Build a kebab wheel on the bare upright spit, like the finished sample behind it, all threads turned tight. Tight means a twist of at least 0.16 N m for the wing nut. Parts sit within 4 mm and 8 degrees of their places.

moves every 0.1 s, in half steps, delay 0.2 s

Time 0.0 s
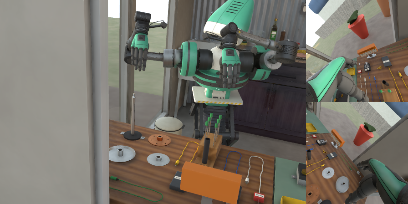C523 R495600601500600499498499400096t515488623i521606624m504606625r487607622l472604602e478611683 L581605571500600500503500600096t515512623i521394624m504394625r487393622l472396602e662582616

hold
R501496502 L501496502
R501486502e500488500 L501484502e495506494
R501472502e500474503 L500470503e492502494
R500458503e500460503 L500460503e489492496
R500450503e501454502 L500452503e487484500
R500450503e501454502 L501452502e488480502
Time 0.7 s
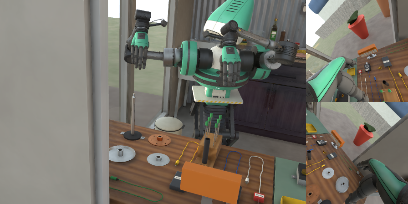C523 R495597601500600499498499400096t515488623i521606624m504606625r487607622l472604602e478609683 L581602571500600500503500600096t515512623i521394624m504394625r487393622l472396602e661582615

R500458500e499458506 L500458500e491478502
R502464499e501460507 L502464499e494476502
R502464499e501458507 L500464500e494474502
R500460500e501456507 L500462500e493472504
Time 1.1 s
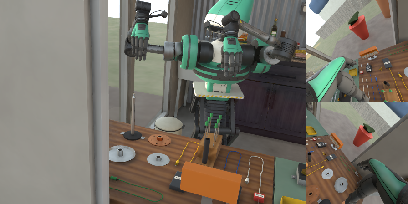C523 R495588602500600499498499400096t515488623i521606624m504606625r487607622l472604602e478599683 L581593572500600500503500600096t515512623i521394624m504394625r487393622l472396602e659578615

R500456500e501454507 L500458500e493470504
R500456500e499452506 L500456500e493470504
R502456499e501452507 L500456500e493468504
R502458499e501452507 L500458500e494468502
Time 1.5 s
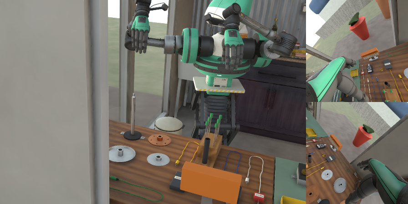C523 R495579602500600499498499400096t515488623i521606624m504606625r487607622l472604602e478590684 L581584572500600500503500600096t515512623i521394624m504394625r487393622l472396602e657572616

R502456499e499450506 L502456499e494468502
R500454500e499450506 L502456499e491468502
R500452500e501450504 L500456500e491468502
R502456499e501452504 L500458500e491470502
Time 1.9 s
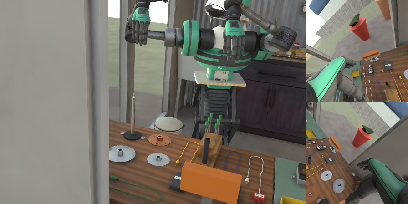C523 R495570601500600499498499400096t515488623i521606624m504606625r487607622l472604602e478580685 L581575571500600500503500600096t515512623i521394624m504394625r487393622l472396602e656566617

R500458497e501452504 L500458497e490472500
R500462497e499456506 L500464497e490476500
R502470499e499464508 L500472500e490484498
R500486500e499480506 L500486500e490500498
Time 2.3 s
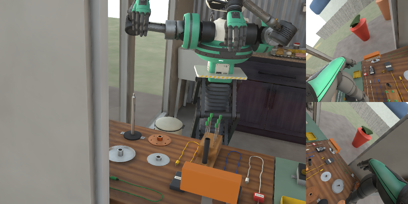C523 R495561601500600499498499400096t515488623i521606624m504606625r487607622l472604602e479569686 L581566571500600500503500600096t515512623i521394624m504394625r487393622l472396602e654559617

Re500494503 Le492508499
hold
hold
hold
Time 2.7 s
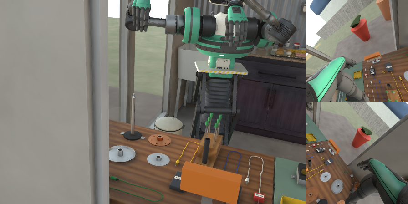C523 R495557601500600499498499400096t515488623i521606624m504606625r487607622l472604602e478564687 L581562571500600500503500600096t515512623i521394624m504394625r487393622l472396602e653558617

hold
R501498502
R497504503
R490514503502502499500
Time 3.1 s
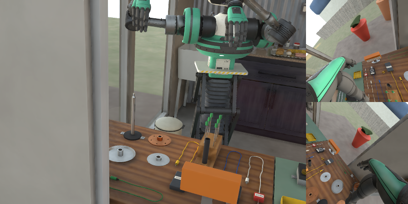C523 R495557601500600499498499400096t515488623i521606624m504606625r487607622l472604602e478565687 L581562571500600500503500600096t515512623i521394624m504394625r487393622l472396602e652559617

R481526503502506499500
R474540503504508499500
R473554505504508499500
R473568505506508498500e500544516 Le499500498
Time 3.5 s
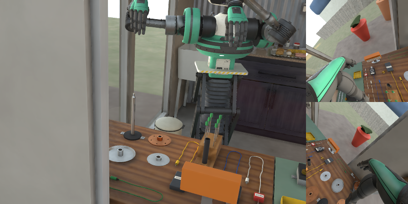C523 R492561601501600500496500400096t515488623i521606624m504606625r487607622l472604602e478566688 L581562571500600500503500600096t515512623i521394624m504394625r487393622l472396602e652559617

R477580504505508496500e503556516
R486588499505504493500e505560509
R499602496508502494500e508564506
R515604490506498492500e513574500
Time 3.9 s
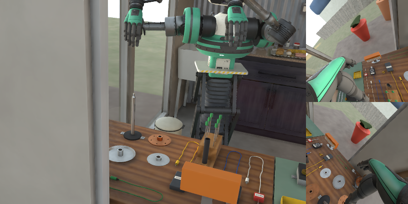C523 R487576602503600504490504401096t515488623i521606624m504606625r487607622l472604602e478575692 L581562571500600500503500600096t515512623i521394624m504394625r487393622l472396602e652559617

R536602481505494491500e516574492
R556602474502490490500e521576485
R577596470502484490500e526576475
R594584466500480490500e530572467
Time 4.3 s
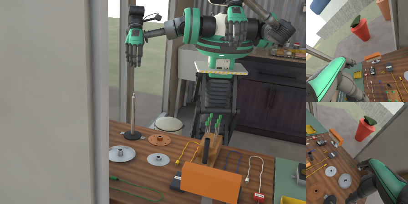C523 R491597600509599508493509401096t515488623i521606624m504606625r487607622l472604602e481589692 L581562571500600500503500600096t515512623i521394624m504394625r487393622l472396602e652559617

R609570462497478490500e533566462
R618558464495476491500e535560458
R621542467495474494500e537552454
R618528473493474495500e535544455
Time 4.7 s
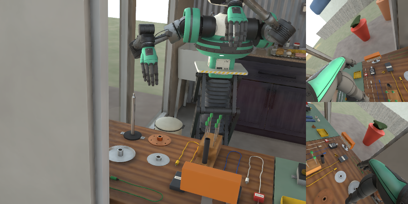C523 R511614593514598510507509401096t515488623i521606624m504606625r487607622l472604602e486603686 L581562571500600500503500600096t515512623i521394624m504394625r487393622l472396602e652559617

R610516479492476496500e534536459
R597510485492480496500e529528466
R579504489492484496500e523520471
R557500494495488497500e516514479
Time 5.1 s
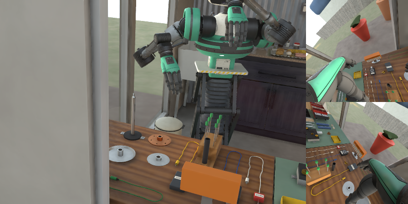C523 R534620587515598508525504403096t515488623i521606624m504606625r487607622l472604602e494612676 L581562571500600500503500600096t515512623i521394624m504394625r487393622l472396602e652559617

R534500498496492498500
R514498498
hold
hold
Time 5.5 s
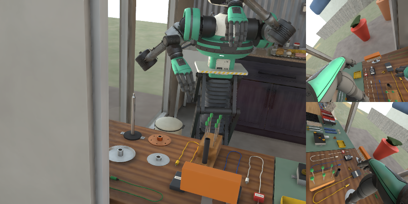C523 R545620586516599506532500405096t515488623i521606624m504606625r487607622l472604602e497615671 L581562571500600500503500600096t515512623i521394624m504394625r487393622l472396602e652559617

hold
hold
B500496494
B501488480
B501477463
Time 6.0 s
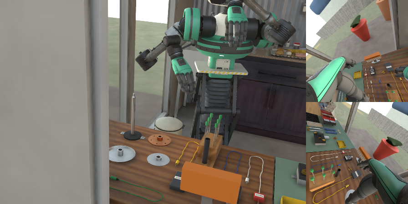C523 R545620586516598505532500405096t515488623i521606624m504606625r487607622l472604602e497615671 L581562571500600500503500600096t515512623i521394624m504394625r487393622l472396602e652559617

B501468448
B501460437
B501456429
B500454427
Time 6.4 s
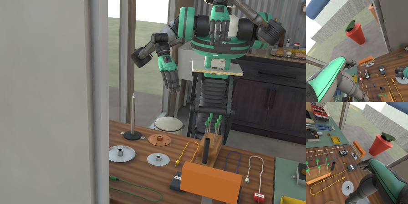C523 R524620593516599504521500402096t515488623i521606624m504606625r487607622l472604602e488615681 L559562574499600500514500599096t515512623i521394624m504394625r487393622l472396602e637559613

B500456429
B500461436
B501468447
B501477461
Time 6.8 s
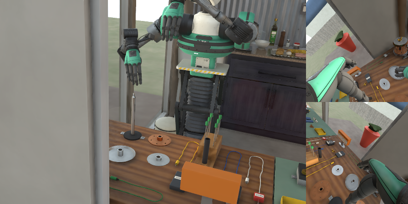C523 R486620613518598500501500400096t515488623i521606624m504606625r487607622l472604602e470615706 L515562588500600500534500594096t515512623i521394624m504394625r487393622l472396602e602559609

B501487478
hold
hold
hold
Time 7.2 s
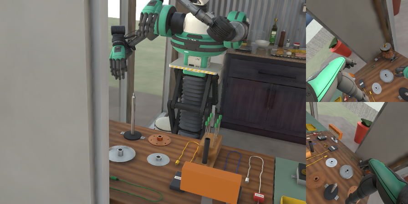C523 R470620626518598498491500400096t515488623i521606624m504606625r487607622l472604602e462615723 L497562598500600500543500590096t515512623i521394624m504394625r487393622l472396602e582559610

hold
hold
hold
Le495508502
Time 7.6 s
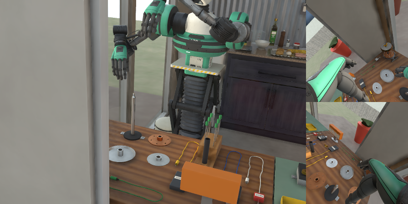C523 R472620625517599499491500400096t515488623i521606624m504606625r487607622l472604602e462615722 L499562597499600500543500590096t515512623i521394624m504394625r487393622l472396602e582559610

Le483526507
Le479534510
Re501502498 Le473538513
hold
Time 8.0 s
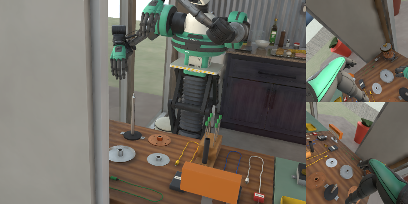C523 R471620625517598498491500400096t515488623i521606624m504606625r487607622l472604602e462615723 L498562597500600500543500590096t515512623i521394624m504394625r487393622l472396602e580561611

Le487514507
hold
hold
hold
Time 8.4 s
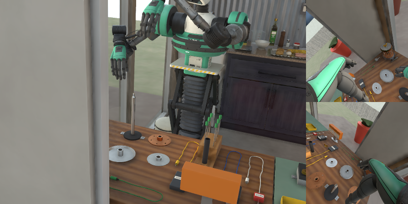C523 R471620625517598498491500400096t515488623i521606624m504606625r487607622l472604602e462615722 L498562597499600500543500590096t515512623i521394624m504394625r487393622l472396602e577566613

L503500499
Li499500500m500508500r500502501
Li497500500m500530494r500525500l501510505
Li495500500m501553474r501555484l504540505
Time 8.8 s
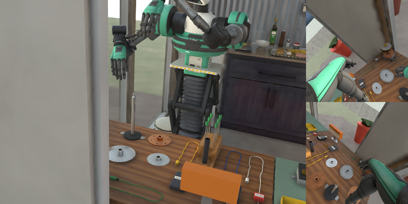C523 R471620625517599498491500400096t515488623i521606624m504606625r487607622l472604602e462615722 L499562597499600500543500590096t515512623i521394624m504394625r487393622l472396602e576567613

Li495500500m502551453r502559458l507562483
Lm502530457r502538446l506552457
Lr501513462l503524456
Lr501501485l500502473
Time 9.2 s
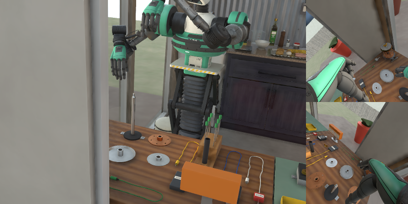C523 R471620625517598498491500400096t515488623i521606624m504606625r487607622l472604602e462615722 L498562597500600500543500590073t515512623i516395624m505453589r489455593l477450598e576567613

Lr500499497l500500493
Lr500500498l501500498
Ll501500498
Ri499500500m500490500r500497501 Ll501500498
Ri497500500m500466493r500476499l501488505 Ll500499499
Ri495500500m501445471r501442481l505457504
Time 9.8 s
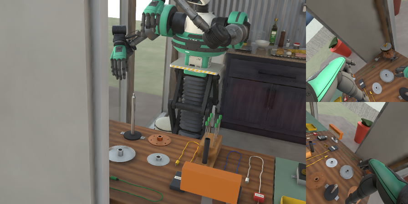C523 R471620625517598498491500400096t515488623i521606624m504606625r487607622l472604602e462615722 L498562597500600500543500590072t515512623i515395624m506457575r490460566l479462561e576567613

Ri495500500m502451457r502440455l507437480
Rm502473462r502462451l505450456
Rm501492480r501489468l503478458
Rm500498493
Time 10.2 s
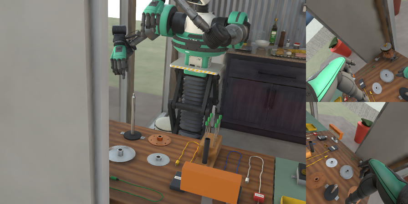C523 R471620625517598498491500400075t515488623i517605624m505551598r488550602l476560605e462615722 L499562597499600500543500590072t515512623i515395624m506457575r490460566l479461560e576567613

Rm500500495r501500497l500502493
Rm500500496r501500498l500501496
Rr501500498 E503501
Rr500501496 E520509
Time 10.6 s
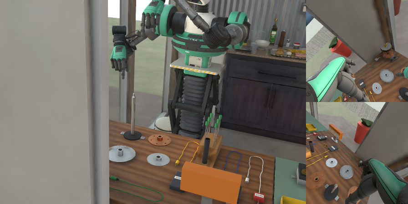C523 R471620625517598498491500400072t515488623i515605624m506543577r490539571l479538563e462615722 L499562597500600500543500590072t515512623i515395624m506457575r490460566l479461560e576567613

E545520
E565528
E564528
E544519
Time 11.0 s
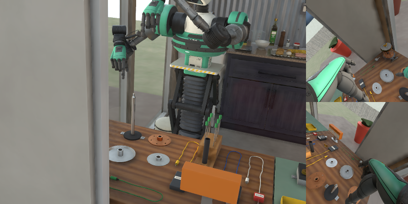C523 R471620625517598498491500400072t515488623i515605624m506543575r490540567l479539560e462615722 L499562597499600500543500590072t515512623i515395624m506457575r490460566l479461560e576567613

hold
hold
hold
hold
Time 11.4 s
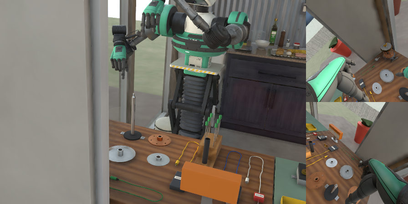C523 R471620625517598498491500400072t515488623i515605624m506543575r490540566l479539560e462615722 L498562597500600500543500590072t515512623i515395624m506457575r490460566l479461560e576567613

hold
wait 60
R499538475498506496500t500505502i500489502
R498576449497510492500t500511502i500483502
R501598435495514490500t500511501i500484501
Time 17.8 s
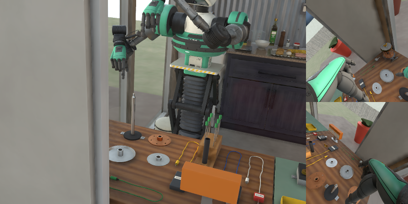C523 R471620625517598498491500400071t515488623i515605624m506543575r490540566l479539560e462615722 L499562597500600500543500590072t515512623i515395624m506457575r490460566l479461560e576567613

R499598434495514490500t500512500i500489500
R499600434495514490500t500510500i500490500
R498598435494514489500t500511500i500495500
R498598435493516490500t500510500i500496500
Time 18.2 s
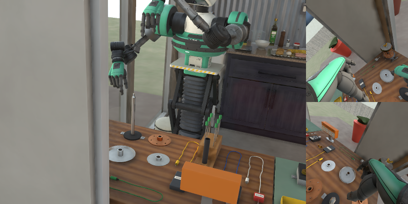C523 R471640612524597495482499402047t515502625i515586626m506543575r490540566l479539560e468622718 L498562597500600500543500590072t515512623i515395624m506457575r490460566l479461560e576567613

R498598435494516492500i500493500m500500499r500500499l500500499
R499598434494514492500t500499500i500498500r499500500
R499596434495514490500t500501500r499500500 L500500500
R499598434495516490500r500500501
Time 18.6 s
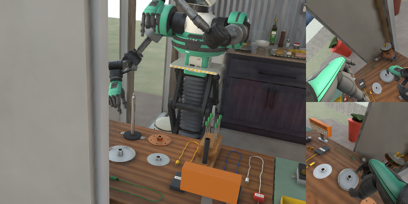C523 R470660599530595489472498404033t515513625i515578626m506543574r490540566l478539560e475628711 L499562597500600500543500590072t515512623i515395624m506457575r490460566l479461560e576567613

R498598435494516492500i500501500l501500500
R498600441494514492500
R498594449494514492500
R500570467496512493500
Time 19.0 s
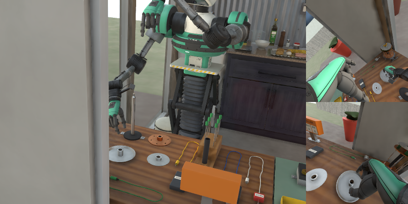C523 R470680585536592483463497407033t515513625i515579626m506543574r490540566l479539559e483630699 L498562597500600500543500590072t515512623i515395624m506457575r490460566l479461560e576567613

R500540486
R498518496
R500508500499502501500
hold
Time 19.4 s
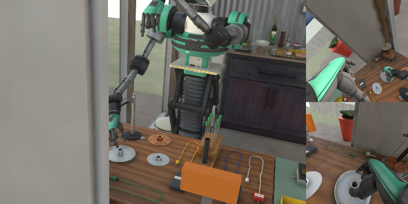C523 R470693580539590479457497410033t515513625i515579626m506543574r490540567l479539559e488629689 L498562597499600500543500590072t515512623i515395624m506457575r490460566l479461560e576567613

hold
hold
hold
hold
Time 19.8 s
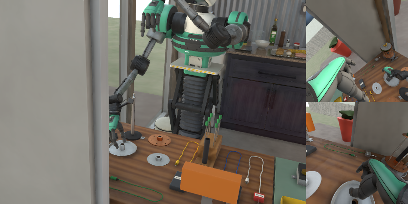C523 R470694580538590478456497410033t515513625i515579626m506543574r490540567l479539559e488629688 L498562597499600500543500590072t515512623i515395624m506457575r490460566l479461560e576567613

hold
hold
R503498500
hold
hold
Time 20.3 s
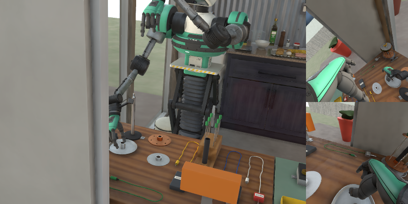C523 R470694580538590478456497410033t515513625i515579626m506543574r490540567l479539559e488629688 L498562597500600500543500590072t515512623i515395624m506457575r490460566l479461560e576567613

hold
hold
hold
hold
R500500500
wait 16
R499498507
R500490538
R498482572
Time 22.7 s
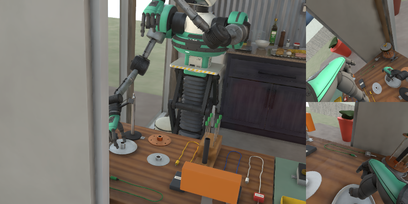C523 R470694580538590478456497410033t515513625i515579626m506543574r490540567l479539559e488629688 L498562597500600500543500590072t515512623i515395624m506457575r490460566l479461560e576567613

R499486586
R500496576500500497500
R502508548
R501514520
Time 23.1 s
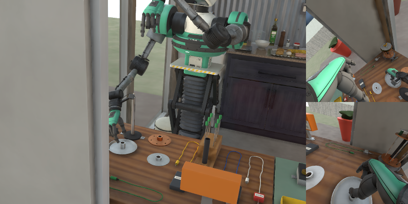C523 R470691591538590478456496410033t515513625i515579626m506543574r490540567l479539559e487633702 L498562597500600500543500590072t515512623i515395624m506457575r490460566l479461560e576567613

R501512501
R501508499
hold
hold
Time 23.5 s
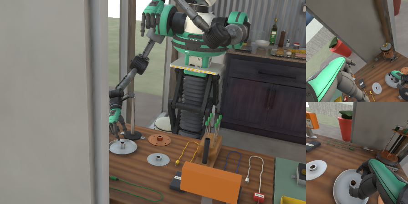C523 R470693597539590478456497410033t515513625i515579626m506543574r490540567l479539559e487634708 L498562597499600500543500590072t515512623i515395624m506457575r490460566l479461560e576567613

hold
hold
hold
hold
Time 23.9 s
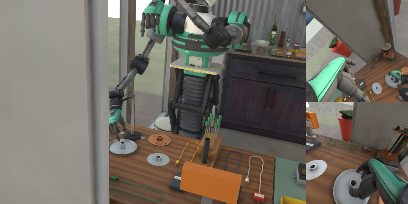C523 R470694597539590478456497410033t515513625i515579626m506543574r490540567l479539559e487634708 L498562597500600500543500590072t515512623i515395624m506457575r490460566l479461560e576567613

hold
hold
hold
hold
R500500500
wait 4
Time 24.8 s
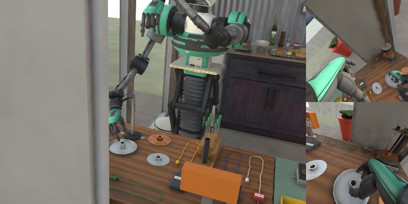C523 R470694597539590478456497410033t515513625i515579626m506543574r490540567l479539559e487634708 L498562597499600500543500590072t515512623i515395624m506457575r490460566l479461560e576567613

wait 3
R501522499t500505500i500495500
R501542499
R501546499t500505500i500494500
R499538499t500505500i500494500
R499526499i500494500
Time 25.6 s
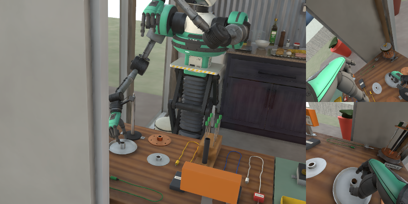C523 R470699597539590478456497410027t515517625i515575626m506543574r490540567l479539559e487634706 L498562597499600500543500590072t515512623i515395624m506457575r490460566l479461560e576567613

R501516499t500504500i500494500
Rt500505500i500494500
R500502500t500505500i500494500
R499502501t500505500i500494500
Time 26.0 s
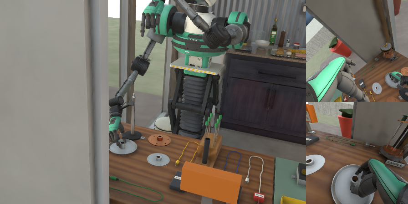C523 R470704597539589478456497410019t515522625i515569626m506543574r490540567l479539559e488634704 L498562597500600500543500590072t515512623i515395624m506457575r490460566l479461560e576567613

Rt499506500i500493500
R500502500t499504499i500495499r500500499
Rt500511497i501488496m500500498r500500497l500500498
Rt501518494i503482493m500500497l500500497
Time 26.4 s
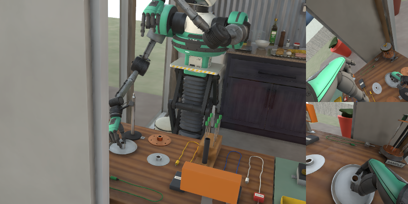C523 R470704597539590478456497410013t515525625i515564627m506543574r490540567l479539559e488634704 L499562597499600500543500590072t515512623i515395624m506457575r490460566l479461560e576567613

Rt501520494i503481493m500500497r500500497l501500497
R501496501m500500497r500500497l501501497
R501492501m500500497r500500497
R500484500m500500497r500500497l500500498
R497476500m500500497r500500497l500500498
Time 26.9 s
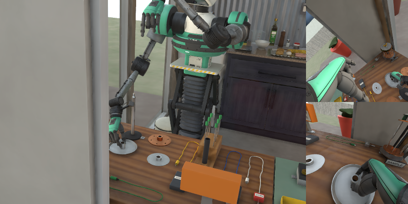C523 R470705597539590478456497410012t515526624i515563626m506544571r490540563l479539556e489634704 L498562597499600500543500590072t515512623i515395624m506457575r490460566l479461560e576567613

R500464500
R500450500t503519494m500500497r500501497l500501498
R499428501500494500500
R497412506500490500500m500500497
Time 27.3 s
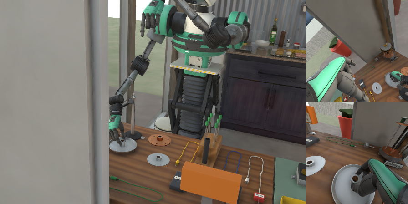C523 R470701597539590478456497410012t514526624i515563626m506544567r490540559l479540553e488634706 L498562597500600500543500590072t515512623i515395624m506457575r490460566l479461560e576567613

R497404509500486500500
R498402511500486500500m500501498r499501499l500501499
R496402516500486500500
R495404520500486500500
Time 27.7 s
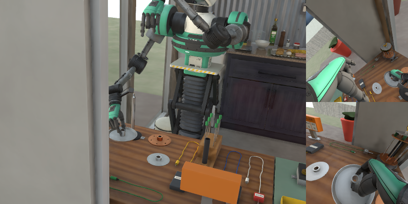C523 R470684598540590480461497408012t515527624i515563626m506544564r490541557l479541552e483633710 L498562597500600500543500590072t515512623i515395624m506457575r490460566l479461560e576567613

R495402523500486500500t502519495r500502499
R494398524500486497500
R497396527500486497500
R500398533500486500500
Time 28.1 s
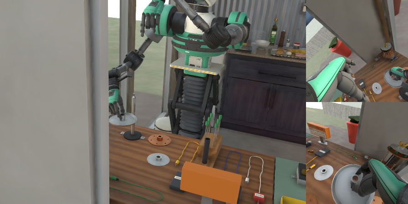C523 R469665601541590484470497405012t515527624i515563626m506545563r490542556l478542551e477629714 L498562597500600500543500590072t515512623i515395624m506457575r490460566l479461560e576567613

R507408537500486500500
R511420538501488499500
R517438540501486499500
R521452545500486500500
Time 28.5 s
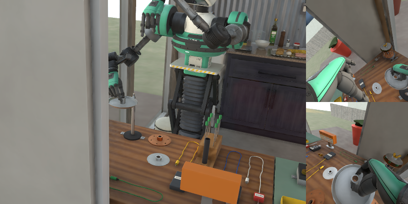C523 R469645608542590488479496402012t515526624i515563626m506545563r490543556l478542551e470624717 L498562597500600500543500590072t515512623i515395624m506457575r490460566l479461560e576567613

R533470553500486500500
R539482558500486497500
R542498561500486497500
R539512552501488499500
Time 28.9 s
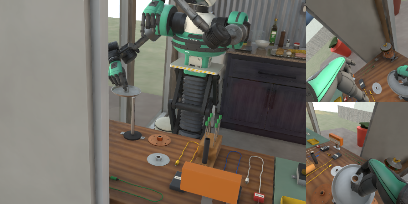C523 R474635617543590492489496401012t515526624i515563626m506545563r490543556l478542551e468621723 L498562597500600500543500590072t515512623i515395624m506457575r490460566l479461560e576567613

R525518535500492500500
R512518514500494500500
R503512503
R499506499501498499500
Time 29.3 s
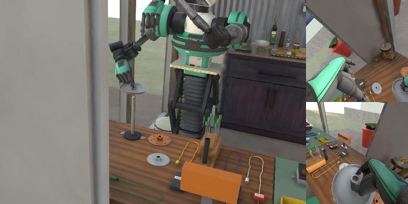C523 R482636628544590495496497400012t515526624i515563626m506545563r490543556l478542551e470621733 L498562597499600500543500590072t515512623i515395624m506457575r490460566l479461560e576567613

R499502499
hold
hold
hold
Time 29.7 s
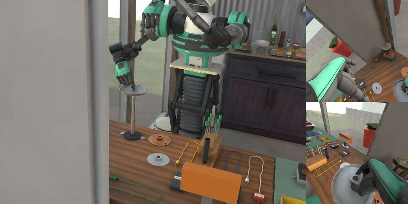C523 R482638628544590496498497400012t515526624i515563626m506545563r490543556l478542551e470622733 L498562597500600500543500590072t515512623i515395624m506457575r490460566l479461560e576567613

hold
hold
hold
hold
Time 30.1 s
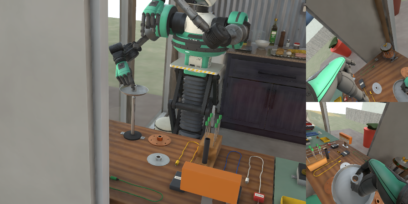C523 R482638628544590496498497400012t515526624i515563626m506545563r490543556l478542551e470622733 L498562597500600500543500590072t515512623i515395624m506457575r490460566l479461560e576567613

hold
Rt503519495
hold
hold
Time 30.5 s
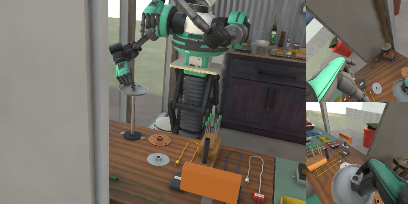C523 R482638628544590496498497400012t515526624i515563626m506545563r490543556l478542551e470622733 L498562597500600500543500590072t515512623i515395624m506457575r490460566l479461560e576567613

hold
hold
hold
R500504500501500499500
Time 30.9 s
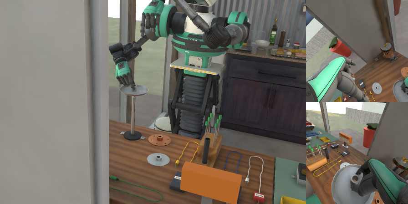C523 R482638628544590496498497400012t515526624i515563626m506545563r490543556l478542551e470622733 L498562597500600500543500590072t515512623i515395624m506457575r490460566l479461560e576567613

R499510501
R499520501501500499500
R500528500
R503534500
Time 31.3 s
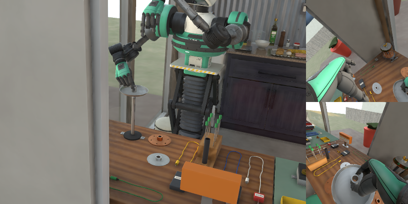C523 R482640628545589497498498400012t515526624i515563626m506545563r490543556l478542551e470622733 L498562597500600500543500590072t515512623i515395624m506457575r490460566l479461560e576567613

R501538501
R500552500
R500570500
R501586499
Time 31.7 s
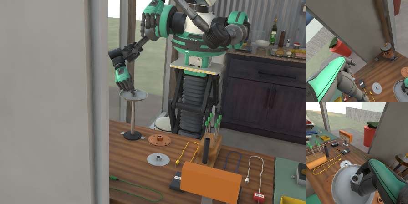C523 R482647628545589497498498400012t515526624i515563626m506545563r490543556l478542551e472623734 L498562597500600500543500590072t515512623i515395624m506457575r490460566l479461560e576567613

R503594500e531524499
R501598501
R503598500
R501598499500500500500
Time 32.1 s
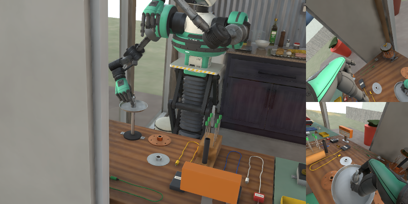C523 R482664628545589497498498400012t515526624i515563626m506545563r490543556l478542551e477627735 L498562597500600500543500590072t515512623i515395624m506457575r490460566l479461560e576567613

R501598499
R503598500
R503592500
R503566500
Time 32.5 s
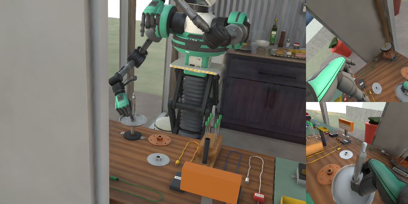C523 R482684628546589498498498400012t515526624i515562625m506545563r490543556l478542551e482631732 L498562597500600500543500590072t515512623i515395624m506457575r490460566l479461560e576567613

R501534499
R501516499
R503512500
R503508500
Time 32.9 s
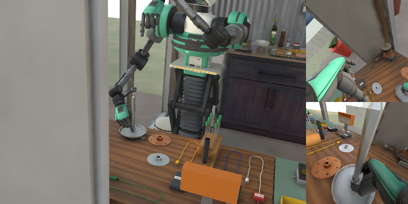C523 R482699628545589498498498400012t515526624i515562625m506545563r490543556l478542551e486634728 L498562597500600500543500590072t515512623i515395624m506457575r490460566l479461560e576567613

hold
R501498499
hold
hold
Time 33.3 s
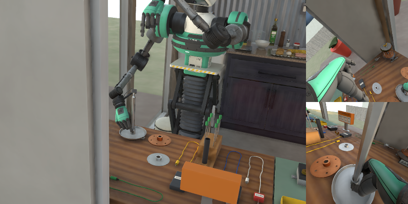C523 R482701628545589498498498400012t515526625i515562625m506545563r490543556l478542551e486634728 L498562597500600500543500590072t515512623i515395624m506457575r490460566l479461560e576567613

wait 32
Rt504520494i503483494
hold
hold
hold
hold
hold
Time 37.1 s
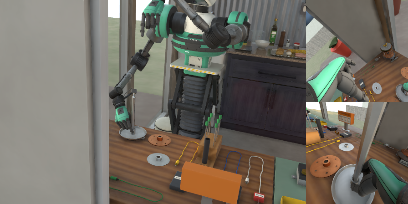C523 R482701628545589498498498400012t516526624i515562625m506545563r490543556l478542551e486634728 L498562597500600500543500590072t515512623i515395624m506457575r490460566l479461560e576567613

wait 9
Rt502513497i502489497 L522532477503504503500t500496501i500509502e539518473
Rt500503499i500497499 L542566452503508506500t500491502i500515502e580534449
R503494497t500499500i500501500 L556588434504508507500t500489501i500516501e608540443
Rt500499500i500501500 L559586434504510507500t500487500i500512500e610528452
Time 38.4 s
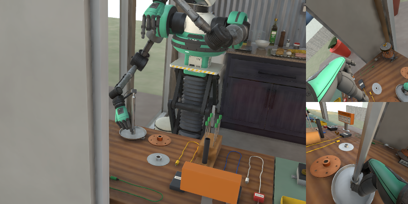C523 R481701628545589497498498400013t516526625i515563626m506545563r490543556l478542551e486634728 L500566595499600501544500590067t515510624i515400625m506457575r490460566l479461560e579568611

R501494499t501499500i500502500 L556584437507510507500t500490500i500511500e599536467
R494494503t501499500i500503500 L552586442506510505500t500489500i500511500
R468484503t501495500i500508500m500500502r500499502l500499501 L549586442504510507500t500488500i500505500
R441472505t500490500i500513500m500497504r500497503l501497503 L550584440504510507500t500489500i500504500
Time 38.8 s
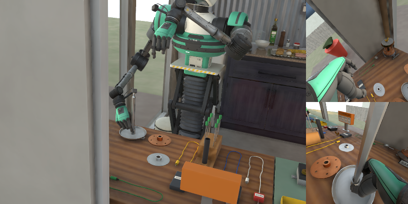C523 R482700628545589498498498400017t515523625i515565626m506545563r490543556l478542551e486634728 L512584582494600505550499586043t515495625i515417626m506457575r490460566l479461560e600575602

R434466512500502500500t499490500i500513500m500499509r500499505l501498505 L552586439504510507500t500495500i501508499m500500499l500500499
R451468526500504500500t499495500m500499507r500499503 L552586439504508507500t500501500i500502500e564554511
R497478550500504500500m500501506r500500502l500500502 L552584442504508507500t500501500i500501500e557550515
R542486569500506500500m500501503r500501504l500501503 L552584442504510507500t500498500i500497501l501500500
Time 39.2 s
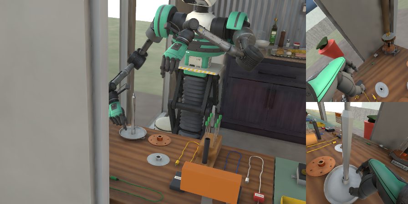C523 R471695629545589497497498400032t515513625i515578626m506543569r490541560l479539555e482632728 L521602569490599508557499582028t515485625i516426625m506457574r490460566l478461560e616587601

R571494583500506500500r500501504l500500504 L553584443504510507500i500498500
R578498584500506500500m500500501 L555584442504510507500m500500501
R579498571500504500500m500500501r500499501 L553586440504508507500
R575498554499504499500r500499501e546486568 L552588439504508507500
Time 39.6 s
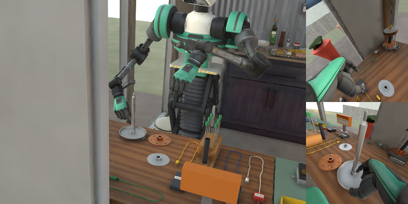C523 R480692643544590495493498400034t515513625i515580626m506544573r490542564l478539559e485629743 L532619557486598513562499578029t515484625i515423626m506457574r490460566l479461559e627596604

R572496532499506499500 L553590443504510507500
R570498510r500499501 L556586451504510507500
R566496485500504500500 L557578468504508507500
R561496464500504500500 L558572485504508507500
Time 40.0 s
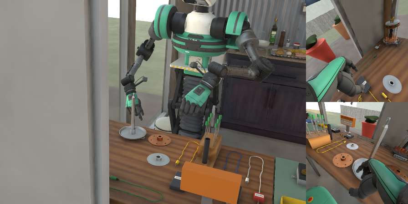C523 R495691653544590493489497401034t515513625i515580626m506544574r490541565l478539560e494626758 L542637546482597517567499574029t515483625i515423625m506457575r490460566l479461559e633602607

R555496439500506500500 L555562502504510507500
R551496419500506500500 L554554518504510507500
R549496404500506500500 L552542535504510507500
R549496398e542546414 L551536553504510507500e565508533
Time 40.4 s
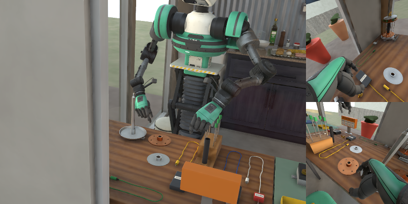C523 R507691644544589491486497401034t515513625i515580626m506544574r490540566l478539560e500631755 L554651544478595522572500569029t515483625i515423625m506457575r490460566l479461559e638606611

R546504404499504501500e542538414 L553530572504510507500
R540514417499506501500 L557530586506510505500
R524518448 L554534586506510505500
R511518480 L546538576504510507500
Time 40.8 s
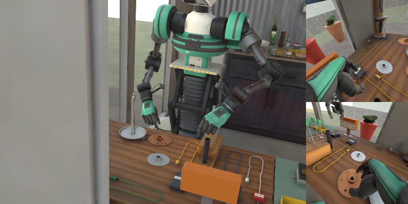C523 R517692624544589490483497402034t515513625i515580626m506544574r490540566l478539560e508640738 L565659555476593526576502564029t515483625i515423625m506457575r490460566l479461559e651608618

R501514499 L529536549
R499508501500502500500 L511526521503504503500
L500516503
hold
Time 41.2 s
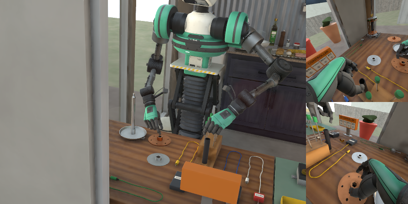C523 R519695619543590489481497402034t515513625i515580626m506544574r490540566l478539560e511642731 L573666568474592529580504560029t515483625i515423625m506457575r490460566l479461559e663608627

hold
L500500500
hold
hold
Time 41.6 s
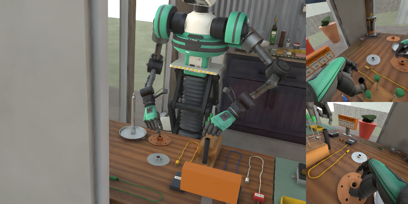C523 R519695619543590489481497402034t515513625i515580626m506544574r490540566l478539560e511642731 L573667568474592530580503560029t515483625i515423625m506457575r490460566l479461559e662609627

hold
R496522502t500503500i500497500
R494542503t500505500i500495500
R496548504i500495500
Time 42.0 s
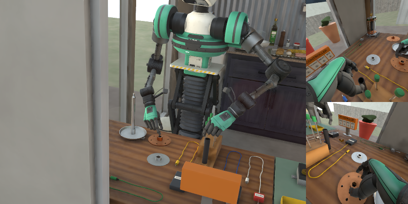C523 R519695619543590489481497402034t515513625i515580626m506544574r490540566l478539560e511642731 L573668568474592530580503560029t515483625i515423625m506457575r490460566l479461559e662609627

R499538501t500505500i500495500
R500526500t500505500i500494500
R500516500t500505500i500494500
Rt500505500i500494500
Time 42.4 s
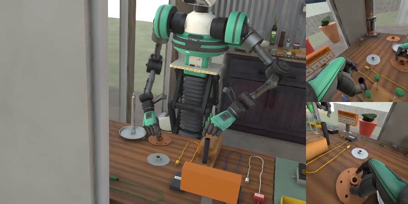C523 R518704620543590489481497402025t515519625i515574626m506544574r490540566l478539560e510642730 L573668568474592530580503560029t515483625i515423625m506457575r490460566l479461559e662609627

R500504500t500505500i500494500
R500502500t500505500i500494500
R500502500t500506500i500494500
R500502500t500502499i500498499
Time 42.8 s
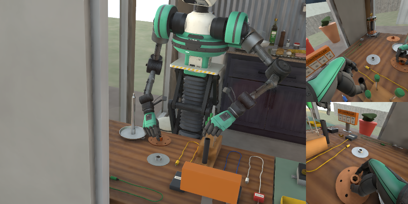C523 R518706620543590489481497402016t515525625i515567626m506544574r490540566l478539560e510642729 L573668568474592530580503560029t515483625i515423625m506457575r490460566l479461559e662609627

Rt500509498i501492498m500500499r500500499l501500499
Rt501515495i502486495m500500497r500500497l501500497
R500498500t501520494i503481494
R500496500m500500497r500500497l501500497
R500490500i503481494m500500497r500500497l501500497
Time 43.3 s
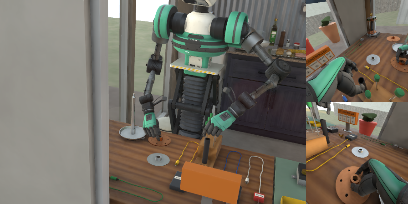C523 R518707620543590489481497402012t516527624i515564625m506544572r490540564l479539558e510642729 L573668568474592530580503560029t515483625i515423625m506457575r490460566l479461559e662609627

R500484500m500500497
R500476500m500500497r500500497l500500498
R499464501m500500497r500500497l500500498
R497448500500498500500
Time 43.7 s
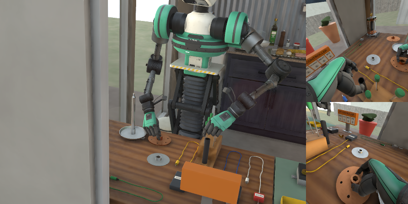C523 R518705620543590489481497402012t514527624i516564626m507544569r490540561l479539555e510642730 L573668568474592530580503560029t515483625i515423625m506457575r490460566l479461559e662609627

R496430499500494500500t504519494m500500497r500501498l500501498
R496418499500490500500
R490414499500486500500m500500497
R483414498500484500500t504519495m500501498r499501499l500501499
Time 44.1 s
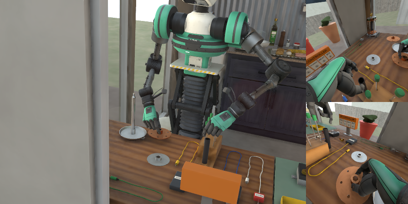C523 R518694620543590490483497401012t514527624i516564626m507544565r491540558l479540552e509641731 L573668568474592530580503560029t515483625i515423625m506457575r490460566l479461559e662609627

R477416498500484500500
R473416497500486500500e464494483
R470418497500486500500t504519494r500502499l500501499
R467416497500486500500
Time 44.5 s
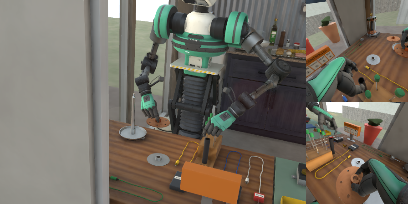C523 R514677620543590494494497400012t514527624i516564626m507545563r490541557l478541551e502640730 L573668568474592530580503560029t515483625i515423625m506457575r490460566l479461559e662609627

R463412496501486499500
R459408497501484499500
R458406499500484500500
R456410503500486500500
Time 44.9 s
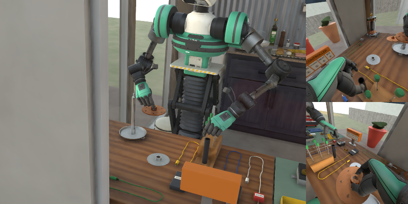C523 R507660619544590499503497400012t515527624i516564626m507545563r490543556l478542550e494638725 L573668568474592530580503560029t515483625i515423625m506457575r490460566l479461559e662609627

R456422506500486500500t504519495
R455434507500486500500
R457446511500486500500
R455458516501486499500
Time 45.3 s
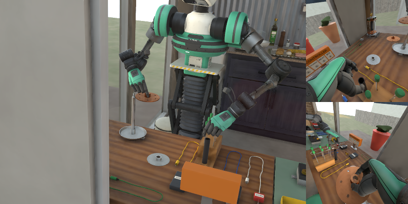C523 R499643620544590503514497401012t515527624i516564626m507545563r490543556l478542550e484634719 L573668568474592530580503560029t515483625i515423625m506457575r490460566l479461559e662609627

R453472521501484499500
R450484527500484500500
R449498529500486500500e488490507
R454512528500488500500
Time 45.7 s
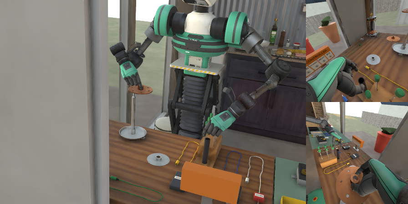C523 R489635623543590508524497403012t515527624i516564626m507545563r490543556l478542550e477630716 L573668568474592530580503560029t515483625i515423625m506457575r490460566l479461559e662609627

R469518518500490500500
R486518509500494500500 L501500501
R497510503500496500500t505519494
R500504500
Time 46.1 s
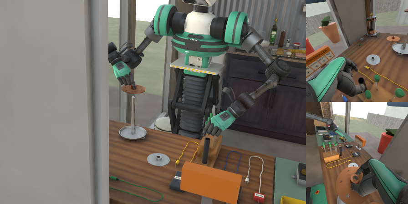C523 R481638628543590511532496405012t515527625i516564626m507545563r490543556l478542550e475628718 L573668568474592530580503560029t515483625i515423625m506457575r490460566l479461559e662609627

R501500499
hold
hold
hold
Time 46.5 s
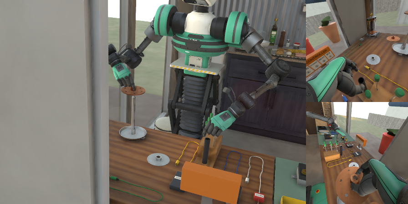C523 R481640628543590512533497406012t517527624i516564626m507545563r490543556l478542550e475628718 L573668568474592530580503560029t515483625i515423625m506457575r490460566l479461559e662609627

R501500501500502500500t502519494
R501504501501504499500
R504506501501506499500
R504508501501506499500
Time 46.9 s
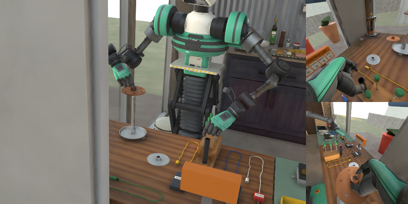C523 R481640628543590511532497405012t517527624i516564626m507545563r490543556l478542550e475628718 L573668568474592530580503560029t515483625i515423625m506457575r490460566l479461559e662609627

R503516500500504500500
R500524500
R500532500
R501538501
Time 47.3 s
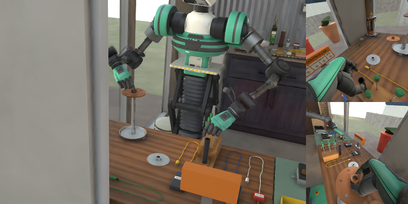C523 R482643628544589510529497404012t517527624i516564626m507545563r490543556l478542550e477629720 L573668568474592530580503560029t515483625i515423625m506457575r490460566l479461559e662609627

R500552500
R500568500
R501588501
R501598501
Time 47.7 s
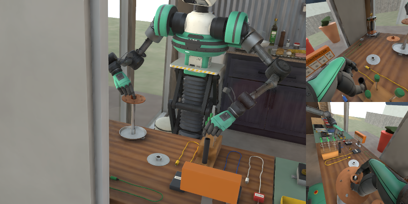C523 R482653628544589510529497404012t516528624i516564626m507545563r490543556l478542550e479630721 L573668568474592530580503560029t515483625i515423625m506457575r490460566l479461559e662609627

R501604501
R503606500
R503608500t502518495
R501600499
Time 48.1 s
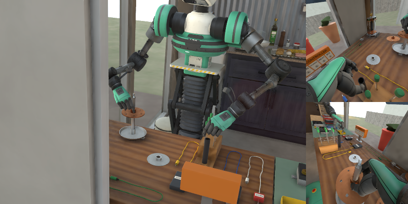C523 R482674628544589510529497404012t516528624i516564626m507545563r490543556l478542550e483633722 L573668568474592530580503560029t515483625i515423625m506457575r490460566l479461559e662609627

R503570500
R501536501
R500516500
R500512500
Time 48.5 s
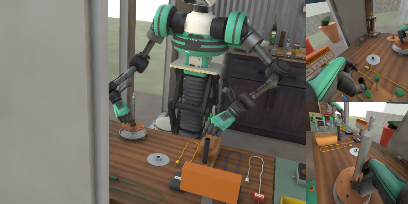C523 R482692628544589511529497404012t516527624i516564626m507545563r490543556l478542550e486635719 L573668568474592530580503560029t515483625i515423625m506457575r490460566l479461559e662609627

R500508500
hold
hold
hold
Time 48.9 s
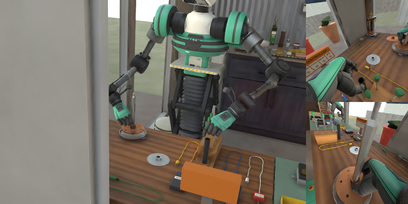C523 R482695628543589510529497404012t516527624i516564626m507545563r490543556l478542550e487635718 L573668568474592530580503560029t515483625i515423625m506457575r490460566l479461559e662609627

Rt501510498i501490497 L496522502t500495500i500505500
Rt500499500i500499500 L492544503
R500494500i500501500 L493552502t500495500i500505500
Rt500499500i500502500 L497540500t500495500i500505500
R501496501t500499500i500502500 L500526500t500495500i500505500
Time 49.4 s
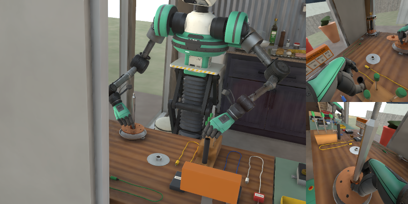C523 R482694628543590510529497404014t515526625i515564626m507545563r490543556l478542550e487635718 L572672569474592531580503560023t515480625i515426625m506457575r490460566l479461559e661611627

R497496500t500498500i500503500 L501514501t500495500i500505500
R476488494500506500500t500492500i500508500m500499504r500499504l500499503 L500506500500500500500t499495500i499505500
R451478487500514503500t500488500i500513500m500499506 L500504500t500495500i500505500
R433476484500524508500t500491500m500500506r500498507l501498506 Lt500495500i500505500
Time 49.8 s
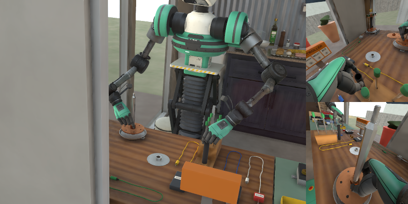C523 R482693628543590510529497404017t515524625i515567626m507545563r490543556l478542550e487635718 L572678569474592531580503560015t516475625i516432625m506457575r490460566l479461559e658614628

R423482483500532511500m500500506l500499503 L499502501t500497499i500503499
R417492486500536511500m500499505r500501503 Lt500490497i501510497m500500498r500499498l500500499
R415498486502536510500r500500502l500500502 L500498500t501483494i502516494m500500497r500500497l500500497
R415502486500536511500m500500502r500500502 L500494500t501481494i503518494m500500497
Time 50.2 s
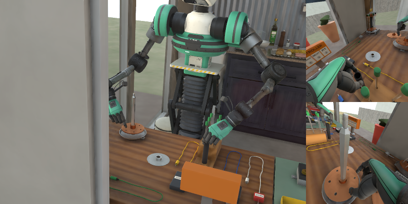C523 R469689625540591504514498401033t515514625i515579626m507544570r490541563l478540556e484634718 L572679569474591531580503560011t515472625i515435626m506457575r490460566l479461559e658614628

R415504486500536511500 L499486499t502481494i503518494m500500497r500500497l501500497
R416506487500536511500r500499501l501500502 L500470500m500500497r500500497
R417506486500536511500r500499501 L500450500m500500497l501499498
R427514487500536511500 L494424503500504500500m500500497r500499497l500500498
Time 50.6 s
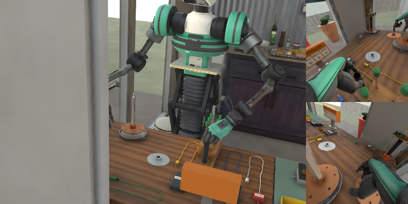C523 R451690622534594495489499401034t515513625i515580626m507544574r490541565l478540558e482632716 L571678569474591531580503560009t515470624i515437625m507456571r490460563l479461556e658614628

R440524491500534511500l500499501 L483406509500508500500
R464524494500526508500 L467406521500510500500m500500497r500499497l500500498
R486520498500516506500 L449420534500512500500e495482479
R499512499 L428434545501512501500m500500497r500499498l500499498e481494477
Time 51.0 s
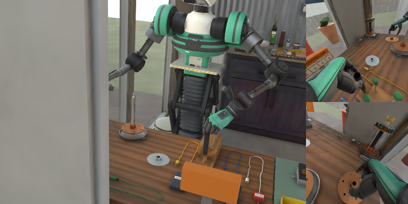C523 R436693619525596488464498407034t515513625i515580626m507544574r490540566l479539559e481632713 L570664569474592531582503558009t515470624i515437625m507456568r490460559l479460554e662609626

R501508501500502503500 L415444552501512501500
L410450558501512501500
L409452560500512500500m500499498r500499499l500499499
L409452560500512500500
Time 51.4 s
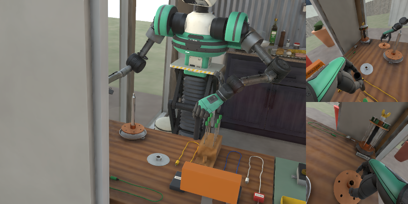C523 R434696619521597487458497409034t515513625i515580626m507544574r490540566l479539560e482633713 L557649578477591533586503551009t515470624i515437625m507456565r490459557l478459552e658607622

L407450558500510500500
L407450558500510500500
L410452558500512500500
L410452558501512501500
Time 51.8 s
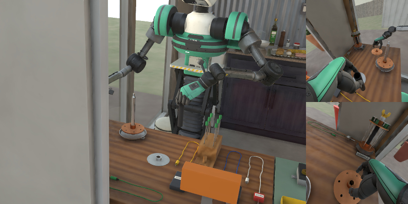C523 R434696619521597487458497409034t515513625i515580626m507544574r490540566l479539560e482633713 L538639590480592535590503544009t515470624i515437625m507455563r490458556l478458551e647610617

L409452560501510501500
L409450560500510500500
L409450560500512500500
L409450557500512500500
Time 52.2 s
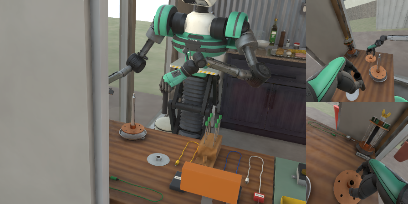C523 R434696619521597487458497409034t515513625i515580626m507544574r490540566l479539560e482633713 L520630603483591537593503536009t515470624i515437625m507455563r490458556l478458551e630611612

L410450558499512501500e406472492
L409450560499510501500
L410454558499510501500
L417466554501510501500
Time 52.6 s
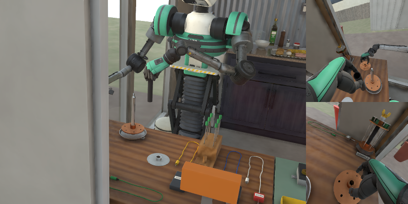C523 R434696619521597487458497409034t515513625i515580626m507544574r490540566l479539560e482633713 L501620615486591538596503528009t515470624i515437625m507455563r490458556l478458551e610607609

L431482545501510501500
L457500528500508500500
L483512512499504501500
R501498499 L500512500
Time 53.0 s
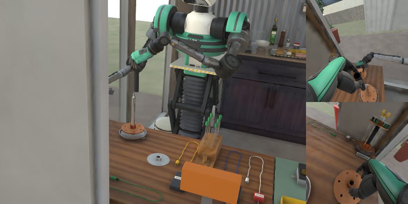C523 R434696619521597487458497409034t515513625i515580626m507544574r490540566l479539560e482633713 L484613626489591539598502521009t515470624i515437625m507455563r490458556l478458551e592601612

L504508498
hold
hold
hold
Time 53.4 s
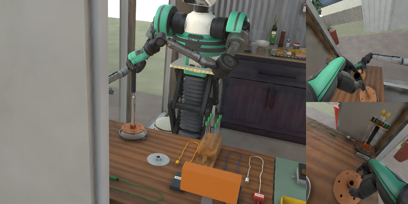C523 R434696619521597487458497409034t515513625i515580626m507544574r490540566l479539560e482633713 L482615627490591539598503519009t515470624i515437625m507455563r490458556l478458551e591602613

L500502503
L500506506
L502508507497500500500
L503510508
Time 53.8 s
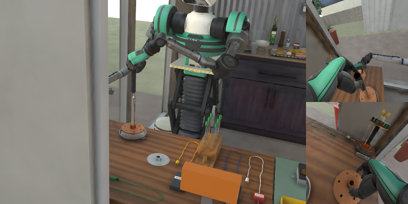C523 R434696619521597487458497409034t515513625i515580626m507544574r490540566l479539560e482632713 L482615628490591539598503519009t515470624i515437625m507455563r490458556l478458551e591602613

L503518506
L500528503
L500536500
L500540500
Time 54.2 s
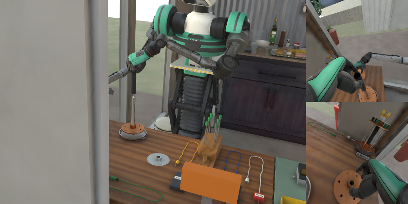C523 R434696619521597487458497409034t515513625i515580626m507544574r490540566l479539560e482633713 L483618629489592538598504519009t515470624i515437625m507455563r490458556l478458551e592603613

L501554499
L501570499
L501584501
L501588501
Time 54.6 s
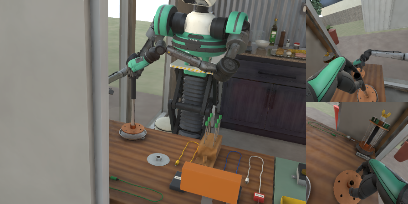C523 R434696619521597487458497409034t515513625i515580626m507544574r490540566l479539560e482633713 L482626629490592538598503519009t515470624i515437625m507455563r490458556l478458551e593607615

L501590501
L500588500e508522515
L500588500
L501584499
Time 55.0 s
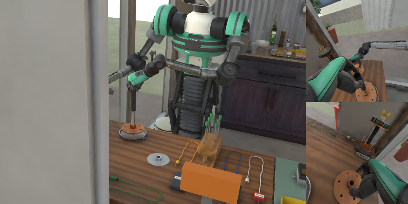C523 R434696619521597487458497409034t515513625i515580626m507544574r490540566l479539560e482633713 L483644629490592538598503519009t515470624i515437625m507455563r490458556l478458551e595614619

L501562499
L500534500
L500518500
L500514500
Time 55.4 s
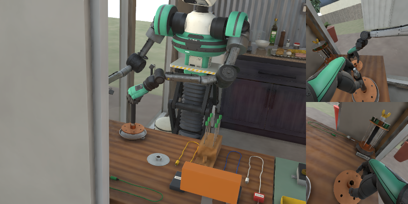C523 R434696619521597487458497409034t515513625i515580626m507544574r490540566l479539560e482632713 L483660629490592538598503519009t516470624i515437625m507455563r490458556l478458551e596618622

L500508500
hold
hold
hold
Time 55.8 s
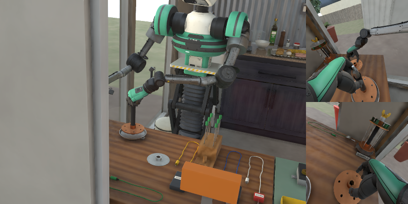C523 R434696619521597487458497409034t515513625i515580626m507544574r490540566l479539560e482632713 L483663629489592538598504519009t516470624i515437625m507455563r490458556l478458551e596619623

L501506499
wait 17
R500520500t500504500i500496500 Lt500488497i502511497
R501538501t500505500i500495500 L501504499t500497499i500503499
R501546501t500505500i500495500 L501502499t500501500i500499500
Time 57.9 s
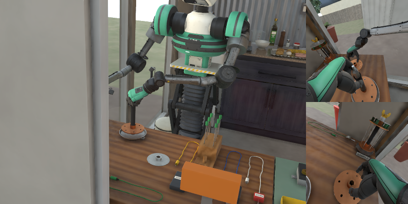C523 R434696619521597487458497409034t515513625i515580626m507544574r490540566l479539560e482632713 L483663629489592538598504519009t516470624i515437625m507455563r490458556l478458551e596619623

R500538500t500505499i500493499 Lt500501500i500499500
R499524499t500505499i500493499 L500500500t500502500i500498500
R500514500t500504500i500494500 L501496496t500502500i500498500
R500508500t499503500i499496500 L508484477499496499500t500506500i500494500m500501503r500501502l500501501
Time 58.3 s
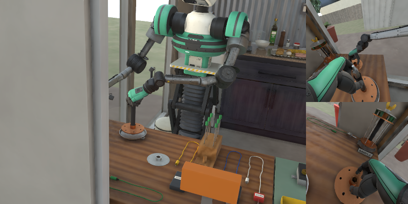C523 R434704619521597487458497409023t516520624i516572625m507544574r490540566l479539560e483632710 L483663629489592538598504519012t516472624i515435625m507455563r490458556l478458551e596619623

Rt499503500i499496500 L517474456497490497500t499505500m500501506r500503503l501503503
R501502499t500504500i500495500 L536476446494482495500r500501506l501502505
Rt500504500i500495500 L556486449493474493500m499500506r500501504
R500502500t500499500i501495500 L578502461493470493500i500499500m499500506r500500503l500500502
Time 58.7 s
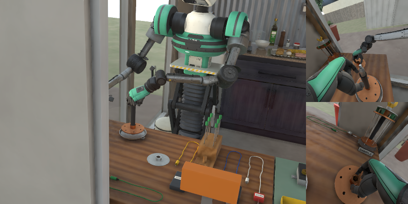C523 R434706619521597487458497409017t515523624i515566625m507544574r490540566l479539560e483632708 L485660623489593536597503524020t516478624i515429625m507456567r490460558l478461553e597618621

Rt501507498i501494498r500500499l500500499 L591514473491470495500r500500502l500500502
Rt501514497i502488496m500500497r500500497l501500497 L598520480491470495500r500500502
R501500501t501518496i502485495 L600522481493472493500r500500502
R500496500t500510498i501491497m500500497r500500497l501501497 L598522480493472493500m500500501r500500502l501500502
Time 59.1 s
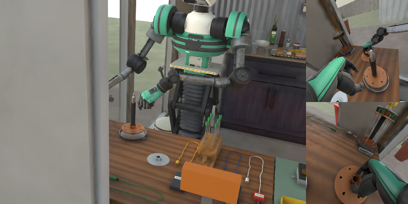C523 R434706619521597487458497409015t515524624i515564625m507544574r490540566l478539559e483632708 L501661615486595528590501543021t515478624i515428625m506457573r490460563l478461557e612619618

R500492500t500511498i502489497m500500497r500500497l501501497 L598522480491470492500r500500502e587500513
R500484500t500513497i502487496m500500497r500500497 L600522481491470492500
R500474500t501515496i503485495m500500497r500500497l500500498 L600522481491470492500l500500501
R500462500t501517495i503484494m500500497r500500497l500500498 L600522481493472493500
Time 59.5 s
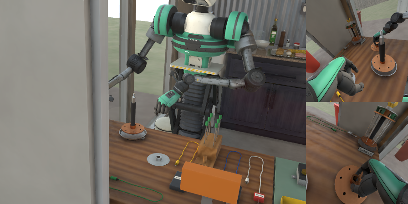C523 R434706619521597487458497409014t515525624i515564625m507544570r490540561l479540555e483632708 L521665610485597519579500561021t515478624i515428625m506457574r490460565l479461559e632621621

R500450500t502517495i503484494m500500497l500500498 L593520483493474493500
R501432501500502500500m500500497r500501498l500501498 L559514490494482495500
R506414503m500500497e501504528 L523506496
R513408504500502500500e502504530
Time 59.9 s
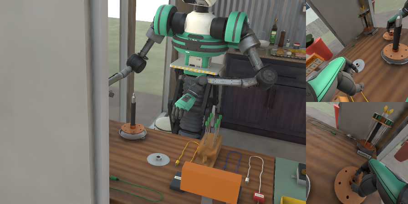C523 R434698619521597487458497409012t514526624i516562625m507544566r491540558l479540553e483633712 L541670606486598511565500576021t515478624i515428625m506457574r490460565l479461559e648620626

R517408505500502500500m500501498r499501499l500501499
R527410506500504500500
R534412507
R540414510t504517496r500501499
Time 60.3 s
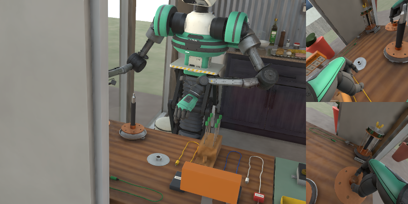C523 R437680620520597486456496410013t514526624i516563625m507545563r490541557l479541551e483633718 L541670606487599511564500577021t515478624i515428625m506457574r490460565l479461559e650619627

R540414510501502499500
R544408508
R548404510500502500500
R553406511500502500500
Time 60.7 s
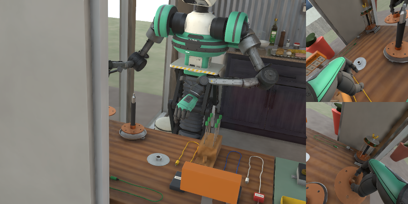C523 R445663621520597486454497411013t515526624i516562625m507545563r490542556l478542551e483633723 L542670606487599511564500577021t515478624i515428625m506457574r490460565l479461559e650619627

R554414512
R557424512500502497500
R556436511
R556452511500502500500
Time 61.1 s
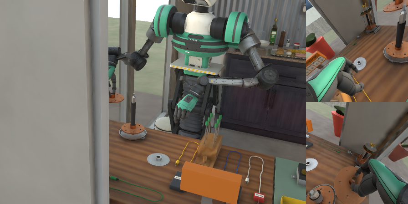C523 R456645624519597486453497412013t516526624i516562625m507545563r490542556l478542551e483633725 L541670606487599511564500576021t515478624i515428625m506457574r490460565l479461559e650619627

R557464512500502500500
R564476513501502499500
R570484516501502499500
R568498515500502500500
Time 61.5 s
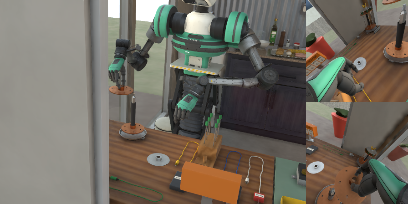C523 R467636626519597485451496413013t516526624i516562625m507545563r490542556l478542551e484633726 L541670606487599511564500576021t515478624i515428625m506457574r490460565l479461559e650619627

R561510513500502500500
R540516507
R517516502
R503512500
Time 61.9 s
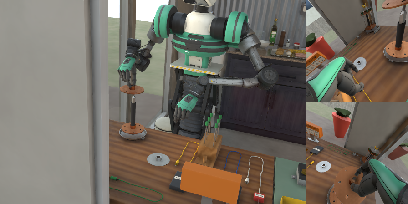C523 R481637629519597485450497414013t516526624i516562625m507545563r490542556l478542551e488635728 L542670606487599511564500576021t515478624i515428625m506457574r490460565l479461559e650619627

R499506501
hold
R501498501499502499500
hold
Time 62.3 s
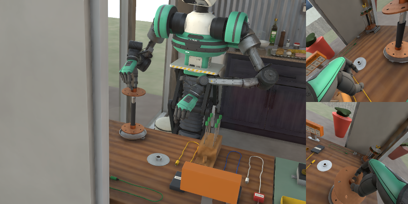C523 R481640629519597485450497414013t516526624i516562625m507545563r490542556l478542551e490636730 L541670606487599511564500576021t515478624i515428625m506457574r490460565l479461559e650619627

R501496501500500500500
R500496500
hold
R500496500500502500500t503518495i501485495r500501500
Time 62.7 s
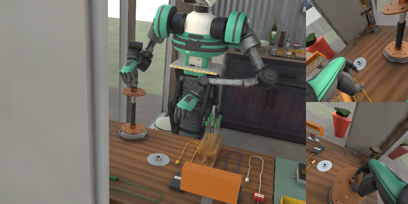C523 R482640629519597485449497414013t516526624i516562625m507545563r490542556l478542551e490636731 L542670606487599511564500576021t515478624i515428625m506457574r490460565l479461559e650619627

R500494503499514499500
R500492503500526497500
R501492501498534496500e529514486
R501490501500534497500
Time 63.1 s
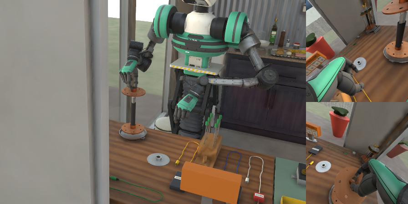C523 R481639629519597483444497417013t516526624i515563625m507545563r490543556l478542551e491636730 L541670606487599511564500576021t515478624i515428625m506457574r490460565l479461559e650619627

R501492501500524497500
R500494500500514500500
R499496501500506500500
hold
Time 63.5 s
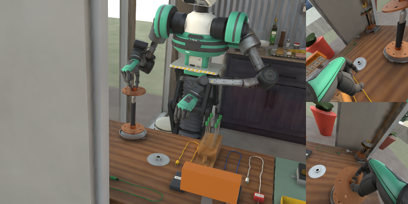C523 R482638629518596479429498430013t517526624i515563625m507545563r490543556l478542551e496639728 L542670606487599511564500576021t515478624i515428625m506457574r490460565l479461559e650619627

hold
hold
hold
R501504501497494500500
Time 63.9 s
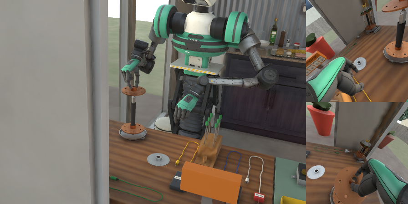C523 R481638629517596479427498431013t517526624i515563625m507545563r490543556l478542551e496639727 L541670606487599511564500576021t515478624i515428625m506457574r490460565l479461559e650619627

R503510503494490500500
R503520503t501517495
R500526503
R501532501
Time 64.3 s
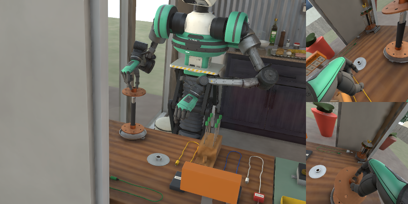C523 R482640629518596478431496428013t517526624i515563625m507545563r490543556l478542551e497639730 L541670606487599511564500576021t515478624i515428625m506457574r490460565l479461559e650619627

R501534501
R501534501
R500534500
R501532501
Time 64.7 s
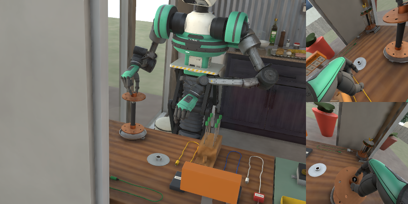C523 R482647629518596478431496428013t516526624i515563625m507545563r490543556l478542551e499639734 L541670606487599511564500576021t515478624i515428625m506457574r490460565l479461559e650619627

R501528501
R501516501
hold
hold
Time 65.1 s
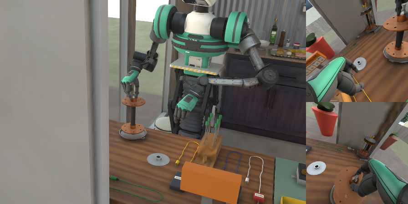C523 R482654629518596478431496428012t516527624i515563625m507545563r490543556l478542551e501638737 L541670606487599511564500576021t515478624i515428625m506457574r490460565l479461559e650619627

R501498501t501512496i502488496
R501496501500498500500t500504499i500496499
Rt500499500i500501500
R501494501t500498500i500501500
Rt500498500i500501500
R497494503t500497500i500501500
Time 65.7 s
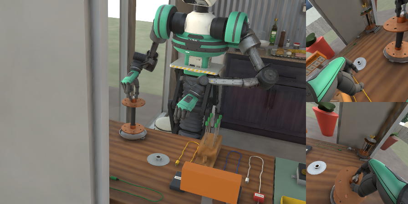C523 R482654629518596478431496428014t516526624i515565625m507545563r490543556l478542551e501638737 L541670606487599511564500576021t515478624i515428625m506457574r490460565l479461559e650619627

R479482519501504501500t500495500i500506500m500499502r500499501l500499501
R456472538504506501500t499497500m500499506r500498504l501498503
R435486549504508501500m500498507l500498505
R423510554506510503500m499499507r500499507
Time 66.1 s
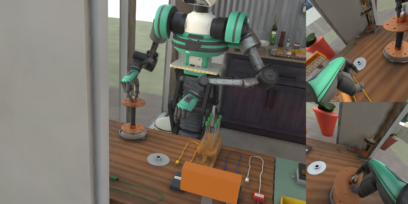C523 R481652630518596478431496428019t516523624i515568626m507545563r490542556l478541551e500638738 L542670606487599511564500576021t515478624i515428625m506457574r490460565l479461559e650619627

R414536551509512503500m499500506
R410552547509514503500r500500504l501500502
R410560544506514503500r500500502
R410560544507512504500l500500502
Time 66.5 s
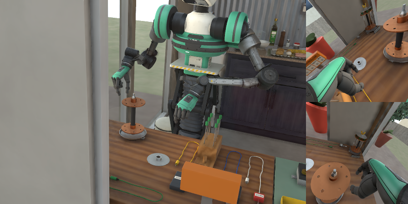C523 R465653641515597481426498433022t515521624i515572626m506543572r490540563l478539556e498635744 L542670606487599511564500576021t515478624i515428625m506457574r490460565l479461559e650619627

R410560544507512504500m500500501r500500501l500500502
R414556543507512504500
R446538529
R481514512501504501500
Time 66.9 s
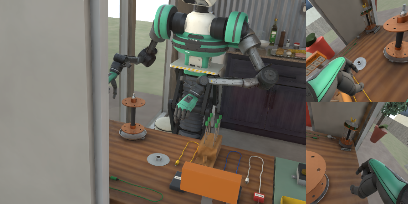C523 R447665650512598484420500440022t515521624i515573626m506543574r490540566l478539558e497633748 L542670606487599511564500576021t515478624i515428625m506457574r490460565l479461559e650619627

hold
hold
hold
hold
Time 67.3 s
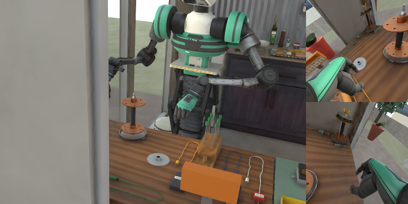C523 R439670654510598486418500443022t515521624i515573626m506543574r490540566l479539559e496633749 L541670606487599511564500576021t515478624i515428625m506457574r490460565l479461559e650619627

Rt500499501i500501500m500500501
Rt500492502i501510502m500501509
Rt500481502i503519502m499514534
Rt500473499i506524500m497544548
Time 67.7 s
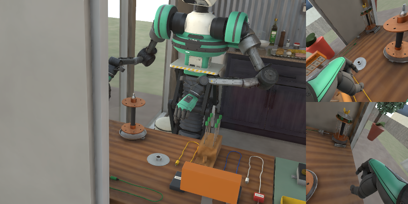C523 R440670654510598486418500443022t515521624i515573626m506543574r490540566l479539559e496633749 L542670606487599511564500576021t515478624i515428625m506457574r490460565l479461559e650619627

Rt500475497i507522497m498557539
Ri506514497m502548516
Rm502525501
Rm502510499
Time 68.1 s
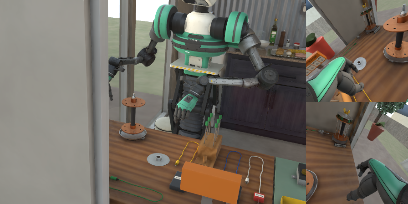C523 R440670654510598486418500443080t515495625i521599626m504581624r490540566l479539559e496633749 L542670606487599511564500576021t515478624i515428625m506457574r490460565l479461559e650619627

hold
Lt500501500i500499501m500500501
Lt499508501i501491502m500499509
Lt499520502i503481502m499486535
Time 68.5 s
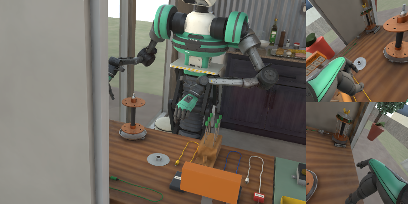C523 R440670654510598486418500443096t515488623i524604625m506606625r490540566l479539559e496633749 L542670606487599511564500576021t515478624i515428625m506457574r490460565l479461559e650619627

Lt500525500i505476500m498456548
Lt501525497i506480498m500442538
Li506485497m501457516
Lm502477501
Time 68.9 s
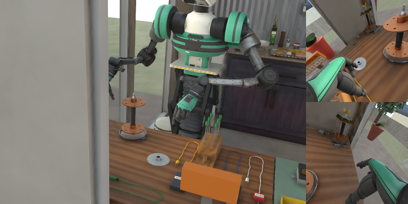C523 R440670654510598486418500443096t515488623i524604625m506606625r490540566l479539559e496633749 L542670606487599511564500576067t515500626i519405627m504431619r490460565l479461559e650619627

Lm501490499
hold
hold
hold
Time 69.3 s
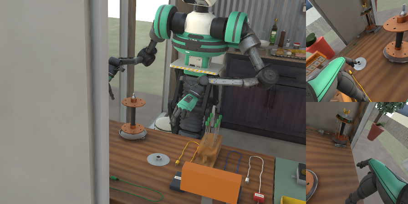C523 R440670654510598486418500443096t515488623i524604625m506606625r490540566l479539559e496633749 L542670606487599511564500576096t515512623i524394624m506396625r490460565l479461559e650619627

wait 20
L515492498500506500500t500493501i500506501m500503500
L532484497500514500500t500488501i500512501m500509500
L548476496501518501500t499484501i500515501m500513500
L558470494500518503500t499487500i500513500m500513500
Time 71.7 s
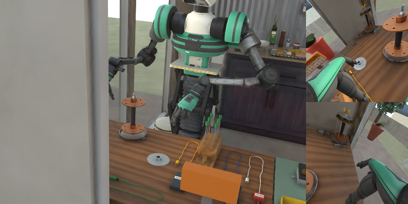C523 R440670654510598486418500443096t515488623i524604625m506606625r490540566l479539559e496633749 L543669606487599511566500575096t516508624i524398625m506396625r490460565l479461559e651619627

L570464492499516501500t500487500i500512500m500513500
L580460493500516500500t500486500i500512500m500512500
L589456493500516500500t500486500i500512500m500512500
L592456493501518501500i500511500m500512500
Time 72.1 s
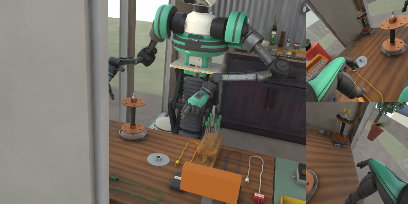C523 R440670654510598486418500443096t515488623i524604625m506606625r490540566l479539559e496633749 L556663604488599511575502566061t515490624i524416625m506413625r490460565l479461559e663608627

L585458494501518501500t500498500i500505500m500510500
L576462495500518500500t500498500i500503500m500505500
L571466495500518500500t500499500i500502500m501500500
L568468492500516500500t501492499i499505499m500502499r500500499l500500499
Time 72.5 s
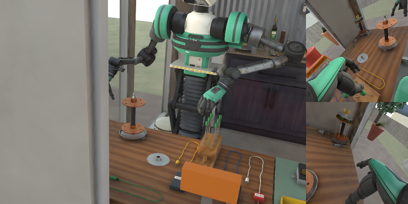C523 R440670654510598486418500443096t515488623i524604625m506606625r490540566l479539559e496633749 L574654603488598513583502556038t515480624i524427625m506427625r490460565l479461559e678587631

L561480494501516501500t500499500i500501500m500501500r500500501l500500501
L549494497501516501500t500495499i500502500m500504500r499500500l500500499
L531508499501514501500t500503501i500498501m500500501r500500501l500500501
L513512498500508500500t500502500
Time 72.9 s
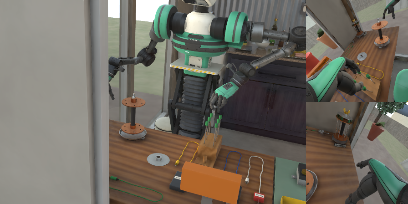C523 R440670654510598486418500443096t515488623i524604625m506606625r490540566l479539559e496633749 L587649602489599514589503546032t515476624i524430625m506428625r490460566l479461559e684570637

L503512500500504500500i500498500
L500508500
hold
hold
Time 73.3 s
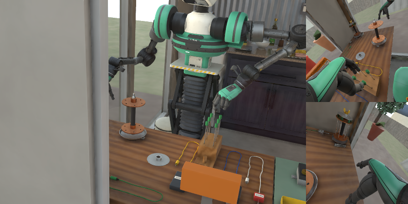C523 R440670654510598486418500443096t515488623i524604625m506606625r490540566l479539559e496633749 L590651602490599514591504542034t515478624i524428626m506428625r490460566l478461560e685567638

hold
hold
L504520501t500498500i500503500m500503500
L509538503t500496500i500505500m500505500
L509546503t500496500i500505500m500505500
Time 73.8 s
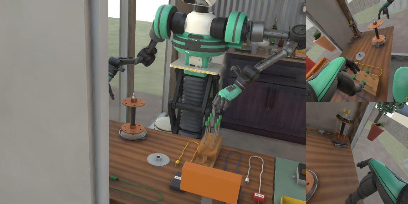C523 R440670654510598486418500443096t515488623i524604625m506606625r490540566l479539559e496633749 L590652602490599514591504542035t515478624i524428625m506428625r490460566l478461560e685568638

L503536500t500496500i500505500m500505500
L501526501t500497500i500505500m500505500
L500514500t500497500i500505500m500505500
L500508500t500497500i500505500m500505500
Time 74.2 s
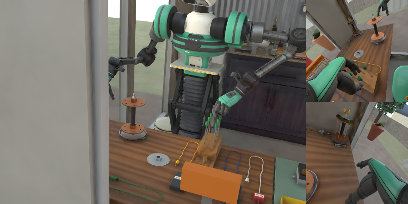C523 R440670654510598486418500443096t515488623i524604625m506606625r490540566l479539559e496633749 L591660602490598514591503542024t515473624i524434625m506435625r490460566l478461560e684571637

Lt500497500i500505500m500505500
L500502500t500496500i500506500m500506500
Lt500496500i500506500m500506500
L500502500t500496501i500506500m500506500
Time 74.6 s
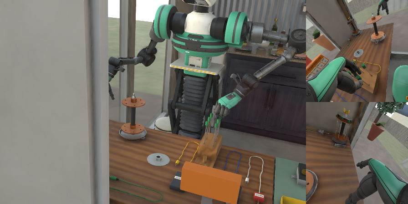C523 R440670654510598486418500443096t515488623i524604625m506606625r490540566l479539559e496633749 L591662602490598514591504542014t515470624i524441626m506441626r490460566l478461560e684573636

L500502500t500501500i500506499m500506499
Lt500496499i499502499m500501499r500500499l500500499
L500500500t500493497m500501498r500500497l501500497
L500498500m500500499
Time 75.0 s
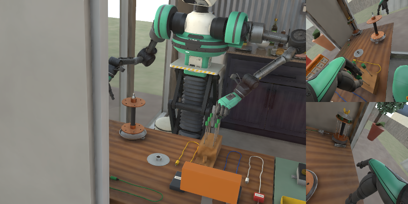C523 R440670654510598486418500443096t515488623i524604625m506606625r490540566l479539559e496633749 L591662602490598514591504542008t515470625i524447626m506447626r490460566l478461560e684573636

L500496500t501492498i499504499m500503499r500500497l501499497
L500492500r500500497l500500497
L500484500
L500468500r499499498l500499498
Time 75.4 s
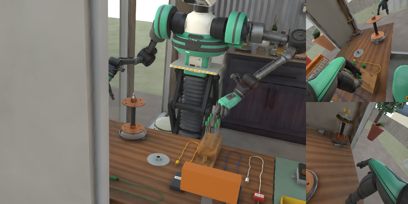C523 R440670654510598486418500443096t515488623i524604625m506606625r490540566l479539559e496633749 L591662602490598514591503542007t515467624i524445626m507446625r491460563l479461556e684573636

L500448500
L500424500
L499408501r500499499
L496400499500496500500
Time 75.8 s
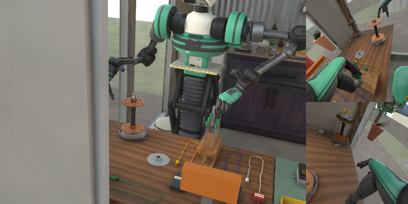C523 R440670654510598486418500443096t515488623i524604625m506606625r490540566l479539559e496633749 L591654602490599514591504542007t515467624i524445626m507446625r490459560l479460554e685569638

L493400499500492500500e508458529
L486400498501488501500e505472527
L481402496501488501500e502484518
L474406495501488499500
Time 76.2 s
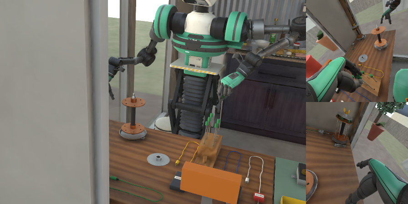C523 R440670654510598486418500443096t515488623i524604625m506606625r490540566l479539559e496633749 L590634602489599513589504545007t515467624i524445626m507446626r490459560l479459554e686558643

L467408494500488500500
L463422496500488500500
L462436500501488501500
L454448506501488501500
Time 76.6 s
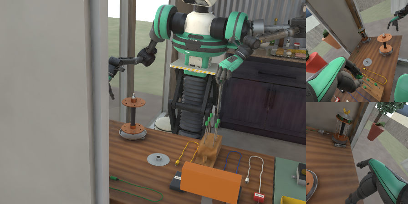C523 R440670654510598486418500443096t515488623i524604625m506606625r490540566l479539559e496633749 L585615601488599512585503553007t515467624i524445626m507446626r490459560l479459554e687557645

L444456513500488500500
L433464519500488500500
L423472521500486500500e423610404
R499500499 L410480529500486500500
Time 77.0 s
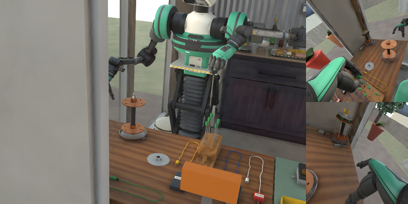C523 R440670654510598486418500443096t515488623i524604625m506606625r490540566l479539559e496633749 L575604603487599512580503560007t515467624i524445626m507446626r490459560l479459554e683568635

L401486536500488500500
L397494540500488500500
L397500543500488500500
L401504544499488501500
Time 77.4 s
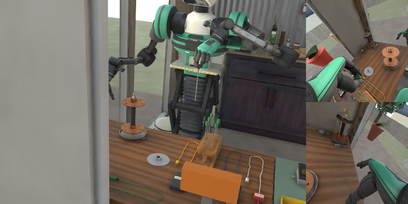C523 R440670654510598486418500443096t515488623i524604625m506606625r490540566l479539559e496633749 L557600609486598511574503567007t515467624i524445626m507446626r490459560l479459554e663588615

L404504541499488501500
L407504541500488500500
L408504540500488500500
L406504539499488501500
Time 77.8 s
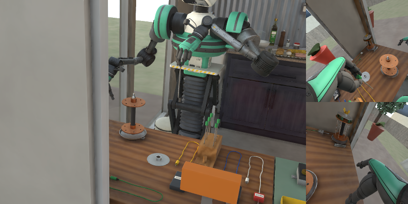C523 R440670654510598486418500443096t515488623i524604625m506606625r490540566l479539559e496633749 L536601617485598509568503573007t515467624i524445626m507446626r490459560l479459554e635594604

L406504539499488501500
L408502540500488500500
L408502540500488500500e401466512
L407502541499488501500e411438510
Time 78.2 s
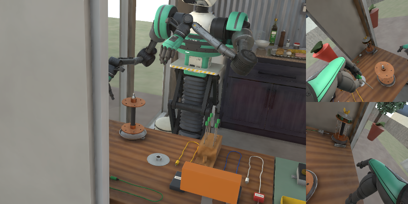C523 R440670654510598486418500443096t515488623i524604625m506606625r490540566l479539559e496633749 L517602625485599508562503579007t515467624i524445626m507446626r490459560l479459554e611593603

L409504538499488501500e421422511
L418514532500488503500e427434519
L432524526500488503500e437466526
L460526517501492501500
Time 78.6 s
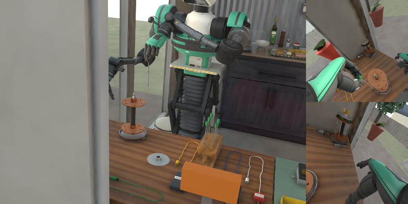C523 R439670654510598486418500443096t515488623i524604625m506606625r490540566l479539559e496633749 L498603633485599506555503584007t515467624i524445626m507446626r490459560l479459554e591583606

L485520508501496501500
L499514501
L501506499
L501502499
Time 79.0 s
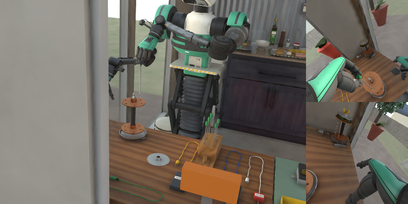C523 R439670654510598486418500443096t515488623i524604625m506606625r490540566l479539559e496633749 L491608636484599505550503587007t515467624i524445626m507446626r490459560l479459554e582579610

hold
hold
hold
hold
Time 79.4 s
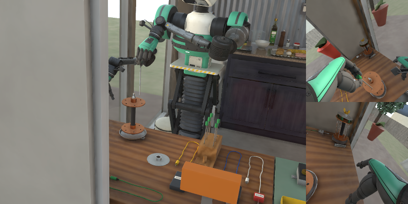C523 R440670654510598486418500443096t515488623i524604625m506606625r490540566l479539559e496633749 L491609636483598506550504587007t515467624i524445626m507446626r490459560l479459554e583580610

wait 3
L503498500
hold
hold
L500500500
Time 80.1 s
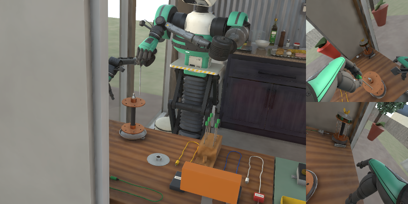C523 R440670654510598486418500443096t515488623i524604625m506606625r490540566l479539559e496633749 L491609636484598506550503587007t515467624i524445626m507446626r490459560l479459554e583580610

hold
L504502501497498500500
L511502502496498502500
L513504501494500503500
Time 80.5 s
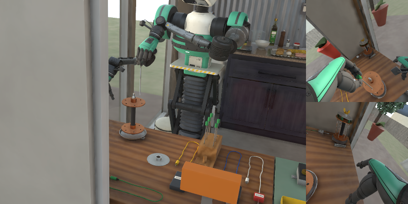C523 R440670654510598486418500443096t515488623i524604625m506606625r490540566l479539559e496633749 L491609636483598506550504587007t515467624i524445626m507446626r490459560l479459554e583580609

L510502498
L506500500497500500500
hold
L500500500
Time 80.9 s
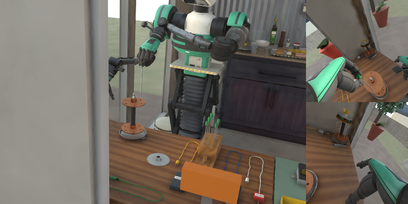C523 R440670654510598486418500443096t515488623i524604625m506606625r490540566l479539559e496633749 L493609636482598502550507587007t515467624i524445626m507446626r490459560l479459554e584580609

hold
hold
hold
L499510499
L496522499
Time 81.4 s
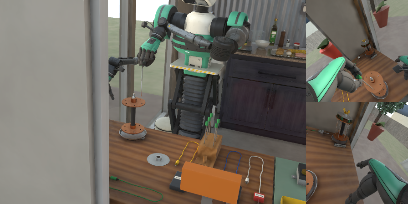C523 R439670654510598486418500443096t515488623i524604625m506606625r490540566l479539559e496633749 L493609636482598502549507587007t515467624i524445626m507446626r490459560l479459554e584580609

L497526500
L499522499
L500514500
L500508500
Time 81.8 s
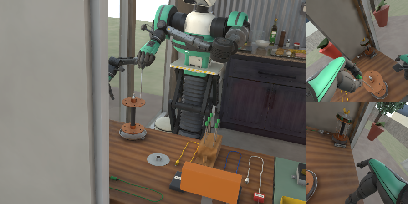C523 R440670654510598486418500443096t515488623i524604625m506606625r490540566l479539559e496633749 L493613636482598502549507587007t515467624i524445626m507446626r490459560l479459554e584582609

hold
hold
hold
L503532500t502493499
L503568500
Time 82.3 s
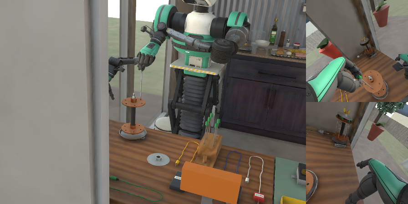C523 R440670654510598486418500443096t515488623i524604625m506606625r490540566l479539559e496633749 L493615636482598502549507587007t515467624i524445626m507446626r490459560l479459554e584583609

L503594500e511536502
L500596500e509534505
L500576500e506528505
L500548500
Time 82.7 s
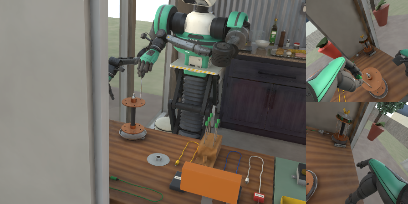C523 R440670654510598486418500443096t515488623i524604625m506606625r490540566l479539559e496633749 L493627636483598502549507587007t516467625i524445626m507446625r490459560l479459554e586587609

L501522501
L501508501
hold
hold
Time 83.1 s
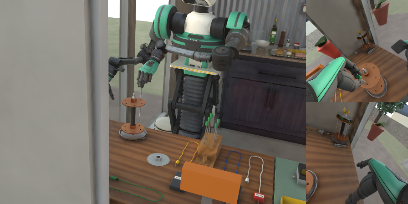C523 R440670654510598486418500443096t515488623i524604625m506606625r490540566l479539559e496633749 L493638636482598502549507587007t516467625i524445626m507446625r490459560l479459554e587592610

L500500500
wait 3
L500512500503500500500
L499528499504500498500
L499542499
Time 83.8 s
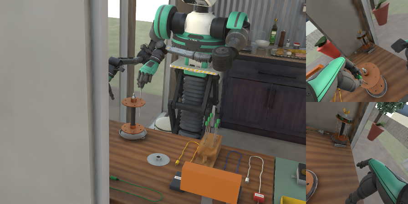C523 R440670654510598486418500443096t515488623i524604625m506606625r490540566l479539559e496633749 L493639636482598502549507587007t516467625i524445626m507446625r490459560l479459554e587592610

L499546499501500499500
L500538500
L500522500
L500508500t500493498
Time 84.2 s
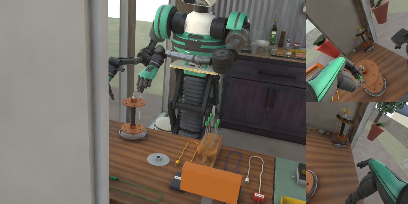C523 R440670654510598486418500443096t515488623i524604625m506606625r490540566l479539559e496633749 L493646636483599504549505587007t516467625i524445626m507446625r490459560l479459554e587596612

hold
hold
L500508503e497496500
L500514503
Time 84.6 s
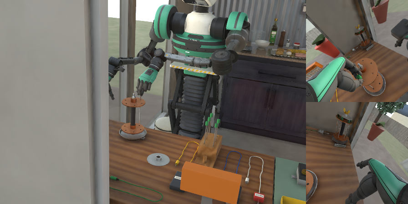C523 R440670654510598486418500443096t515488623i524604625m506606625r490540566l479539559e496633749 L492649636483599504549505587006t516467625i524445626m507446625r490459560l479459554e587597612

L501518501
L501520501
L500514500
L500504500
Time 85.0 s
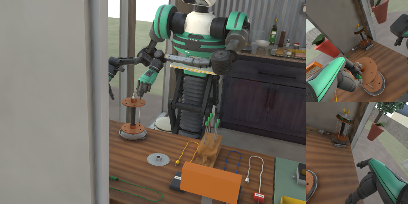C523 R439670654510598486418500443096t515488623i524604625m506606625r490540566l479539559e496633749 L492652636483599504549505587006t516467625i524445626m507446625r490459560l479459554e587597612

hold
hold
L500512500
L500522500
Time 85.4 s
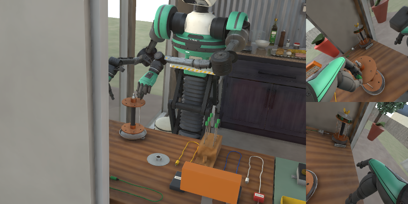C523 R440670654510598486418500443096t515488623i524604625m506606625r490540566l479539559e496633749 L493653636483599504549505587006t516467625i524445626m507446625r490459560l479459554e587598613

L500518500
hold
hold
Lt500496499i500502499m500501500
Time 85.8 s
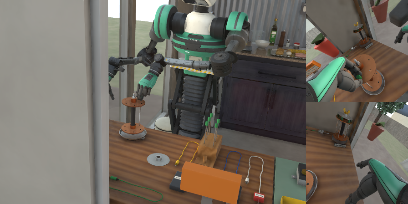C523 R440670654510598486418500443096t515488623i524604625m506606625r490540566l479539559e496633749 L492656636483598504549505587006t516467625i524445626m507446625r490459560l479459554e587599613

Lt500499500i500501500m500501500
L501500501t500501500i500499500m500499500
Lt500502500i499498500m500498500
L500498500t500502500i500497500m500497500
L501494499t500503500i500497500m500496500
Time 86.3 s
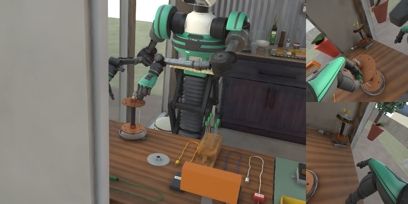C523 R440670654510598486418500443096t515488623i524604625m506606625r490540566l479539559e496633749 L492656636483599504549505587008t516468625i524445626m507446625r490459560l479459554e587599613

L510472495503498500500t500507499i500490499m500487500r500500502l500500502
L521450489503496500500t500511499i500486499m500483500r500502503l500500503
L546456474501492499500t500508500m500487501r500502503e536478473
L568480460500488500500t500503500m500494500r500501503e560486468
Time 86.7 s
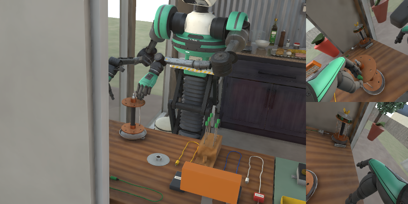C523 R439670654510598486418500443096t515488623i524604625m506606625r490540566l479539559e496633749 L493654636483599505549504587017t515472625i524440626m507441625r490459560l479459554e588599613

L587502448501486499500l500500502e580494468
L593512442503486500500r500500502e592498471
L596516442501488499500t500499500r500500502e598496477
L596516442501488499500l500501501e600492484
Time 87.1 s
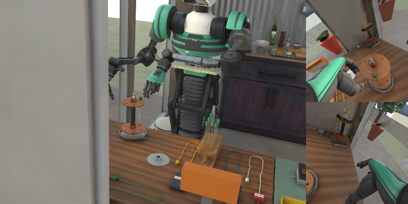C523 R439670654510598486418500443096t515488623i524604625m506606625r490540566l479539559e496633749 L505649629483598504542503590036t515479624i524428625m507428625r490460564l478460557e599596607

L594516443501486499500e600490490
L596518442501486499500e602488497
L596518442503488497500l501501501e601486504
L589514446503488497500e592484510
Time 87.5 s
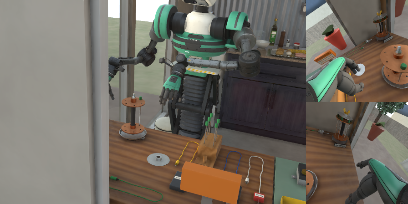C523 R440670654510598486418500443096t515488623i524604625m506606625r490540566l479539559e496633749 L525652616483598504534502594035t516478624i524428625m507428625r490460566l478460559e620595603

L557508466501492499500e558488508
L521504487
hold
hold
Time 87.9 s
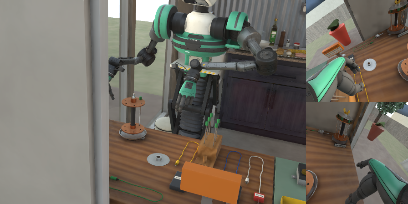C523 R440670654510598486418500443096t515488623i524604625m506606625r490540566l479539559e496632749 L542655606483599504526500596035t515478624i524428625m507428625r490460566l479461560e638592604

hold
hold
L534492499500514500500
L566484499499528501500
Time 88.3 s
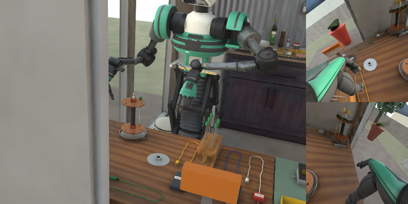C523 R439670654510598486418500443096t515488623i524604625m506606625r490540566l479539559e496633749 L542655606484599504526500596035t515478624i524428625m507428625r490460566l479461560e638592604

L583480499499536501500
L584480501499538501500
L584482501500538500500
L581482502500536500500
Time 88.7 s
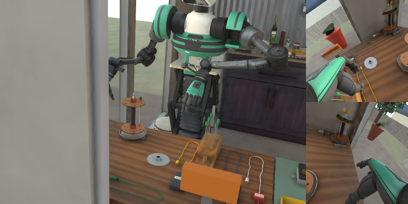C523 R439670654510598486418500443096t515488623i524604625m506606625r490540566l479539559e496633749 L552653606484599506541501591035t515478624i524428625m507428625r490460566l479461560e653587609

L579482500500536500500
L578484502500538500500
L569496502500538500500
L557508501499536501500
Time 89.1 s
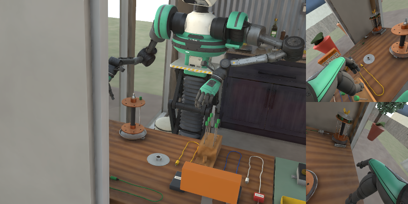C523 R440670654510598486418500443096t515488623i524604625m506606625r490540566l479539559e496633749 L569649606486599509563502577035t515478624i524428625m507428625r490460566l479461560e674578623

L532516497499526501500
L513516498500514500500
L501512499500506500500
L500506500500504500500
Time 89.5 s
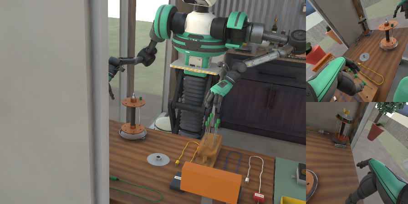C523 R440670654510598486418500443096t515488623i524604625m506606625r490540566l479539559e496633749 L580649606487598511580504560035t515478624i524428625m507428625r490460566l479461560e683573636

L500502500
hold
hold
hold
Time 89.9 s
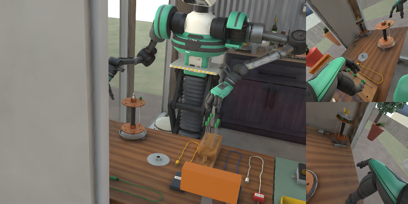C523 R439670654510598486418500443096t515488623i524604625m506606625r490540566l479539559e496633749 L581651606487598512582504557035t515478624i524428625m507428625r490460566l479461560e683574635

L501518501t500497500i500502500m500502500
L504536501t500495500i500504500m500504500
L504542501i500504500m500504500
L503536500t499496500i500504500m500504500
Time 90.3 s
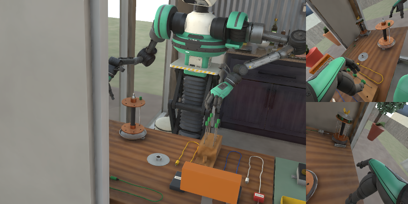C523 R440670654510598486418500443096t515488623i524604625m506606625r490540566l479539559e496633749 L581652606487599512582504557034t516478624i524428625m507428625r490460566l479461560e683574635

L500526500t499496500i500504500m500504500
L500516500t500496500i500504500m500504500
L500506500t500496500i500504500m500504500
L499502501t500496500i500504500m500504500
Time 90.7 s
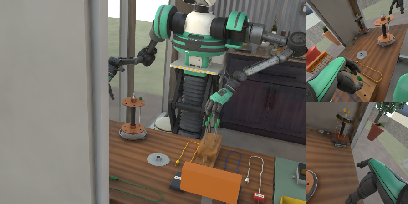C523 R440670654510598486418500443096t515488623i524604625m506606625r490540566l479539559e496633749 L581660606487598512582503558024t515472624i524434625m507434625r490460566l479461560e681576633

L500502500t500496500i500504500m500504500
L500502500t500496500i500504500m500504500
L500502500t500496500i500504500m500504500
L500502500t500496500i500505500m500505500
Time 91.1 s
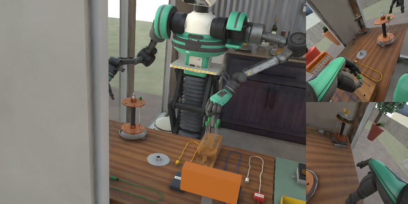C523 R440670654510598486418500443096t515488623i524604625m506606625r490540566l479539559e496633749 L581661606487598512582504558014t515467624i524439625m507439625r490460566l479461560e681576632

Lt500501500i499500500m500505500
L501498501t500501500i500499500m500505501
Lt500497499i499502499m499500500
L500496500t501491498i500505499m500500499r500499499l500499498
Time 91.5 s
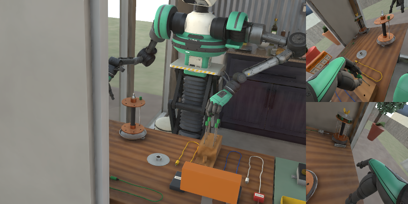C523 R440670654510598486418500443096t515488623i524604625m506606625r490540566l479539559e496633749 L581661606487598512582504558008t515465625i524441626m507444625r490460566l479461560e681576632

L499492499m500501498r500500497l500500497
L500486500t501495499m500501499
L500468500r500500497l500500497
L500448500i498506498
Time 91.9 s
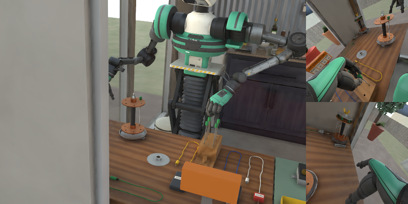C523 R440670654510598486418500443096t515488623i524604625m506606625r490540566l479539559e496633749 L581661606487598512582504558006t515464624i525441626m506445625r490460565l479461558e681576632

L500418500i498505498r500499498
L497398500500498500500
L489394495500496500500
L478404488500494500500
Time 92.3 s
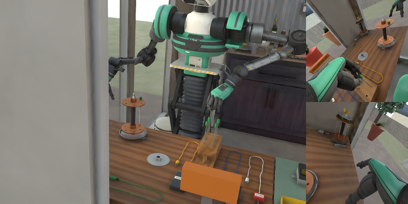C523 R440670654510598486418500443096t515488623i524604625m506606625r490540566l479539559e496633749 L581650606487599512582504558006t514464625i524441626m506446624r490460562l479461555e684573636

L458420475501492501500
L439436462501490501500t502495498r500499499l500499499
L422450449500490500500t502494498e439500410
L412458442500490500500i499505499e427490405
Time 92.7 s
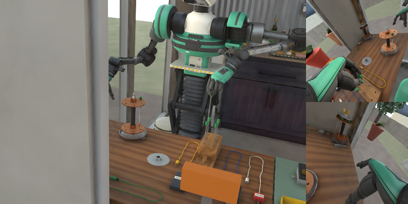C523 R440670654510598486418500443096t515488623i524604625m506606625r490540566l479539559e496633749 L577631604487599511579504561006t514464625i524441626m506446624r490459561l479461555e684571636

L410462444500490500500e419488414
L412468451500490500500r499500499e417494425
L414466463499492501500i499506498e421492438
L416468476499492501500l501500499
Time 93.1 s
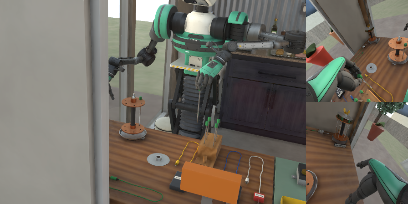C523 R440670654510598486418500443096t515488623i524604625m506606625r490540566l479539559e496633749 L560622593486598511575503566006t515464624i524441626m506446624r490459560l478460554e670570618

L418472491499490501500
L415474506499490501500t502495499i499505499
L416476520500490500500i499504499
L416476534500490500500i499505498r500500501l500500501e414482472
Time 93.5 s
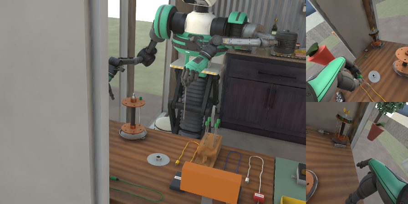C523 R440670654510598486418500443096t515488623i524604625m506606625r490540566l479539559e496633749 L543615588486598510571503571006t515464624i524442626m506446624r490459559l479460554e653568607

Re496498502 L417480551499490501500
L419482564497490500500
L419480575499492501500
L421486582500492500500
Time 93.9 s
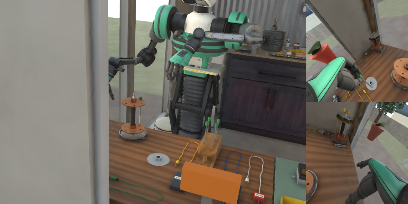C523 R440670654510598486418500443096t515488623i524604625m506606625r490540566l479539559e496633749 L525611594485598509565503576006t515465625i524441626m506446624r490459560l478460554e635565600

L422488583500492500500
L424486585500490500500e393482512
L424486585499490501500e393482521
L422486583499492501500e392482531
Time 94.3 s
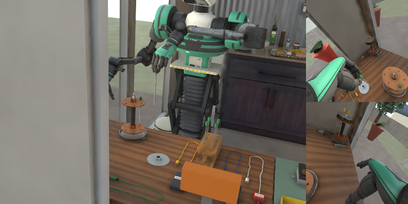C523 R440670654510598486418500443096t515488623i524604625m506606625r490540566l479539559e496632749 L509608610485599508561503579006t515465625i524441626m506446624r490459560l478460555e614563599

L422486583500492500500e391486540
L424488582500490500500e395492547
L429498576500490503500e406496551
L441510566500492503500e427498546
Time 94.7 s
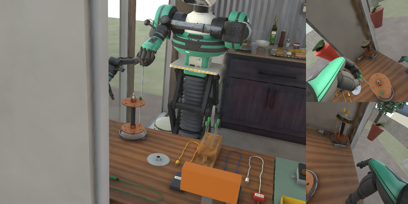C523 R440670654510598486418500443096t515488623i524604625m506606625r490540566l479539559e496632749 L493605627484599506555504583006t515465625i524441626m506446624r490459560l478460555e592559605

L466518539500494500500e456506530
L486516515e479510513
L500512500e494506503
L501508499
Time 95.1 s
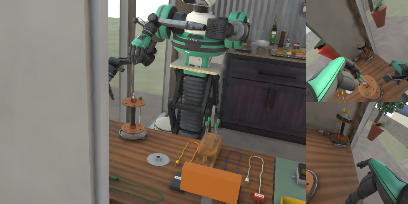C523 R439670654510598486418500443096t515488623i524604625m506606625r490540566l479539559e496632749 L481607640484599505550504586006t515465625i524442626m506446624r490459560l478460555e576559614

hold
L500500500
hold
hold
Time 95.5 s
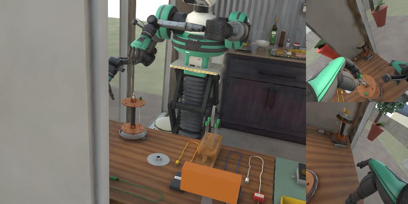C523 R440670654510598486418500443096t515488623i524604625m506606625r490540566l479539559e496632749 L481609640484598505550504587006t515465625i524442626m506446624r490459560l478460555e575560615

hold
L508504500
L514506500
L511506500
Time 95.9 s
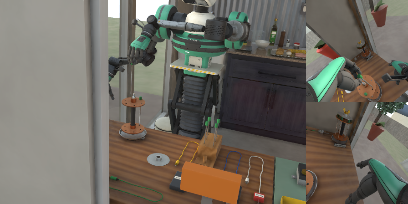C523 R439670654510598486418500443096t515488623i524604625m506606625r490540566l479539559e496632749 L481609640484599505550504587006t515465625i524442626m506446624r490459560l478460555e575560615

L506502500497500500500
L503500500
hold
hold
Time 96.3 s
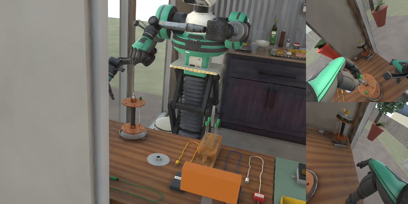C523 R440670654510598486418500443096t515488623i524604625m506606625r490540566l479539559e496632749 L483610640483599505550504587006t515465625i524442626m506446624r490459560l478460555e576561614

L501504501
L503510506
L503518506
L500520503
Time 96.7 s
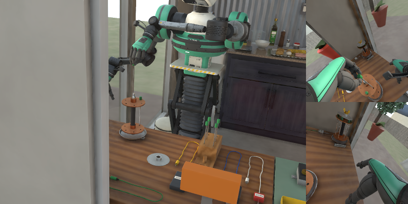C523 R439670654510598486418500443096t515488623i524604625m506606625r490540566l479539559e496632749 L483610640483599504550505587006t515465625i524442626m506446624r490459560l478460555e576560614

L500516500
hold
hold
hold
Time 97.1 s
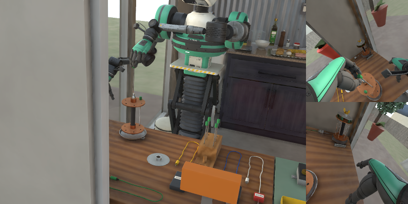C523 R440670654510598486418500443096t515488623i524604625m506606625r490540566l479539559e496632749 L483614641484599504550505587006t515465625i524442626m506446624r490459560l478460555e576562614

hold
L498534496e498536496
L497568494e501576496
L498596496e503604500
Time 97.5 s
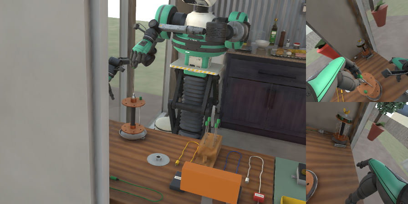C523 R440670654510598486418500443096t515488623i524604625m506606625r490540566l479539559e496632749 L483614641483599504550505586006t515465625i524442626m506446624r490459560l478460555e576562614

L500596497e507610507
L500578500e505590513
L500550500e506562511
L500524503500500500500e505540510
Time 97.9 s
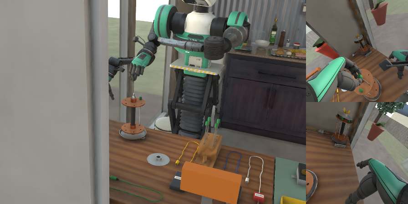C523 R439670654510598486418500443096t515488623i524604625m506606625r490540566l479539559e496632749 L483633640484599504550504587006t515465625i524442626m506446624r490459560l478460555e576581614

L501510501e504528507
hold
hold
hold
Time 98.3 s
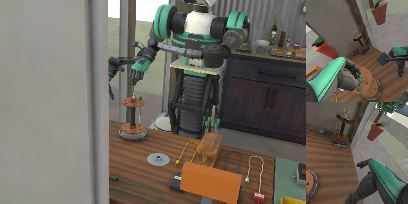C523 R439670654510598486418500443096t515488623i524604625m506606625r490540566l479539559e496632749 L483637640484599504550504587006t515465625i524442626m506446624r490459560l478460555e577591616

L500520500
L500540500e503530508
L500554500e508548515
L500554500e509556520
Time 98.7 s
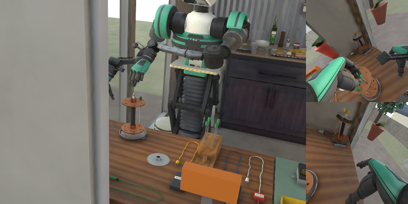C523 R440670654510598486418500443096t515488623i524604625m506606625r490540566l479539559e496632749 L483640640484599504550504587006t515465625i524442626m506446624r490459560l478460555e578591616

L500548500e511550521
L501540501
L500522500
L500508500
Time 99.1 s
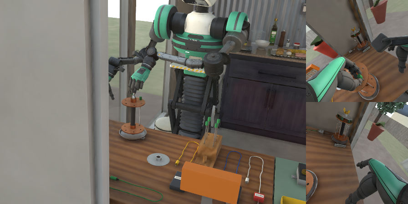C523 R439670654510598486418500443096t515488623i524604625m506606625r490540566l479539559e496632749 L482650640484599505550504587006t515465625i524442626m506446624r490459560l478460555e579602620

hold
hold
hold
L500512500
L500524500e503520511
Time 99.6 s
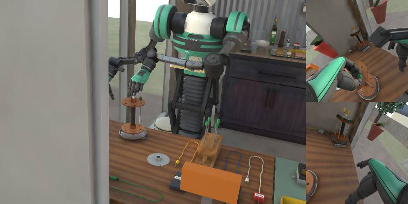C523 R440670654510598486418500443096t515488623i524604625m506606625r490540566l479539559e496632749 L482652640483599504550504587006t515465625i524442626m506446624r490459560l478460555e580603621

L500522500e503520511
hold
hold
hold
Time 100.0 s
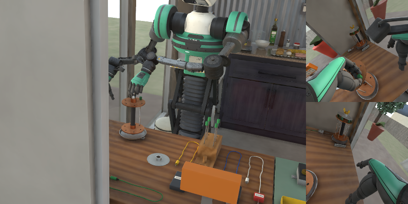C523 R440670654510598486418500443096t515488623i524604625m506606625r490540566l479539559e496632749 L482655641483599504550505586006t515465625i524442626m506446624r490459560l478460555e580606622

hold
Lt501496499i499504499
L501500499t500499500i500501500
Lt500501500i500499500
L501498499t500501500i500499500m500498500
L501496499t500502500i500498500m500497500
L503492497t500503500i500497500m500496500
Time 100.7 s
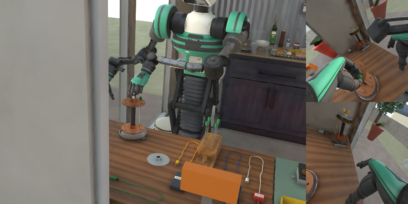C523 R440670654510598486418500443096t515488623i524604625m506606625r490540566l479539559e496632749 L482655640483599504550505586007t515466625i524440626m506446624r490459560l478460555e580606622

L510470495499500499500t500505500i500495500m500491501r500500501l500500501
L522448491t500510499i500490499m500483501r500500502l500500502
L549450480499502499500t500510500i500491500m500481501
L577468462497500497500m499483501r500500502l500500502e563488453
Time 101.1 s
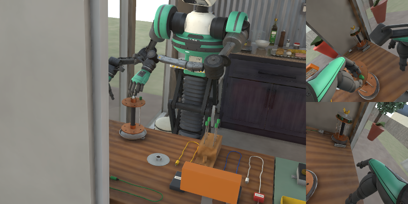C523 R439670654510598486418500443096t515488623i524604625m506606625r490540566l479539559e496632749 L483651640484599504550505586017t515470625i524436626m506440624r490459561l478460555e581605621

L596488447498500496500m499484501r500500502e583492449
L602496450498502496500m500499501r500500502l500500502e593492453
L603500451498504496500m500505501r500500502l501500501e603492460
L603500454498504496500m500507501e605486467
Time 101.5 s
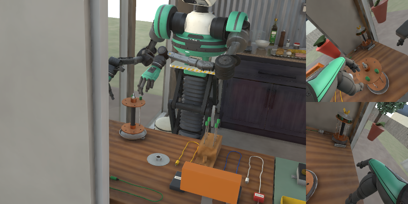C523 R440670654510598486418500443096t515488623i524604625m506606625r490540566l479539559e496632749 L499646633486599502551505586039t514478625i524429626m506421625r490459563l478460557e592603613

L603500454500502494500m500504500l501501501
L603500454498502493500r500501501
L603498451497502494500
L602498450498504496500e616468499
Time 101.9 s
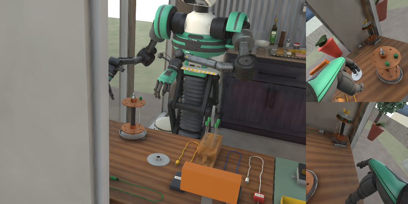C523 R439670654510598486418500443096t515488623i524604625m506606625r490540566l479539559e496632749 L520646623488599502553505585036t514479625i524429626m506427626r490459565l479460559e614601606

L603500451498504496500e618462509
L603500451498502496500e618460520
L602500453498502496500e616460531
L602500453498502496500e612454542
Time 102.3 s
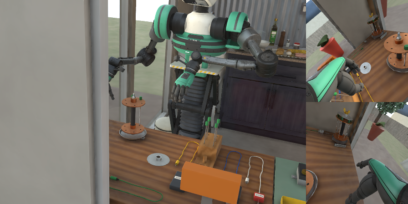C523 R440670654510598486418500443096t515488623i524604625m506606625r490540566l479539559e496632749 L541646613491600500555505583036t514479625i524429626m506428626r490460566l479461559e638595606

L602500453497502494500
L603498451497502494500
L603500451500504494500
L602500453498504496500
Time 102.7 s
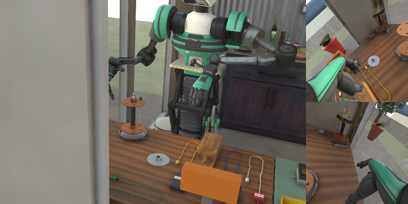C523 R440670654510598486418500443096t515488623i524604625m506606625r490540566l479539559e496632749 L562645603494600498556505582036t514479625i524429626m506428626r490460566l479461559e661586614

L593508456498502496500
L581518463498502496500
L550522476
L521520489
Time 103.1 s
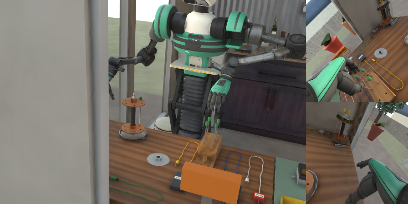C523 R440670654510598486418500443096t515488623i524604625m506606625r490540566l479539559e496632749 L582647593497600497558504581036t514479625i524429626m506428626r490460566l479461559e678577628

L503514497499500499500
L500508500
hold
hold
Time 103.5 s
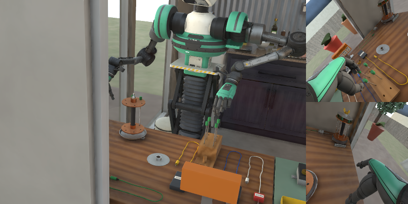C523 R440670654510598486418500443096t515488623i524604625m506606625r490540566l479539559e496632749 L586650591498600497559504581036t514479625i524429626m506428626r490460566l479461559e681575632

hold
L499524499t501494500i500507500m500506500
L500546497
L500552497t500494500i500507500m500506500
L501540499t500494500i500507500m500506500
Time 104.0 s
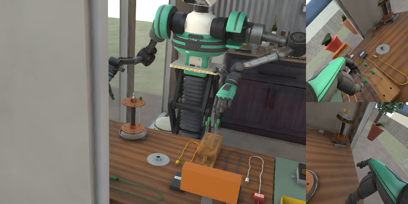C523 R440670654510598486418500443096t515488623i524604625m506606625r490540566l479539559e496632749 L586652591498600496559504581033t515478625i524430626m506429626r490460566l479461559e681576632

L500526500t500495500i500507500m500506500
L500514500t500495500i500507500m500506500
L500508500t500494499i500507499m500506499
Lt500494499i500507499m500506499
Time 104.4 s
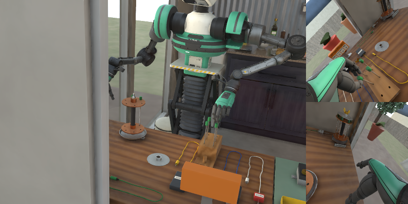C523 R440670654510598486418500443096t515488623i524604625m506606625r490540566l479539559e496632749 L586661591498600497559504581016t515470625i524440626m506437626r490460566l479461559e679579629

L500502500t500495500i500506500m500505500
L500502500t500498500i499501500m500501500
Lt501494498i498502498m500502498r500500499l500500499
L500502500r500500497l501500497
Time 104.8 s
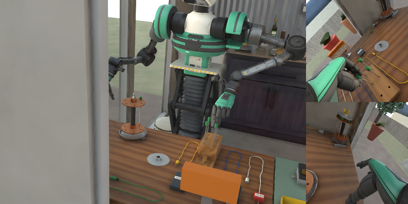C523 R440670654510598486418500443096t515488623i524604625m506606625r490540566l479539559e496632749 L586662591498600496559504581007t515466625i525446626m506443626r490460566l479461559e679579629

hold
L500498500r500500497
L500492500r500500497l500500498
L500484500
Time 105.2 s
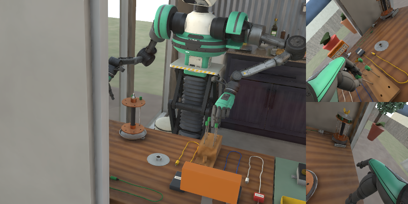C523 R440670654510598486418500443096t515488623i524604625m506606625r490540566l479539559e496632749 L586662591498600497559504581006t515465624i524446625m506443625r490460563l479461557e679580629

L500466500
L500448500t500495499r500499498l500499499
L500424500
L500406500
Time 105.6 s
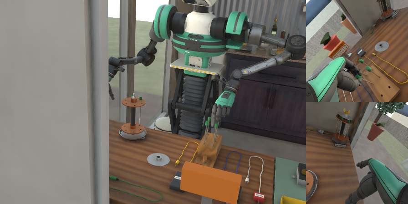C523 R440670654510598486418500443096t515488623i524604625m506606625r490540566l479539559e496632749 L587659591498600496559504581006t515465624i524445625m506443625r490460561l479461555e679578630

L497396500
L492396500501498499500
L486398498
L480400495501498501500
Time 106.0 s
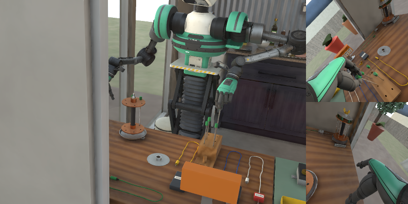C523 R440670654510598486418500443096t515488623i524604625m506606625r490540566l479539559e496632749 L586641591498600496559504581006t515465624i524445625m506442625r490459559l478460554e683573634

L473404494501498501500
L469410495
L463422498500498500500
L458436501e463494449
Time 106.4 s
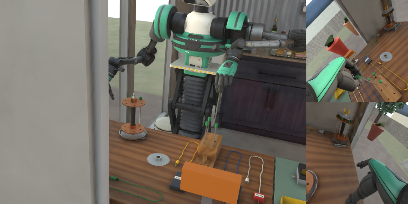C523 R440670654510598486418500443096t515488623i524604625m506606625r490540566l479539559e496632749 L583621590498600497557504582006t515465624i524445625m506442625r490459559l478460554e682571632

L448448509500496500500e450492442
L440456515
L429466524
L419474528500498500500
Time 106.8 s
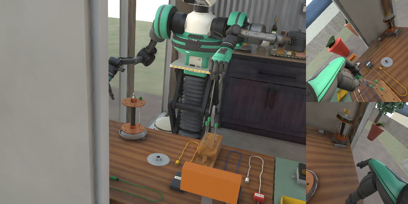C523 R440670654510598486418500443096t515488623i524604625m506606625r490540566l479539559e496632749 L574607590498600497556504583006t515465624i524445625m506442625r490459559l478460554e674570622

L406482536
L398490542500498500500e382490436
L395498545500498500500
L398502544
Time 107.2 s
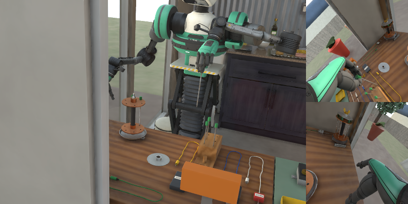C523 R440670654510598486418500443096t515488623i524604625m506606625r490540566l479539559e496632749 L558601596498600497555504584006t515465624i524445625m506442625r490459559l478460554e657570609

L402504546499498501500
L404504544499498501500
L405504543e387490493
L405506543500498500500e390488501
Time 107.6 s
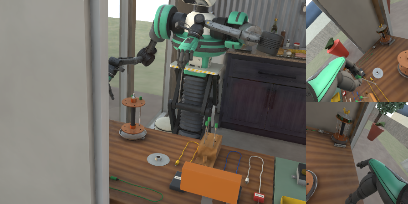C523 R439670654510598486418500443096t515488623i524604625m506606625r490540566l479539559e496632749 L537601605499600497554503584006t515465624i524445625m506442625r490459559l478460554e632569600

L405504543e391492511
L405502543499498501500e396494518
L405502543500498503500e399494526
L408506543501498501500e405498532
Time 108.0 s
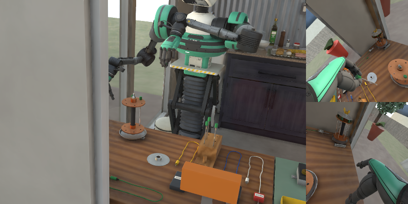C523 R440670654510598486418500443096t515488623i524604625m506606625r490540566l479539559e496633749 L518602614499600497552503585006t515465624i524445625m506442625r490459559l478460554e608567600

L418516538500498500500e416502534
L432526532499498501500e433506531
L458526518
L483522506
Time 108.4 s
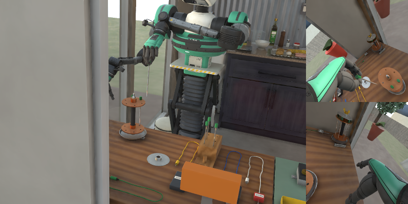C523 R439670654510598486418500443096t515488623i524604625m506606625r490540566l479539559e496632749 L499604623499600497551503586006t515465624i524445625m506442625r490459559l478460554e588566606

L499514499
hold
L503502500
hold
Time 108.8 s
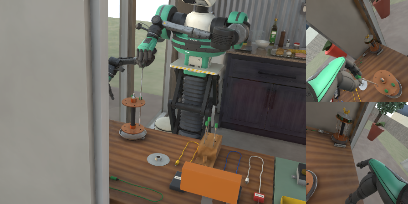C523 R439670654510598486418500443096t515488623i524604625m506606625r490540566l479539559e496632749 L493609625499600496550504586006t515465624i524445625m506442625r490459559l478460554e583568609

hold
hold
hold
L504504498
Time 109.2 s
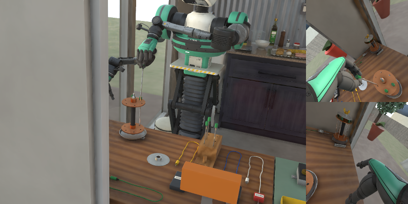C523 R439670654510598486418500443096t515488623i524604625m506606625r490540566l479539559e496632749 L493609625498600496551504586006t515465624i524445625m506442625r490459559l478460554e583568608

L507508498
L508510500
L507510498
L504508498
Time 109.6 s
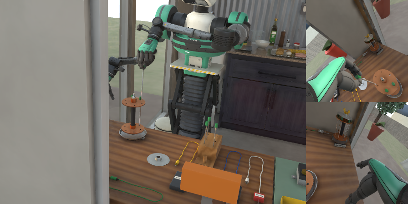C523 R440670654510598486418500443096t515488623i524604625m506606625r490540566l479539559e496632749 L494610625498600496551504586006t515465624i524445625m506442625r490459559l478460554e584569608

L503508500
L501514501
L499520501
L500516500
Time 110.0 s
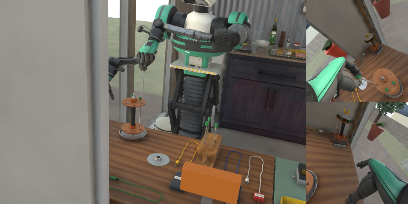C523 R440670654510598486418500443096t515488623i524604625m506606625r490540566l479539559e496632749 L495612625498600496551504586006t515465624i524445625m506442625r490459559l478460554e585570608

L500506500
L500500500500498500500
hold
hold
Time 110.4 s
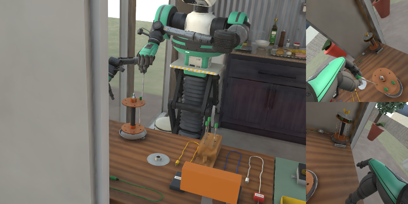C523 R440670654510598486418500443096t515488623i524604625m506606625r490540566l479539559e496632749 L495615625498600496550504586006t515465624i524445625m506442625r490459559l478460554e585571608

L496532502500500497500
L493566502498500496500
L492592503497500494500e489534509
L494594503e492534509
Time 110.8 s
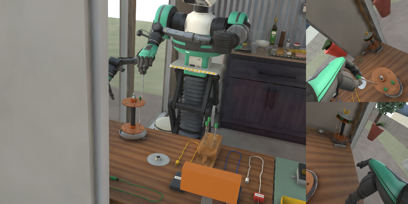C523 R440670654510598486418500443096t515488623i524604625m506606625r490540566l479539559e496632749 L494619625500600496550503587006t515465624i524445625m506442625r490459559l478460554e584572608

L497574503e493528507
L499548501
L500524500500500500500
hold
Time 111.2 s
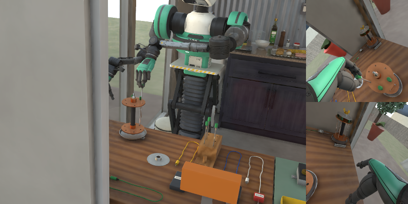C523 R439670654510598486418500443096t515488623i524604625m506606625r490540566l479539559e496632749 L493636625502600495550504587006t515465624i524445625m506442625r490459559l478460554e582579610

L501502499
hold
hold
L501498501
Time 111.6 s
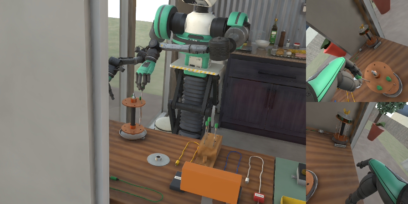C523 R440670654510598486418500443096t515488623i524604625m506606625r490540566l479539559e496633749 L493638625502600495550503587006t515465624i524445625m506442625r490459559l478460554e582580610

hold
L500498500
L500502500
L500516500
L503536500503500500500
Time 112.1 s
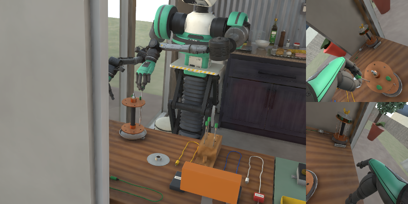C523 R440670654510598486418500443096t515488623i524604625m506606625r490540566l479539559e496633749 L494638625502600495550503587006t515465624i524445625m506442625r490459559l478460554e582581610

L501550499
L501556499
L500550500
L500540503e497512506
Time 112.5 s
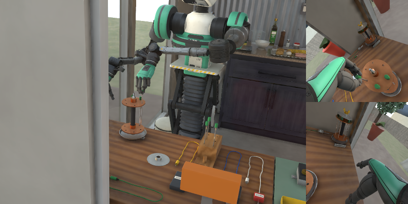C523 R440670654510598486418500443096t515488623i524604625m506606625r490540566l479539559e496633749 L494644625502600496550502587006t515465624i524445625m506442625r490459559l478460554e582584611

L500520500
hold
hold
L501500501
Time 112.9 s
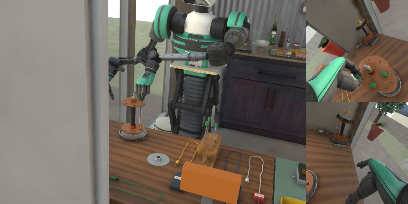C523 R439670654510598486418500443096t515488623i524604625m506606625r490540566l479539559e496632749 L494652625502600496550502587006t515465624i524445625m506442625r490459559l478460554e581587612

hold
hold
L500510500
L500520500e500520506
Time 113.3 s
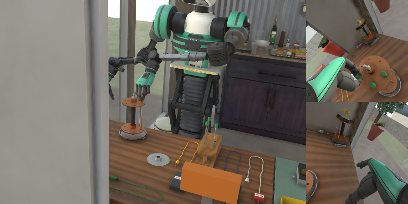C523 R440670654510598486418500443096t515488623i524604625m506606625r490540566l479539559e496632749 L494653625502600496550502587006t515465624i524445625m506442625r490459559l478460554e582587612

L500518500e503522506
hold
L500500500
hold
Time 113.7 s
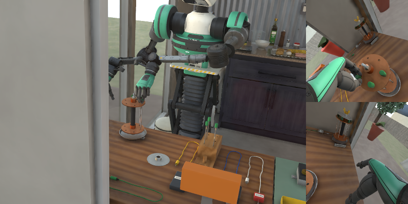C523 R440670654510598486418500443096t515488623i524604625m506606625r490540566l479539559e496632749 L494656625502600496550502587006t515465624i524445625m506442625r490459559l478460554e582590613

hold
hold
R506528514 L500498500t500497499i500501500m500501500
R511558527 L500496500t500499500i500501500m500501500
R514574535 Lt500501500i500499500m500499500
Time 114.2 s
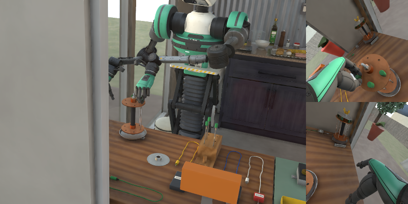C523 R440670654510598486418500443096t515488623i524604625m506606625r490540566l479539559e496632749 L494656625502600496550502587006t515465624i524445625m506442625r490459559l478460554e582590613

R512568534 L501496501t500502500i500498500m500498500
R509544522 L500496500t500502500i500497500m500497500
L501492499t500503500i500497500m500497500
L504470498501502501500t500508500i500490500m500492500r500500502l500500502
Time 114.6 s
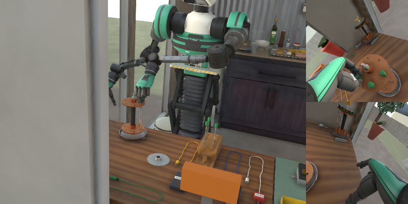C523 R442683660510598486418500443096t515488623i524604625m506607625r490540566l479539559e502632753 L494655626502600496550502587009t515467625i524444625m506441625r490459559l478460554e582590613

L511448497t500511500i500486500m500489500r500500503l500501504
L539452487502504504500t500508500r500500504
L570470475503506506500l501501503e576480456
L594486464503506506500r500500502e600484454
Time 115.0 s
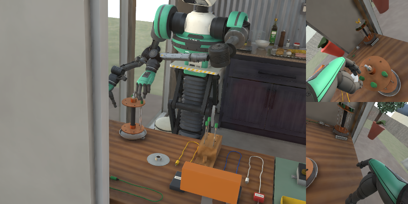C523 R442685661510598486418500443096t515488623i524604625m506607625r490540566l479539559e503632754 L494650625501600497551502586025t514474625i524435626m506433625r490459561l478460556e584588611

L603496460504506504500r500500502l501500501e613488461
L606500460504506504500l500500501e624490470
L605502461504504504500r500500502e628488480
L605502461503504506500e630486493
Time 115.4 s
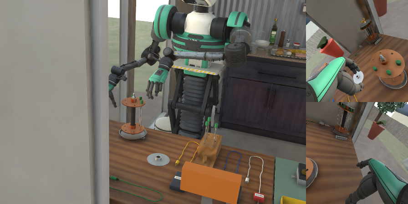C523 R442685661510598486418500443096t515488623i524604625m506607625r490540566l479539559e503632754 L511645619497600499554503584035t514478625i524428626m506428625r490459564l479461559e603585602

L605504461503506506500e635484505
L605502461504506504500t501500500
L606500460504506504500
L606502460504506504500
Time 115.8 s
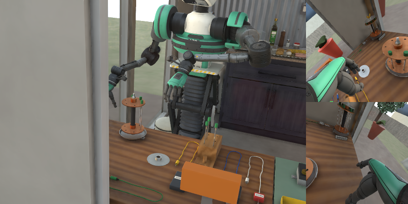C523 R442685661510598486418500443096t515488623i524604625m506607625r490540566l479539559e503632754 L532646611492600501557503582035t514478625i524428626m506428625r490459566l478461560e630582600

L606502460503504506500
L605502461503504506500
L605504461504506504500
L596510464504506504500
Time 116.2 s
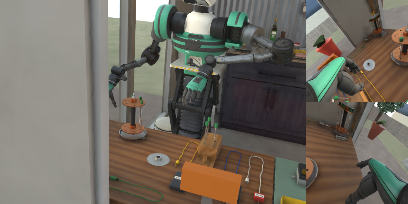C523 R442685661510598486418500443096t515488623i524604625m506607625r490540566l479539559e503632754 L554646603489599504560503580035t515478625i524428626m506428625r490459566l478461560e657579610

L584518469503504506500
L552522480
L522522491501502501500
L503514497
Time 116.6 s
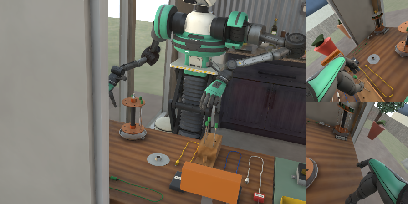C523 R442685661510598486418500443096t515488623i524604625m506607625r490540566l479539559e503632754 L573648596485599507563504578035t515478625i524428626m506428625r490459566l478461560e676575626

L499508499
L500502500
hold
L501500501
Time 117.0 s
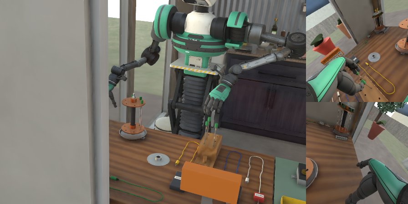C523 R442685661510598486418500443096t515488623i524604625m506607625r490540566l479539559e503632754 L576651595484598508564504577035t515478625i524428626m506428625r490459566l478461560e678575627

hold
hold
hold
hold
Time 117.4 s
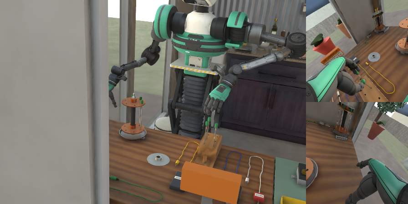C523 R442685661510598486418500443096t515488623i524604625m506607625r490540566l479539559e503632754 L576651595484598508564504577035t515478625i524428626m506428625r490459566l478461560e678575627

L503518500t500496500i500503500m500503500
L503534500t500494500i500506500m500505500
L503542500
L500536500t500495500i500506500m500505500
L500526500t500495500i500506500m500505500e491502489
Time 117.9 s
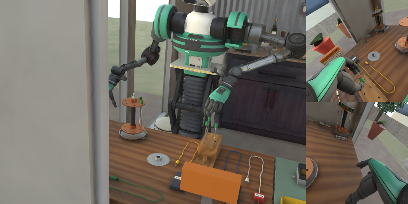C523 R442685661510598486418500443096t515488623i524604625m506607625r490540566l479539559e503632754 L576655595485598508564504577029t515475625i524431626m506431625r490459566l478461560e677576627

L500516500t500495500i500506500m500505500
L500506500t500495500i500506500m500505500
Lt500495500i500506500m500505500
L500502500t500495500i500506500m500505500
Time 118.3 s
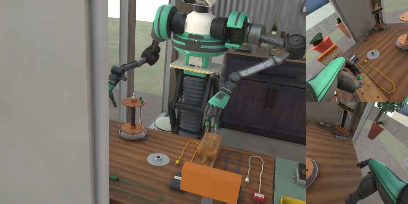C523 R442685661510598486418500443096t515488623i524604625m506607625r490540566l479539559e503632754 L576661595484598508564504577016t515469625i524439626m506437625r490459566l478461560e675577625

Lt500494500i500506500m500505500
L500504500t500498499i500502499m500500499
Lt500494498i499503499m500502499r500500499l500500499
Lt500492497i499503498r500500497l501500497
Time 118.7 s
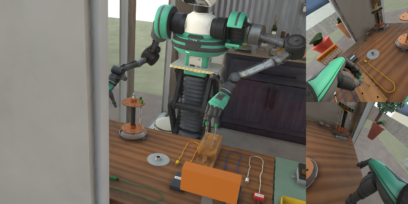C523 R442685661510598486418500443096t515488623i524604625m506607625r490540566l479539559e503632754 L576661595484598508564504577007t516465625i524445626m506442626r490459566l478461560e675577625

L501498499m500503499
Lr500500497
L499496499r500500497l500500498
L499492499
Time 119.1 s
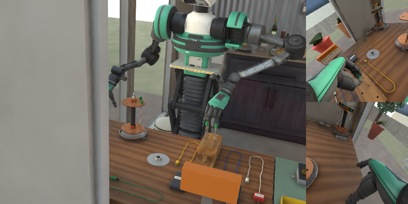C523 R442685661510598486418500443096t515488623i524604625m506607625r490540566l479539559e503632754 L576662595485598508564504577006t515464625i524445625m506442625r490459564l479461557e675578625

L499484499
L500466500m500503499r500499498l500499498
L499448501
L500428500
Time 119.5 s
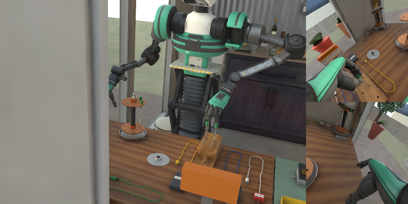C523 R442685661510598486418500443096t515488623i524604625m506607625r490540566l479539559e503632754 L577660595485598508564504577006t515465625i524445625m506442625r490459561l479461555e676577625

L499418501
L496412502
L489416503500502500500
L476426505
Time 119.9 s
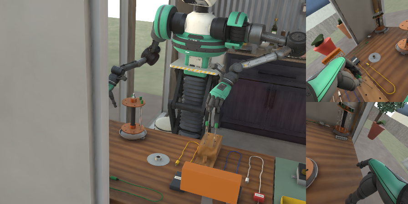C523 R442685661510598486418500443096t515488623i524604625m506607625r490540566l479539559e503632754 L576647595484598508564504577006t515464624i524445625m506442625r490459559l479460554e679574629

L462438508
L445450512501502499500
L433460514e450486439
L421468517501502501500e436484434
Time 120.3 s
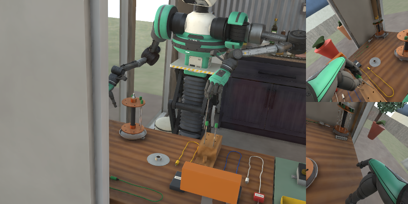C523 R442685661510598486418500443096t515488623i524604625m506607625r490540566l479539559e503632754 L572631596485599508564504577006t515464624i524445625m506442625r490459559l479460554e679572628

L417470518
L416472520499502501500
L416472520
L416472520500502500500
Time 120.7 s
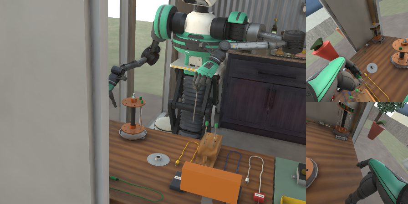C523 R442685661510598486418500443096t515488623i524604625m506607625r490540566l479539559e503632754 L557624599485598509565503576006t515464624i524445625m506442625r490459559l479460554e666569615

L414472518e409480456
L414474518500502500500
L416474520t501494498m500504498l500499500
L416472520499502501500
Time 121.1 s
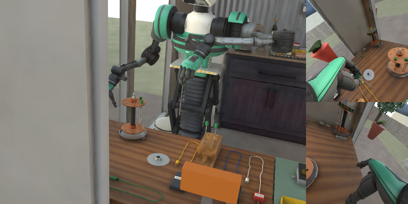C523 R442685661510598486418500443096t515488623i524604625m506607625r490540566l479539559e503632754 L540619603485599509566503575006t515464624i524445625m506442625r490459559l479460554e649566605

L416472520
L416472520500502503500e416482490
L416472520501502501500
L412470521
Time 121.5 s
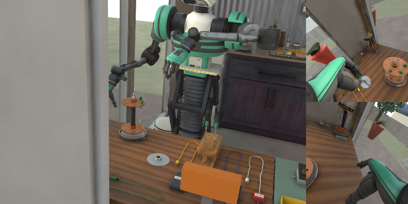C523 R442685661510598486418500443096t515488623i524604625m506607625r490540566l479539559e503633754 L522614607486599508567503574006t516465624i524445625m506442625r490459559l478459554e630564600

L405470523500502500500
L399468526499502501500e396484518
L396470529e396480526
L405472532
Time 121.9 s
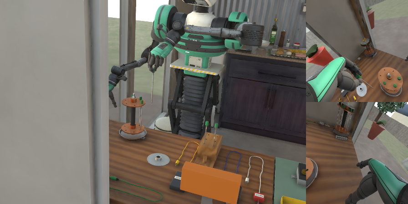C523 R442685661510598486418500443096t515488623i524604625m506607625r490540566l479539559e503632754 L504608612486599509568503573006t516465624i524445625m506442625r490459559l478459554e611560600

L416478534499502501500
L433484533
L446490534
L460498537501502501500
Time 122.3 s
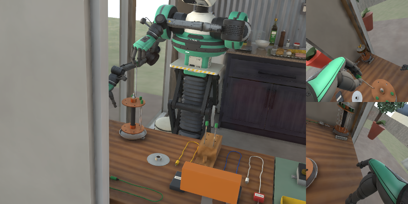C523 R442685661510598486418500443096t515488623i524604625m506607625r490540566l479539559e503632754 L484602618486599509569503572006t516465624i524445625m506442625r490459559l478459554e591558606

L469506542
L475520548e467500521
L478532550499502501500
L487532534
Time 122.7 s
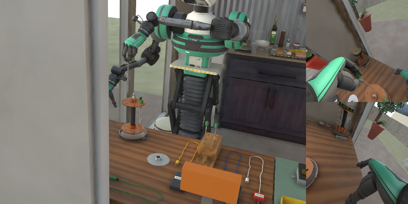C523 R442685661510598486418500443096t515488623i524604625m506607625r490540566l479539559e503632754 L475602626486599510570503571006t516465624i524445625m506442625r490459559l478459554e581558611

L496526516
L500514503
L501506499
L501502499
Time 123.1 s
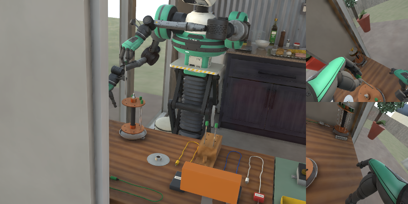C523 R442685661510598486418500443096t515488623i524604625m506607625r490540566l479539559e503632754 L472608633486599509570504571006t516465624i524445625m506442625r490459559l478459554e577559614

hold
hold
hold
L504502504493500499500
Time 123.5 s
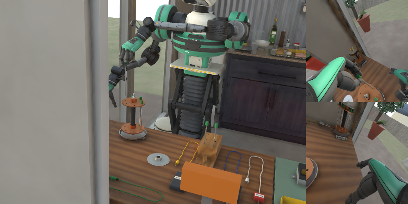C523 R442685661510598486418500443096t515488623i524604625m506607625r490540566l479539559e503632754 L472609633485598509570504571006t516465624i524445625m506442625r490459559l478459554e577560613

L509504508486500500500e494504503
L506502508489500500500e496510502
L502500504e499518499
hold
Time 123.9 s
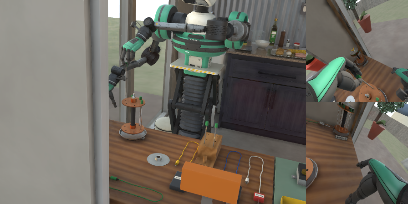C523 R442685661510598486418500443096t515488623i524604625m506607625r490540566l479539559e503632754 L473610634485599503571508570006t516465624i524445625m506442625r490459559l478459554e576560614

hold
hold
L501500501
hold
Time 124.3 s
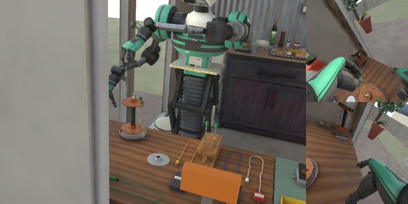C523 R442685661510598486418500443096t515488623i524604625m506607625r490540566l479539559e503632754 L473610634485599503570508571006t516465624i524445625m506442625r490459559l478459554e576562614

hold
L501506499
L500514497
L500520497
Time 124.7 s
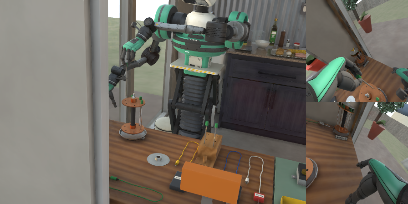C523 R442685661510598486418500443096t515488623i524604625m506607625r490540566l479539559e503632754 L473610634485599503570508571006t516465624i524445625m506442625r490459559l478459554e576562614

L500522497
L500516500i499502500m499504498
hold
hold
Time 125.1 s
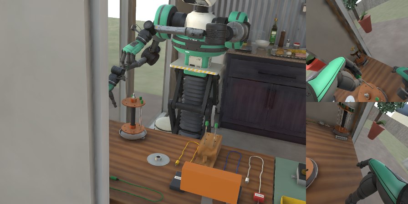C523 R442685661510598486418500443096t515488623i524604625m506607625r490540566l479539559e503632754 L473614634486599503570508571006t516465624i524445625m506442625r490459559l478459554e576564614

hold
hold
Re499500501 L500532500e499534499
L500566500499500501500e497572500
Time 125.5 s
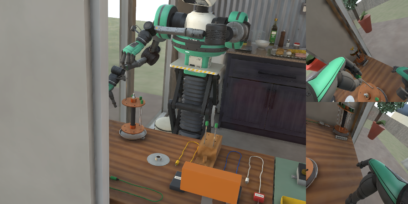C523 R442685661510598486418500443096t515488623i524604625m506607625r490540566l479539559e503632754 L473614634485599503570508571006t516464624i524445626m506442625r490459559l478459554e576564614

L500594500e499594504
L501596499e503592508
L501576499e506568508
L501550499e502550510
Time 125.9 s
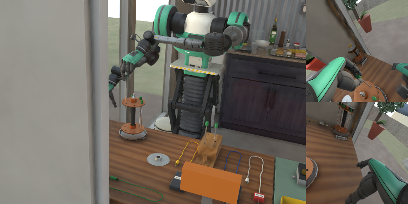C523 R442685661510598486418500443096t515488623i524604625m506607625r490540566l479539559e503632754 L473628634485599503570509570006t516464624i524445626m506442625r490459559l478459554e576576614

L500524500e502534507
L500510503e503524506
Le499512504
L500500500
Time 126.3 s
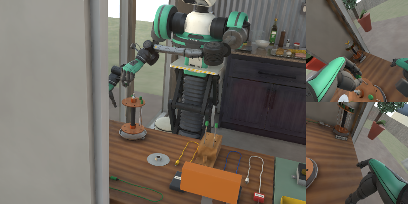C523 R442685661510598486418500443096t515488623i524604625m506607625r490540566l479539559e503632754 L473637634485599503570509570006t516464624i524445626m506442625r490459559l478459554e577588615

Lt499494499
L501500499
hold
hold
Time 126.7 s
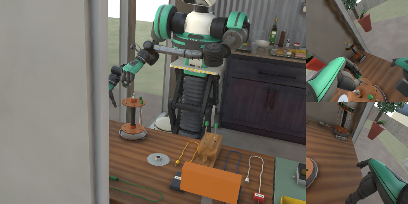C523 R442685661510598486418500443096t515488623i524604625m506607625r490540566l479539559e503632754 L473637634485599503570509570006t516464625i524445626m506442625r490459559l478459554e577589616

L500512500501500501500
L501528499503500503500
L501546499
L501552499e505534510
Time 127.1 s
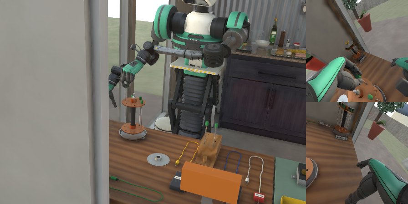C523 R442685661510598486418500443096t515488623i524604625m506607625r490540566l479539559e503632754 L473639634484599503570509571006t515464625i524445626m505442625r490459559l478459554e577590616

L500540500e505536513
L500522500e505528510
L500508500
hold
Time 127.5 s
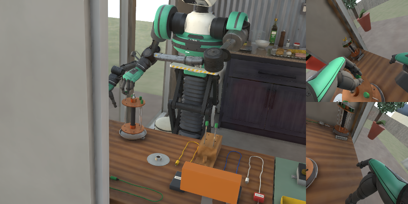C523 R442685661510598486418500443096t515488623i524604625m506607625r490540566l479539559e503632754 L473648634483599504570509571006t515464625i524445626m505442625r490459559l478459554e578596617

hold
hold
L499500499503500500500
L499502499504500498500
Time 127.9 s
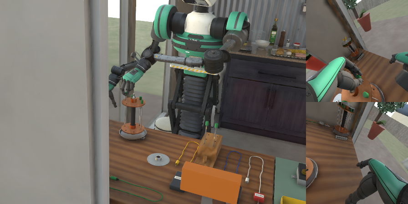C523 R442685661510598486418500443096t515488623i524604625m506607625r490540566l479539559e503632754 L473649634483599504570509571006t515464625i524445626m505442625r490459559l478459554e579598618

L500502500504500498500
Li499503499m501503499
L499500501
hold
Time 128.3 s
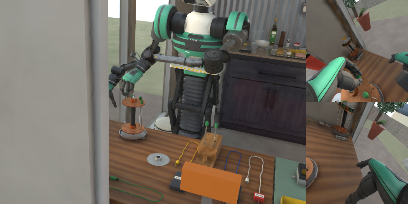C523 R442685661510598486418500443096t515488623i524604625m506607625r490540566l479539559e503632754 L473649634484599506570507571006t515464625i524445626m506442625r490459559l478459554e579598618

hold
hold
L500500500500500497500
L499502499501500496500
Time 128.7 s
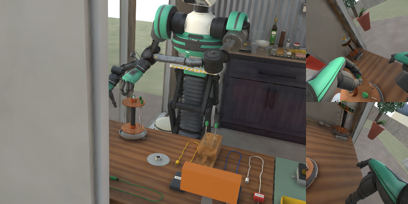C523 R442685661510598486418500443096t515488623i524604625m506607625r490540566l479539559e503632754 L472649634484599506570507571006t515465625i524445626m507442625r490459559l478459554e578598618

L499508499
L499516499
hold
hold
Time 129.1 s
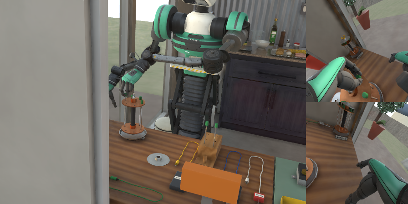C523 R442685661510598486418500443096t515488623i524604625m506607625r490540566l479539559e503632754 L472650634486599507570505571006t515465625i524445626m507442625r490459559l478459554e578598619

L501500501
hold
L500502500
L500512500
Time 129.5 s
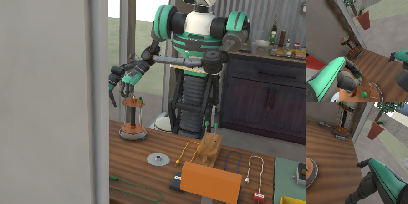C523 R442685661510598486418500443096t515488623i524604625m506607625r490540566l479539559e503632754 L472652634486599507570505571006t515465625i524445626m507442625r490459559l478459554e578599619

L500524500
L501520499
hold
L500500500
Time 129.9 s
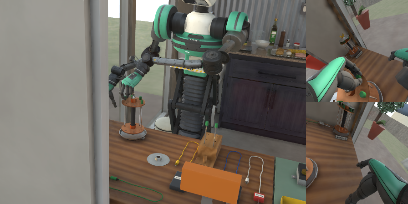C523 R442685661510598486418500443096t515488623i524604625m506607625r490540566l479539559e503632754 L472655634486599507570505571006t515465625i524445626m507442625r490459559l478459554e578600620

hold
Lt500495498i500502499m500502499
L500498500t500498500i500501500m500501500
L500496500t500501500i500499500m500499500
Lt500501500i500499500m500499500
L500496500t500502500i500498500m500498500
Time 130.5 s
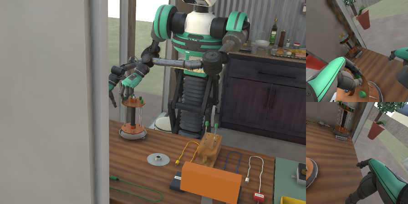C523 R442685661510598486418500443096t515488623i524604625m506607625r490540566l479539559e503632754 L472655634486599507570505571006t515465625i524445626m507441625r490459559l478459554e578600620

L500496500t500502500i500497500m500498500
L503490500t500505500i499493500m500495500r500500501l500500501
L510468495499500499500t500509500i500488500m500490500r500500502l500502503
L522446488499498499500t500510500i500487500m500489500l500501504
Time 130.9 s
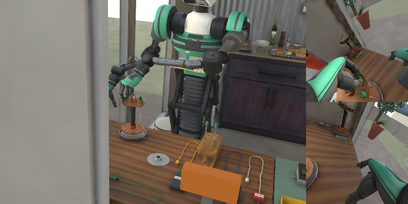C523 R442685661510598486418500443096t515488623i524604625m506607625r490540566l479539559e503632754 L472655634486599507570505571011t515467625i524443626m507439625r490459559l478459554e578600620

L548452469499496499500m500493500r500500502l501501504e540476460
L576472451498496496500r500500502
L596490439498496496500
L603496437498496496500r500500502l500500501
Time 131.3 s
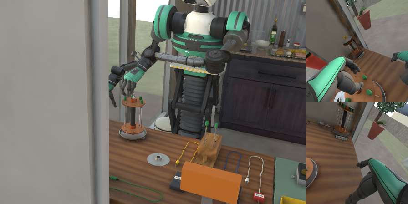C523 R442685661510598486418500443096t515488623i524604625m506607625r490540566l479539559e503632754 L477646631486599506570506572033t515477625i524429626m507428625r490459562l478460558e582597615

L604500436498496496500e601490460
L603502437498496496500r499500502e601484465
L604502438498496496500e604484474
L604502441497496494500r500501501e606486484
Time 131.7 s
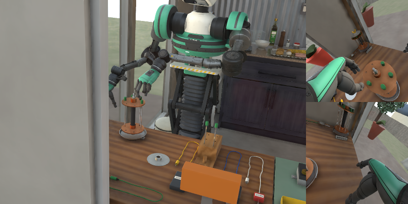C523 R442685661510598486418500443096t515488623i524604625m506607625r490540566l479539559e503632754 L497645618488599504568505574035t515478625i524428626m507428625r490459564l479461559e601596606

L606498443498496496500e606482492
L607500444498496496500r500501501e606480501
L607502447498496496500e608480508
L607500450497496494500e605478516
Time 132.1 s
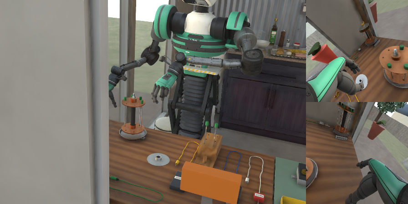C523 R442685661510598486418500443096t515488623i524604625m506607625r490540566l479539559e503632754 L518645606491600502566505575035t515478625i524428626m507428625r490459565l479461559e622592602

L609500451e606474525
L610500455498496496500e603472533
L612502457498496496500e599470541
L610500458498496496500
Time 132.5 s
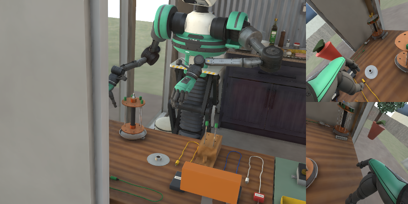C523 R442685661510598486418500443096t515488623i524604625m506607625r490540566l479539559e503632754 L540645595493600500564505577035t515478625i524428626m507428625r490460566l479461559e645588605

L613500458498496496500
L612500459498496496500
L603508463498496496500
L588518467498496496500
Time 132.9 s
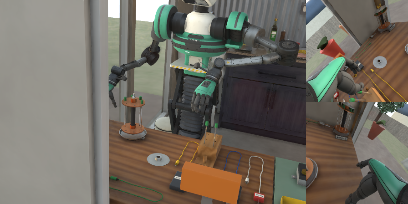C523 R442685661510598486418500443096t515488623i524604625m506607625r490540566l479539559e503632754 L563646586495600498561504579035t515478625i524428626m507428625r490460566l479461559e665582615

L556522478
L522520491499498499500
L503514497
L499508499
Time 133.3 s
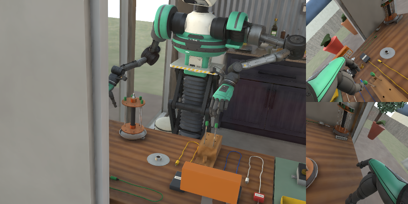C523 R442685661510598486418500443096t515488623i524604625m506607625r490540566l479539559e503632754 L581648579498600497560504580035t515478625i524428626m507428625r490460566l479461559e676578625

hold
hold
hold
L501522501t500492500i500507500m500505500
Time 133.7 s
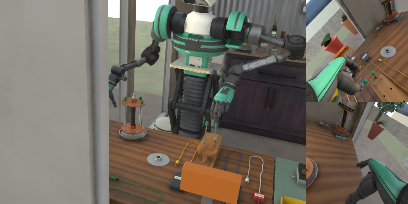C523 R442685661510598486418500443096t515488623i524604625m506607625r490540566l479539559e503632754 L581650579498600497559504580035t515478625i524428626m507428625r490460566l479461559e676578625

L501542501
L501548501t500492499i500507499m500505500
L500538500t500494499i500507499m500506500
L500526500t500494500i500506500m500505500
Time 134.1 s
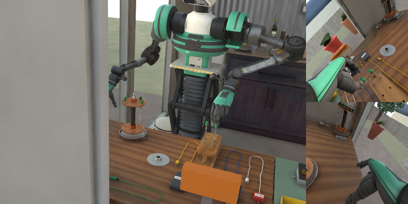C523 R442685661510598486418500443096t515488623i524604625m506607625r490540566l479539559e503632754 L582656579498600497559504580023t515472625i524434626m507432625r490460566l479461559e675579624

L500514500t500496500m500506500
L501506499t500496500i500505500m500506500
Lt500495500i500506500m500506500
L500502500t500499500i500506500m500506500
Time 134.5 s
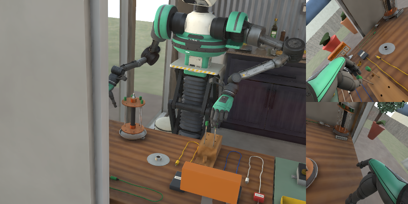C523 R442685661510598486418500443096t515488623i524604625m506607625r490540566l479539559e503632754 L582661579498600497559504580011t515466625i524441626m507439626r490460566l479461559e674581624

L500502500i500506499m500501499
L500504500t500494498i499502499m499503498
Lt501490497r500500497l500500498
Lt501491497
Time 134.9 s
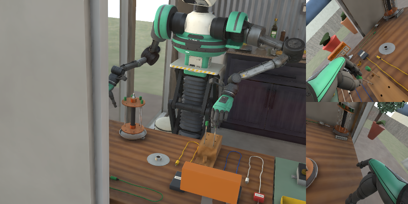C523 R442685661510598486418500443096t515488623i524604625m506607625r490540566l479539559e503632754 L582661579498600497559504581007t515467625i524446626m507442626r490460566l479461559e674581623

L500498500t501493498r500500497l501500497
L500494500i500503499m500503499r500500497
L500484500l501499498
L500466500i499503499r500499498l500499498
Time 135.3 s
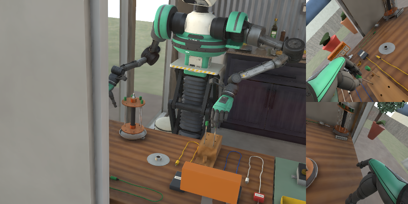C523 R442685661510598486418500443096t515488623i524604625m506607625r490540566l479539559e503632754 L582661579498600497559504581006t515464624i524444626m506442625r490460563l479461557e674582623

L500448500t500493498r500499498
L499428501l500500499
L499416501r500499499l500500499
L497408506
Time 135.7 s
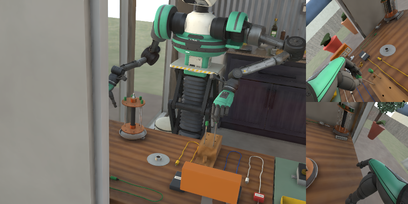C523 R442685661510598486418500443096t515488623i524604625m506607625r490540566l479539559e503632754 L582654579498600497559504581006t515464624i524445626m506442626r490459560l479460555e675580625

L496410510501502499500
L492424523
L488442533500504500500
L483462542
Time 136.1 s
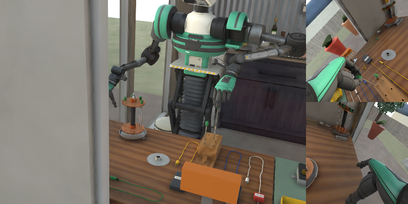C523 R442685661510598486418500443096t515488623i524604625m506607625r490540566l479539559e503632754 L581635581498600497560504580006t515464624i524445626m506442626r490459559l478460554e678575627

L477478545500504500500
L469486542
L457486537e473502467
L442484536501502501500e459504453
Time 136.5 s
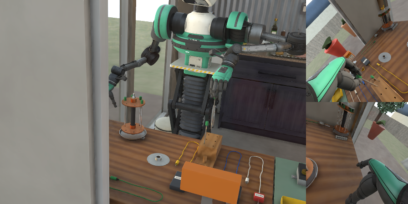C523 R442685661510598486418500443096t515488623i524604625m506607625r490540566l479539559e503632754 L578628589498600496562504579006t515464624i524445626m506442626r490458559l478460554e678574628

L426480535500504500500e444506440
L412476536501504499500e420510428
L401472533501504499500e401508424
L394470532500504500500e387506430
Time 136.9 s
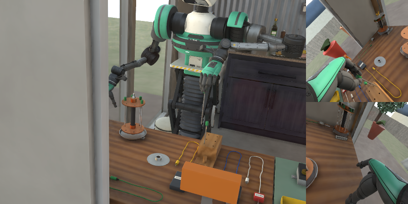C523 R442685661510598486418500443096t515488623i524604625m506607625r490540566l479539559e503632754 L565625597498600497563504577006t515464624i524445626m506442626r490458559l478460554e670575619

L395472528e383500440
L402472526499502501500t499494498m500504498r500500499
L410478526500504500500
L414474524
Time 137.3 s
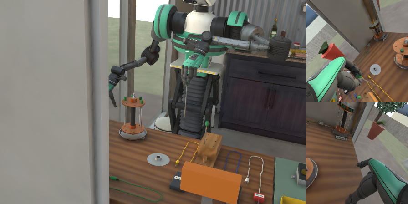C523 R442685661510598486418500443096t515488623i524604625m506607625r490540566l479539559e503632754 L544619603499600497565503576006t515464624i524445626m506442626r490458559l478460554e648575605

L414476521500504503500
L414476521e409488492
L414478521500504500500e409486497
L414478521e410484503
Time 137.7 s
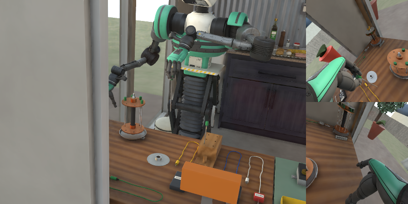C523 R442685661510598486418500443096t515488623i524604625m506607625r490540566l479539559e503632754 L526614608498600497567504574006t515464624i524445626m506442625r490459559l478460554e627575599

L414478521500504500500e413486509
L416478523e420488513
L416476523500502503500e420490518
L417474521500502503500e422484522
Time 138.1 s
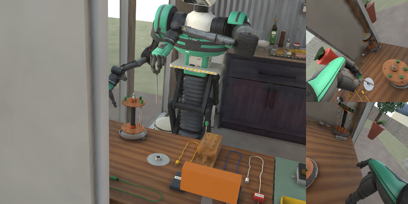C523 R442685661510598486418500443096t515488623i524604625m506607625r490540566l479539559e503632754 L508610612499600497569503573006t515464624i524445626m506442625r490459559l478460554e608572600

L417480521499504501500
L426492518
L438500516499504501500
L465512508
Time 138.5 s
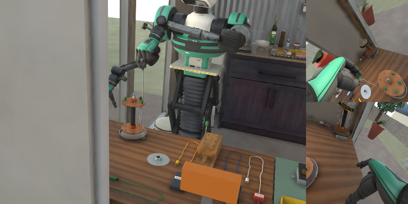C523 R442686661510598486418500443096t515488623i524604625m506607625r490540566l479539559e503633754 L491606617499600497570503571006t515464624i524445626m506442625r490459559l478460554e592569604

L486516503
L499514499
hold
hold
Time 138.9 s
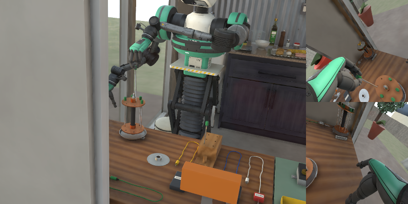C523 R442685661510598486418500443096t515488623i524604625m506607625r490540566l479539559e503633754 L485608618498600497571503570006t515464624i524445626m506442625r490459559l478460554e584570608

L500500500
hold
hold
hold
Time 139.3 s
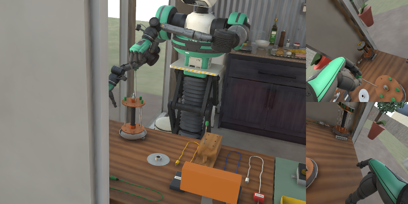C523 R442685661510598486418500443096t515488623i524604625m506607625r490540566l479539559e503633754 L485609618498600497571504571006t515464624i524445626m506442625r490459559l478460554e584570608

L503502503496500504500
L504504504492500509500
L504504504
L503500503497500503500
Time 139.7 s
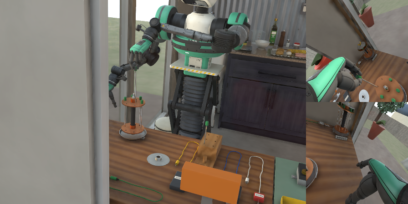C523 R442685661510598486418500443096t515488623i524604625m506607625r490540566l479539559e503633754 L485609618496600495571506570006t515464624i524445626m506442625r490459559l478460554e584571608

Li499504498m500503499
hold
hold
L501504499
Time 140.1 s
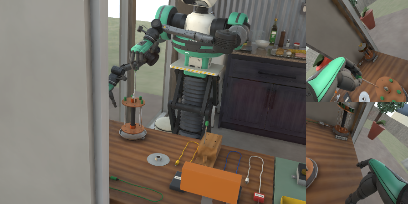C523 R442685661510598486418500443096t515488623i524604625m506607625r490540566l479539559e503633754 L485610619494600493571510570006t514465624i523446625m506442625r490459559l478460554e586571607

L503510497
L501518499
L500520500t502494499m500504499
L500516500
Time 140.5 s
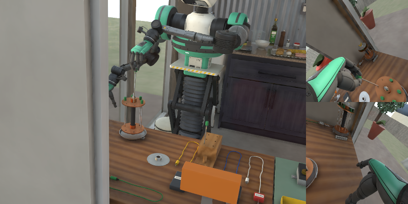C523 R442685661510598486418500443096t515488623i524604625m506607625r490540566l479539559e503633754 L485611618494600493571509570006t514465624i523446625m506442626r490459559l478460554e586572607

hold
Lt501493498i500502499
hold
hold
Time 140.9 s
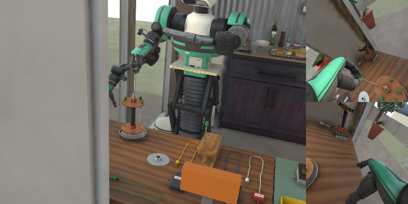C523 R442685661510598486418500443096t515488623i524604625m506607625r490540566l479539559e503633754 L485613618494600493571510570005t515464625i524446624m506442626r490459559l478460554e586573607

L500498500
L500490500
L500486500
L500484500
L500488500
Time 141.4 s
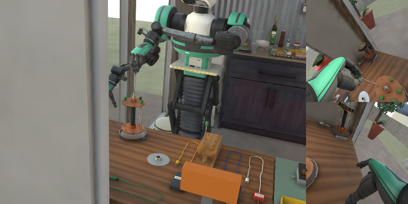C523 R442685661510598486418500443096t515488623i524604625m506607625r490540566l479539559e503633754 L485612618494600493571509570005t515464624i524446624m506441626r490459559l478460554e586573607

L500492500
hold
L500498500
hold
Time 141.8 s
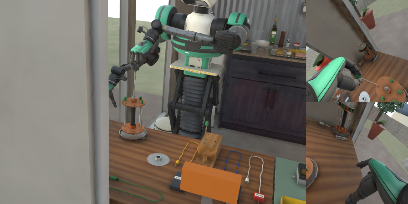C523 R442685661510598486418500443096t515488623i524604625m506607625r490540566l479539559e503633754 L485610618494600493571509570005t515464624i524446624m506441626r490459559l478460554e586572607

hold
L499498504496500496500
L497498506493500490500t500494498i499501500m500505497
L497498506493500490500
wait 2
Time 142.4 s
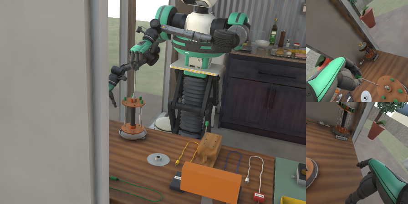C523 R442685661510598486418500443096t515488623i524604625m506607625r490540566l479539559e503633754 L485610619498599490571509570006t515464624i524446625m506442626r490459559l478460554e584571608

hold
hold
L501500499506500503500
L501500496510500504500
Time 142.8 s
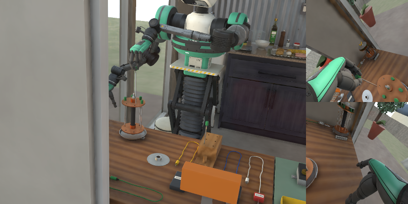C523 R442685661510598486418500443096t515488623i524604625m506607625r490540566l479539559e503633754 L485610619499599489571509570006t515464624i523446625m506442625r490459559l478460554e583570609

L501500496509500503500
L501500499504500501500
hold
hold
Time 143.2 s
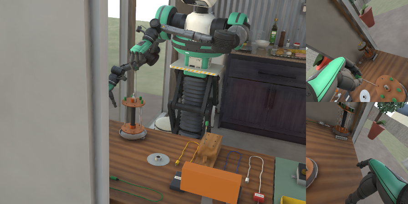C523 R442685661510598486418500443096t515488623i524604625m506607625r490540566l479539559e503633754 L485610619497600494571506570006t515464624i523446625m506442625r490459559l478460554e584571608

L500498500
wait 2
L499506499
L494514497
L494522500
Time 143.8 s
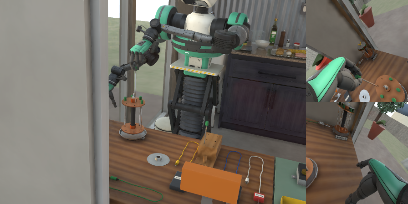C523 R442685661510598486418500443096t515488623i524604625m506607625r490540566l479539559e503633754 L485610619497600494571506570006t515464624i523446625m506442625r490459559l478460554e585571608

L497522500
L500516500
Le500498500
hold
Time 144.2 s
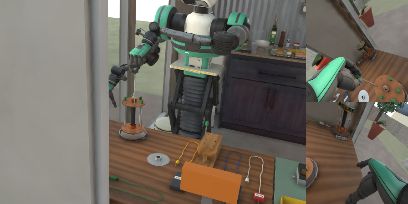C523 R442685661510598486418500443096t515488623i524604625m506607625r490540566l479539559e503633754 L484614618497600494571506570006t515464624i523446625m506442625r490459559l478460554e584573608

hold
Lt499494499
L500500500
hold
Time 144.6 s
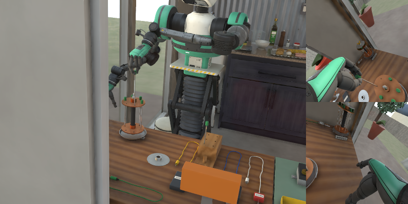C523 R442685661510598486418500443096t515488623i524604625m506607625r490540566l479539559e503633754 L484615618497600494571506570006t515464624i523446625m506442625r490459559l478460554e584573608

hold
L503532503499500501500
L506566503
L504592501500500503500e506540500
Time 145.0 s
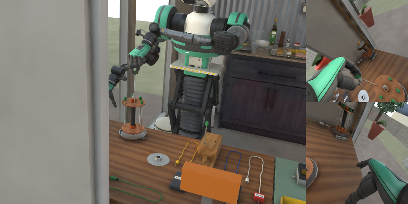C523 R442685661510598486418500443096t515488623i524604625m506607625r490540566l479539559e503633754 L484615618497600494571506570006t515464625i523446625m506442625r490459559l478460554e584573608

L503594500500500503500e507542501
L503576500e503534503
L500548500e499522504
L500522500e501508501
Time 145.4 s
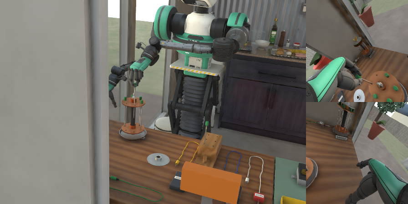C523 R442685661510598486418500443096t515488623i524604625m506607625r490540566l479539559e503633754 L485633619496600494571507570006t515464625i523446625m506442625r490459559l478460554e585581608

L501510501
L500502500
hold
L500500500
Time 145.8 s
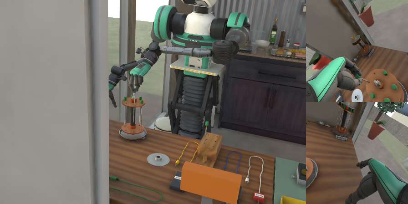C523 R442685661510598486418500443096t515488623i524604625m506607625r490540566l479539559e503633754 L485638619495600494571508570006t515464625i523446625m506442625r490459559l478460554e585583608

hold
hold
L500516500500500497500
L497536500500500494500
L497552500
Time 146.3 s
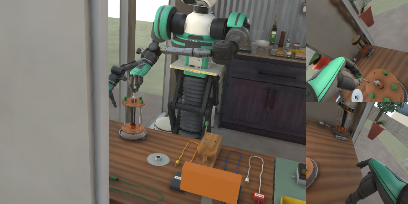C523 R442685661510598486418500443096t515488623i524604625m506607625r490540566l479539559e503633754 L485638619495600494571508570006t515464625i523446625m506442625r490459559l478460554e585584608

L499556501
L500550500
L500540500
L501522499
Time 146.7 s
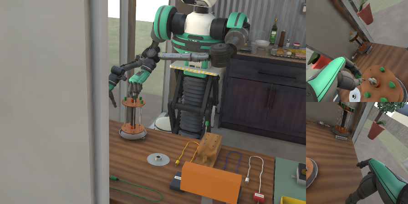C523 R442685661510598486418500443096t515488623i524604625m506607625r490540566l479539559e503633754 L485649619498600494571506570006t515464625i523446625m506442625r490459559l478460554e584588610

L501508501
hold
hold
hold
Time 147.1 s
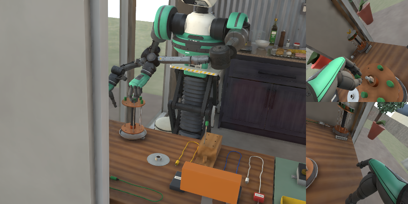C523 R442685661510598486418500443096t515488623i524604625m506607625r490540566l479539559e503633754 L485652619498600494571506570006t514465625i523446625m506442625r490459559l478460554e584591611

L501484499t500493498i500501500m500504499e498486496
L501462499e503476491
L500446500e504470490
L500442500
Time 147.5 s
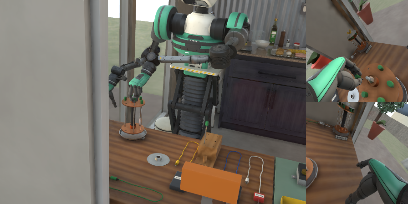C523 R442685661510598486418500443096t515488623i524604625m506607625r490540566l479539559e503633754 L485650619498600494571506570006t514464625i524445625m506442625r490459559l478460554e584590611

L500452500
L500464500
L500482500
L500492500
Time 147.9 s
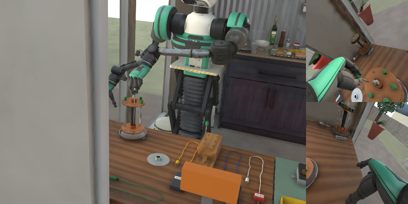C523 R442685661510598486418500443096t515488623i524604625m506607625r490540566l479539559e503633754 L485640619498600494571506570006t514464625i524445625m506441626r490459559l478460554e584585609

hold
hold
L500512500
L500528500499500501500
L503546500
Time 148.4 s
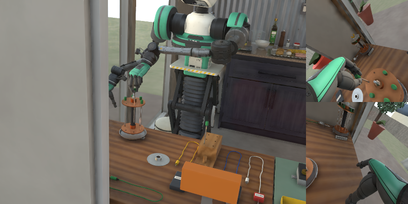C523 R442685661510598486418500443096t515488623i524604625m506607625r490540566l479539559e503633754 L485639619498600494571506570006t514464625i524445625m506441626r490459559l478460554e584584609

L503554500
L500550500
L500538500e499512504
L500522500
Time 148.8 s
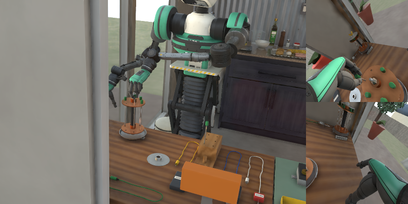C523 R442685661510598486418500443096t515488623i524604625m506607625r490540566l479539559e503633754 L485648619497600493571507570006t514464625i524445625m506441626r490459559l478460554e584588610

hold
hold
hold
L500508500
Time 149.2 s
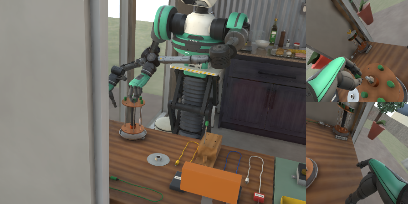C523 R442685661510598486418500443096t515488623i524604625m506607625r490540566l479539559e503633754 L485652619497600493571507570006t514464625i524445625m506441626r490459559l478460554e584590611

L500516500
Lt501493497
L500504500
hold
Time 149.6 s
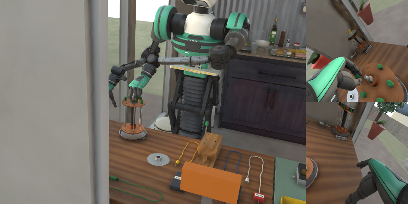C523 R442685661510598486418500443096t515488623i524604625m506607625r490540566l479539559e503633754 L485654619497600493571507570006t514464625i524445625m506441626r490459559l478460554e584591611

hold
hold
Ri499501499r500500501
Rm499500500r500497512l501498505
Ri498502499r498511540l501500526
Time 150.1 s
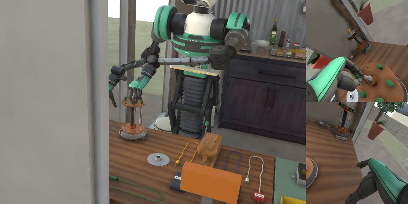C523 R442685661510598486418500443096t515488623i524604625m506607625r490540566l479539559e503633754 L485654619497600493571507570006t515464624i524445625m506442626r490459559l478460554e584591611

Rm498500500r495544553l497524546
Ri499504499r496568539l492559539
Rr499555515l492562516
Rr502522501l497538498
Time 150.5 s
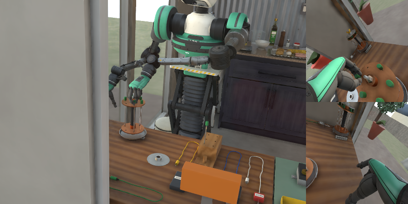C523 R442685661510598486418500443096t515487623i522602625m505607625r487564617l478548599e503633754 L485654619497600493571507570006t515464624i524445625m506442626r490459559l478460554e584591611

Rr501508499l500516494
Rl500506497 Lt500495499m500504499
Rr500504499 Lt500498500i500501500m500501500
L500498500t500501500i500499500m500499500
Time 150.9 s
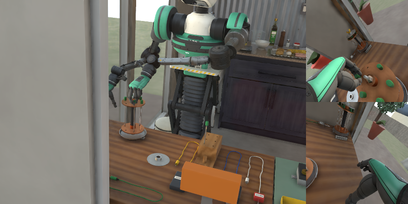C523 R442685661510598486418500443096t515488623i521606624m504606625r487604622l472602603e503633754 L485654619497600493571507570006t515464624i524445625m506442626r490459559l478460554e584591611

L500496500i500498500m500498500
Lt500502500i500497500m500498500
L501496501t500502500i500497500m500498500
L501492501t500505500i500493500m500495500r500500501l500500501
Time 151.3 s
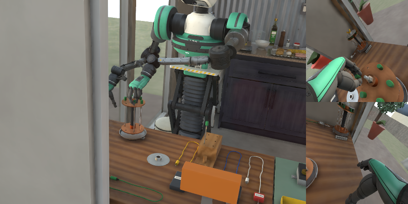C523 R442685661510598486418500443096t515487623i521606624m504606625r488607622l472604602e503633754 L485654619497600493571507570009t515466624i524443626m506440626r490459559l478460554e584591611

L506468500t500511500i500488500m500490499r500501504l501501502
L515446498501500501500t500510500i500488500m500490499r500501504l501501504
L545450484503498503500r500501505l500501504e548476469
L577472471504496504500r500500502l500500503e578482461
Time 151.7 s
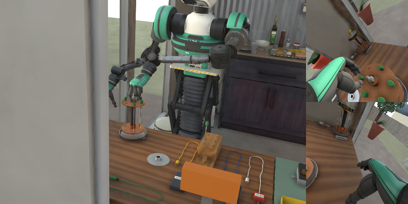C523 R442685661510598486418500443096t515487623i521606624m504606625r488607622l472604602e503633754 L485650619497600493571507570025t515473625i524434626m506432625r490459561l479460555e584590611

L599490458506496503500r500500502l500500502e601490460
L607498455506498503500r500500502e615492465
L609502454507498504500e619494475
L609502454506498503500e624494484
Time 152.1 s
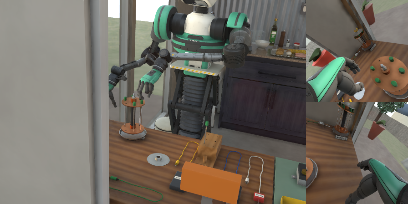C523 R442685661510598486418500443096t515487623i521606624m504606625r488607622l472604602e503633754 L501644613494600496569507572035t515478624i524429626m506428625r490460565l479461559e598586604

L609502454506498503500e624490496
L610504455506498503500e625488507
L610502455506496503500e624486517
L609502454506496503500e620484527
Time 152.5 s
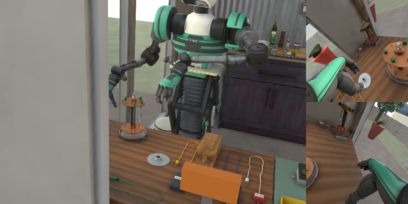C523 R442685661510598486418500443096t515487623i521606624m504606625r488607622l472604602e503633754 L523645603491600500568506573035t515478624i524428626m506428625r490460566l479461559e624585600

L607502455504496504500e616482537
L607500455504498504500
L607502455506498503500
L607504455506498503500
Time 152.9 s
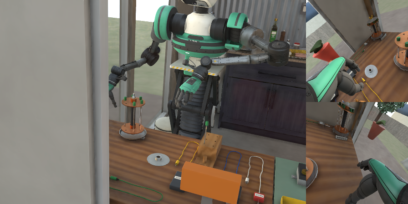C523 R442685661510598486418500443096t515487623i521606624m504606625r488607622l472604602e503633754 L545645594488599503566506575035t515478624i524428626m506428625r490460566l479461559e649581605

L600512457506498503500
L586520463506498503500
L554522477504498501500
L522520491501498501500
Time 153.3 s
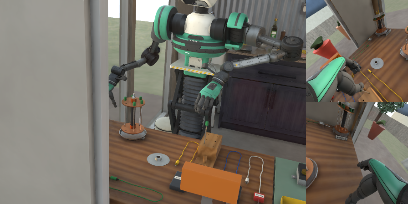C523 R442685661510598486418500443096t515487623i521606624m504606625r488607622l472604602e502633754 L566647585486599507565504576035t515478624i524428626m506428625r490460566l479461559e668578617

L503514497
L499508499
hold
hold
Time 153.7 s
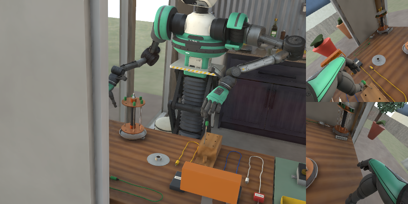C523 R442685661510598486418500443096t515487623i521606624m504606625r488607622l472604602e503633754 L571650583485599508564504577035t515478624i524428626m506428625r490460566l479461559e673578621

hold
L503522503t500495500i500506500m500505500
L504542501
L504548501t500495500i500506500
L503538500t500495500i500506500m500505500
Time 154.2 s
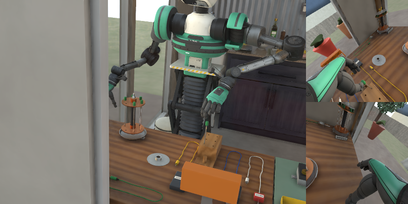C523 R442685661510598486418500443096t515487623i521606624m504606625r488607622l472604602e503633754 L571652583485599507564504577033t515477624i524430626m506429625r490460566l479461559e672578621

L501526501t500496500i500506500
L500514500t500496500i500506500m500505500e493498493
L500506500t500496500i500506500m500505500
L500502500t500495500i500506500m500505500
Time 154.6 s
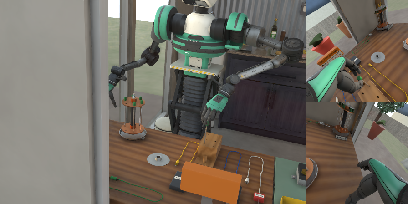C523 R442685661510598486418500443096t515487623i521606624m504606625r488607622l472604602e503633754 L572660583485599508564504577019t515471624i524438626m506435625r490460566l479461559e671581620

L500504500t500495500i500506500m500505500
Lt500495500i500506500m500505500
L500502500t500499500i499503500m500501500
Lt500494498i499503498m500502499r500500499l500500499
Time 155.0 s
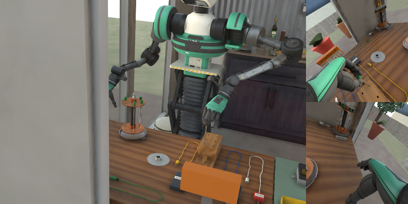C523 R442685661510598486418500443096t515487623i521606624m504606625r488607622l472604602e503633754 L572661583485599508564504577008t515466625i524445626m506441625r490460566l479461559e670580620

Lt501493497r500500497l500500497
Lt501491498i499503499m500504499l501500497
L500498500i499504499r500500497
L500496500m500505498r500500497l501499498
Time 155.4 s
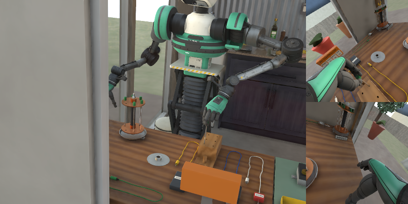C523 R442685661510598486418500443096t515487623i521606624m504606625r488607622l472604602e503633754 L572661583485599508564504577006t515465624i524447625m506442625r490460565l478461558e670581620

L500492500
L500486500
L500468500r500499498l500499498
L500448500
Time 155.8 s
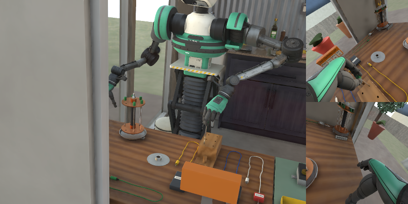C523 R442685661510598486418500443096t515487623i521606624m504606625r488607622l472604602e503633754 L572661583485599508564504577005t515465625i524447626m507442626r490460561l479460555e670580620

L500426500
L499414501
L494410503
L487414505503502500500
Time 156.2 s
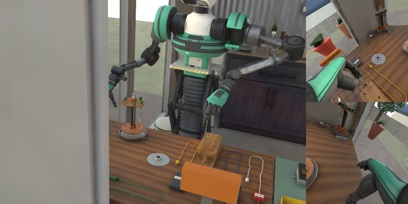C523 R442685661510598486418500443096t515487623i521606624m504606625r488607622l472604602e503633754 L572651583485599507564504577005t515465625i524448626m507442626r490459559l479459553e673578622

L475424509
L459434514500502500500
L441448522500502500500
L429458526i500502499r499499499e449486452
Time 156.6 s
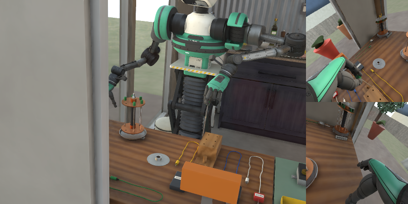C523 R442685661510598486418500443096t515487623i521606624m504606625r488607622l472604602e503633754 L569634584485598508564503576005t515465625i524448626m507442626r490459559l479459553e674574623

L420464530500502500500
L418468530
L415470533500502500500
L415470533
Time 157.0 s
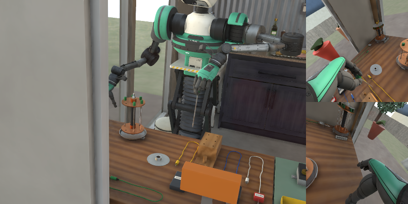C523 R442685661510598486418500443096t515487623i521606624m504606625r488607622l472604602e503633754 L556624589485599508565503576005t515465625i524447626m507442626r490458559l479459553e665572614

L418468532499502501500
L416468534e415482465
L411466534501502501500
L405466537501502501500
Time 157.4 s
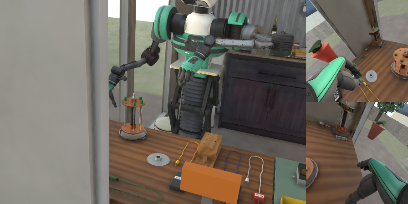C523 R442685661510598486418500443096t515487623i521606624m504606625r488607622l472604602e503633754 L539618596485599508566503575005t515465625i525447626m507442626r490458559l479459553e648570604

L402466537500502500500
L402468537e398482489
L408472537499502501500e400480499
L412472536e407480506
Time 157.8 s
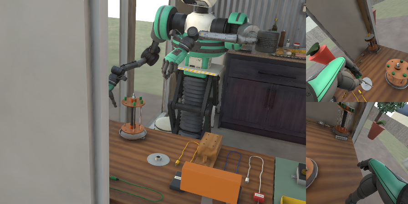C523 R442685661510598486418500443096t515487623i521606624m504606625r488607622l472604602e503633754 L520612604485599509567503574005t515465625i525447626m507442626r490458559l479459553e628567599

L418480533500502500500e414490510
L422478531e417488516
L427484528499502501500e426490518
L432490526499502501500e431494521
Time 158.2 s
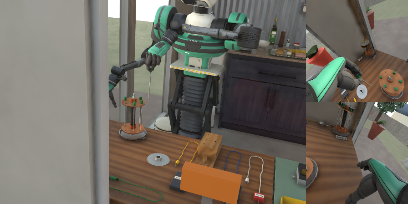C523 R442685661510598486418500443096t515487623i521606624m504606625r488607622l472604602e503633754 L501607611486599509568503573005t515465625i525447626m507442626r490458559l479459553e608563600

L427490528e430496525
L423496529501502501500e425500531
L426504529e432504532
L439516525499502501500e442506530
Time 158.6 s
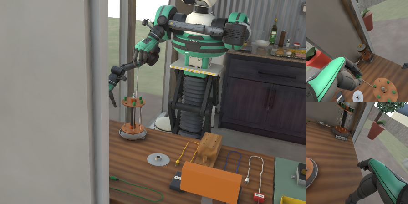C523 R442685661510598486418500443096t515487623i521606624m504606625r488607622l472604602e503633754 L486604617486599509569503572005t515465625i525447626m507442626r490458559l479459553e593561604

L461522515499502501500
L485520505
L499512499
L503506500
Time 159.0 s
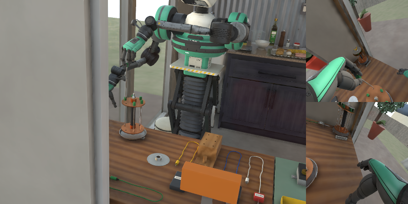C523 R442685661510598486418500443096t515487623i521606624m504606625r488607622l472604602e503633754 L474607622486599509570503571005t516465625i525447626m507442626r490458559l479459553e581563610

hold
hold
hold
L500500500
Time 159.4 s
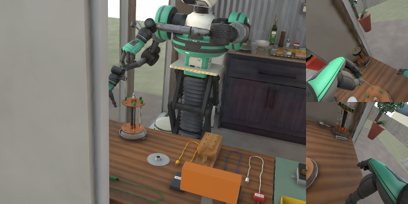C523 R442685661510598486418500443096t515487623i521606624m504606625r488607622l472604602e503633754 L473608622486599509570504571005t516465625i525447626m507442626r490458559l479459553e581564610

hold
L503506503496500496500
L503510506493500493500
L503508506491500495500
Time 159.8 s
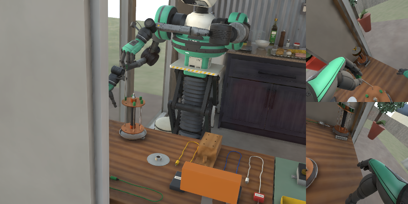C523 R442685661510598486418500443096t515487623i521606624m504606625r488607622l472604602e503633754 L473609622486599509570504571005t516465625i525447626m507442626r490458559l479459553e581564610

L501504501
hold
hold
hold
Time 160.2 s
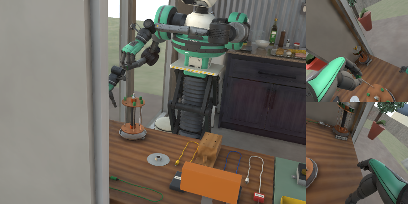C523 R442685661510598486418500443096t515487623i521606624m504606625r488607622l472604602e503633754 L474610623489599505570505571005t516465625i525447626m507442626r490458559l479459553e579563611

L503504503
L504510504
L503516503
L501518501
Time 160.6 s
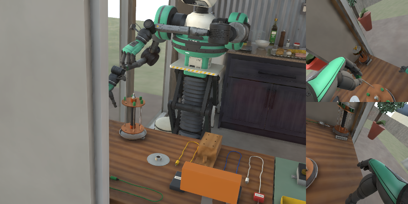C523 R442685661510598486418500443096t515487623i521606624m504606625r488607622l472604602e503633754 L474611623489599505571505571005t516465625i525447626m507442626r490458559l479459553e579563611

L500514500
L501508499
hold
hold
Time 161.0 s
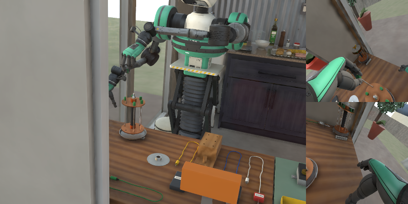C523 R442685661510598486418500443096t515487623i521606624m504606625r488607622l472604602e503633754 L474614623489599505570505571005t516465625i525447626m507442626r490458559l479459553e580565611

hold
Re499500499 L500532500e497530500
L499568499e497560500
L497596500500500497500e496580504
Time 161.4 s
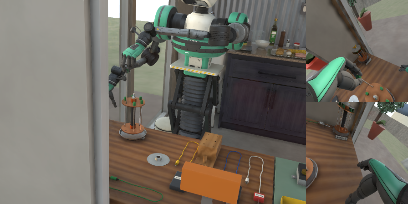C523 R442685661510598486418500443096t515487623i521606624m504606625r488607622l472604602e503633754 L474615623489599505571505571005t516465625i525447626m507442626r490458559l479459553e580565611

L499596499e495574509
L500580500e502562507
L500546500e502546507
L501522501e504530504
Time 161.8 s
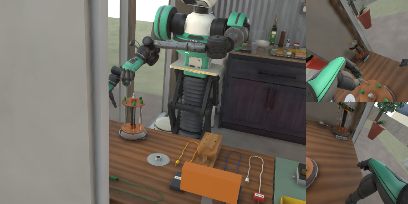C523 R442685661510598486418500443096t515487623i521606624m504606625r488607622l472604602e503633754 L474633622490599505571504571005t516465625i525447626m507442626r490458559l479459553e579579612

L501510501
hold
hold
hold
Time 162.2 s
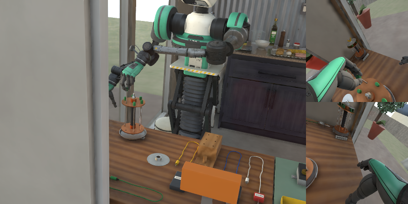C523 R442685661510598486418500443096t515487623i521606624m504606625r488607622l472604602e503633754 L474638623490599505571504571005t516465625i525447626m507442626r490458559l479459553e579586613

L500516500499500501500
L500536500
L501554501e502538510
L501556501e505548513
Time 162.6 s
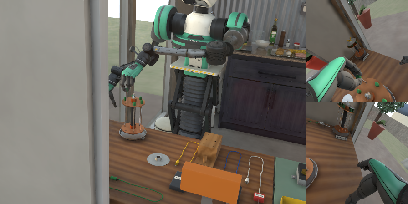C523 R442685661510598486418500443096t515487623i521606624m504606625r488607622l472604602e503633754 L474640623489599504571505571005t516465625i525447626m507442626r490458559l479459553e579586613

L501550501
L500538500
L500520500
L500508500
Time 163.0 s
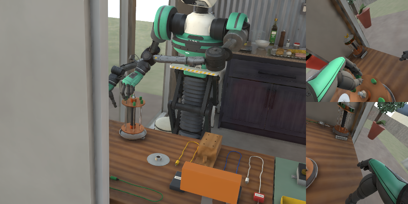C523 R442685661510598486418500443096t515487623i521606624m504606625r488607622l472604602e503633754 L474651623489599504570505571005t516465625i525447626m507442626r490458559l479459553e580594615

hold
hold
L500512500e502518507
L500524500e505534513
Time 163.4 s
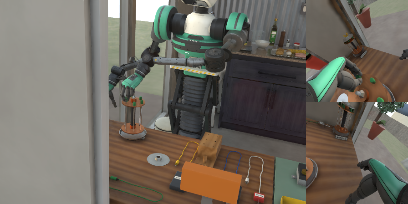C523 R442685661510598486418500443096t515487623i521606624m504606625r488607622l472604602e503633754 L474652623489599504570505571005t516465625i525447626m507442626r490458559l479459553e580595616

L500522500
hold
hold
hold
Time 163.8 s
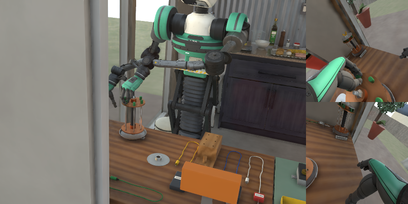C523 R442685661510598486418500443096t515487623i521606624m504606625r488607622l472604602e502633754 L474656623489599504570505571005t516465625i525447625m507442625r490458559l479459553e580600617

hold
hold
Rt500503501i500494501m500497500r500497500l500498501 L503502500t500494498m499504498
Rt500508501i500488501m500491500r500491500l500494503 L501500499t500498499i500501500m500501499
Rt500511501i500486501m500488500r500488500l500492504 Lt500501500i500499500m500499500
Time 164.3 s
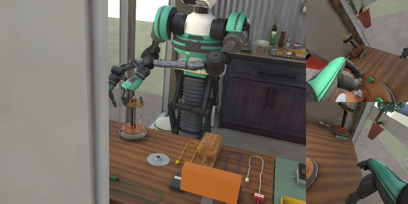C523 R442685661510598486418500443096t515488623i521605624m504606625r488607622l472604602e502633754 L474656623489599504571505571005t516464625i525447625m507442625r490458559l479459553e580600617

Rt500512501i500488500m500488500r500488500 L500498500t500502500i500498500
Rt500512500i500489500m500488500r500488500l501495502 Lt500502500i500497500m500498500
Rt500512500i500491500m500488500r500488500l501493503 L501492499t500502500i500497500m500497500
Rt500511500i500495500m500490500r500495500l501488503 L507470496500498500500t500505500i500493500m500494500r500500501l500500501
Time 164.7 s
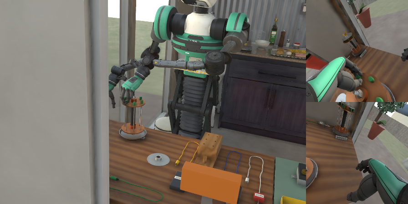C523 R442685661510598486418500443075t515500625i521589626m504593625r488593622l472596606e502633754 L474655623489599504570505571008t516466625i525446626m507441625r490458559l479459553e580600617

R503498491500498500500t500504500i500497500m500495500r500495500l500490502 L517450488500496500500t500509500i500487500m500490500r500500502l500502503
R511494453501490501500t500499500i499500500m499500500r500497500 L537462466499494499500t500513500i499485500m500486500
R522488412500482503500t500503500i500497500m500499500 L558492444497492497500i499486500m500490500r500500502l500500502
R529486387502478504500t500501500i500499500 L573518428499490499500m500495500r500500502l500500502e567502467
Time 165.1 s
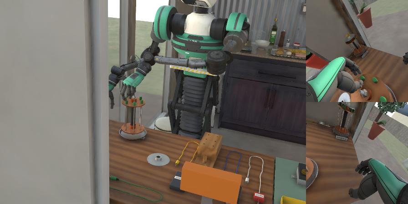C523 R443685660510598486419500442056t515511625i521581626m504582625r488584622l473584610e502633754 L476649621489599504569505572024t515473625i525436626m507432625r490459560l478460555e582598615

R530486383502476504500t500503500i500498500 L578530422499490499500r500500502e574502468
R529484384500476506500t500501500i500501500 L579534421499490499500i500499500r500500502e574504473
R527484386500476506500 L580536424498490496500r500500502l501500502e571506479
R529484387500476506500 L579534424498490496500r500500502e570504483
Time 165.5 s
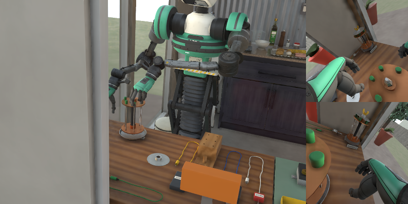C523 R448683637510599489429499430053t515512625i521580626m504581625r488582622l472584609e495637740 L491652606490599501564506577041t515481625i524425626m507425625r490459563l478460557e594598609

R530484386500476503500 L578532422497490497500e567502486
R530484386500476503500 L579532421499490499500r500501501e566502491
R530484386499476504500 L579534421499490499500r500501501e563500494
R533488389499476504500 L579534421497490497500
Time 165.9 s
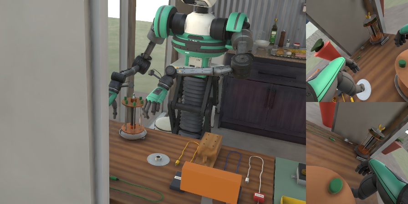C523 R454680614509599491442498419053t515513625i521581626m504581625r488582622l472584609e489638721 L507659590491600499559506581042t515481625i524425626m507425625r490459565l479460559e609599605

R540492395499476504500 L579534424497490497500
R548494408499476504500 L578532425497490497500
R557498419500476506500 L579532424499490499500e544496500
R564504431499476504500 L578532422497490497500
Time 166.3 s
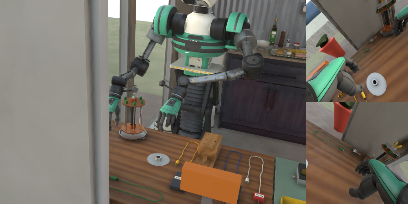C523 R461678591507599493457496410053t515513625i521581626m504581625r488582622l472584609e488634701 L523667574493600497553506585042t515481625i524425626m507425625r490460566l479460559e622599604

R572510444500478503500 L579530421497490497500
R581516458500478503500e509488467 L580532424500490497500
R588520470500476506500e505490477 L579532424499490499500
R597526484500476506500e502494489 L577532424497490497500
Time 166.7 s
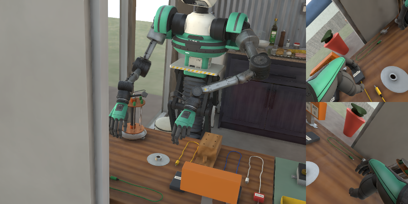C523 R474679578505600494472496404053t515513625i521581626m504581625r488582622l472584609e491631688 L539673558495600495547506588042t515481625i524425626m507425625r490460566l479460559e630599605

R606530492500476503500e503498491 L578532422497490497500
R610534499500476503500e507500493 L578532422497490497500
R610536502500476503500e522506491 L574532430499490499500
R606540501500476503500 L548518455
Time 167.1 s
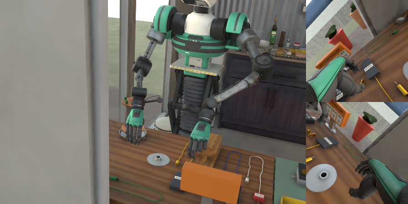C523 R495685575503600496489496401053t515513625i521581626m504581625r488582622l472584609e491629685 L555680542497600494541506591042t515481625i524425626m507425625r490460566l479460559e635599606

R589546501500478503500 L519506482499496499500
R557538501501484501500
R523526502500492500500
R503514500500496500500
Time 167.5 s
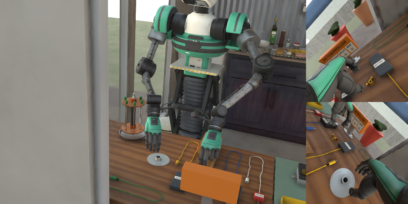C523 R515694574501600496506496400053t515513625i521581626m504581625r488582622l472584609e497631683 L564684534498600494537507593042t515481625i524425626m507425625r490460566l479460559e635599606

R499508501
hold
hold
hold
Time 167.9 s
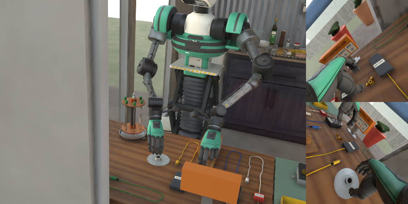C523 R516696575501600497508497400053t515513625i521581626m504581625r488582622l472584609e499631681 L563684534498600493537507593042t515481625i524425626m507425625r490460566l479460559e635599606

Lt500501499i500499500m500501500
Lt499507501i498491502m499510495
R500500500 L500500500t500518501i496480501m498523480
Lt500526499i495478499m499529461
Lt500523497i494479496m501520457
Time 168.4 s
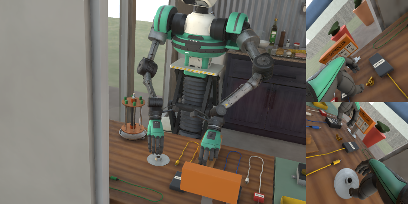C523 R516696575501600497508497400053t515513625i521581626m504581625r488582622l472584609e499631681 L563684534498600493537507593043t515483625i523422626m506428624r490460566l479460559e635599606

Lt500514497i495488497m501507472
hold
Lm500500496
hold
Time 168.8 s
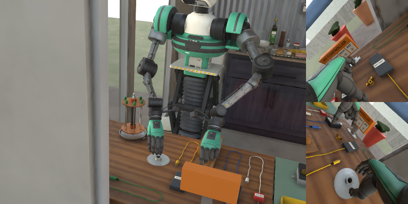C523 R516697575501600497508497400053t515513625i521581626m504581625r488582622l472584609e499631681 L563684534498600493537507593069t515510623i516396624m506456578r490460566l479460559e635599606

hold
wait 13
R501520496t500503500i500497500m500497500r500497500l500498500 L496532499t500491502i500509502
R503540491t500505500i500495500m500495500r500495500l500496500 L493560496t500486502i500514502
R504548493i500495500m500495500r500495500 L493560499t500484501i500516501
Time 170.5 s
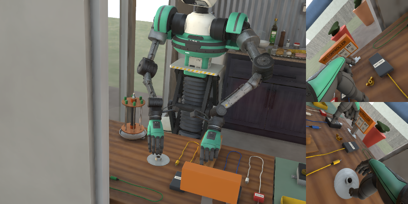C523 R516697575501600497508497400053t515513625i521581626m504581625r488582622l472584609e499631681 L563684534498600493537507593072t515512623i515395624m506456574r490460566l479460559e635599606

R501538496t500504500i500495500m500495500r500495500l500496500 L497536497t500488500i500511500
R500526500t500504500i500494500m500495500r500495500l500496500 L500516500t500490500i500511500
R499514501t500504500i500494500m500495500r500495500l500496500 L501506501t500488500i500512500
R501506501t500504500i500494500m500495500r500495500l500496500 Lt500493500i500507500
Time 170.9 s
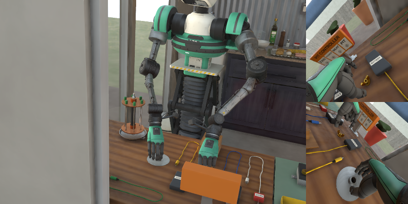C523 R517705573501600497508497400043t515518625i521575626m504576625r488576622l472579609e503629678 L562694533498600493537507593046t515495625i515412625m506456574r490460566l479460559e628605607

Rt500505500i500494500m500495500r500495500l500496500 L500502500t500495500m500500499
R501502499t500505500i500494500m500495500r500495500l500496500 Lt500501500i500502500m501500500
R499504499t500505500i500494500m500495500r500495500l500495500 Lt500498500i500503500m500500501
Rt500505500i500494500m500495500r500495500l500495500 Lt500497500i500503500m500500501
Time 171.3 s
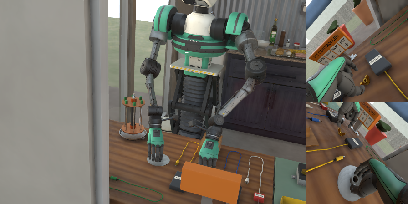C523 R517707574501600497508497400031t515522625i521568626m504569625r488570622l472574609e504629677 L562695533498600493537507593032t515486625i515422626m506456574r490460566l479460559e628605608

Rt500501500i500499500m500495500r500495500l500495500 Li500503500
Rm500495500r500495500l500495500 Lt500492499i500509499m500500498r500500499l500500499
Rm500495500r500495500l500494500 Lt500499500i500502500m500500499r500500501l500501500
R499500501i500499499r500495500l500494500 Lt500499500i500498500
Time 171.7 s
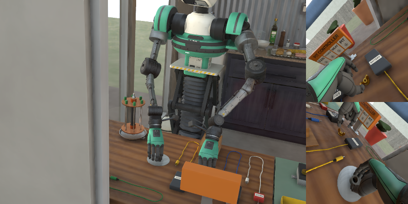C523 R517707573501600497508497400024t515524625i521564626m504563625r488564622l472568609e504629676 L562695533498600493537507593028t515483625i515425626m506456575r490460566l479460559e627605608

R500494503t500509498i500494498m500499499r500495500l500493500 L500498500t500502500m500500501r500500501
R500484503t500514497i500492498m500499498r500497500
R499468501
R497442503500498500500t501512497i499492498m500498499
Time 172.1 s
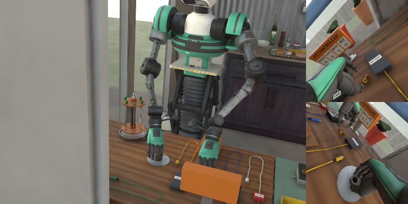C523 R517707573501600497508497400023t515524625i521564625m504560626r488557622l472560610e504629677 L562695533498600493537507593025t515481624i515426626m506456574r490460566l478461559e627605608

R495422509500496500500t502510498m500497499
R492414517500496500500t503512497i499490497m500496499
R485416527500496500500t503513497
R477420536500496500500t502515496i499489497
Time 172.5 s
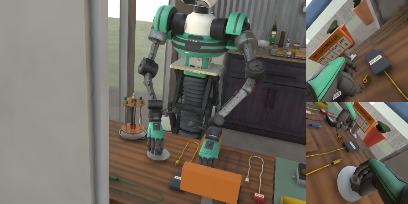C523 R516696574501600497510497401021t514527624i521564626m504561625r488556622l472558609e499630681 L562695533498600493537507593026t515481624i515425625m506456574r490460566l478461559e628605608

R473426543500496500500e446498540
R471428549501494499500e446494543
R468430552e449492543
R466430553501496499500
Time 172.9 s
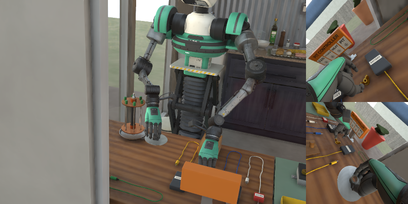C523 R512680581500600496512496401020t515527624i521564626m504560625r488556622l472558609e490631689 L562695533498600493537507593026t515481624i515425626m506456574r490460566l478461559e628605608

R465430555501496499500
R464424559503494500500
R460418561501494501500
R457416567
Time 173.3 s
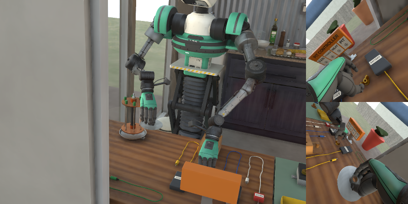C523 R505666591501600496515496401020t515527624i521564626m504560625r488556622l472558609e480629698 L562695533498600493537507593026t515481624i515425626m506456574r490460566l478461559e628605608

R457420569501496499500
R458428568501496499500
R460438561501494499500
R464450556
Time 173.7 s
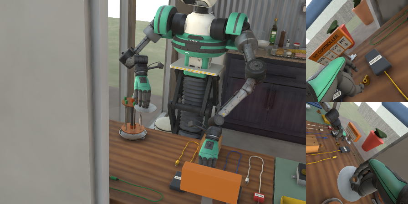C523 R497650605500600496518496402020t515527624i521564626m504560625r488556622l472558609e470624708 L562695533498600493537507593026t515481624i515425625m506456574r490460566l478461559e628605608

R465460552501496499500
R466472551501496499500
R465484552501496499500
R466500553501496501500
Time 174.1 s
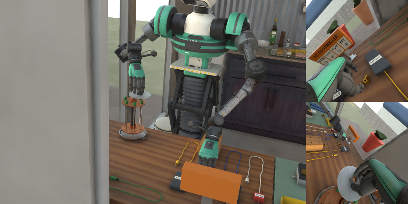C523 R490639616501600496522496402020t515527624i521564626m504560625r488556622l472558609e463618719 L562695533498600493537507593026t515481624i515425625m506456574r490460566l478461559e628605608

R468512552501496501500
R480518533500496500500
R491518516
R497512503
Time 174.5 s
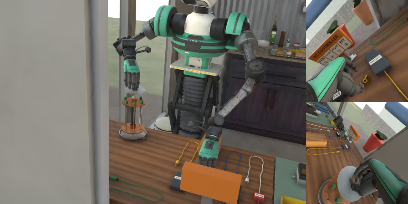C523 R483638627501600496525496403020t515527624i521564626m504560625r488556622l472558609e460611732 L562695533498600493537507593026t515481624i515425625m506456574r490460566l478461559e628605608

R500506500
hold
hold
R500498500
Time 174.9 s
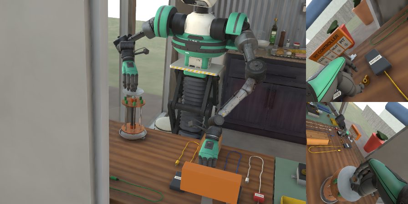C523 R482641629501600496526496403020t515527624i521564626m504560625r488556622l472558609e460610735 L562695533498600493537507593026t515481624i515425625m506456574r490460566l478461559e628605608

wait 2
R501502499
R503504494
R503504491
R503506494
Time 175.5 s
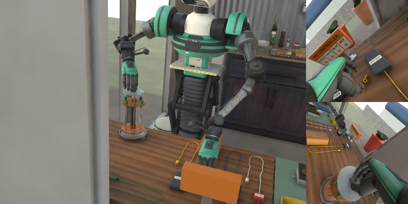C523 R482641629501600496525496403020t515527624i521564626m504560625r488556622l472558609e460611735 L562695533498600493537507593026t515481624i515425625m506456574r490460566l478461559e628605608

R503520497
R501532499
R500532500
R501524501
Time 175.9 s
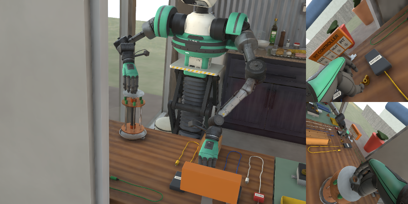C523 R482644628501600496526496403020t515527624i521564626m504560625r488556622l472558609e461612733 L562695533498600493537507593026t515481624i515425625m506456574r490460566l478461559e628605608

R501518501t501514496i500488496
R500516500
hold
hold
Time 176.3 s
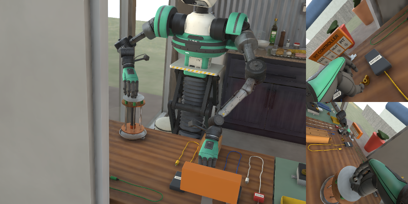C523 R482650628501600496526496403020t515527624i521564626m504560625r488556622l472558609e462613734 L562695533498600493537507593026t515481624i515425625m506456574r490460566l478461559e628605608

hold
Rt501508499i499495499m500499500 L500522500t500495500i500505500
Rt501500500i500501500m500500501 L500544500
R499502501t500499500m500501500r500501500l500501500 L500550500t500495500i500505500
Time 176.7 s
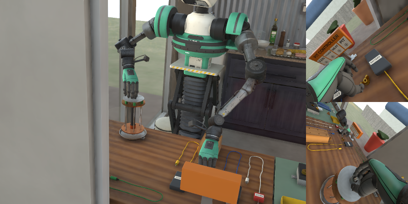C523 R482650627501600496525496403020t514526624i522563625m504560625r488556622l472558609e462614734 L562695533498600493537507593026t515481624i515425625m506456574r490460566l478461559e628605608

R499500501t500499500i500501500m500502500r500502500l500502500 L500538497t500496500i500505500
Rt500498500i500502500m500503499r500503500l500503500 L500526500t500496500i500505500
R500494500t500497500i500503500m500503500r500504500l500504500 L500514500i500505500
R499474501501504499500t500492500i500508500m500511500r500508500l501509500 L500506500t500496500i500506500
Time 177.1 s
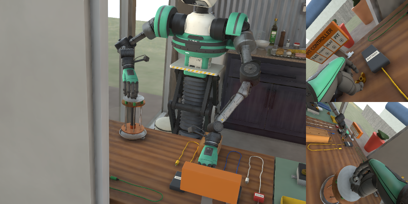C523 R482650628501600496525496403023t514525624i522565626m504561625r488557622l472558609e462614734 L562704533498600493537507593017t515476624i515431626m506456574r490460566l478461559e621610610

R492456503500512497500t500488500i500513500m500516500r500520500l499517500 L500504500t500496500i500506500
R476462505501520496500i500512500m500514500r500517500l499517500 Lt500496500i500506500
R456482509500528494500t501495500m500509500l501513499 L500502500t500496500i501506500
R438504511501532493500r500506500l501508499e505496524 L500500500t500496500i501506500
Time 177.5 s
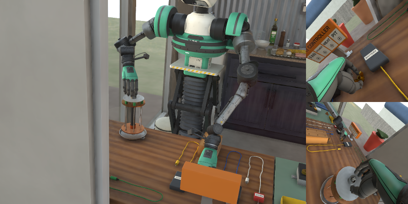C523 R481646628502600497522496402040t514517625i522573626m504572625r488567622l472569610e461612734 L562706533498600493537507593009t515471624i516438626m506456574r490460566l478461559e619611611

R431520512501534493500r500504500 L500498500t499500500i500504500
R432528511501534493500i499500500l500502500 L500496500t500494498i501507497m500500499r500500499
R437530509500532494500 L500492500t501487496i502513494m500500497r500500497l501499498
R439530509500532494500 L500482500t502482494i503516493e515486490
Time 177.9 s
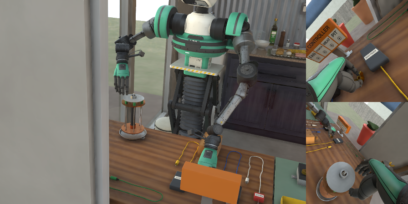C523 R471645630506600496501496400053t515512624i522581626m504580625r488580622l472583609e462611739 L562706533498600493537507593005t515469625i516442627m506456574r490460566l478461559e619611611

R437534509500532494500 L500468500500502500500m500500497r500500497l501499497e526478486
R432542511500534494500 L495442506500506500500t502482494m500500497r500500497e546464483
R428546512500534494500 L489416515500512500500m500500497l500500498e560452480
R424552514501532493500 L474412531500516500500t502483495m500500497r500500497l500500498
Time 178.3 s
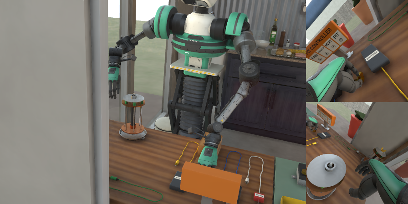C523 R458652632510599494478497403053t515512624i521580626m504580625r488581622l472583609e464613742 L562703533498600493537507593003t515468624i516444625m506456571r490460563l479460557e622609609

R418554511500532494500 L461424548501516501500
R417560513500534494500 L446440564501516501500m500500497r500499497l500499498
R420558513500532494500 L437450573501516499500
R448538509500520497500 L432456579501516499500m500500497r500499497l500499498
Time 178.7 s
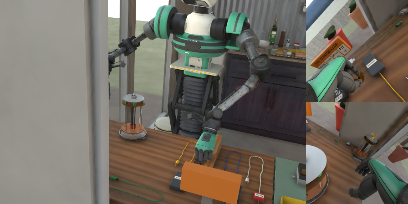C523 R442662634513599492455499411053t515512625i521580626m504580625r488581622l472583609e467616742 L557687539497600493546508589003t515468624i516443625m506456568r490460560l479460554e633601606

L431456580500516500500e496486493
L433456580501518501500m500499498r500499498l500499498
L433456580501518501500
L432456582503516500500
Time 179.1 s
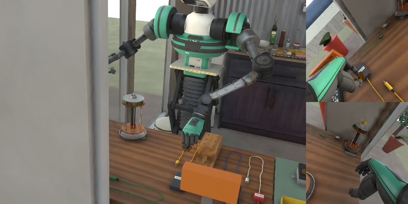C523 R431671636515598490442500418053t515512625i521580626m504580625r488581622l472583609e468619740 L544677554497600493555507583003t515468624i516443625m507456565r490459557l478459552e634598605

R500500500 L432456582501516499500
L432456579500516500500e466490493
L432456579500516500500e462488491
L433456580500516500500e457490493
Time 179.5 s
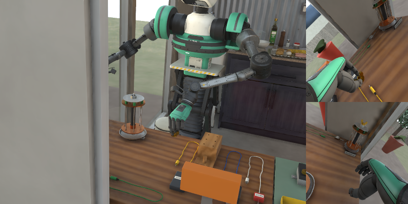C523 R431670636514598490442500418053t515512625i521580626m504580625r488581622l472583609e468619740 L531668571496600494565507576003t515468624i516443625m507455564r490458556l478458551e630597604

L435458581500516500500e453494495
L433454580500516500500
L432456582503516500500t503483494m500500499r499499500
L431456580503516500500
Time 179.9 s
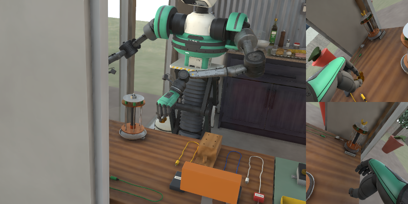C523 R431670636514598490442500418053t515512625i521580626m504580625r488581622l472583609e468619740 L517659588495600494573507568003t515468624i516443625m507455564r490458556l478458551e622595603

L432456579500516500500e436488504
L433456580500516500500e434484506
L433456580500516500500e431482509
L433456580501516501500
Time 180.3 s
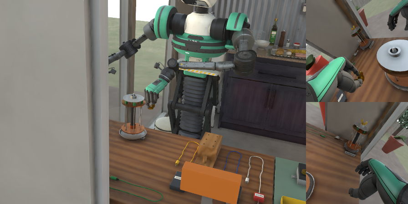C523 R431670636514598490442500418053t515512625i521580626m504580625r488581622l472583609e468619740 L503650604495600496580507559003t516467624i516443625m507455563r490457556l478458551e609594603

L435458579500516500500
L440470573500516500500
L448486561500516500500
L470504538501512501500
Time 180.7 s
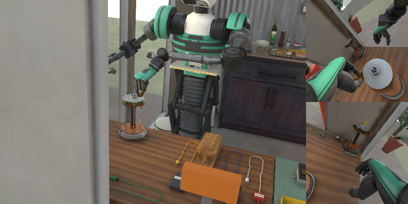C523 R431670636514598490443500418053t515512625i521580626m504580625r488581622l472583609e468619740 L490642621495600496586506550003t516467624i516443625m507455563r489457556l478458551e595591606

L488512516
L499512501
L501506499
L501502499500502500500
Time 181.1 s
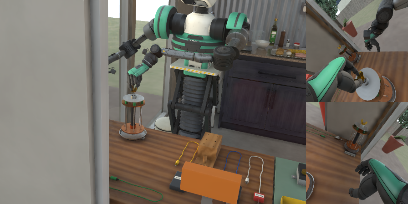C523 R431670636514598490443500418053t515512625i521580626m504580625r488581622l472583609e468619740 L482641629494600497590506543003t516467624i516443625m507455563r489457556l478458551e588591609

hold
L500500500
hold
hold
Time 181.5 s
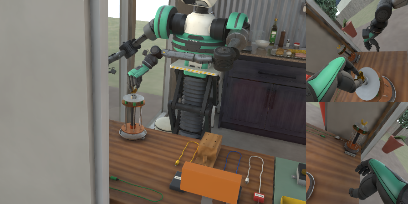C523 R431670636514598490443500418053t515512625i521580626m504580625r488581622l472583609e468619740 L482642629494600497591506542003t516467624i516443625m507455563r489457556l478458551e588592609

L503500500
L504500498
L503502500
hold
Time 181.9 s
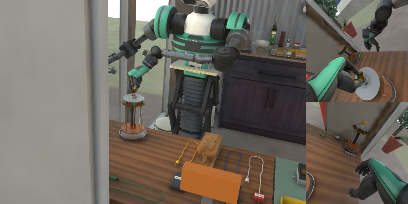C523 R431670636514598490442500418053t515512625i521580626m504580625r488581622l472583609e468619740 L483642629494600497591506542003t516467624i516443625m507455563r489457556l478458551e588592609

L500504500
L500506500
L500512500
L501514501
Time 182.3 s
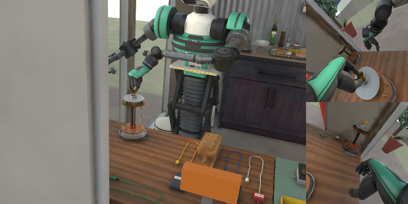C523 R431670636514598490443500418053t515512625i521580626m504580625r488581622l472583609e468619740 L483643629494600497591506542003t516467624i516443625m507455563r489457556l478458551e588592609

L503510500
hold
hold
L500496500e499492499
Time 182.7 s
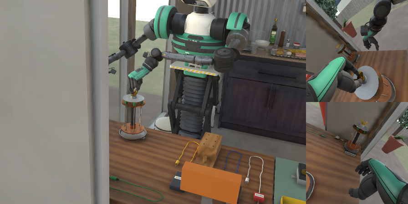C523 R431670636514598490443500418053t515512625i521580626m504580625r488581622l472583609e468619740 L483645629494600497591507542003t516467624i516443625m507455563r489457556l478458551e588593610

L500492500e497488497
L500486500
L500482500
L500482500
L501494501t500491497
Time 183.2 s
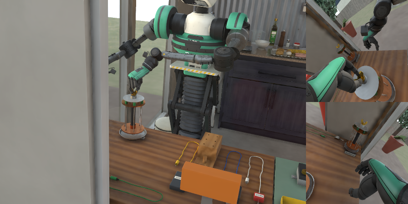C523 R431671636514598490443500418053t515512625i521580626m504580625r488581622l472583609e468619740 L483644629495600497591506542003t516467624i516443626m507455563r489457556l478458551e588592609

Lt500491497i502510496
Lt498505502i499495502m500501512r501503510l501503509
Lt499501502i499497502
Lt499500502i499499502
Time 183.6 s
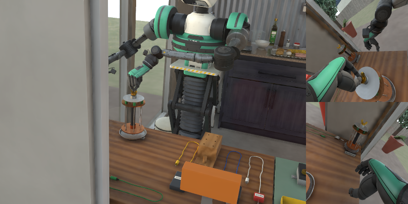C523 R431670636514598490442500418053t515512625i521580626m504580625r488581622l472583609e468619740 L483642629494600497591507542000t516461622i518451623m507455563r489457556l478458551e588591609

Lt500497501
Lt500495500
Lt500497499i500502499
Lt500492497i501509497m500500499r500499499l500500499
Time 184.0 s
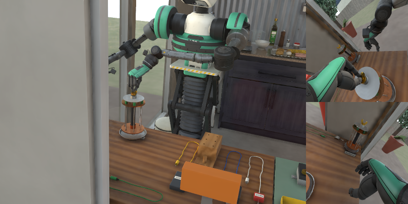C523 R431670636514598490442500418053t515512625i521580626m504580625r488581622l472583609e468619740 L483642629494600497591506542000t515462625i517448626m507456574r490460566l479461560e588591609

Lt501489496i502513495m500500497r500500497l501500497
Lt501492497i502509497r500500498l501500498
Lt500502500i500497500m500501499
Lt500516500i499482501m500501502r499500502l500500501
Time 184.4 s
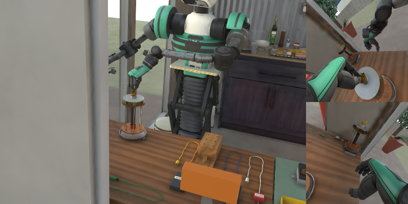C523 R431670636514598490442500418053t515512625i521580626m504580625r488581622l472583609e468619740 L483642629494600497591506542000t515460624i517450625m507456573r491460564l479461558e588591609

Lt500522500i498477500l500500502
Li498479500
Ll500500501
Lt500502500i500497499
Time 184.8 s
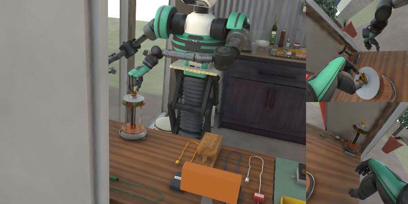C523 R431670636514598490443500418053t515512625i521580626m504580625r488581622l472583609e468619740 L483642629494600497591506542017t515476624i516432626m507457574r490460565l479461559e588591609

hold
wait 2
L500504500
L500514500
L502520507
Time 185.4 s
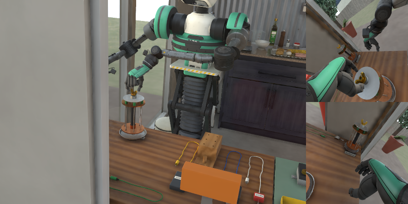C523 R431670636514598490442500418053t515512625i521580626m504580625r488581622l472583609e468619740 L483642629494600497591506542025t515481624i516426625m507457574r490460566l479461559e588591609

L508512524500496500500
L514502535499494501500
L517498538499492501500
L522500529500492500500
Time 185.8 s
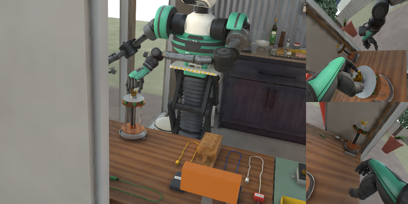C523 R431670636514598490442500418053t515512625i521580626m504580625r488581622l472583609e468619740 L484645632494600497590506543025t515481624i516426625m507457574r490460566l479461559e588593610

L528500520501494501500i500502500
L533500509500494500500
L532500497500494500500
L529502486501492499500i500506500e522494488
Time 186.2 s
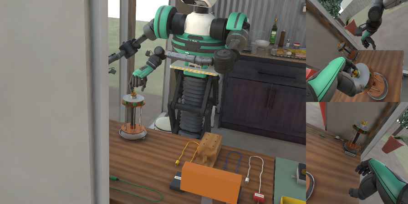C523 R431671636514598490443500418053t515512625i521580626m504580625r488581622l472583609e468619740 L488645637493600497588508548027t515481624i515422625m507457574r490460566l479461559e589595610

L522500474501492499500
L510500466499492499500i499505500
L499500463499492499500
L487502464500492500500
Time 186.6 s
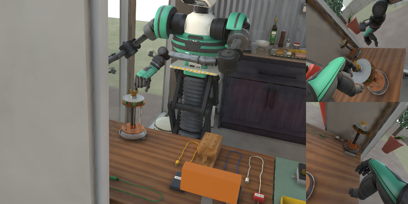C523 R431670636514598490442500418053t515512625i521580626m504580625r488581622l472583609e468619740 L493645635494600497585507552024t515481624i516427625m507457574r490460566l479461559e593594608

L478502468500490500500i498499500
L471504478500490500500i498495500
L463502496500492500500i499493501
L465500511500494500500i499494501
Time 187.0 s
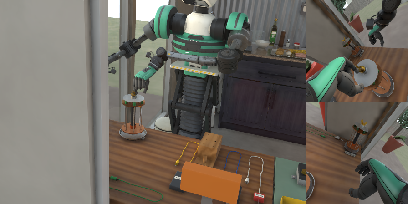C523 R431670636514598490443500418053t515512625i521580626m504580625r488581622l472583609e468619740 L491645629494600496582507556022t515481624i515431625m507457574r490460566l479461559e593594608

L471498525500494500500i500495500
L481498532500492500500i500497500
L493498537500492500500
L505500535500494500500i501500500
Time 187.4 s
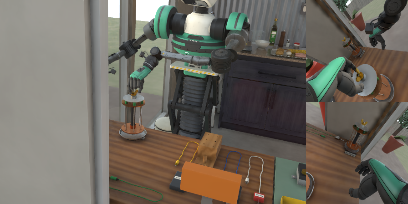C523 R431671636514598490443500418053t515512625i521580626m504580625r488581622l472583609e468619740 L484645631494600496579507560025t515481624i514424626m507457574r490460566l479461559e586595611

L518500531500494500500i502502500e496500502
L526500522500494500500i502504500
L530500512500494500500i502506500
L533500500500492500500i501507499
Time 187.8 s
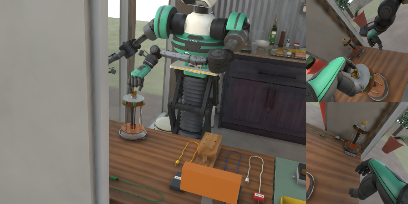C523 R431670636514598490443500418053t515512625i521580626m504580625r488581622l472583609e468619740 L486645638494600496576507564028t515481624i515420626m507457574r490460566l479461559e583596614

L531500488500492500500i500508499
L525500477499492499500i499508499
L514500467499492499500
L503500462
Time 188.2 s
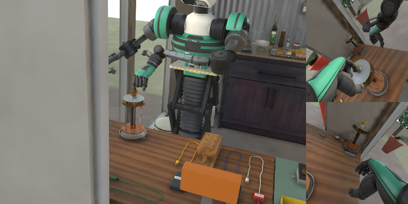C523 R431670636514598490442500418053t515512625i521580626m504580625r488581622l472583609e468619740 L491645637494600495573507568025t515481624i517426625m507457574r490460566l479461559e586596612

L492502462501496499500i498500500
L482504467i498497500
L472504477i498494501
L466502490i498492501e475492512
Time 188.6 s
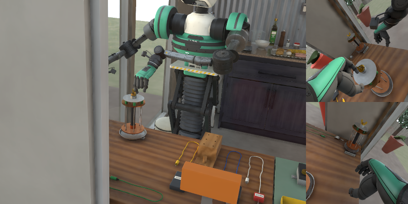C523 R431670636514598490442500418053t515512625i521580626m504580625r488581622l472583609e468619740 L491645632495600495571507570021t515481624i516433624m507457574r490460566l479461559e588596611

L465500505i499493501
L469498518i500495500
L480500530
L493500534
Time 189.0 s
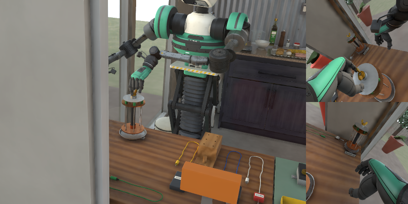C523 R431670636514598490443500418053t515512625i521580626m504580625r488581622l472583609e468619740 L485646630495600495571507570025t515481624i514425626m507457574r490460566l479461559e584595613

L504500534
L515500531i501502500
L525500523i502504500e511518500
L532500513i502506500e523526496
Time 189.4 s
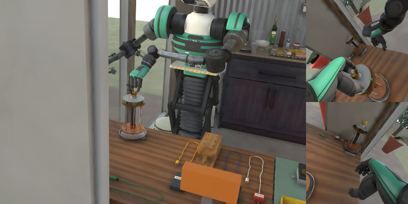C523 R431670636514598490443500418053t515512625i521580626m504580625r488581622l472583609e468619740 L484646636495600495571507570027t515481624i514420625m507457574r490460566l479461559e580596616

L535500500i501507500e527522492
L532500489i501508500
L527500476i500507499
L517500467i499505499
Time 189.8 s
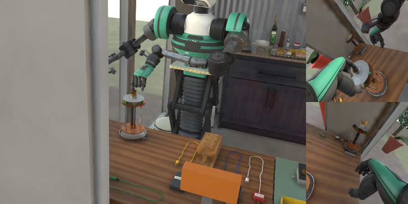C523 R431671636514598490442500418053t515512625i521580626m504580625r488581622l472583609e468619740 L490646639495600495571507570026t515481624i516423626m507457574r490460566l479461559e584600615

L506500462
L494500462
L485502464i498498500
L476502473i498495501
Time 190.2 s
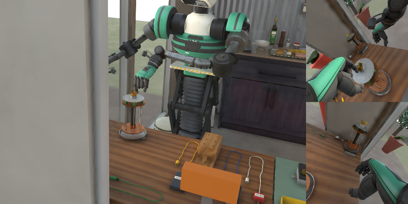C523 R431670636514598490442500418053t515512625i521580626m504580625r488581622l472583609e468619740 L492645634495600495572507569022t515481624i517431625m507457574r490460566l479461559e588600612

L467502486i498492501
L465502500i499493501
L468500517i499494500
L477500528i500496500
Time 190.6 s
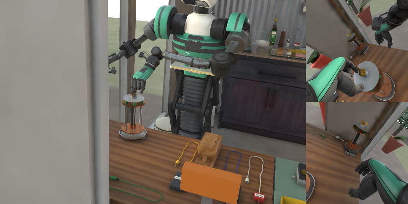C523 R431670636514598490443500418053t515512625i521580626m504580625r488581622l472583609e468619740 L487646629495600495571507570023t515481624i514428625m507457574r490460566l479461559e586599613

L490498534e481496512
L501500534
L512500531i501502500
L522500526
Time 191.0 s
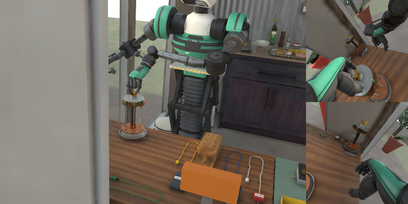C523 R431670636514598490443500418053t515512625i521580626m504580625r488581622l472583609e468619740 L483646634495600495571507570027t515481624i513421625m507457574r490460566l479461559e581599616

L532500516i502505500
L534500505i502507500
L534500490i501508500
L529500481i500508500
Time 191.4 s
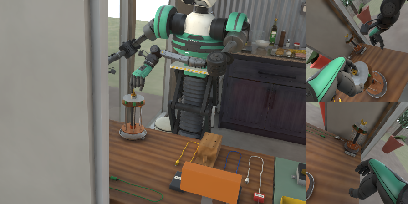C523 R431671636514598490442500418053t515512625i521580626m504580625r488581622l472583609e468619740 L488646639495600495571507570028t515481624i515420626m507457574r490460566l479461559e582600616

L520500470i499506499
L510500463
L496500461e507488490
L486500462i498498500
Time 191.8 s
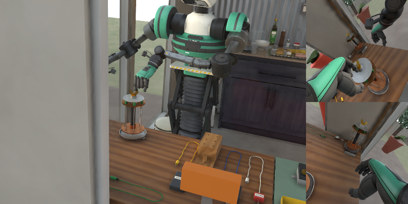C523 R431670636514598490442500418053t515512625i521580626m504580625r488581622l472583609e468619740 L492646636495600495571507570023t515481624i516429625m507457574r490460566l479461559e588601613

L475500471i498495501
L467500486i498493501
L465500500i499493501
L469500510i500494500
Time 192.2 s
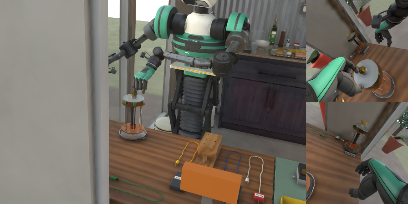C523 R431670636514598490443500418053t515512625i521580626m504580625r488581622l472583609e468619740 L489646630495600495571507570022t515481624i515430625m507457574r490460566l479461559e588599612

L482500508
Li501498500
hold
Li501501500
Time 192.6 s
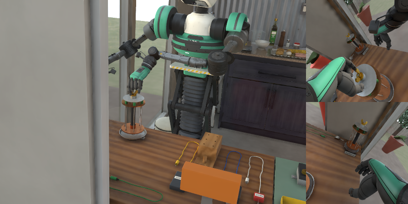C523 R431670636514598490443500418053t515512625i521580626m504580625r488581622l472583609e468619740 L484646630495600495571507570026t515481624i514423625m507457574r490460566l479461559e583599615

L500498500500506500500t500496500i501504500
L500496500500520500500i501510500
L501494499500532500500t500496500i501500500
L501494499500538500500t500496500
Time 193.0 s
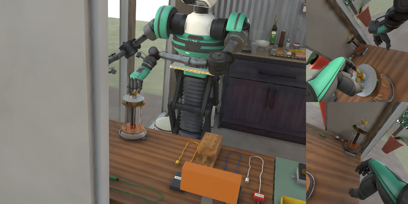C523 R431670636514598490443500418053t515512625i521580626m504580625r488581622l472583609e468619740 L484646630495600495573507568024t515479624i515424625m507457574r490460566l479461559e583599615

L500496497500538500500e526486481
L497498497501540501500t500497500i500499500
L496500496500540500500t500501500i500501500
L494500495500538500500t500495499i501507499m500500499r500500499l500500499
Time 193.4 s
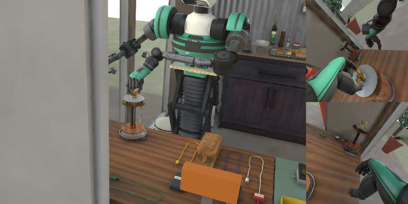C523 R431670636514598490442500418053t515512625i521580626m504580625r488581622l472583609e468619740 L484645630494600497588507547020t516475624i515423625m507457574r490460566l479461559e588597611

L494500495500538500500t500491498i501511499m500500497r500500497l501500497
L496500496501538501500t500488497i501511498
L500500497500538500500t500490497i501509498m500500497r500500497l501499497
L501498499500538500500t499488497i501510498m500500497r500500497l501500497e505482491
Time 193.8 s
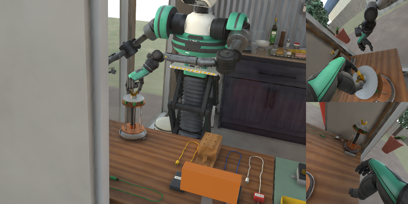C523 R431670636514598490442500418053t515512625i521580626m504580625r488581622l472583609e468619740 L483645630493600498598507521013t517472624i516430625m507457572r490460564l479461558e591595609

L500498500500540500500t499488497i501510498m500500497
L499498499500540500500t498488497i501511498m500500497r500499497l500500498
L499500499500540500500t498488497i502512497m500500497r500499497l500500498
L500500500500540500500t496493499i501506499m500500497l500499498
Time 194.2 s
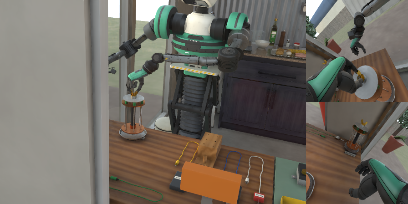C523 R431670636514598490443500418053t515512625i521580626m504580625r488581622l472583609e468619740 L483645629493600500600507494006t519467623i515434624m507457568r490460561l479461555e593592607

L500500500501540499500t495497500i501502500m500499498r500499499l500499499
L500500500501540499500i501503500m500499501r500499501l500499501
L499500501500540500500i501505499
L500502503500540500500t494496499i502507499
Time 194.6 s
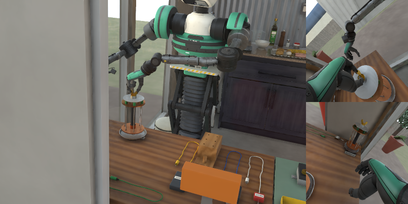C523 R431670636514598490443500418053t515512625i521580626m504580625r488581622l472583609e468619740 L483645629494600502594506468007t522466624i515433625m507456565r490459558l479460553e592592608

L500500503501536501500t494494498i502509498m500500499r500499499
L500500503501522501500r500499498l500499499
Lt493495498i502508498m500499498l500499498
Lt491496499m500499498r500499498
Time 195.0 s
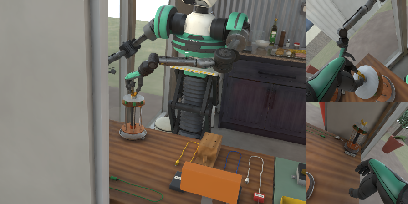C523 R431670636514598490443500418053t515512625i521580626m504580625r488581622l472583609e468619740 L483645629494600504584507446007t524466623i515433625m507456566r490458559l478460554e588594610

L503500506m500499498
Lt491495498l500500499
Lr499500499
L503500506499498499500t494497499i502507498
L503498506499484499500t493504501i501500500m500501503r500501502l501500501e511490491
L503496503499470499500t491514502i500492501m499502508r500502507l501501503
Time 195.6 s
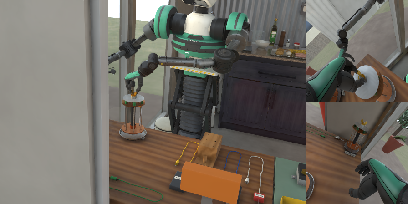C523 R431671636514598490442500418053t515512625i521580626m504580625r488581622l472583609e468619740 L483645629494600504584507446007t525466623i515433625m507455563r490457556l478459551e588594610

L503494503500464500500t491519501i500487501m499502509r500502509l501502505
L501486501499468501500t492518500i500487500
L503464500499478501500t495512500i500493500m500500504r500501503e509472487
L507446498500490500500t499503500i500499500r500500502l500500502e509468487
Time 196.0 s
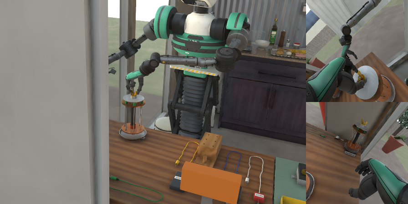C523 R431670636514598490442500418053t515512625i521580626m504580625r488581622l472583609e468619740 L483645629494600503592506461021t518477625i515426626m506457570r490459562l479460554e591592608

L520440494r500500501e521468484
L542446490t501498500l500500502e542474479
L569456485l500500502e568478474
L588466479500500500500
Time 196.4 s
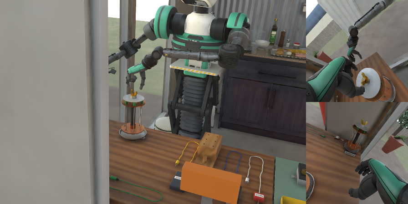C523 R431670636514598490442500418053t515512625i521580626m504580625r488581622l472583609e468619740 L485636629493600502595507471033t514487624i515420626m506457574r490460566l478461557e594586605

L601472474
L591478479
L555488488l501500500
L517496497501500499500
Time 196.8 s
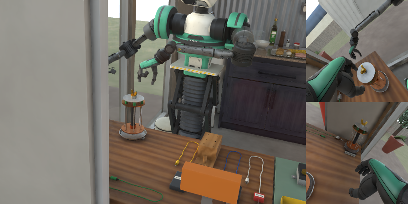C523 R431670636514598490443500418053t515512625i521580626m504580625r488581622l472583609e468619740 L501628625493600501595507471032t515486624i515421626m506457574r490460566l478461559e610583600

hold
hold
hold
hold
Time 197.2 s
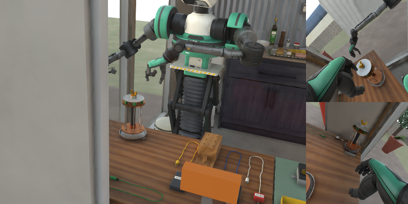C523 R431670636514598490442500418053t515512625i521580626m504580625r488581622l472583609e468619740 L508626623493600502595507471032t515486624i515421626m506457574r490460566l479461559e617583600

hold
hold
hold
hold
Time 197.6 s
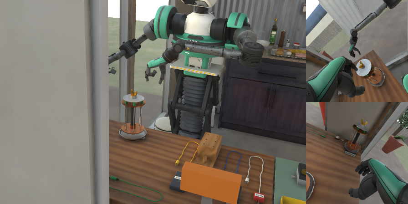C523 R431670636514598490443500418053t515512625i521580626m504580625r488581622l472583609e468619740 L508626623493600502595507471032t515486624i515421626m506457574r490460566l479461559e617583600

hold
hold
hold
hold
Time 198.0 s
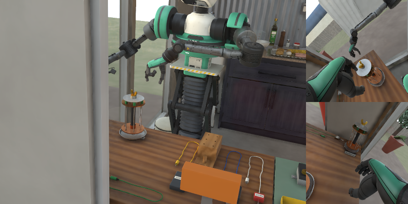C523 R431670636514598490443500418053t515512625i521580626m504580625r488581622l472583609e468619740 L508626623493600502595507471032t515486624i515421626m506457574r490460566l479461559e617583600

hold
hold
hold
hold
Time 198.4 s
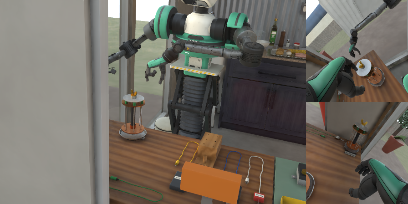C523 R431670636514598490443500418053t515512625i521580626m504580625r488581622l472583609e468619740 L508626623493600502595507471032t515486624i515421626m506457574r490460566l479461559e617583600

hold
hold
hold
hold
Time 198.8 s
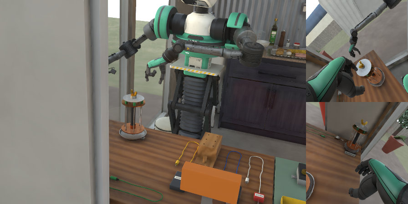C523 R431670636514598490443500418053t515512625i521580626m504580625r488581622l472583609e468619740 L508626623493600502595507471032t515486624i515421626m506457574r490460566l479461559e617583600

done
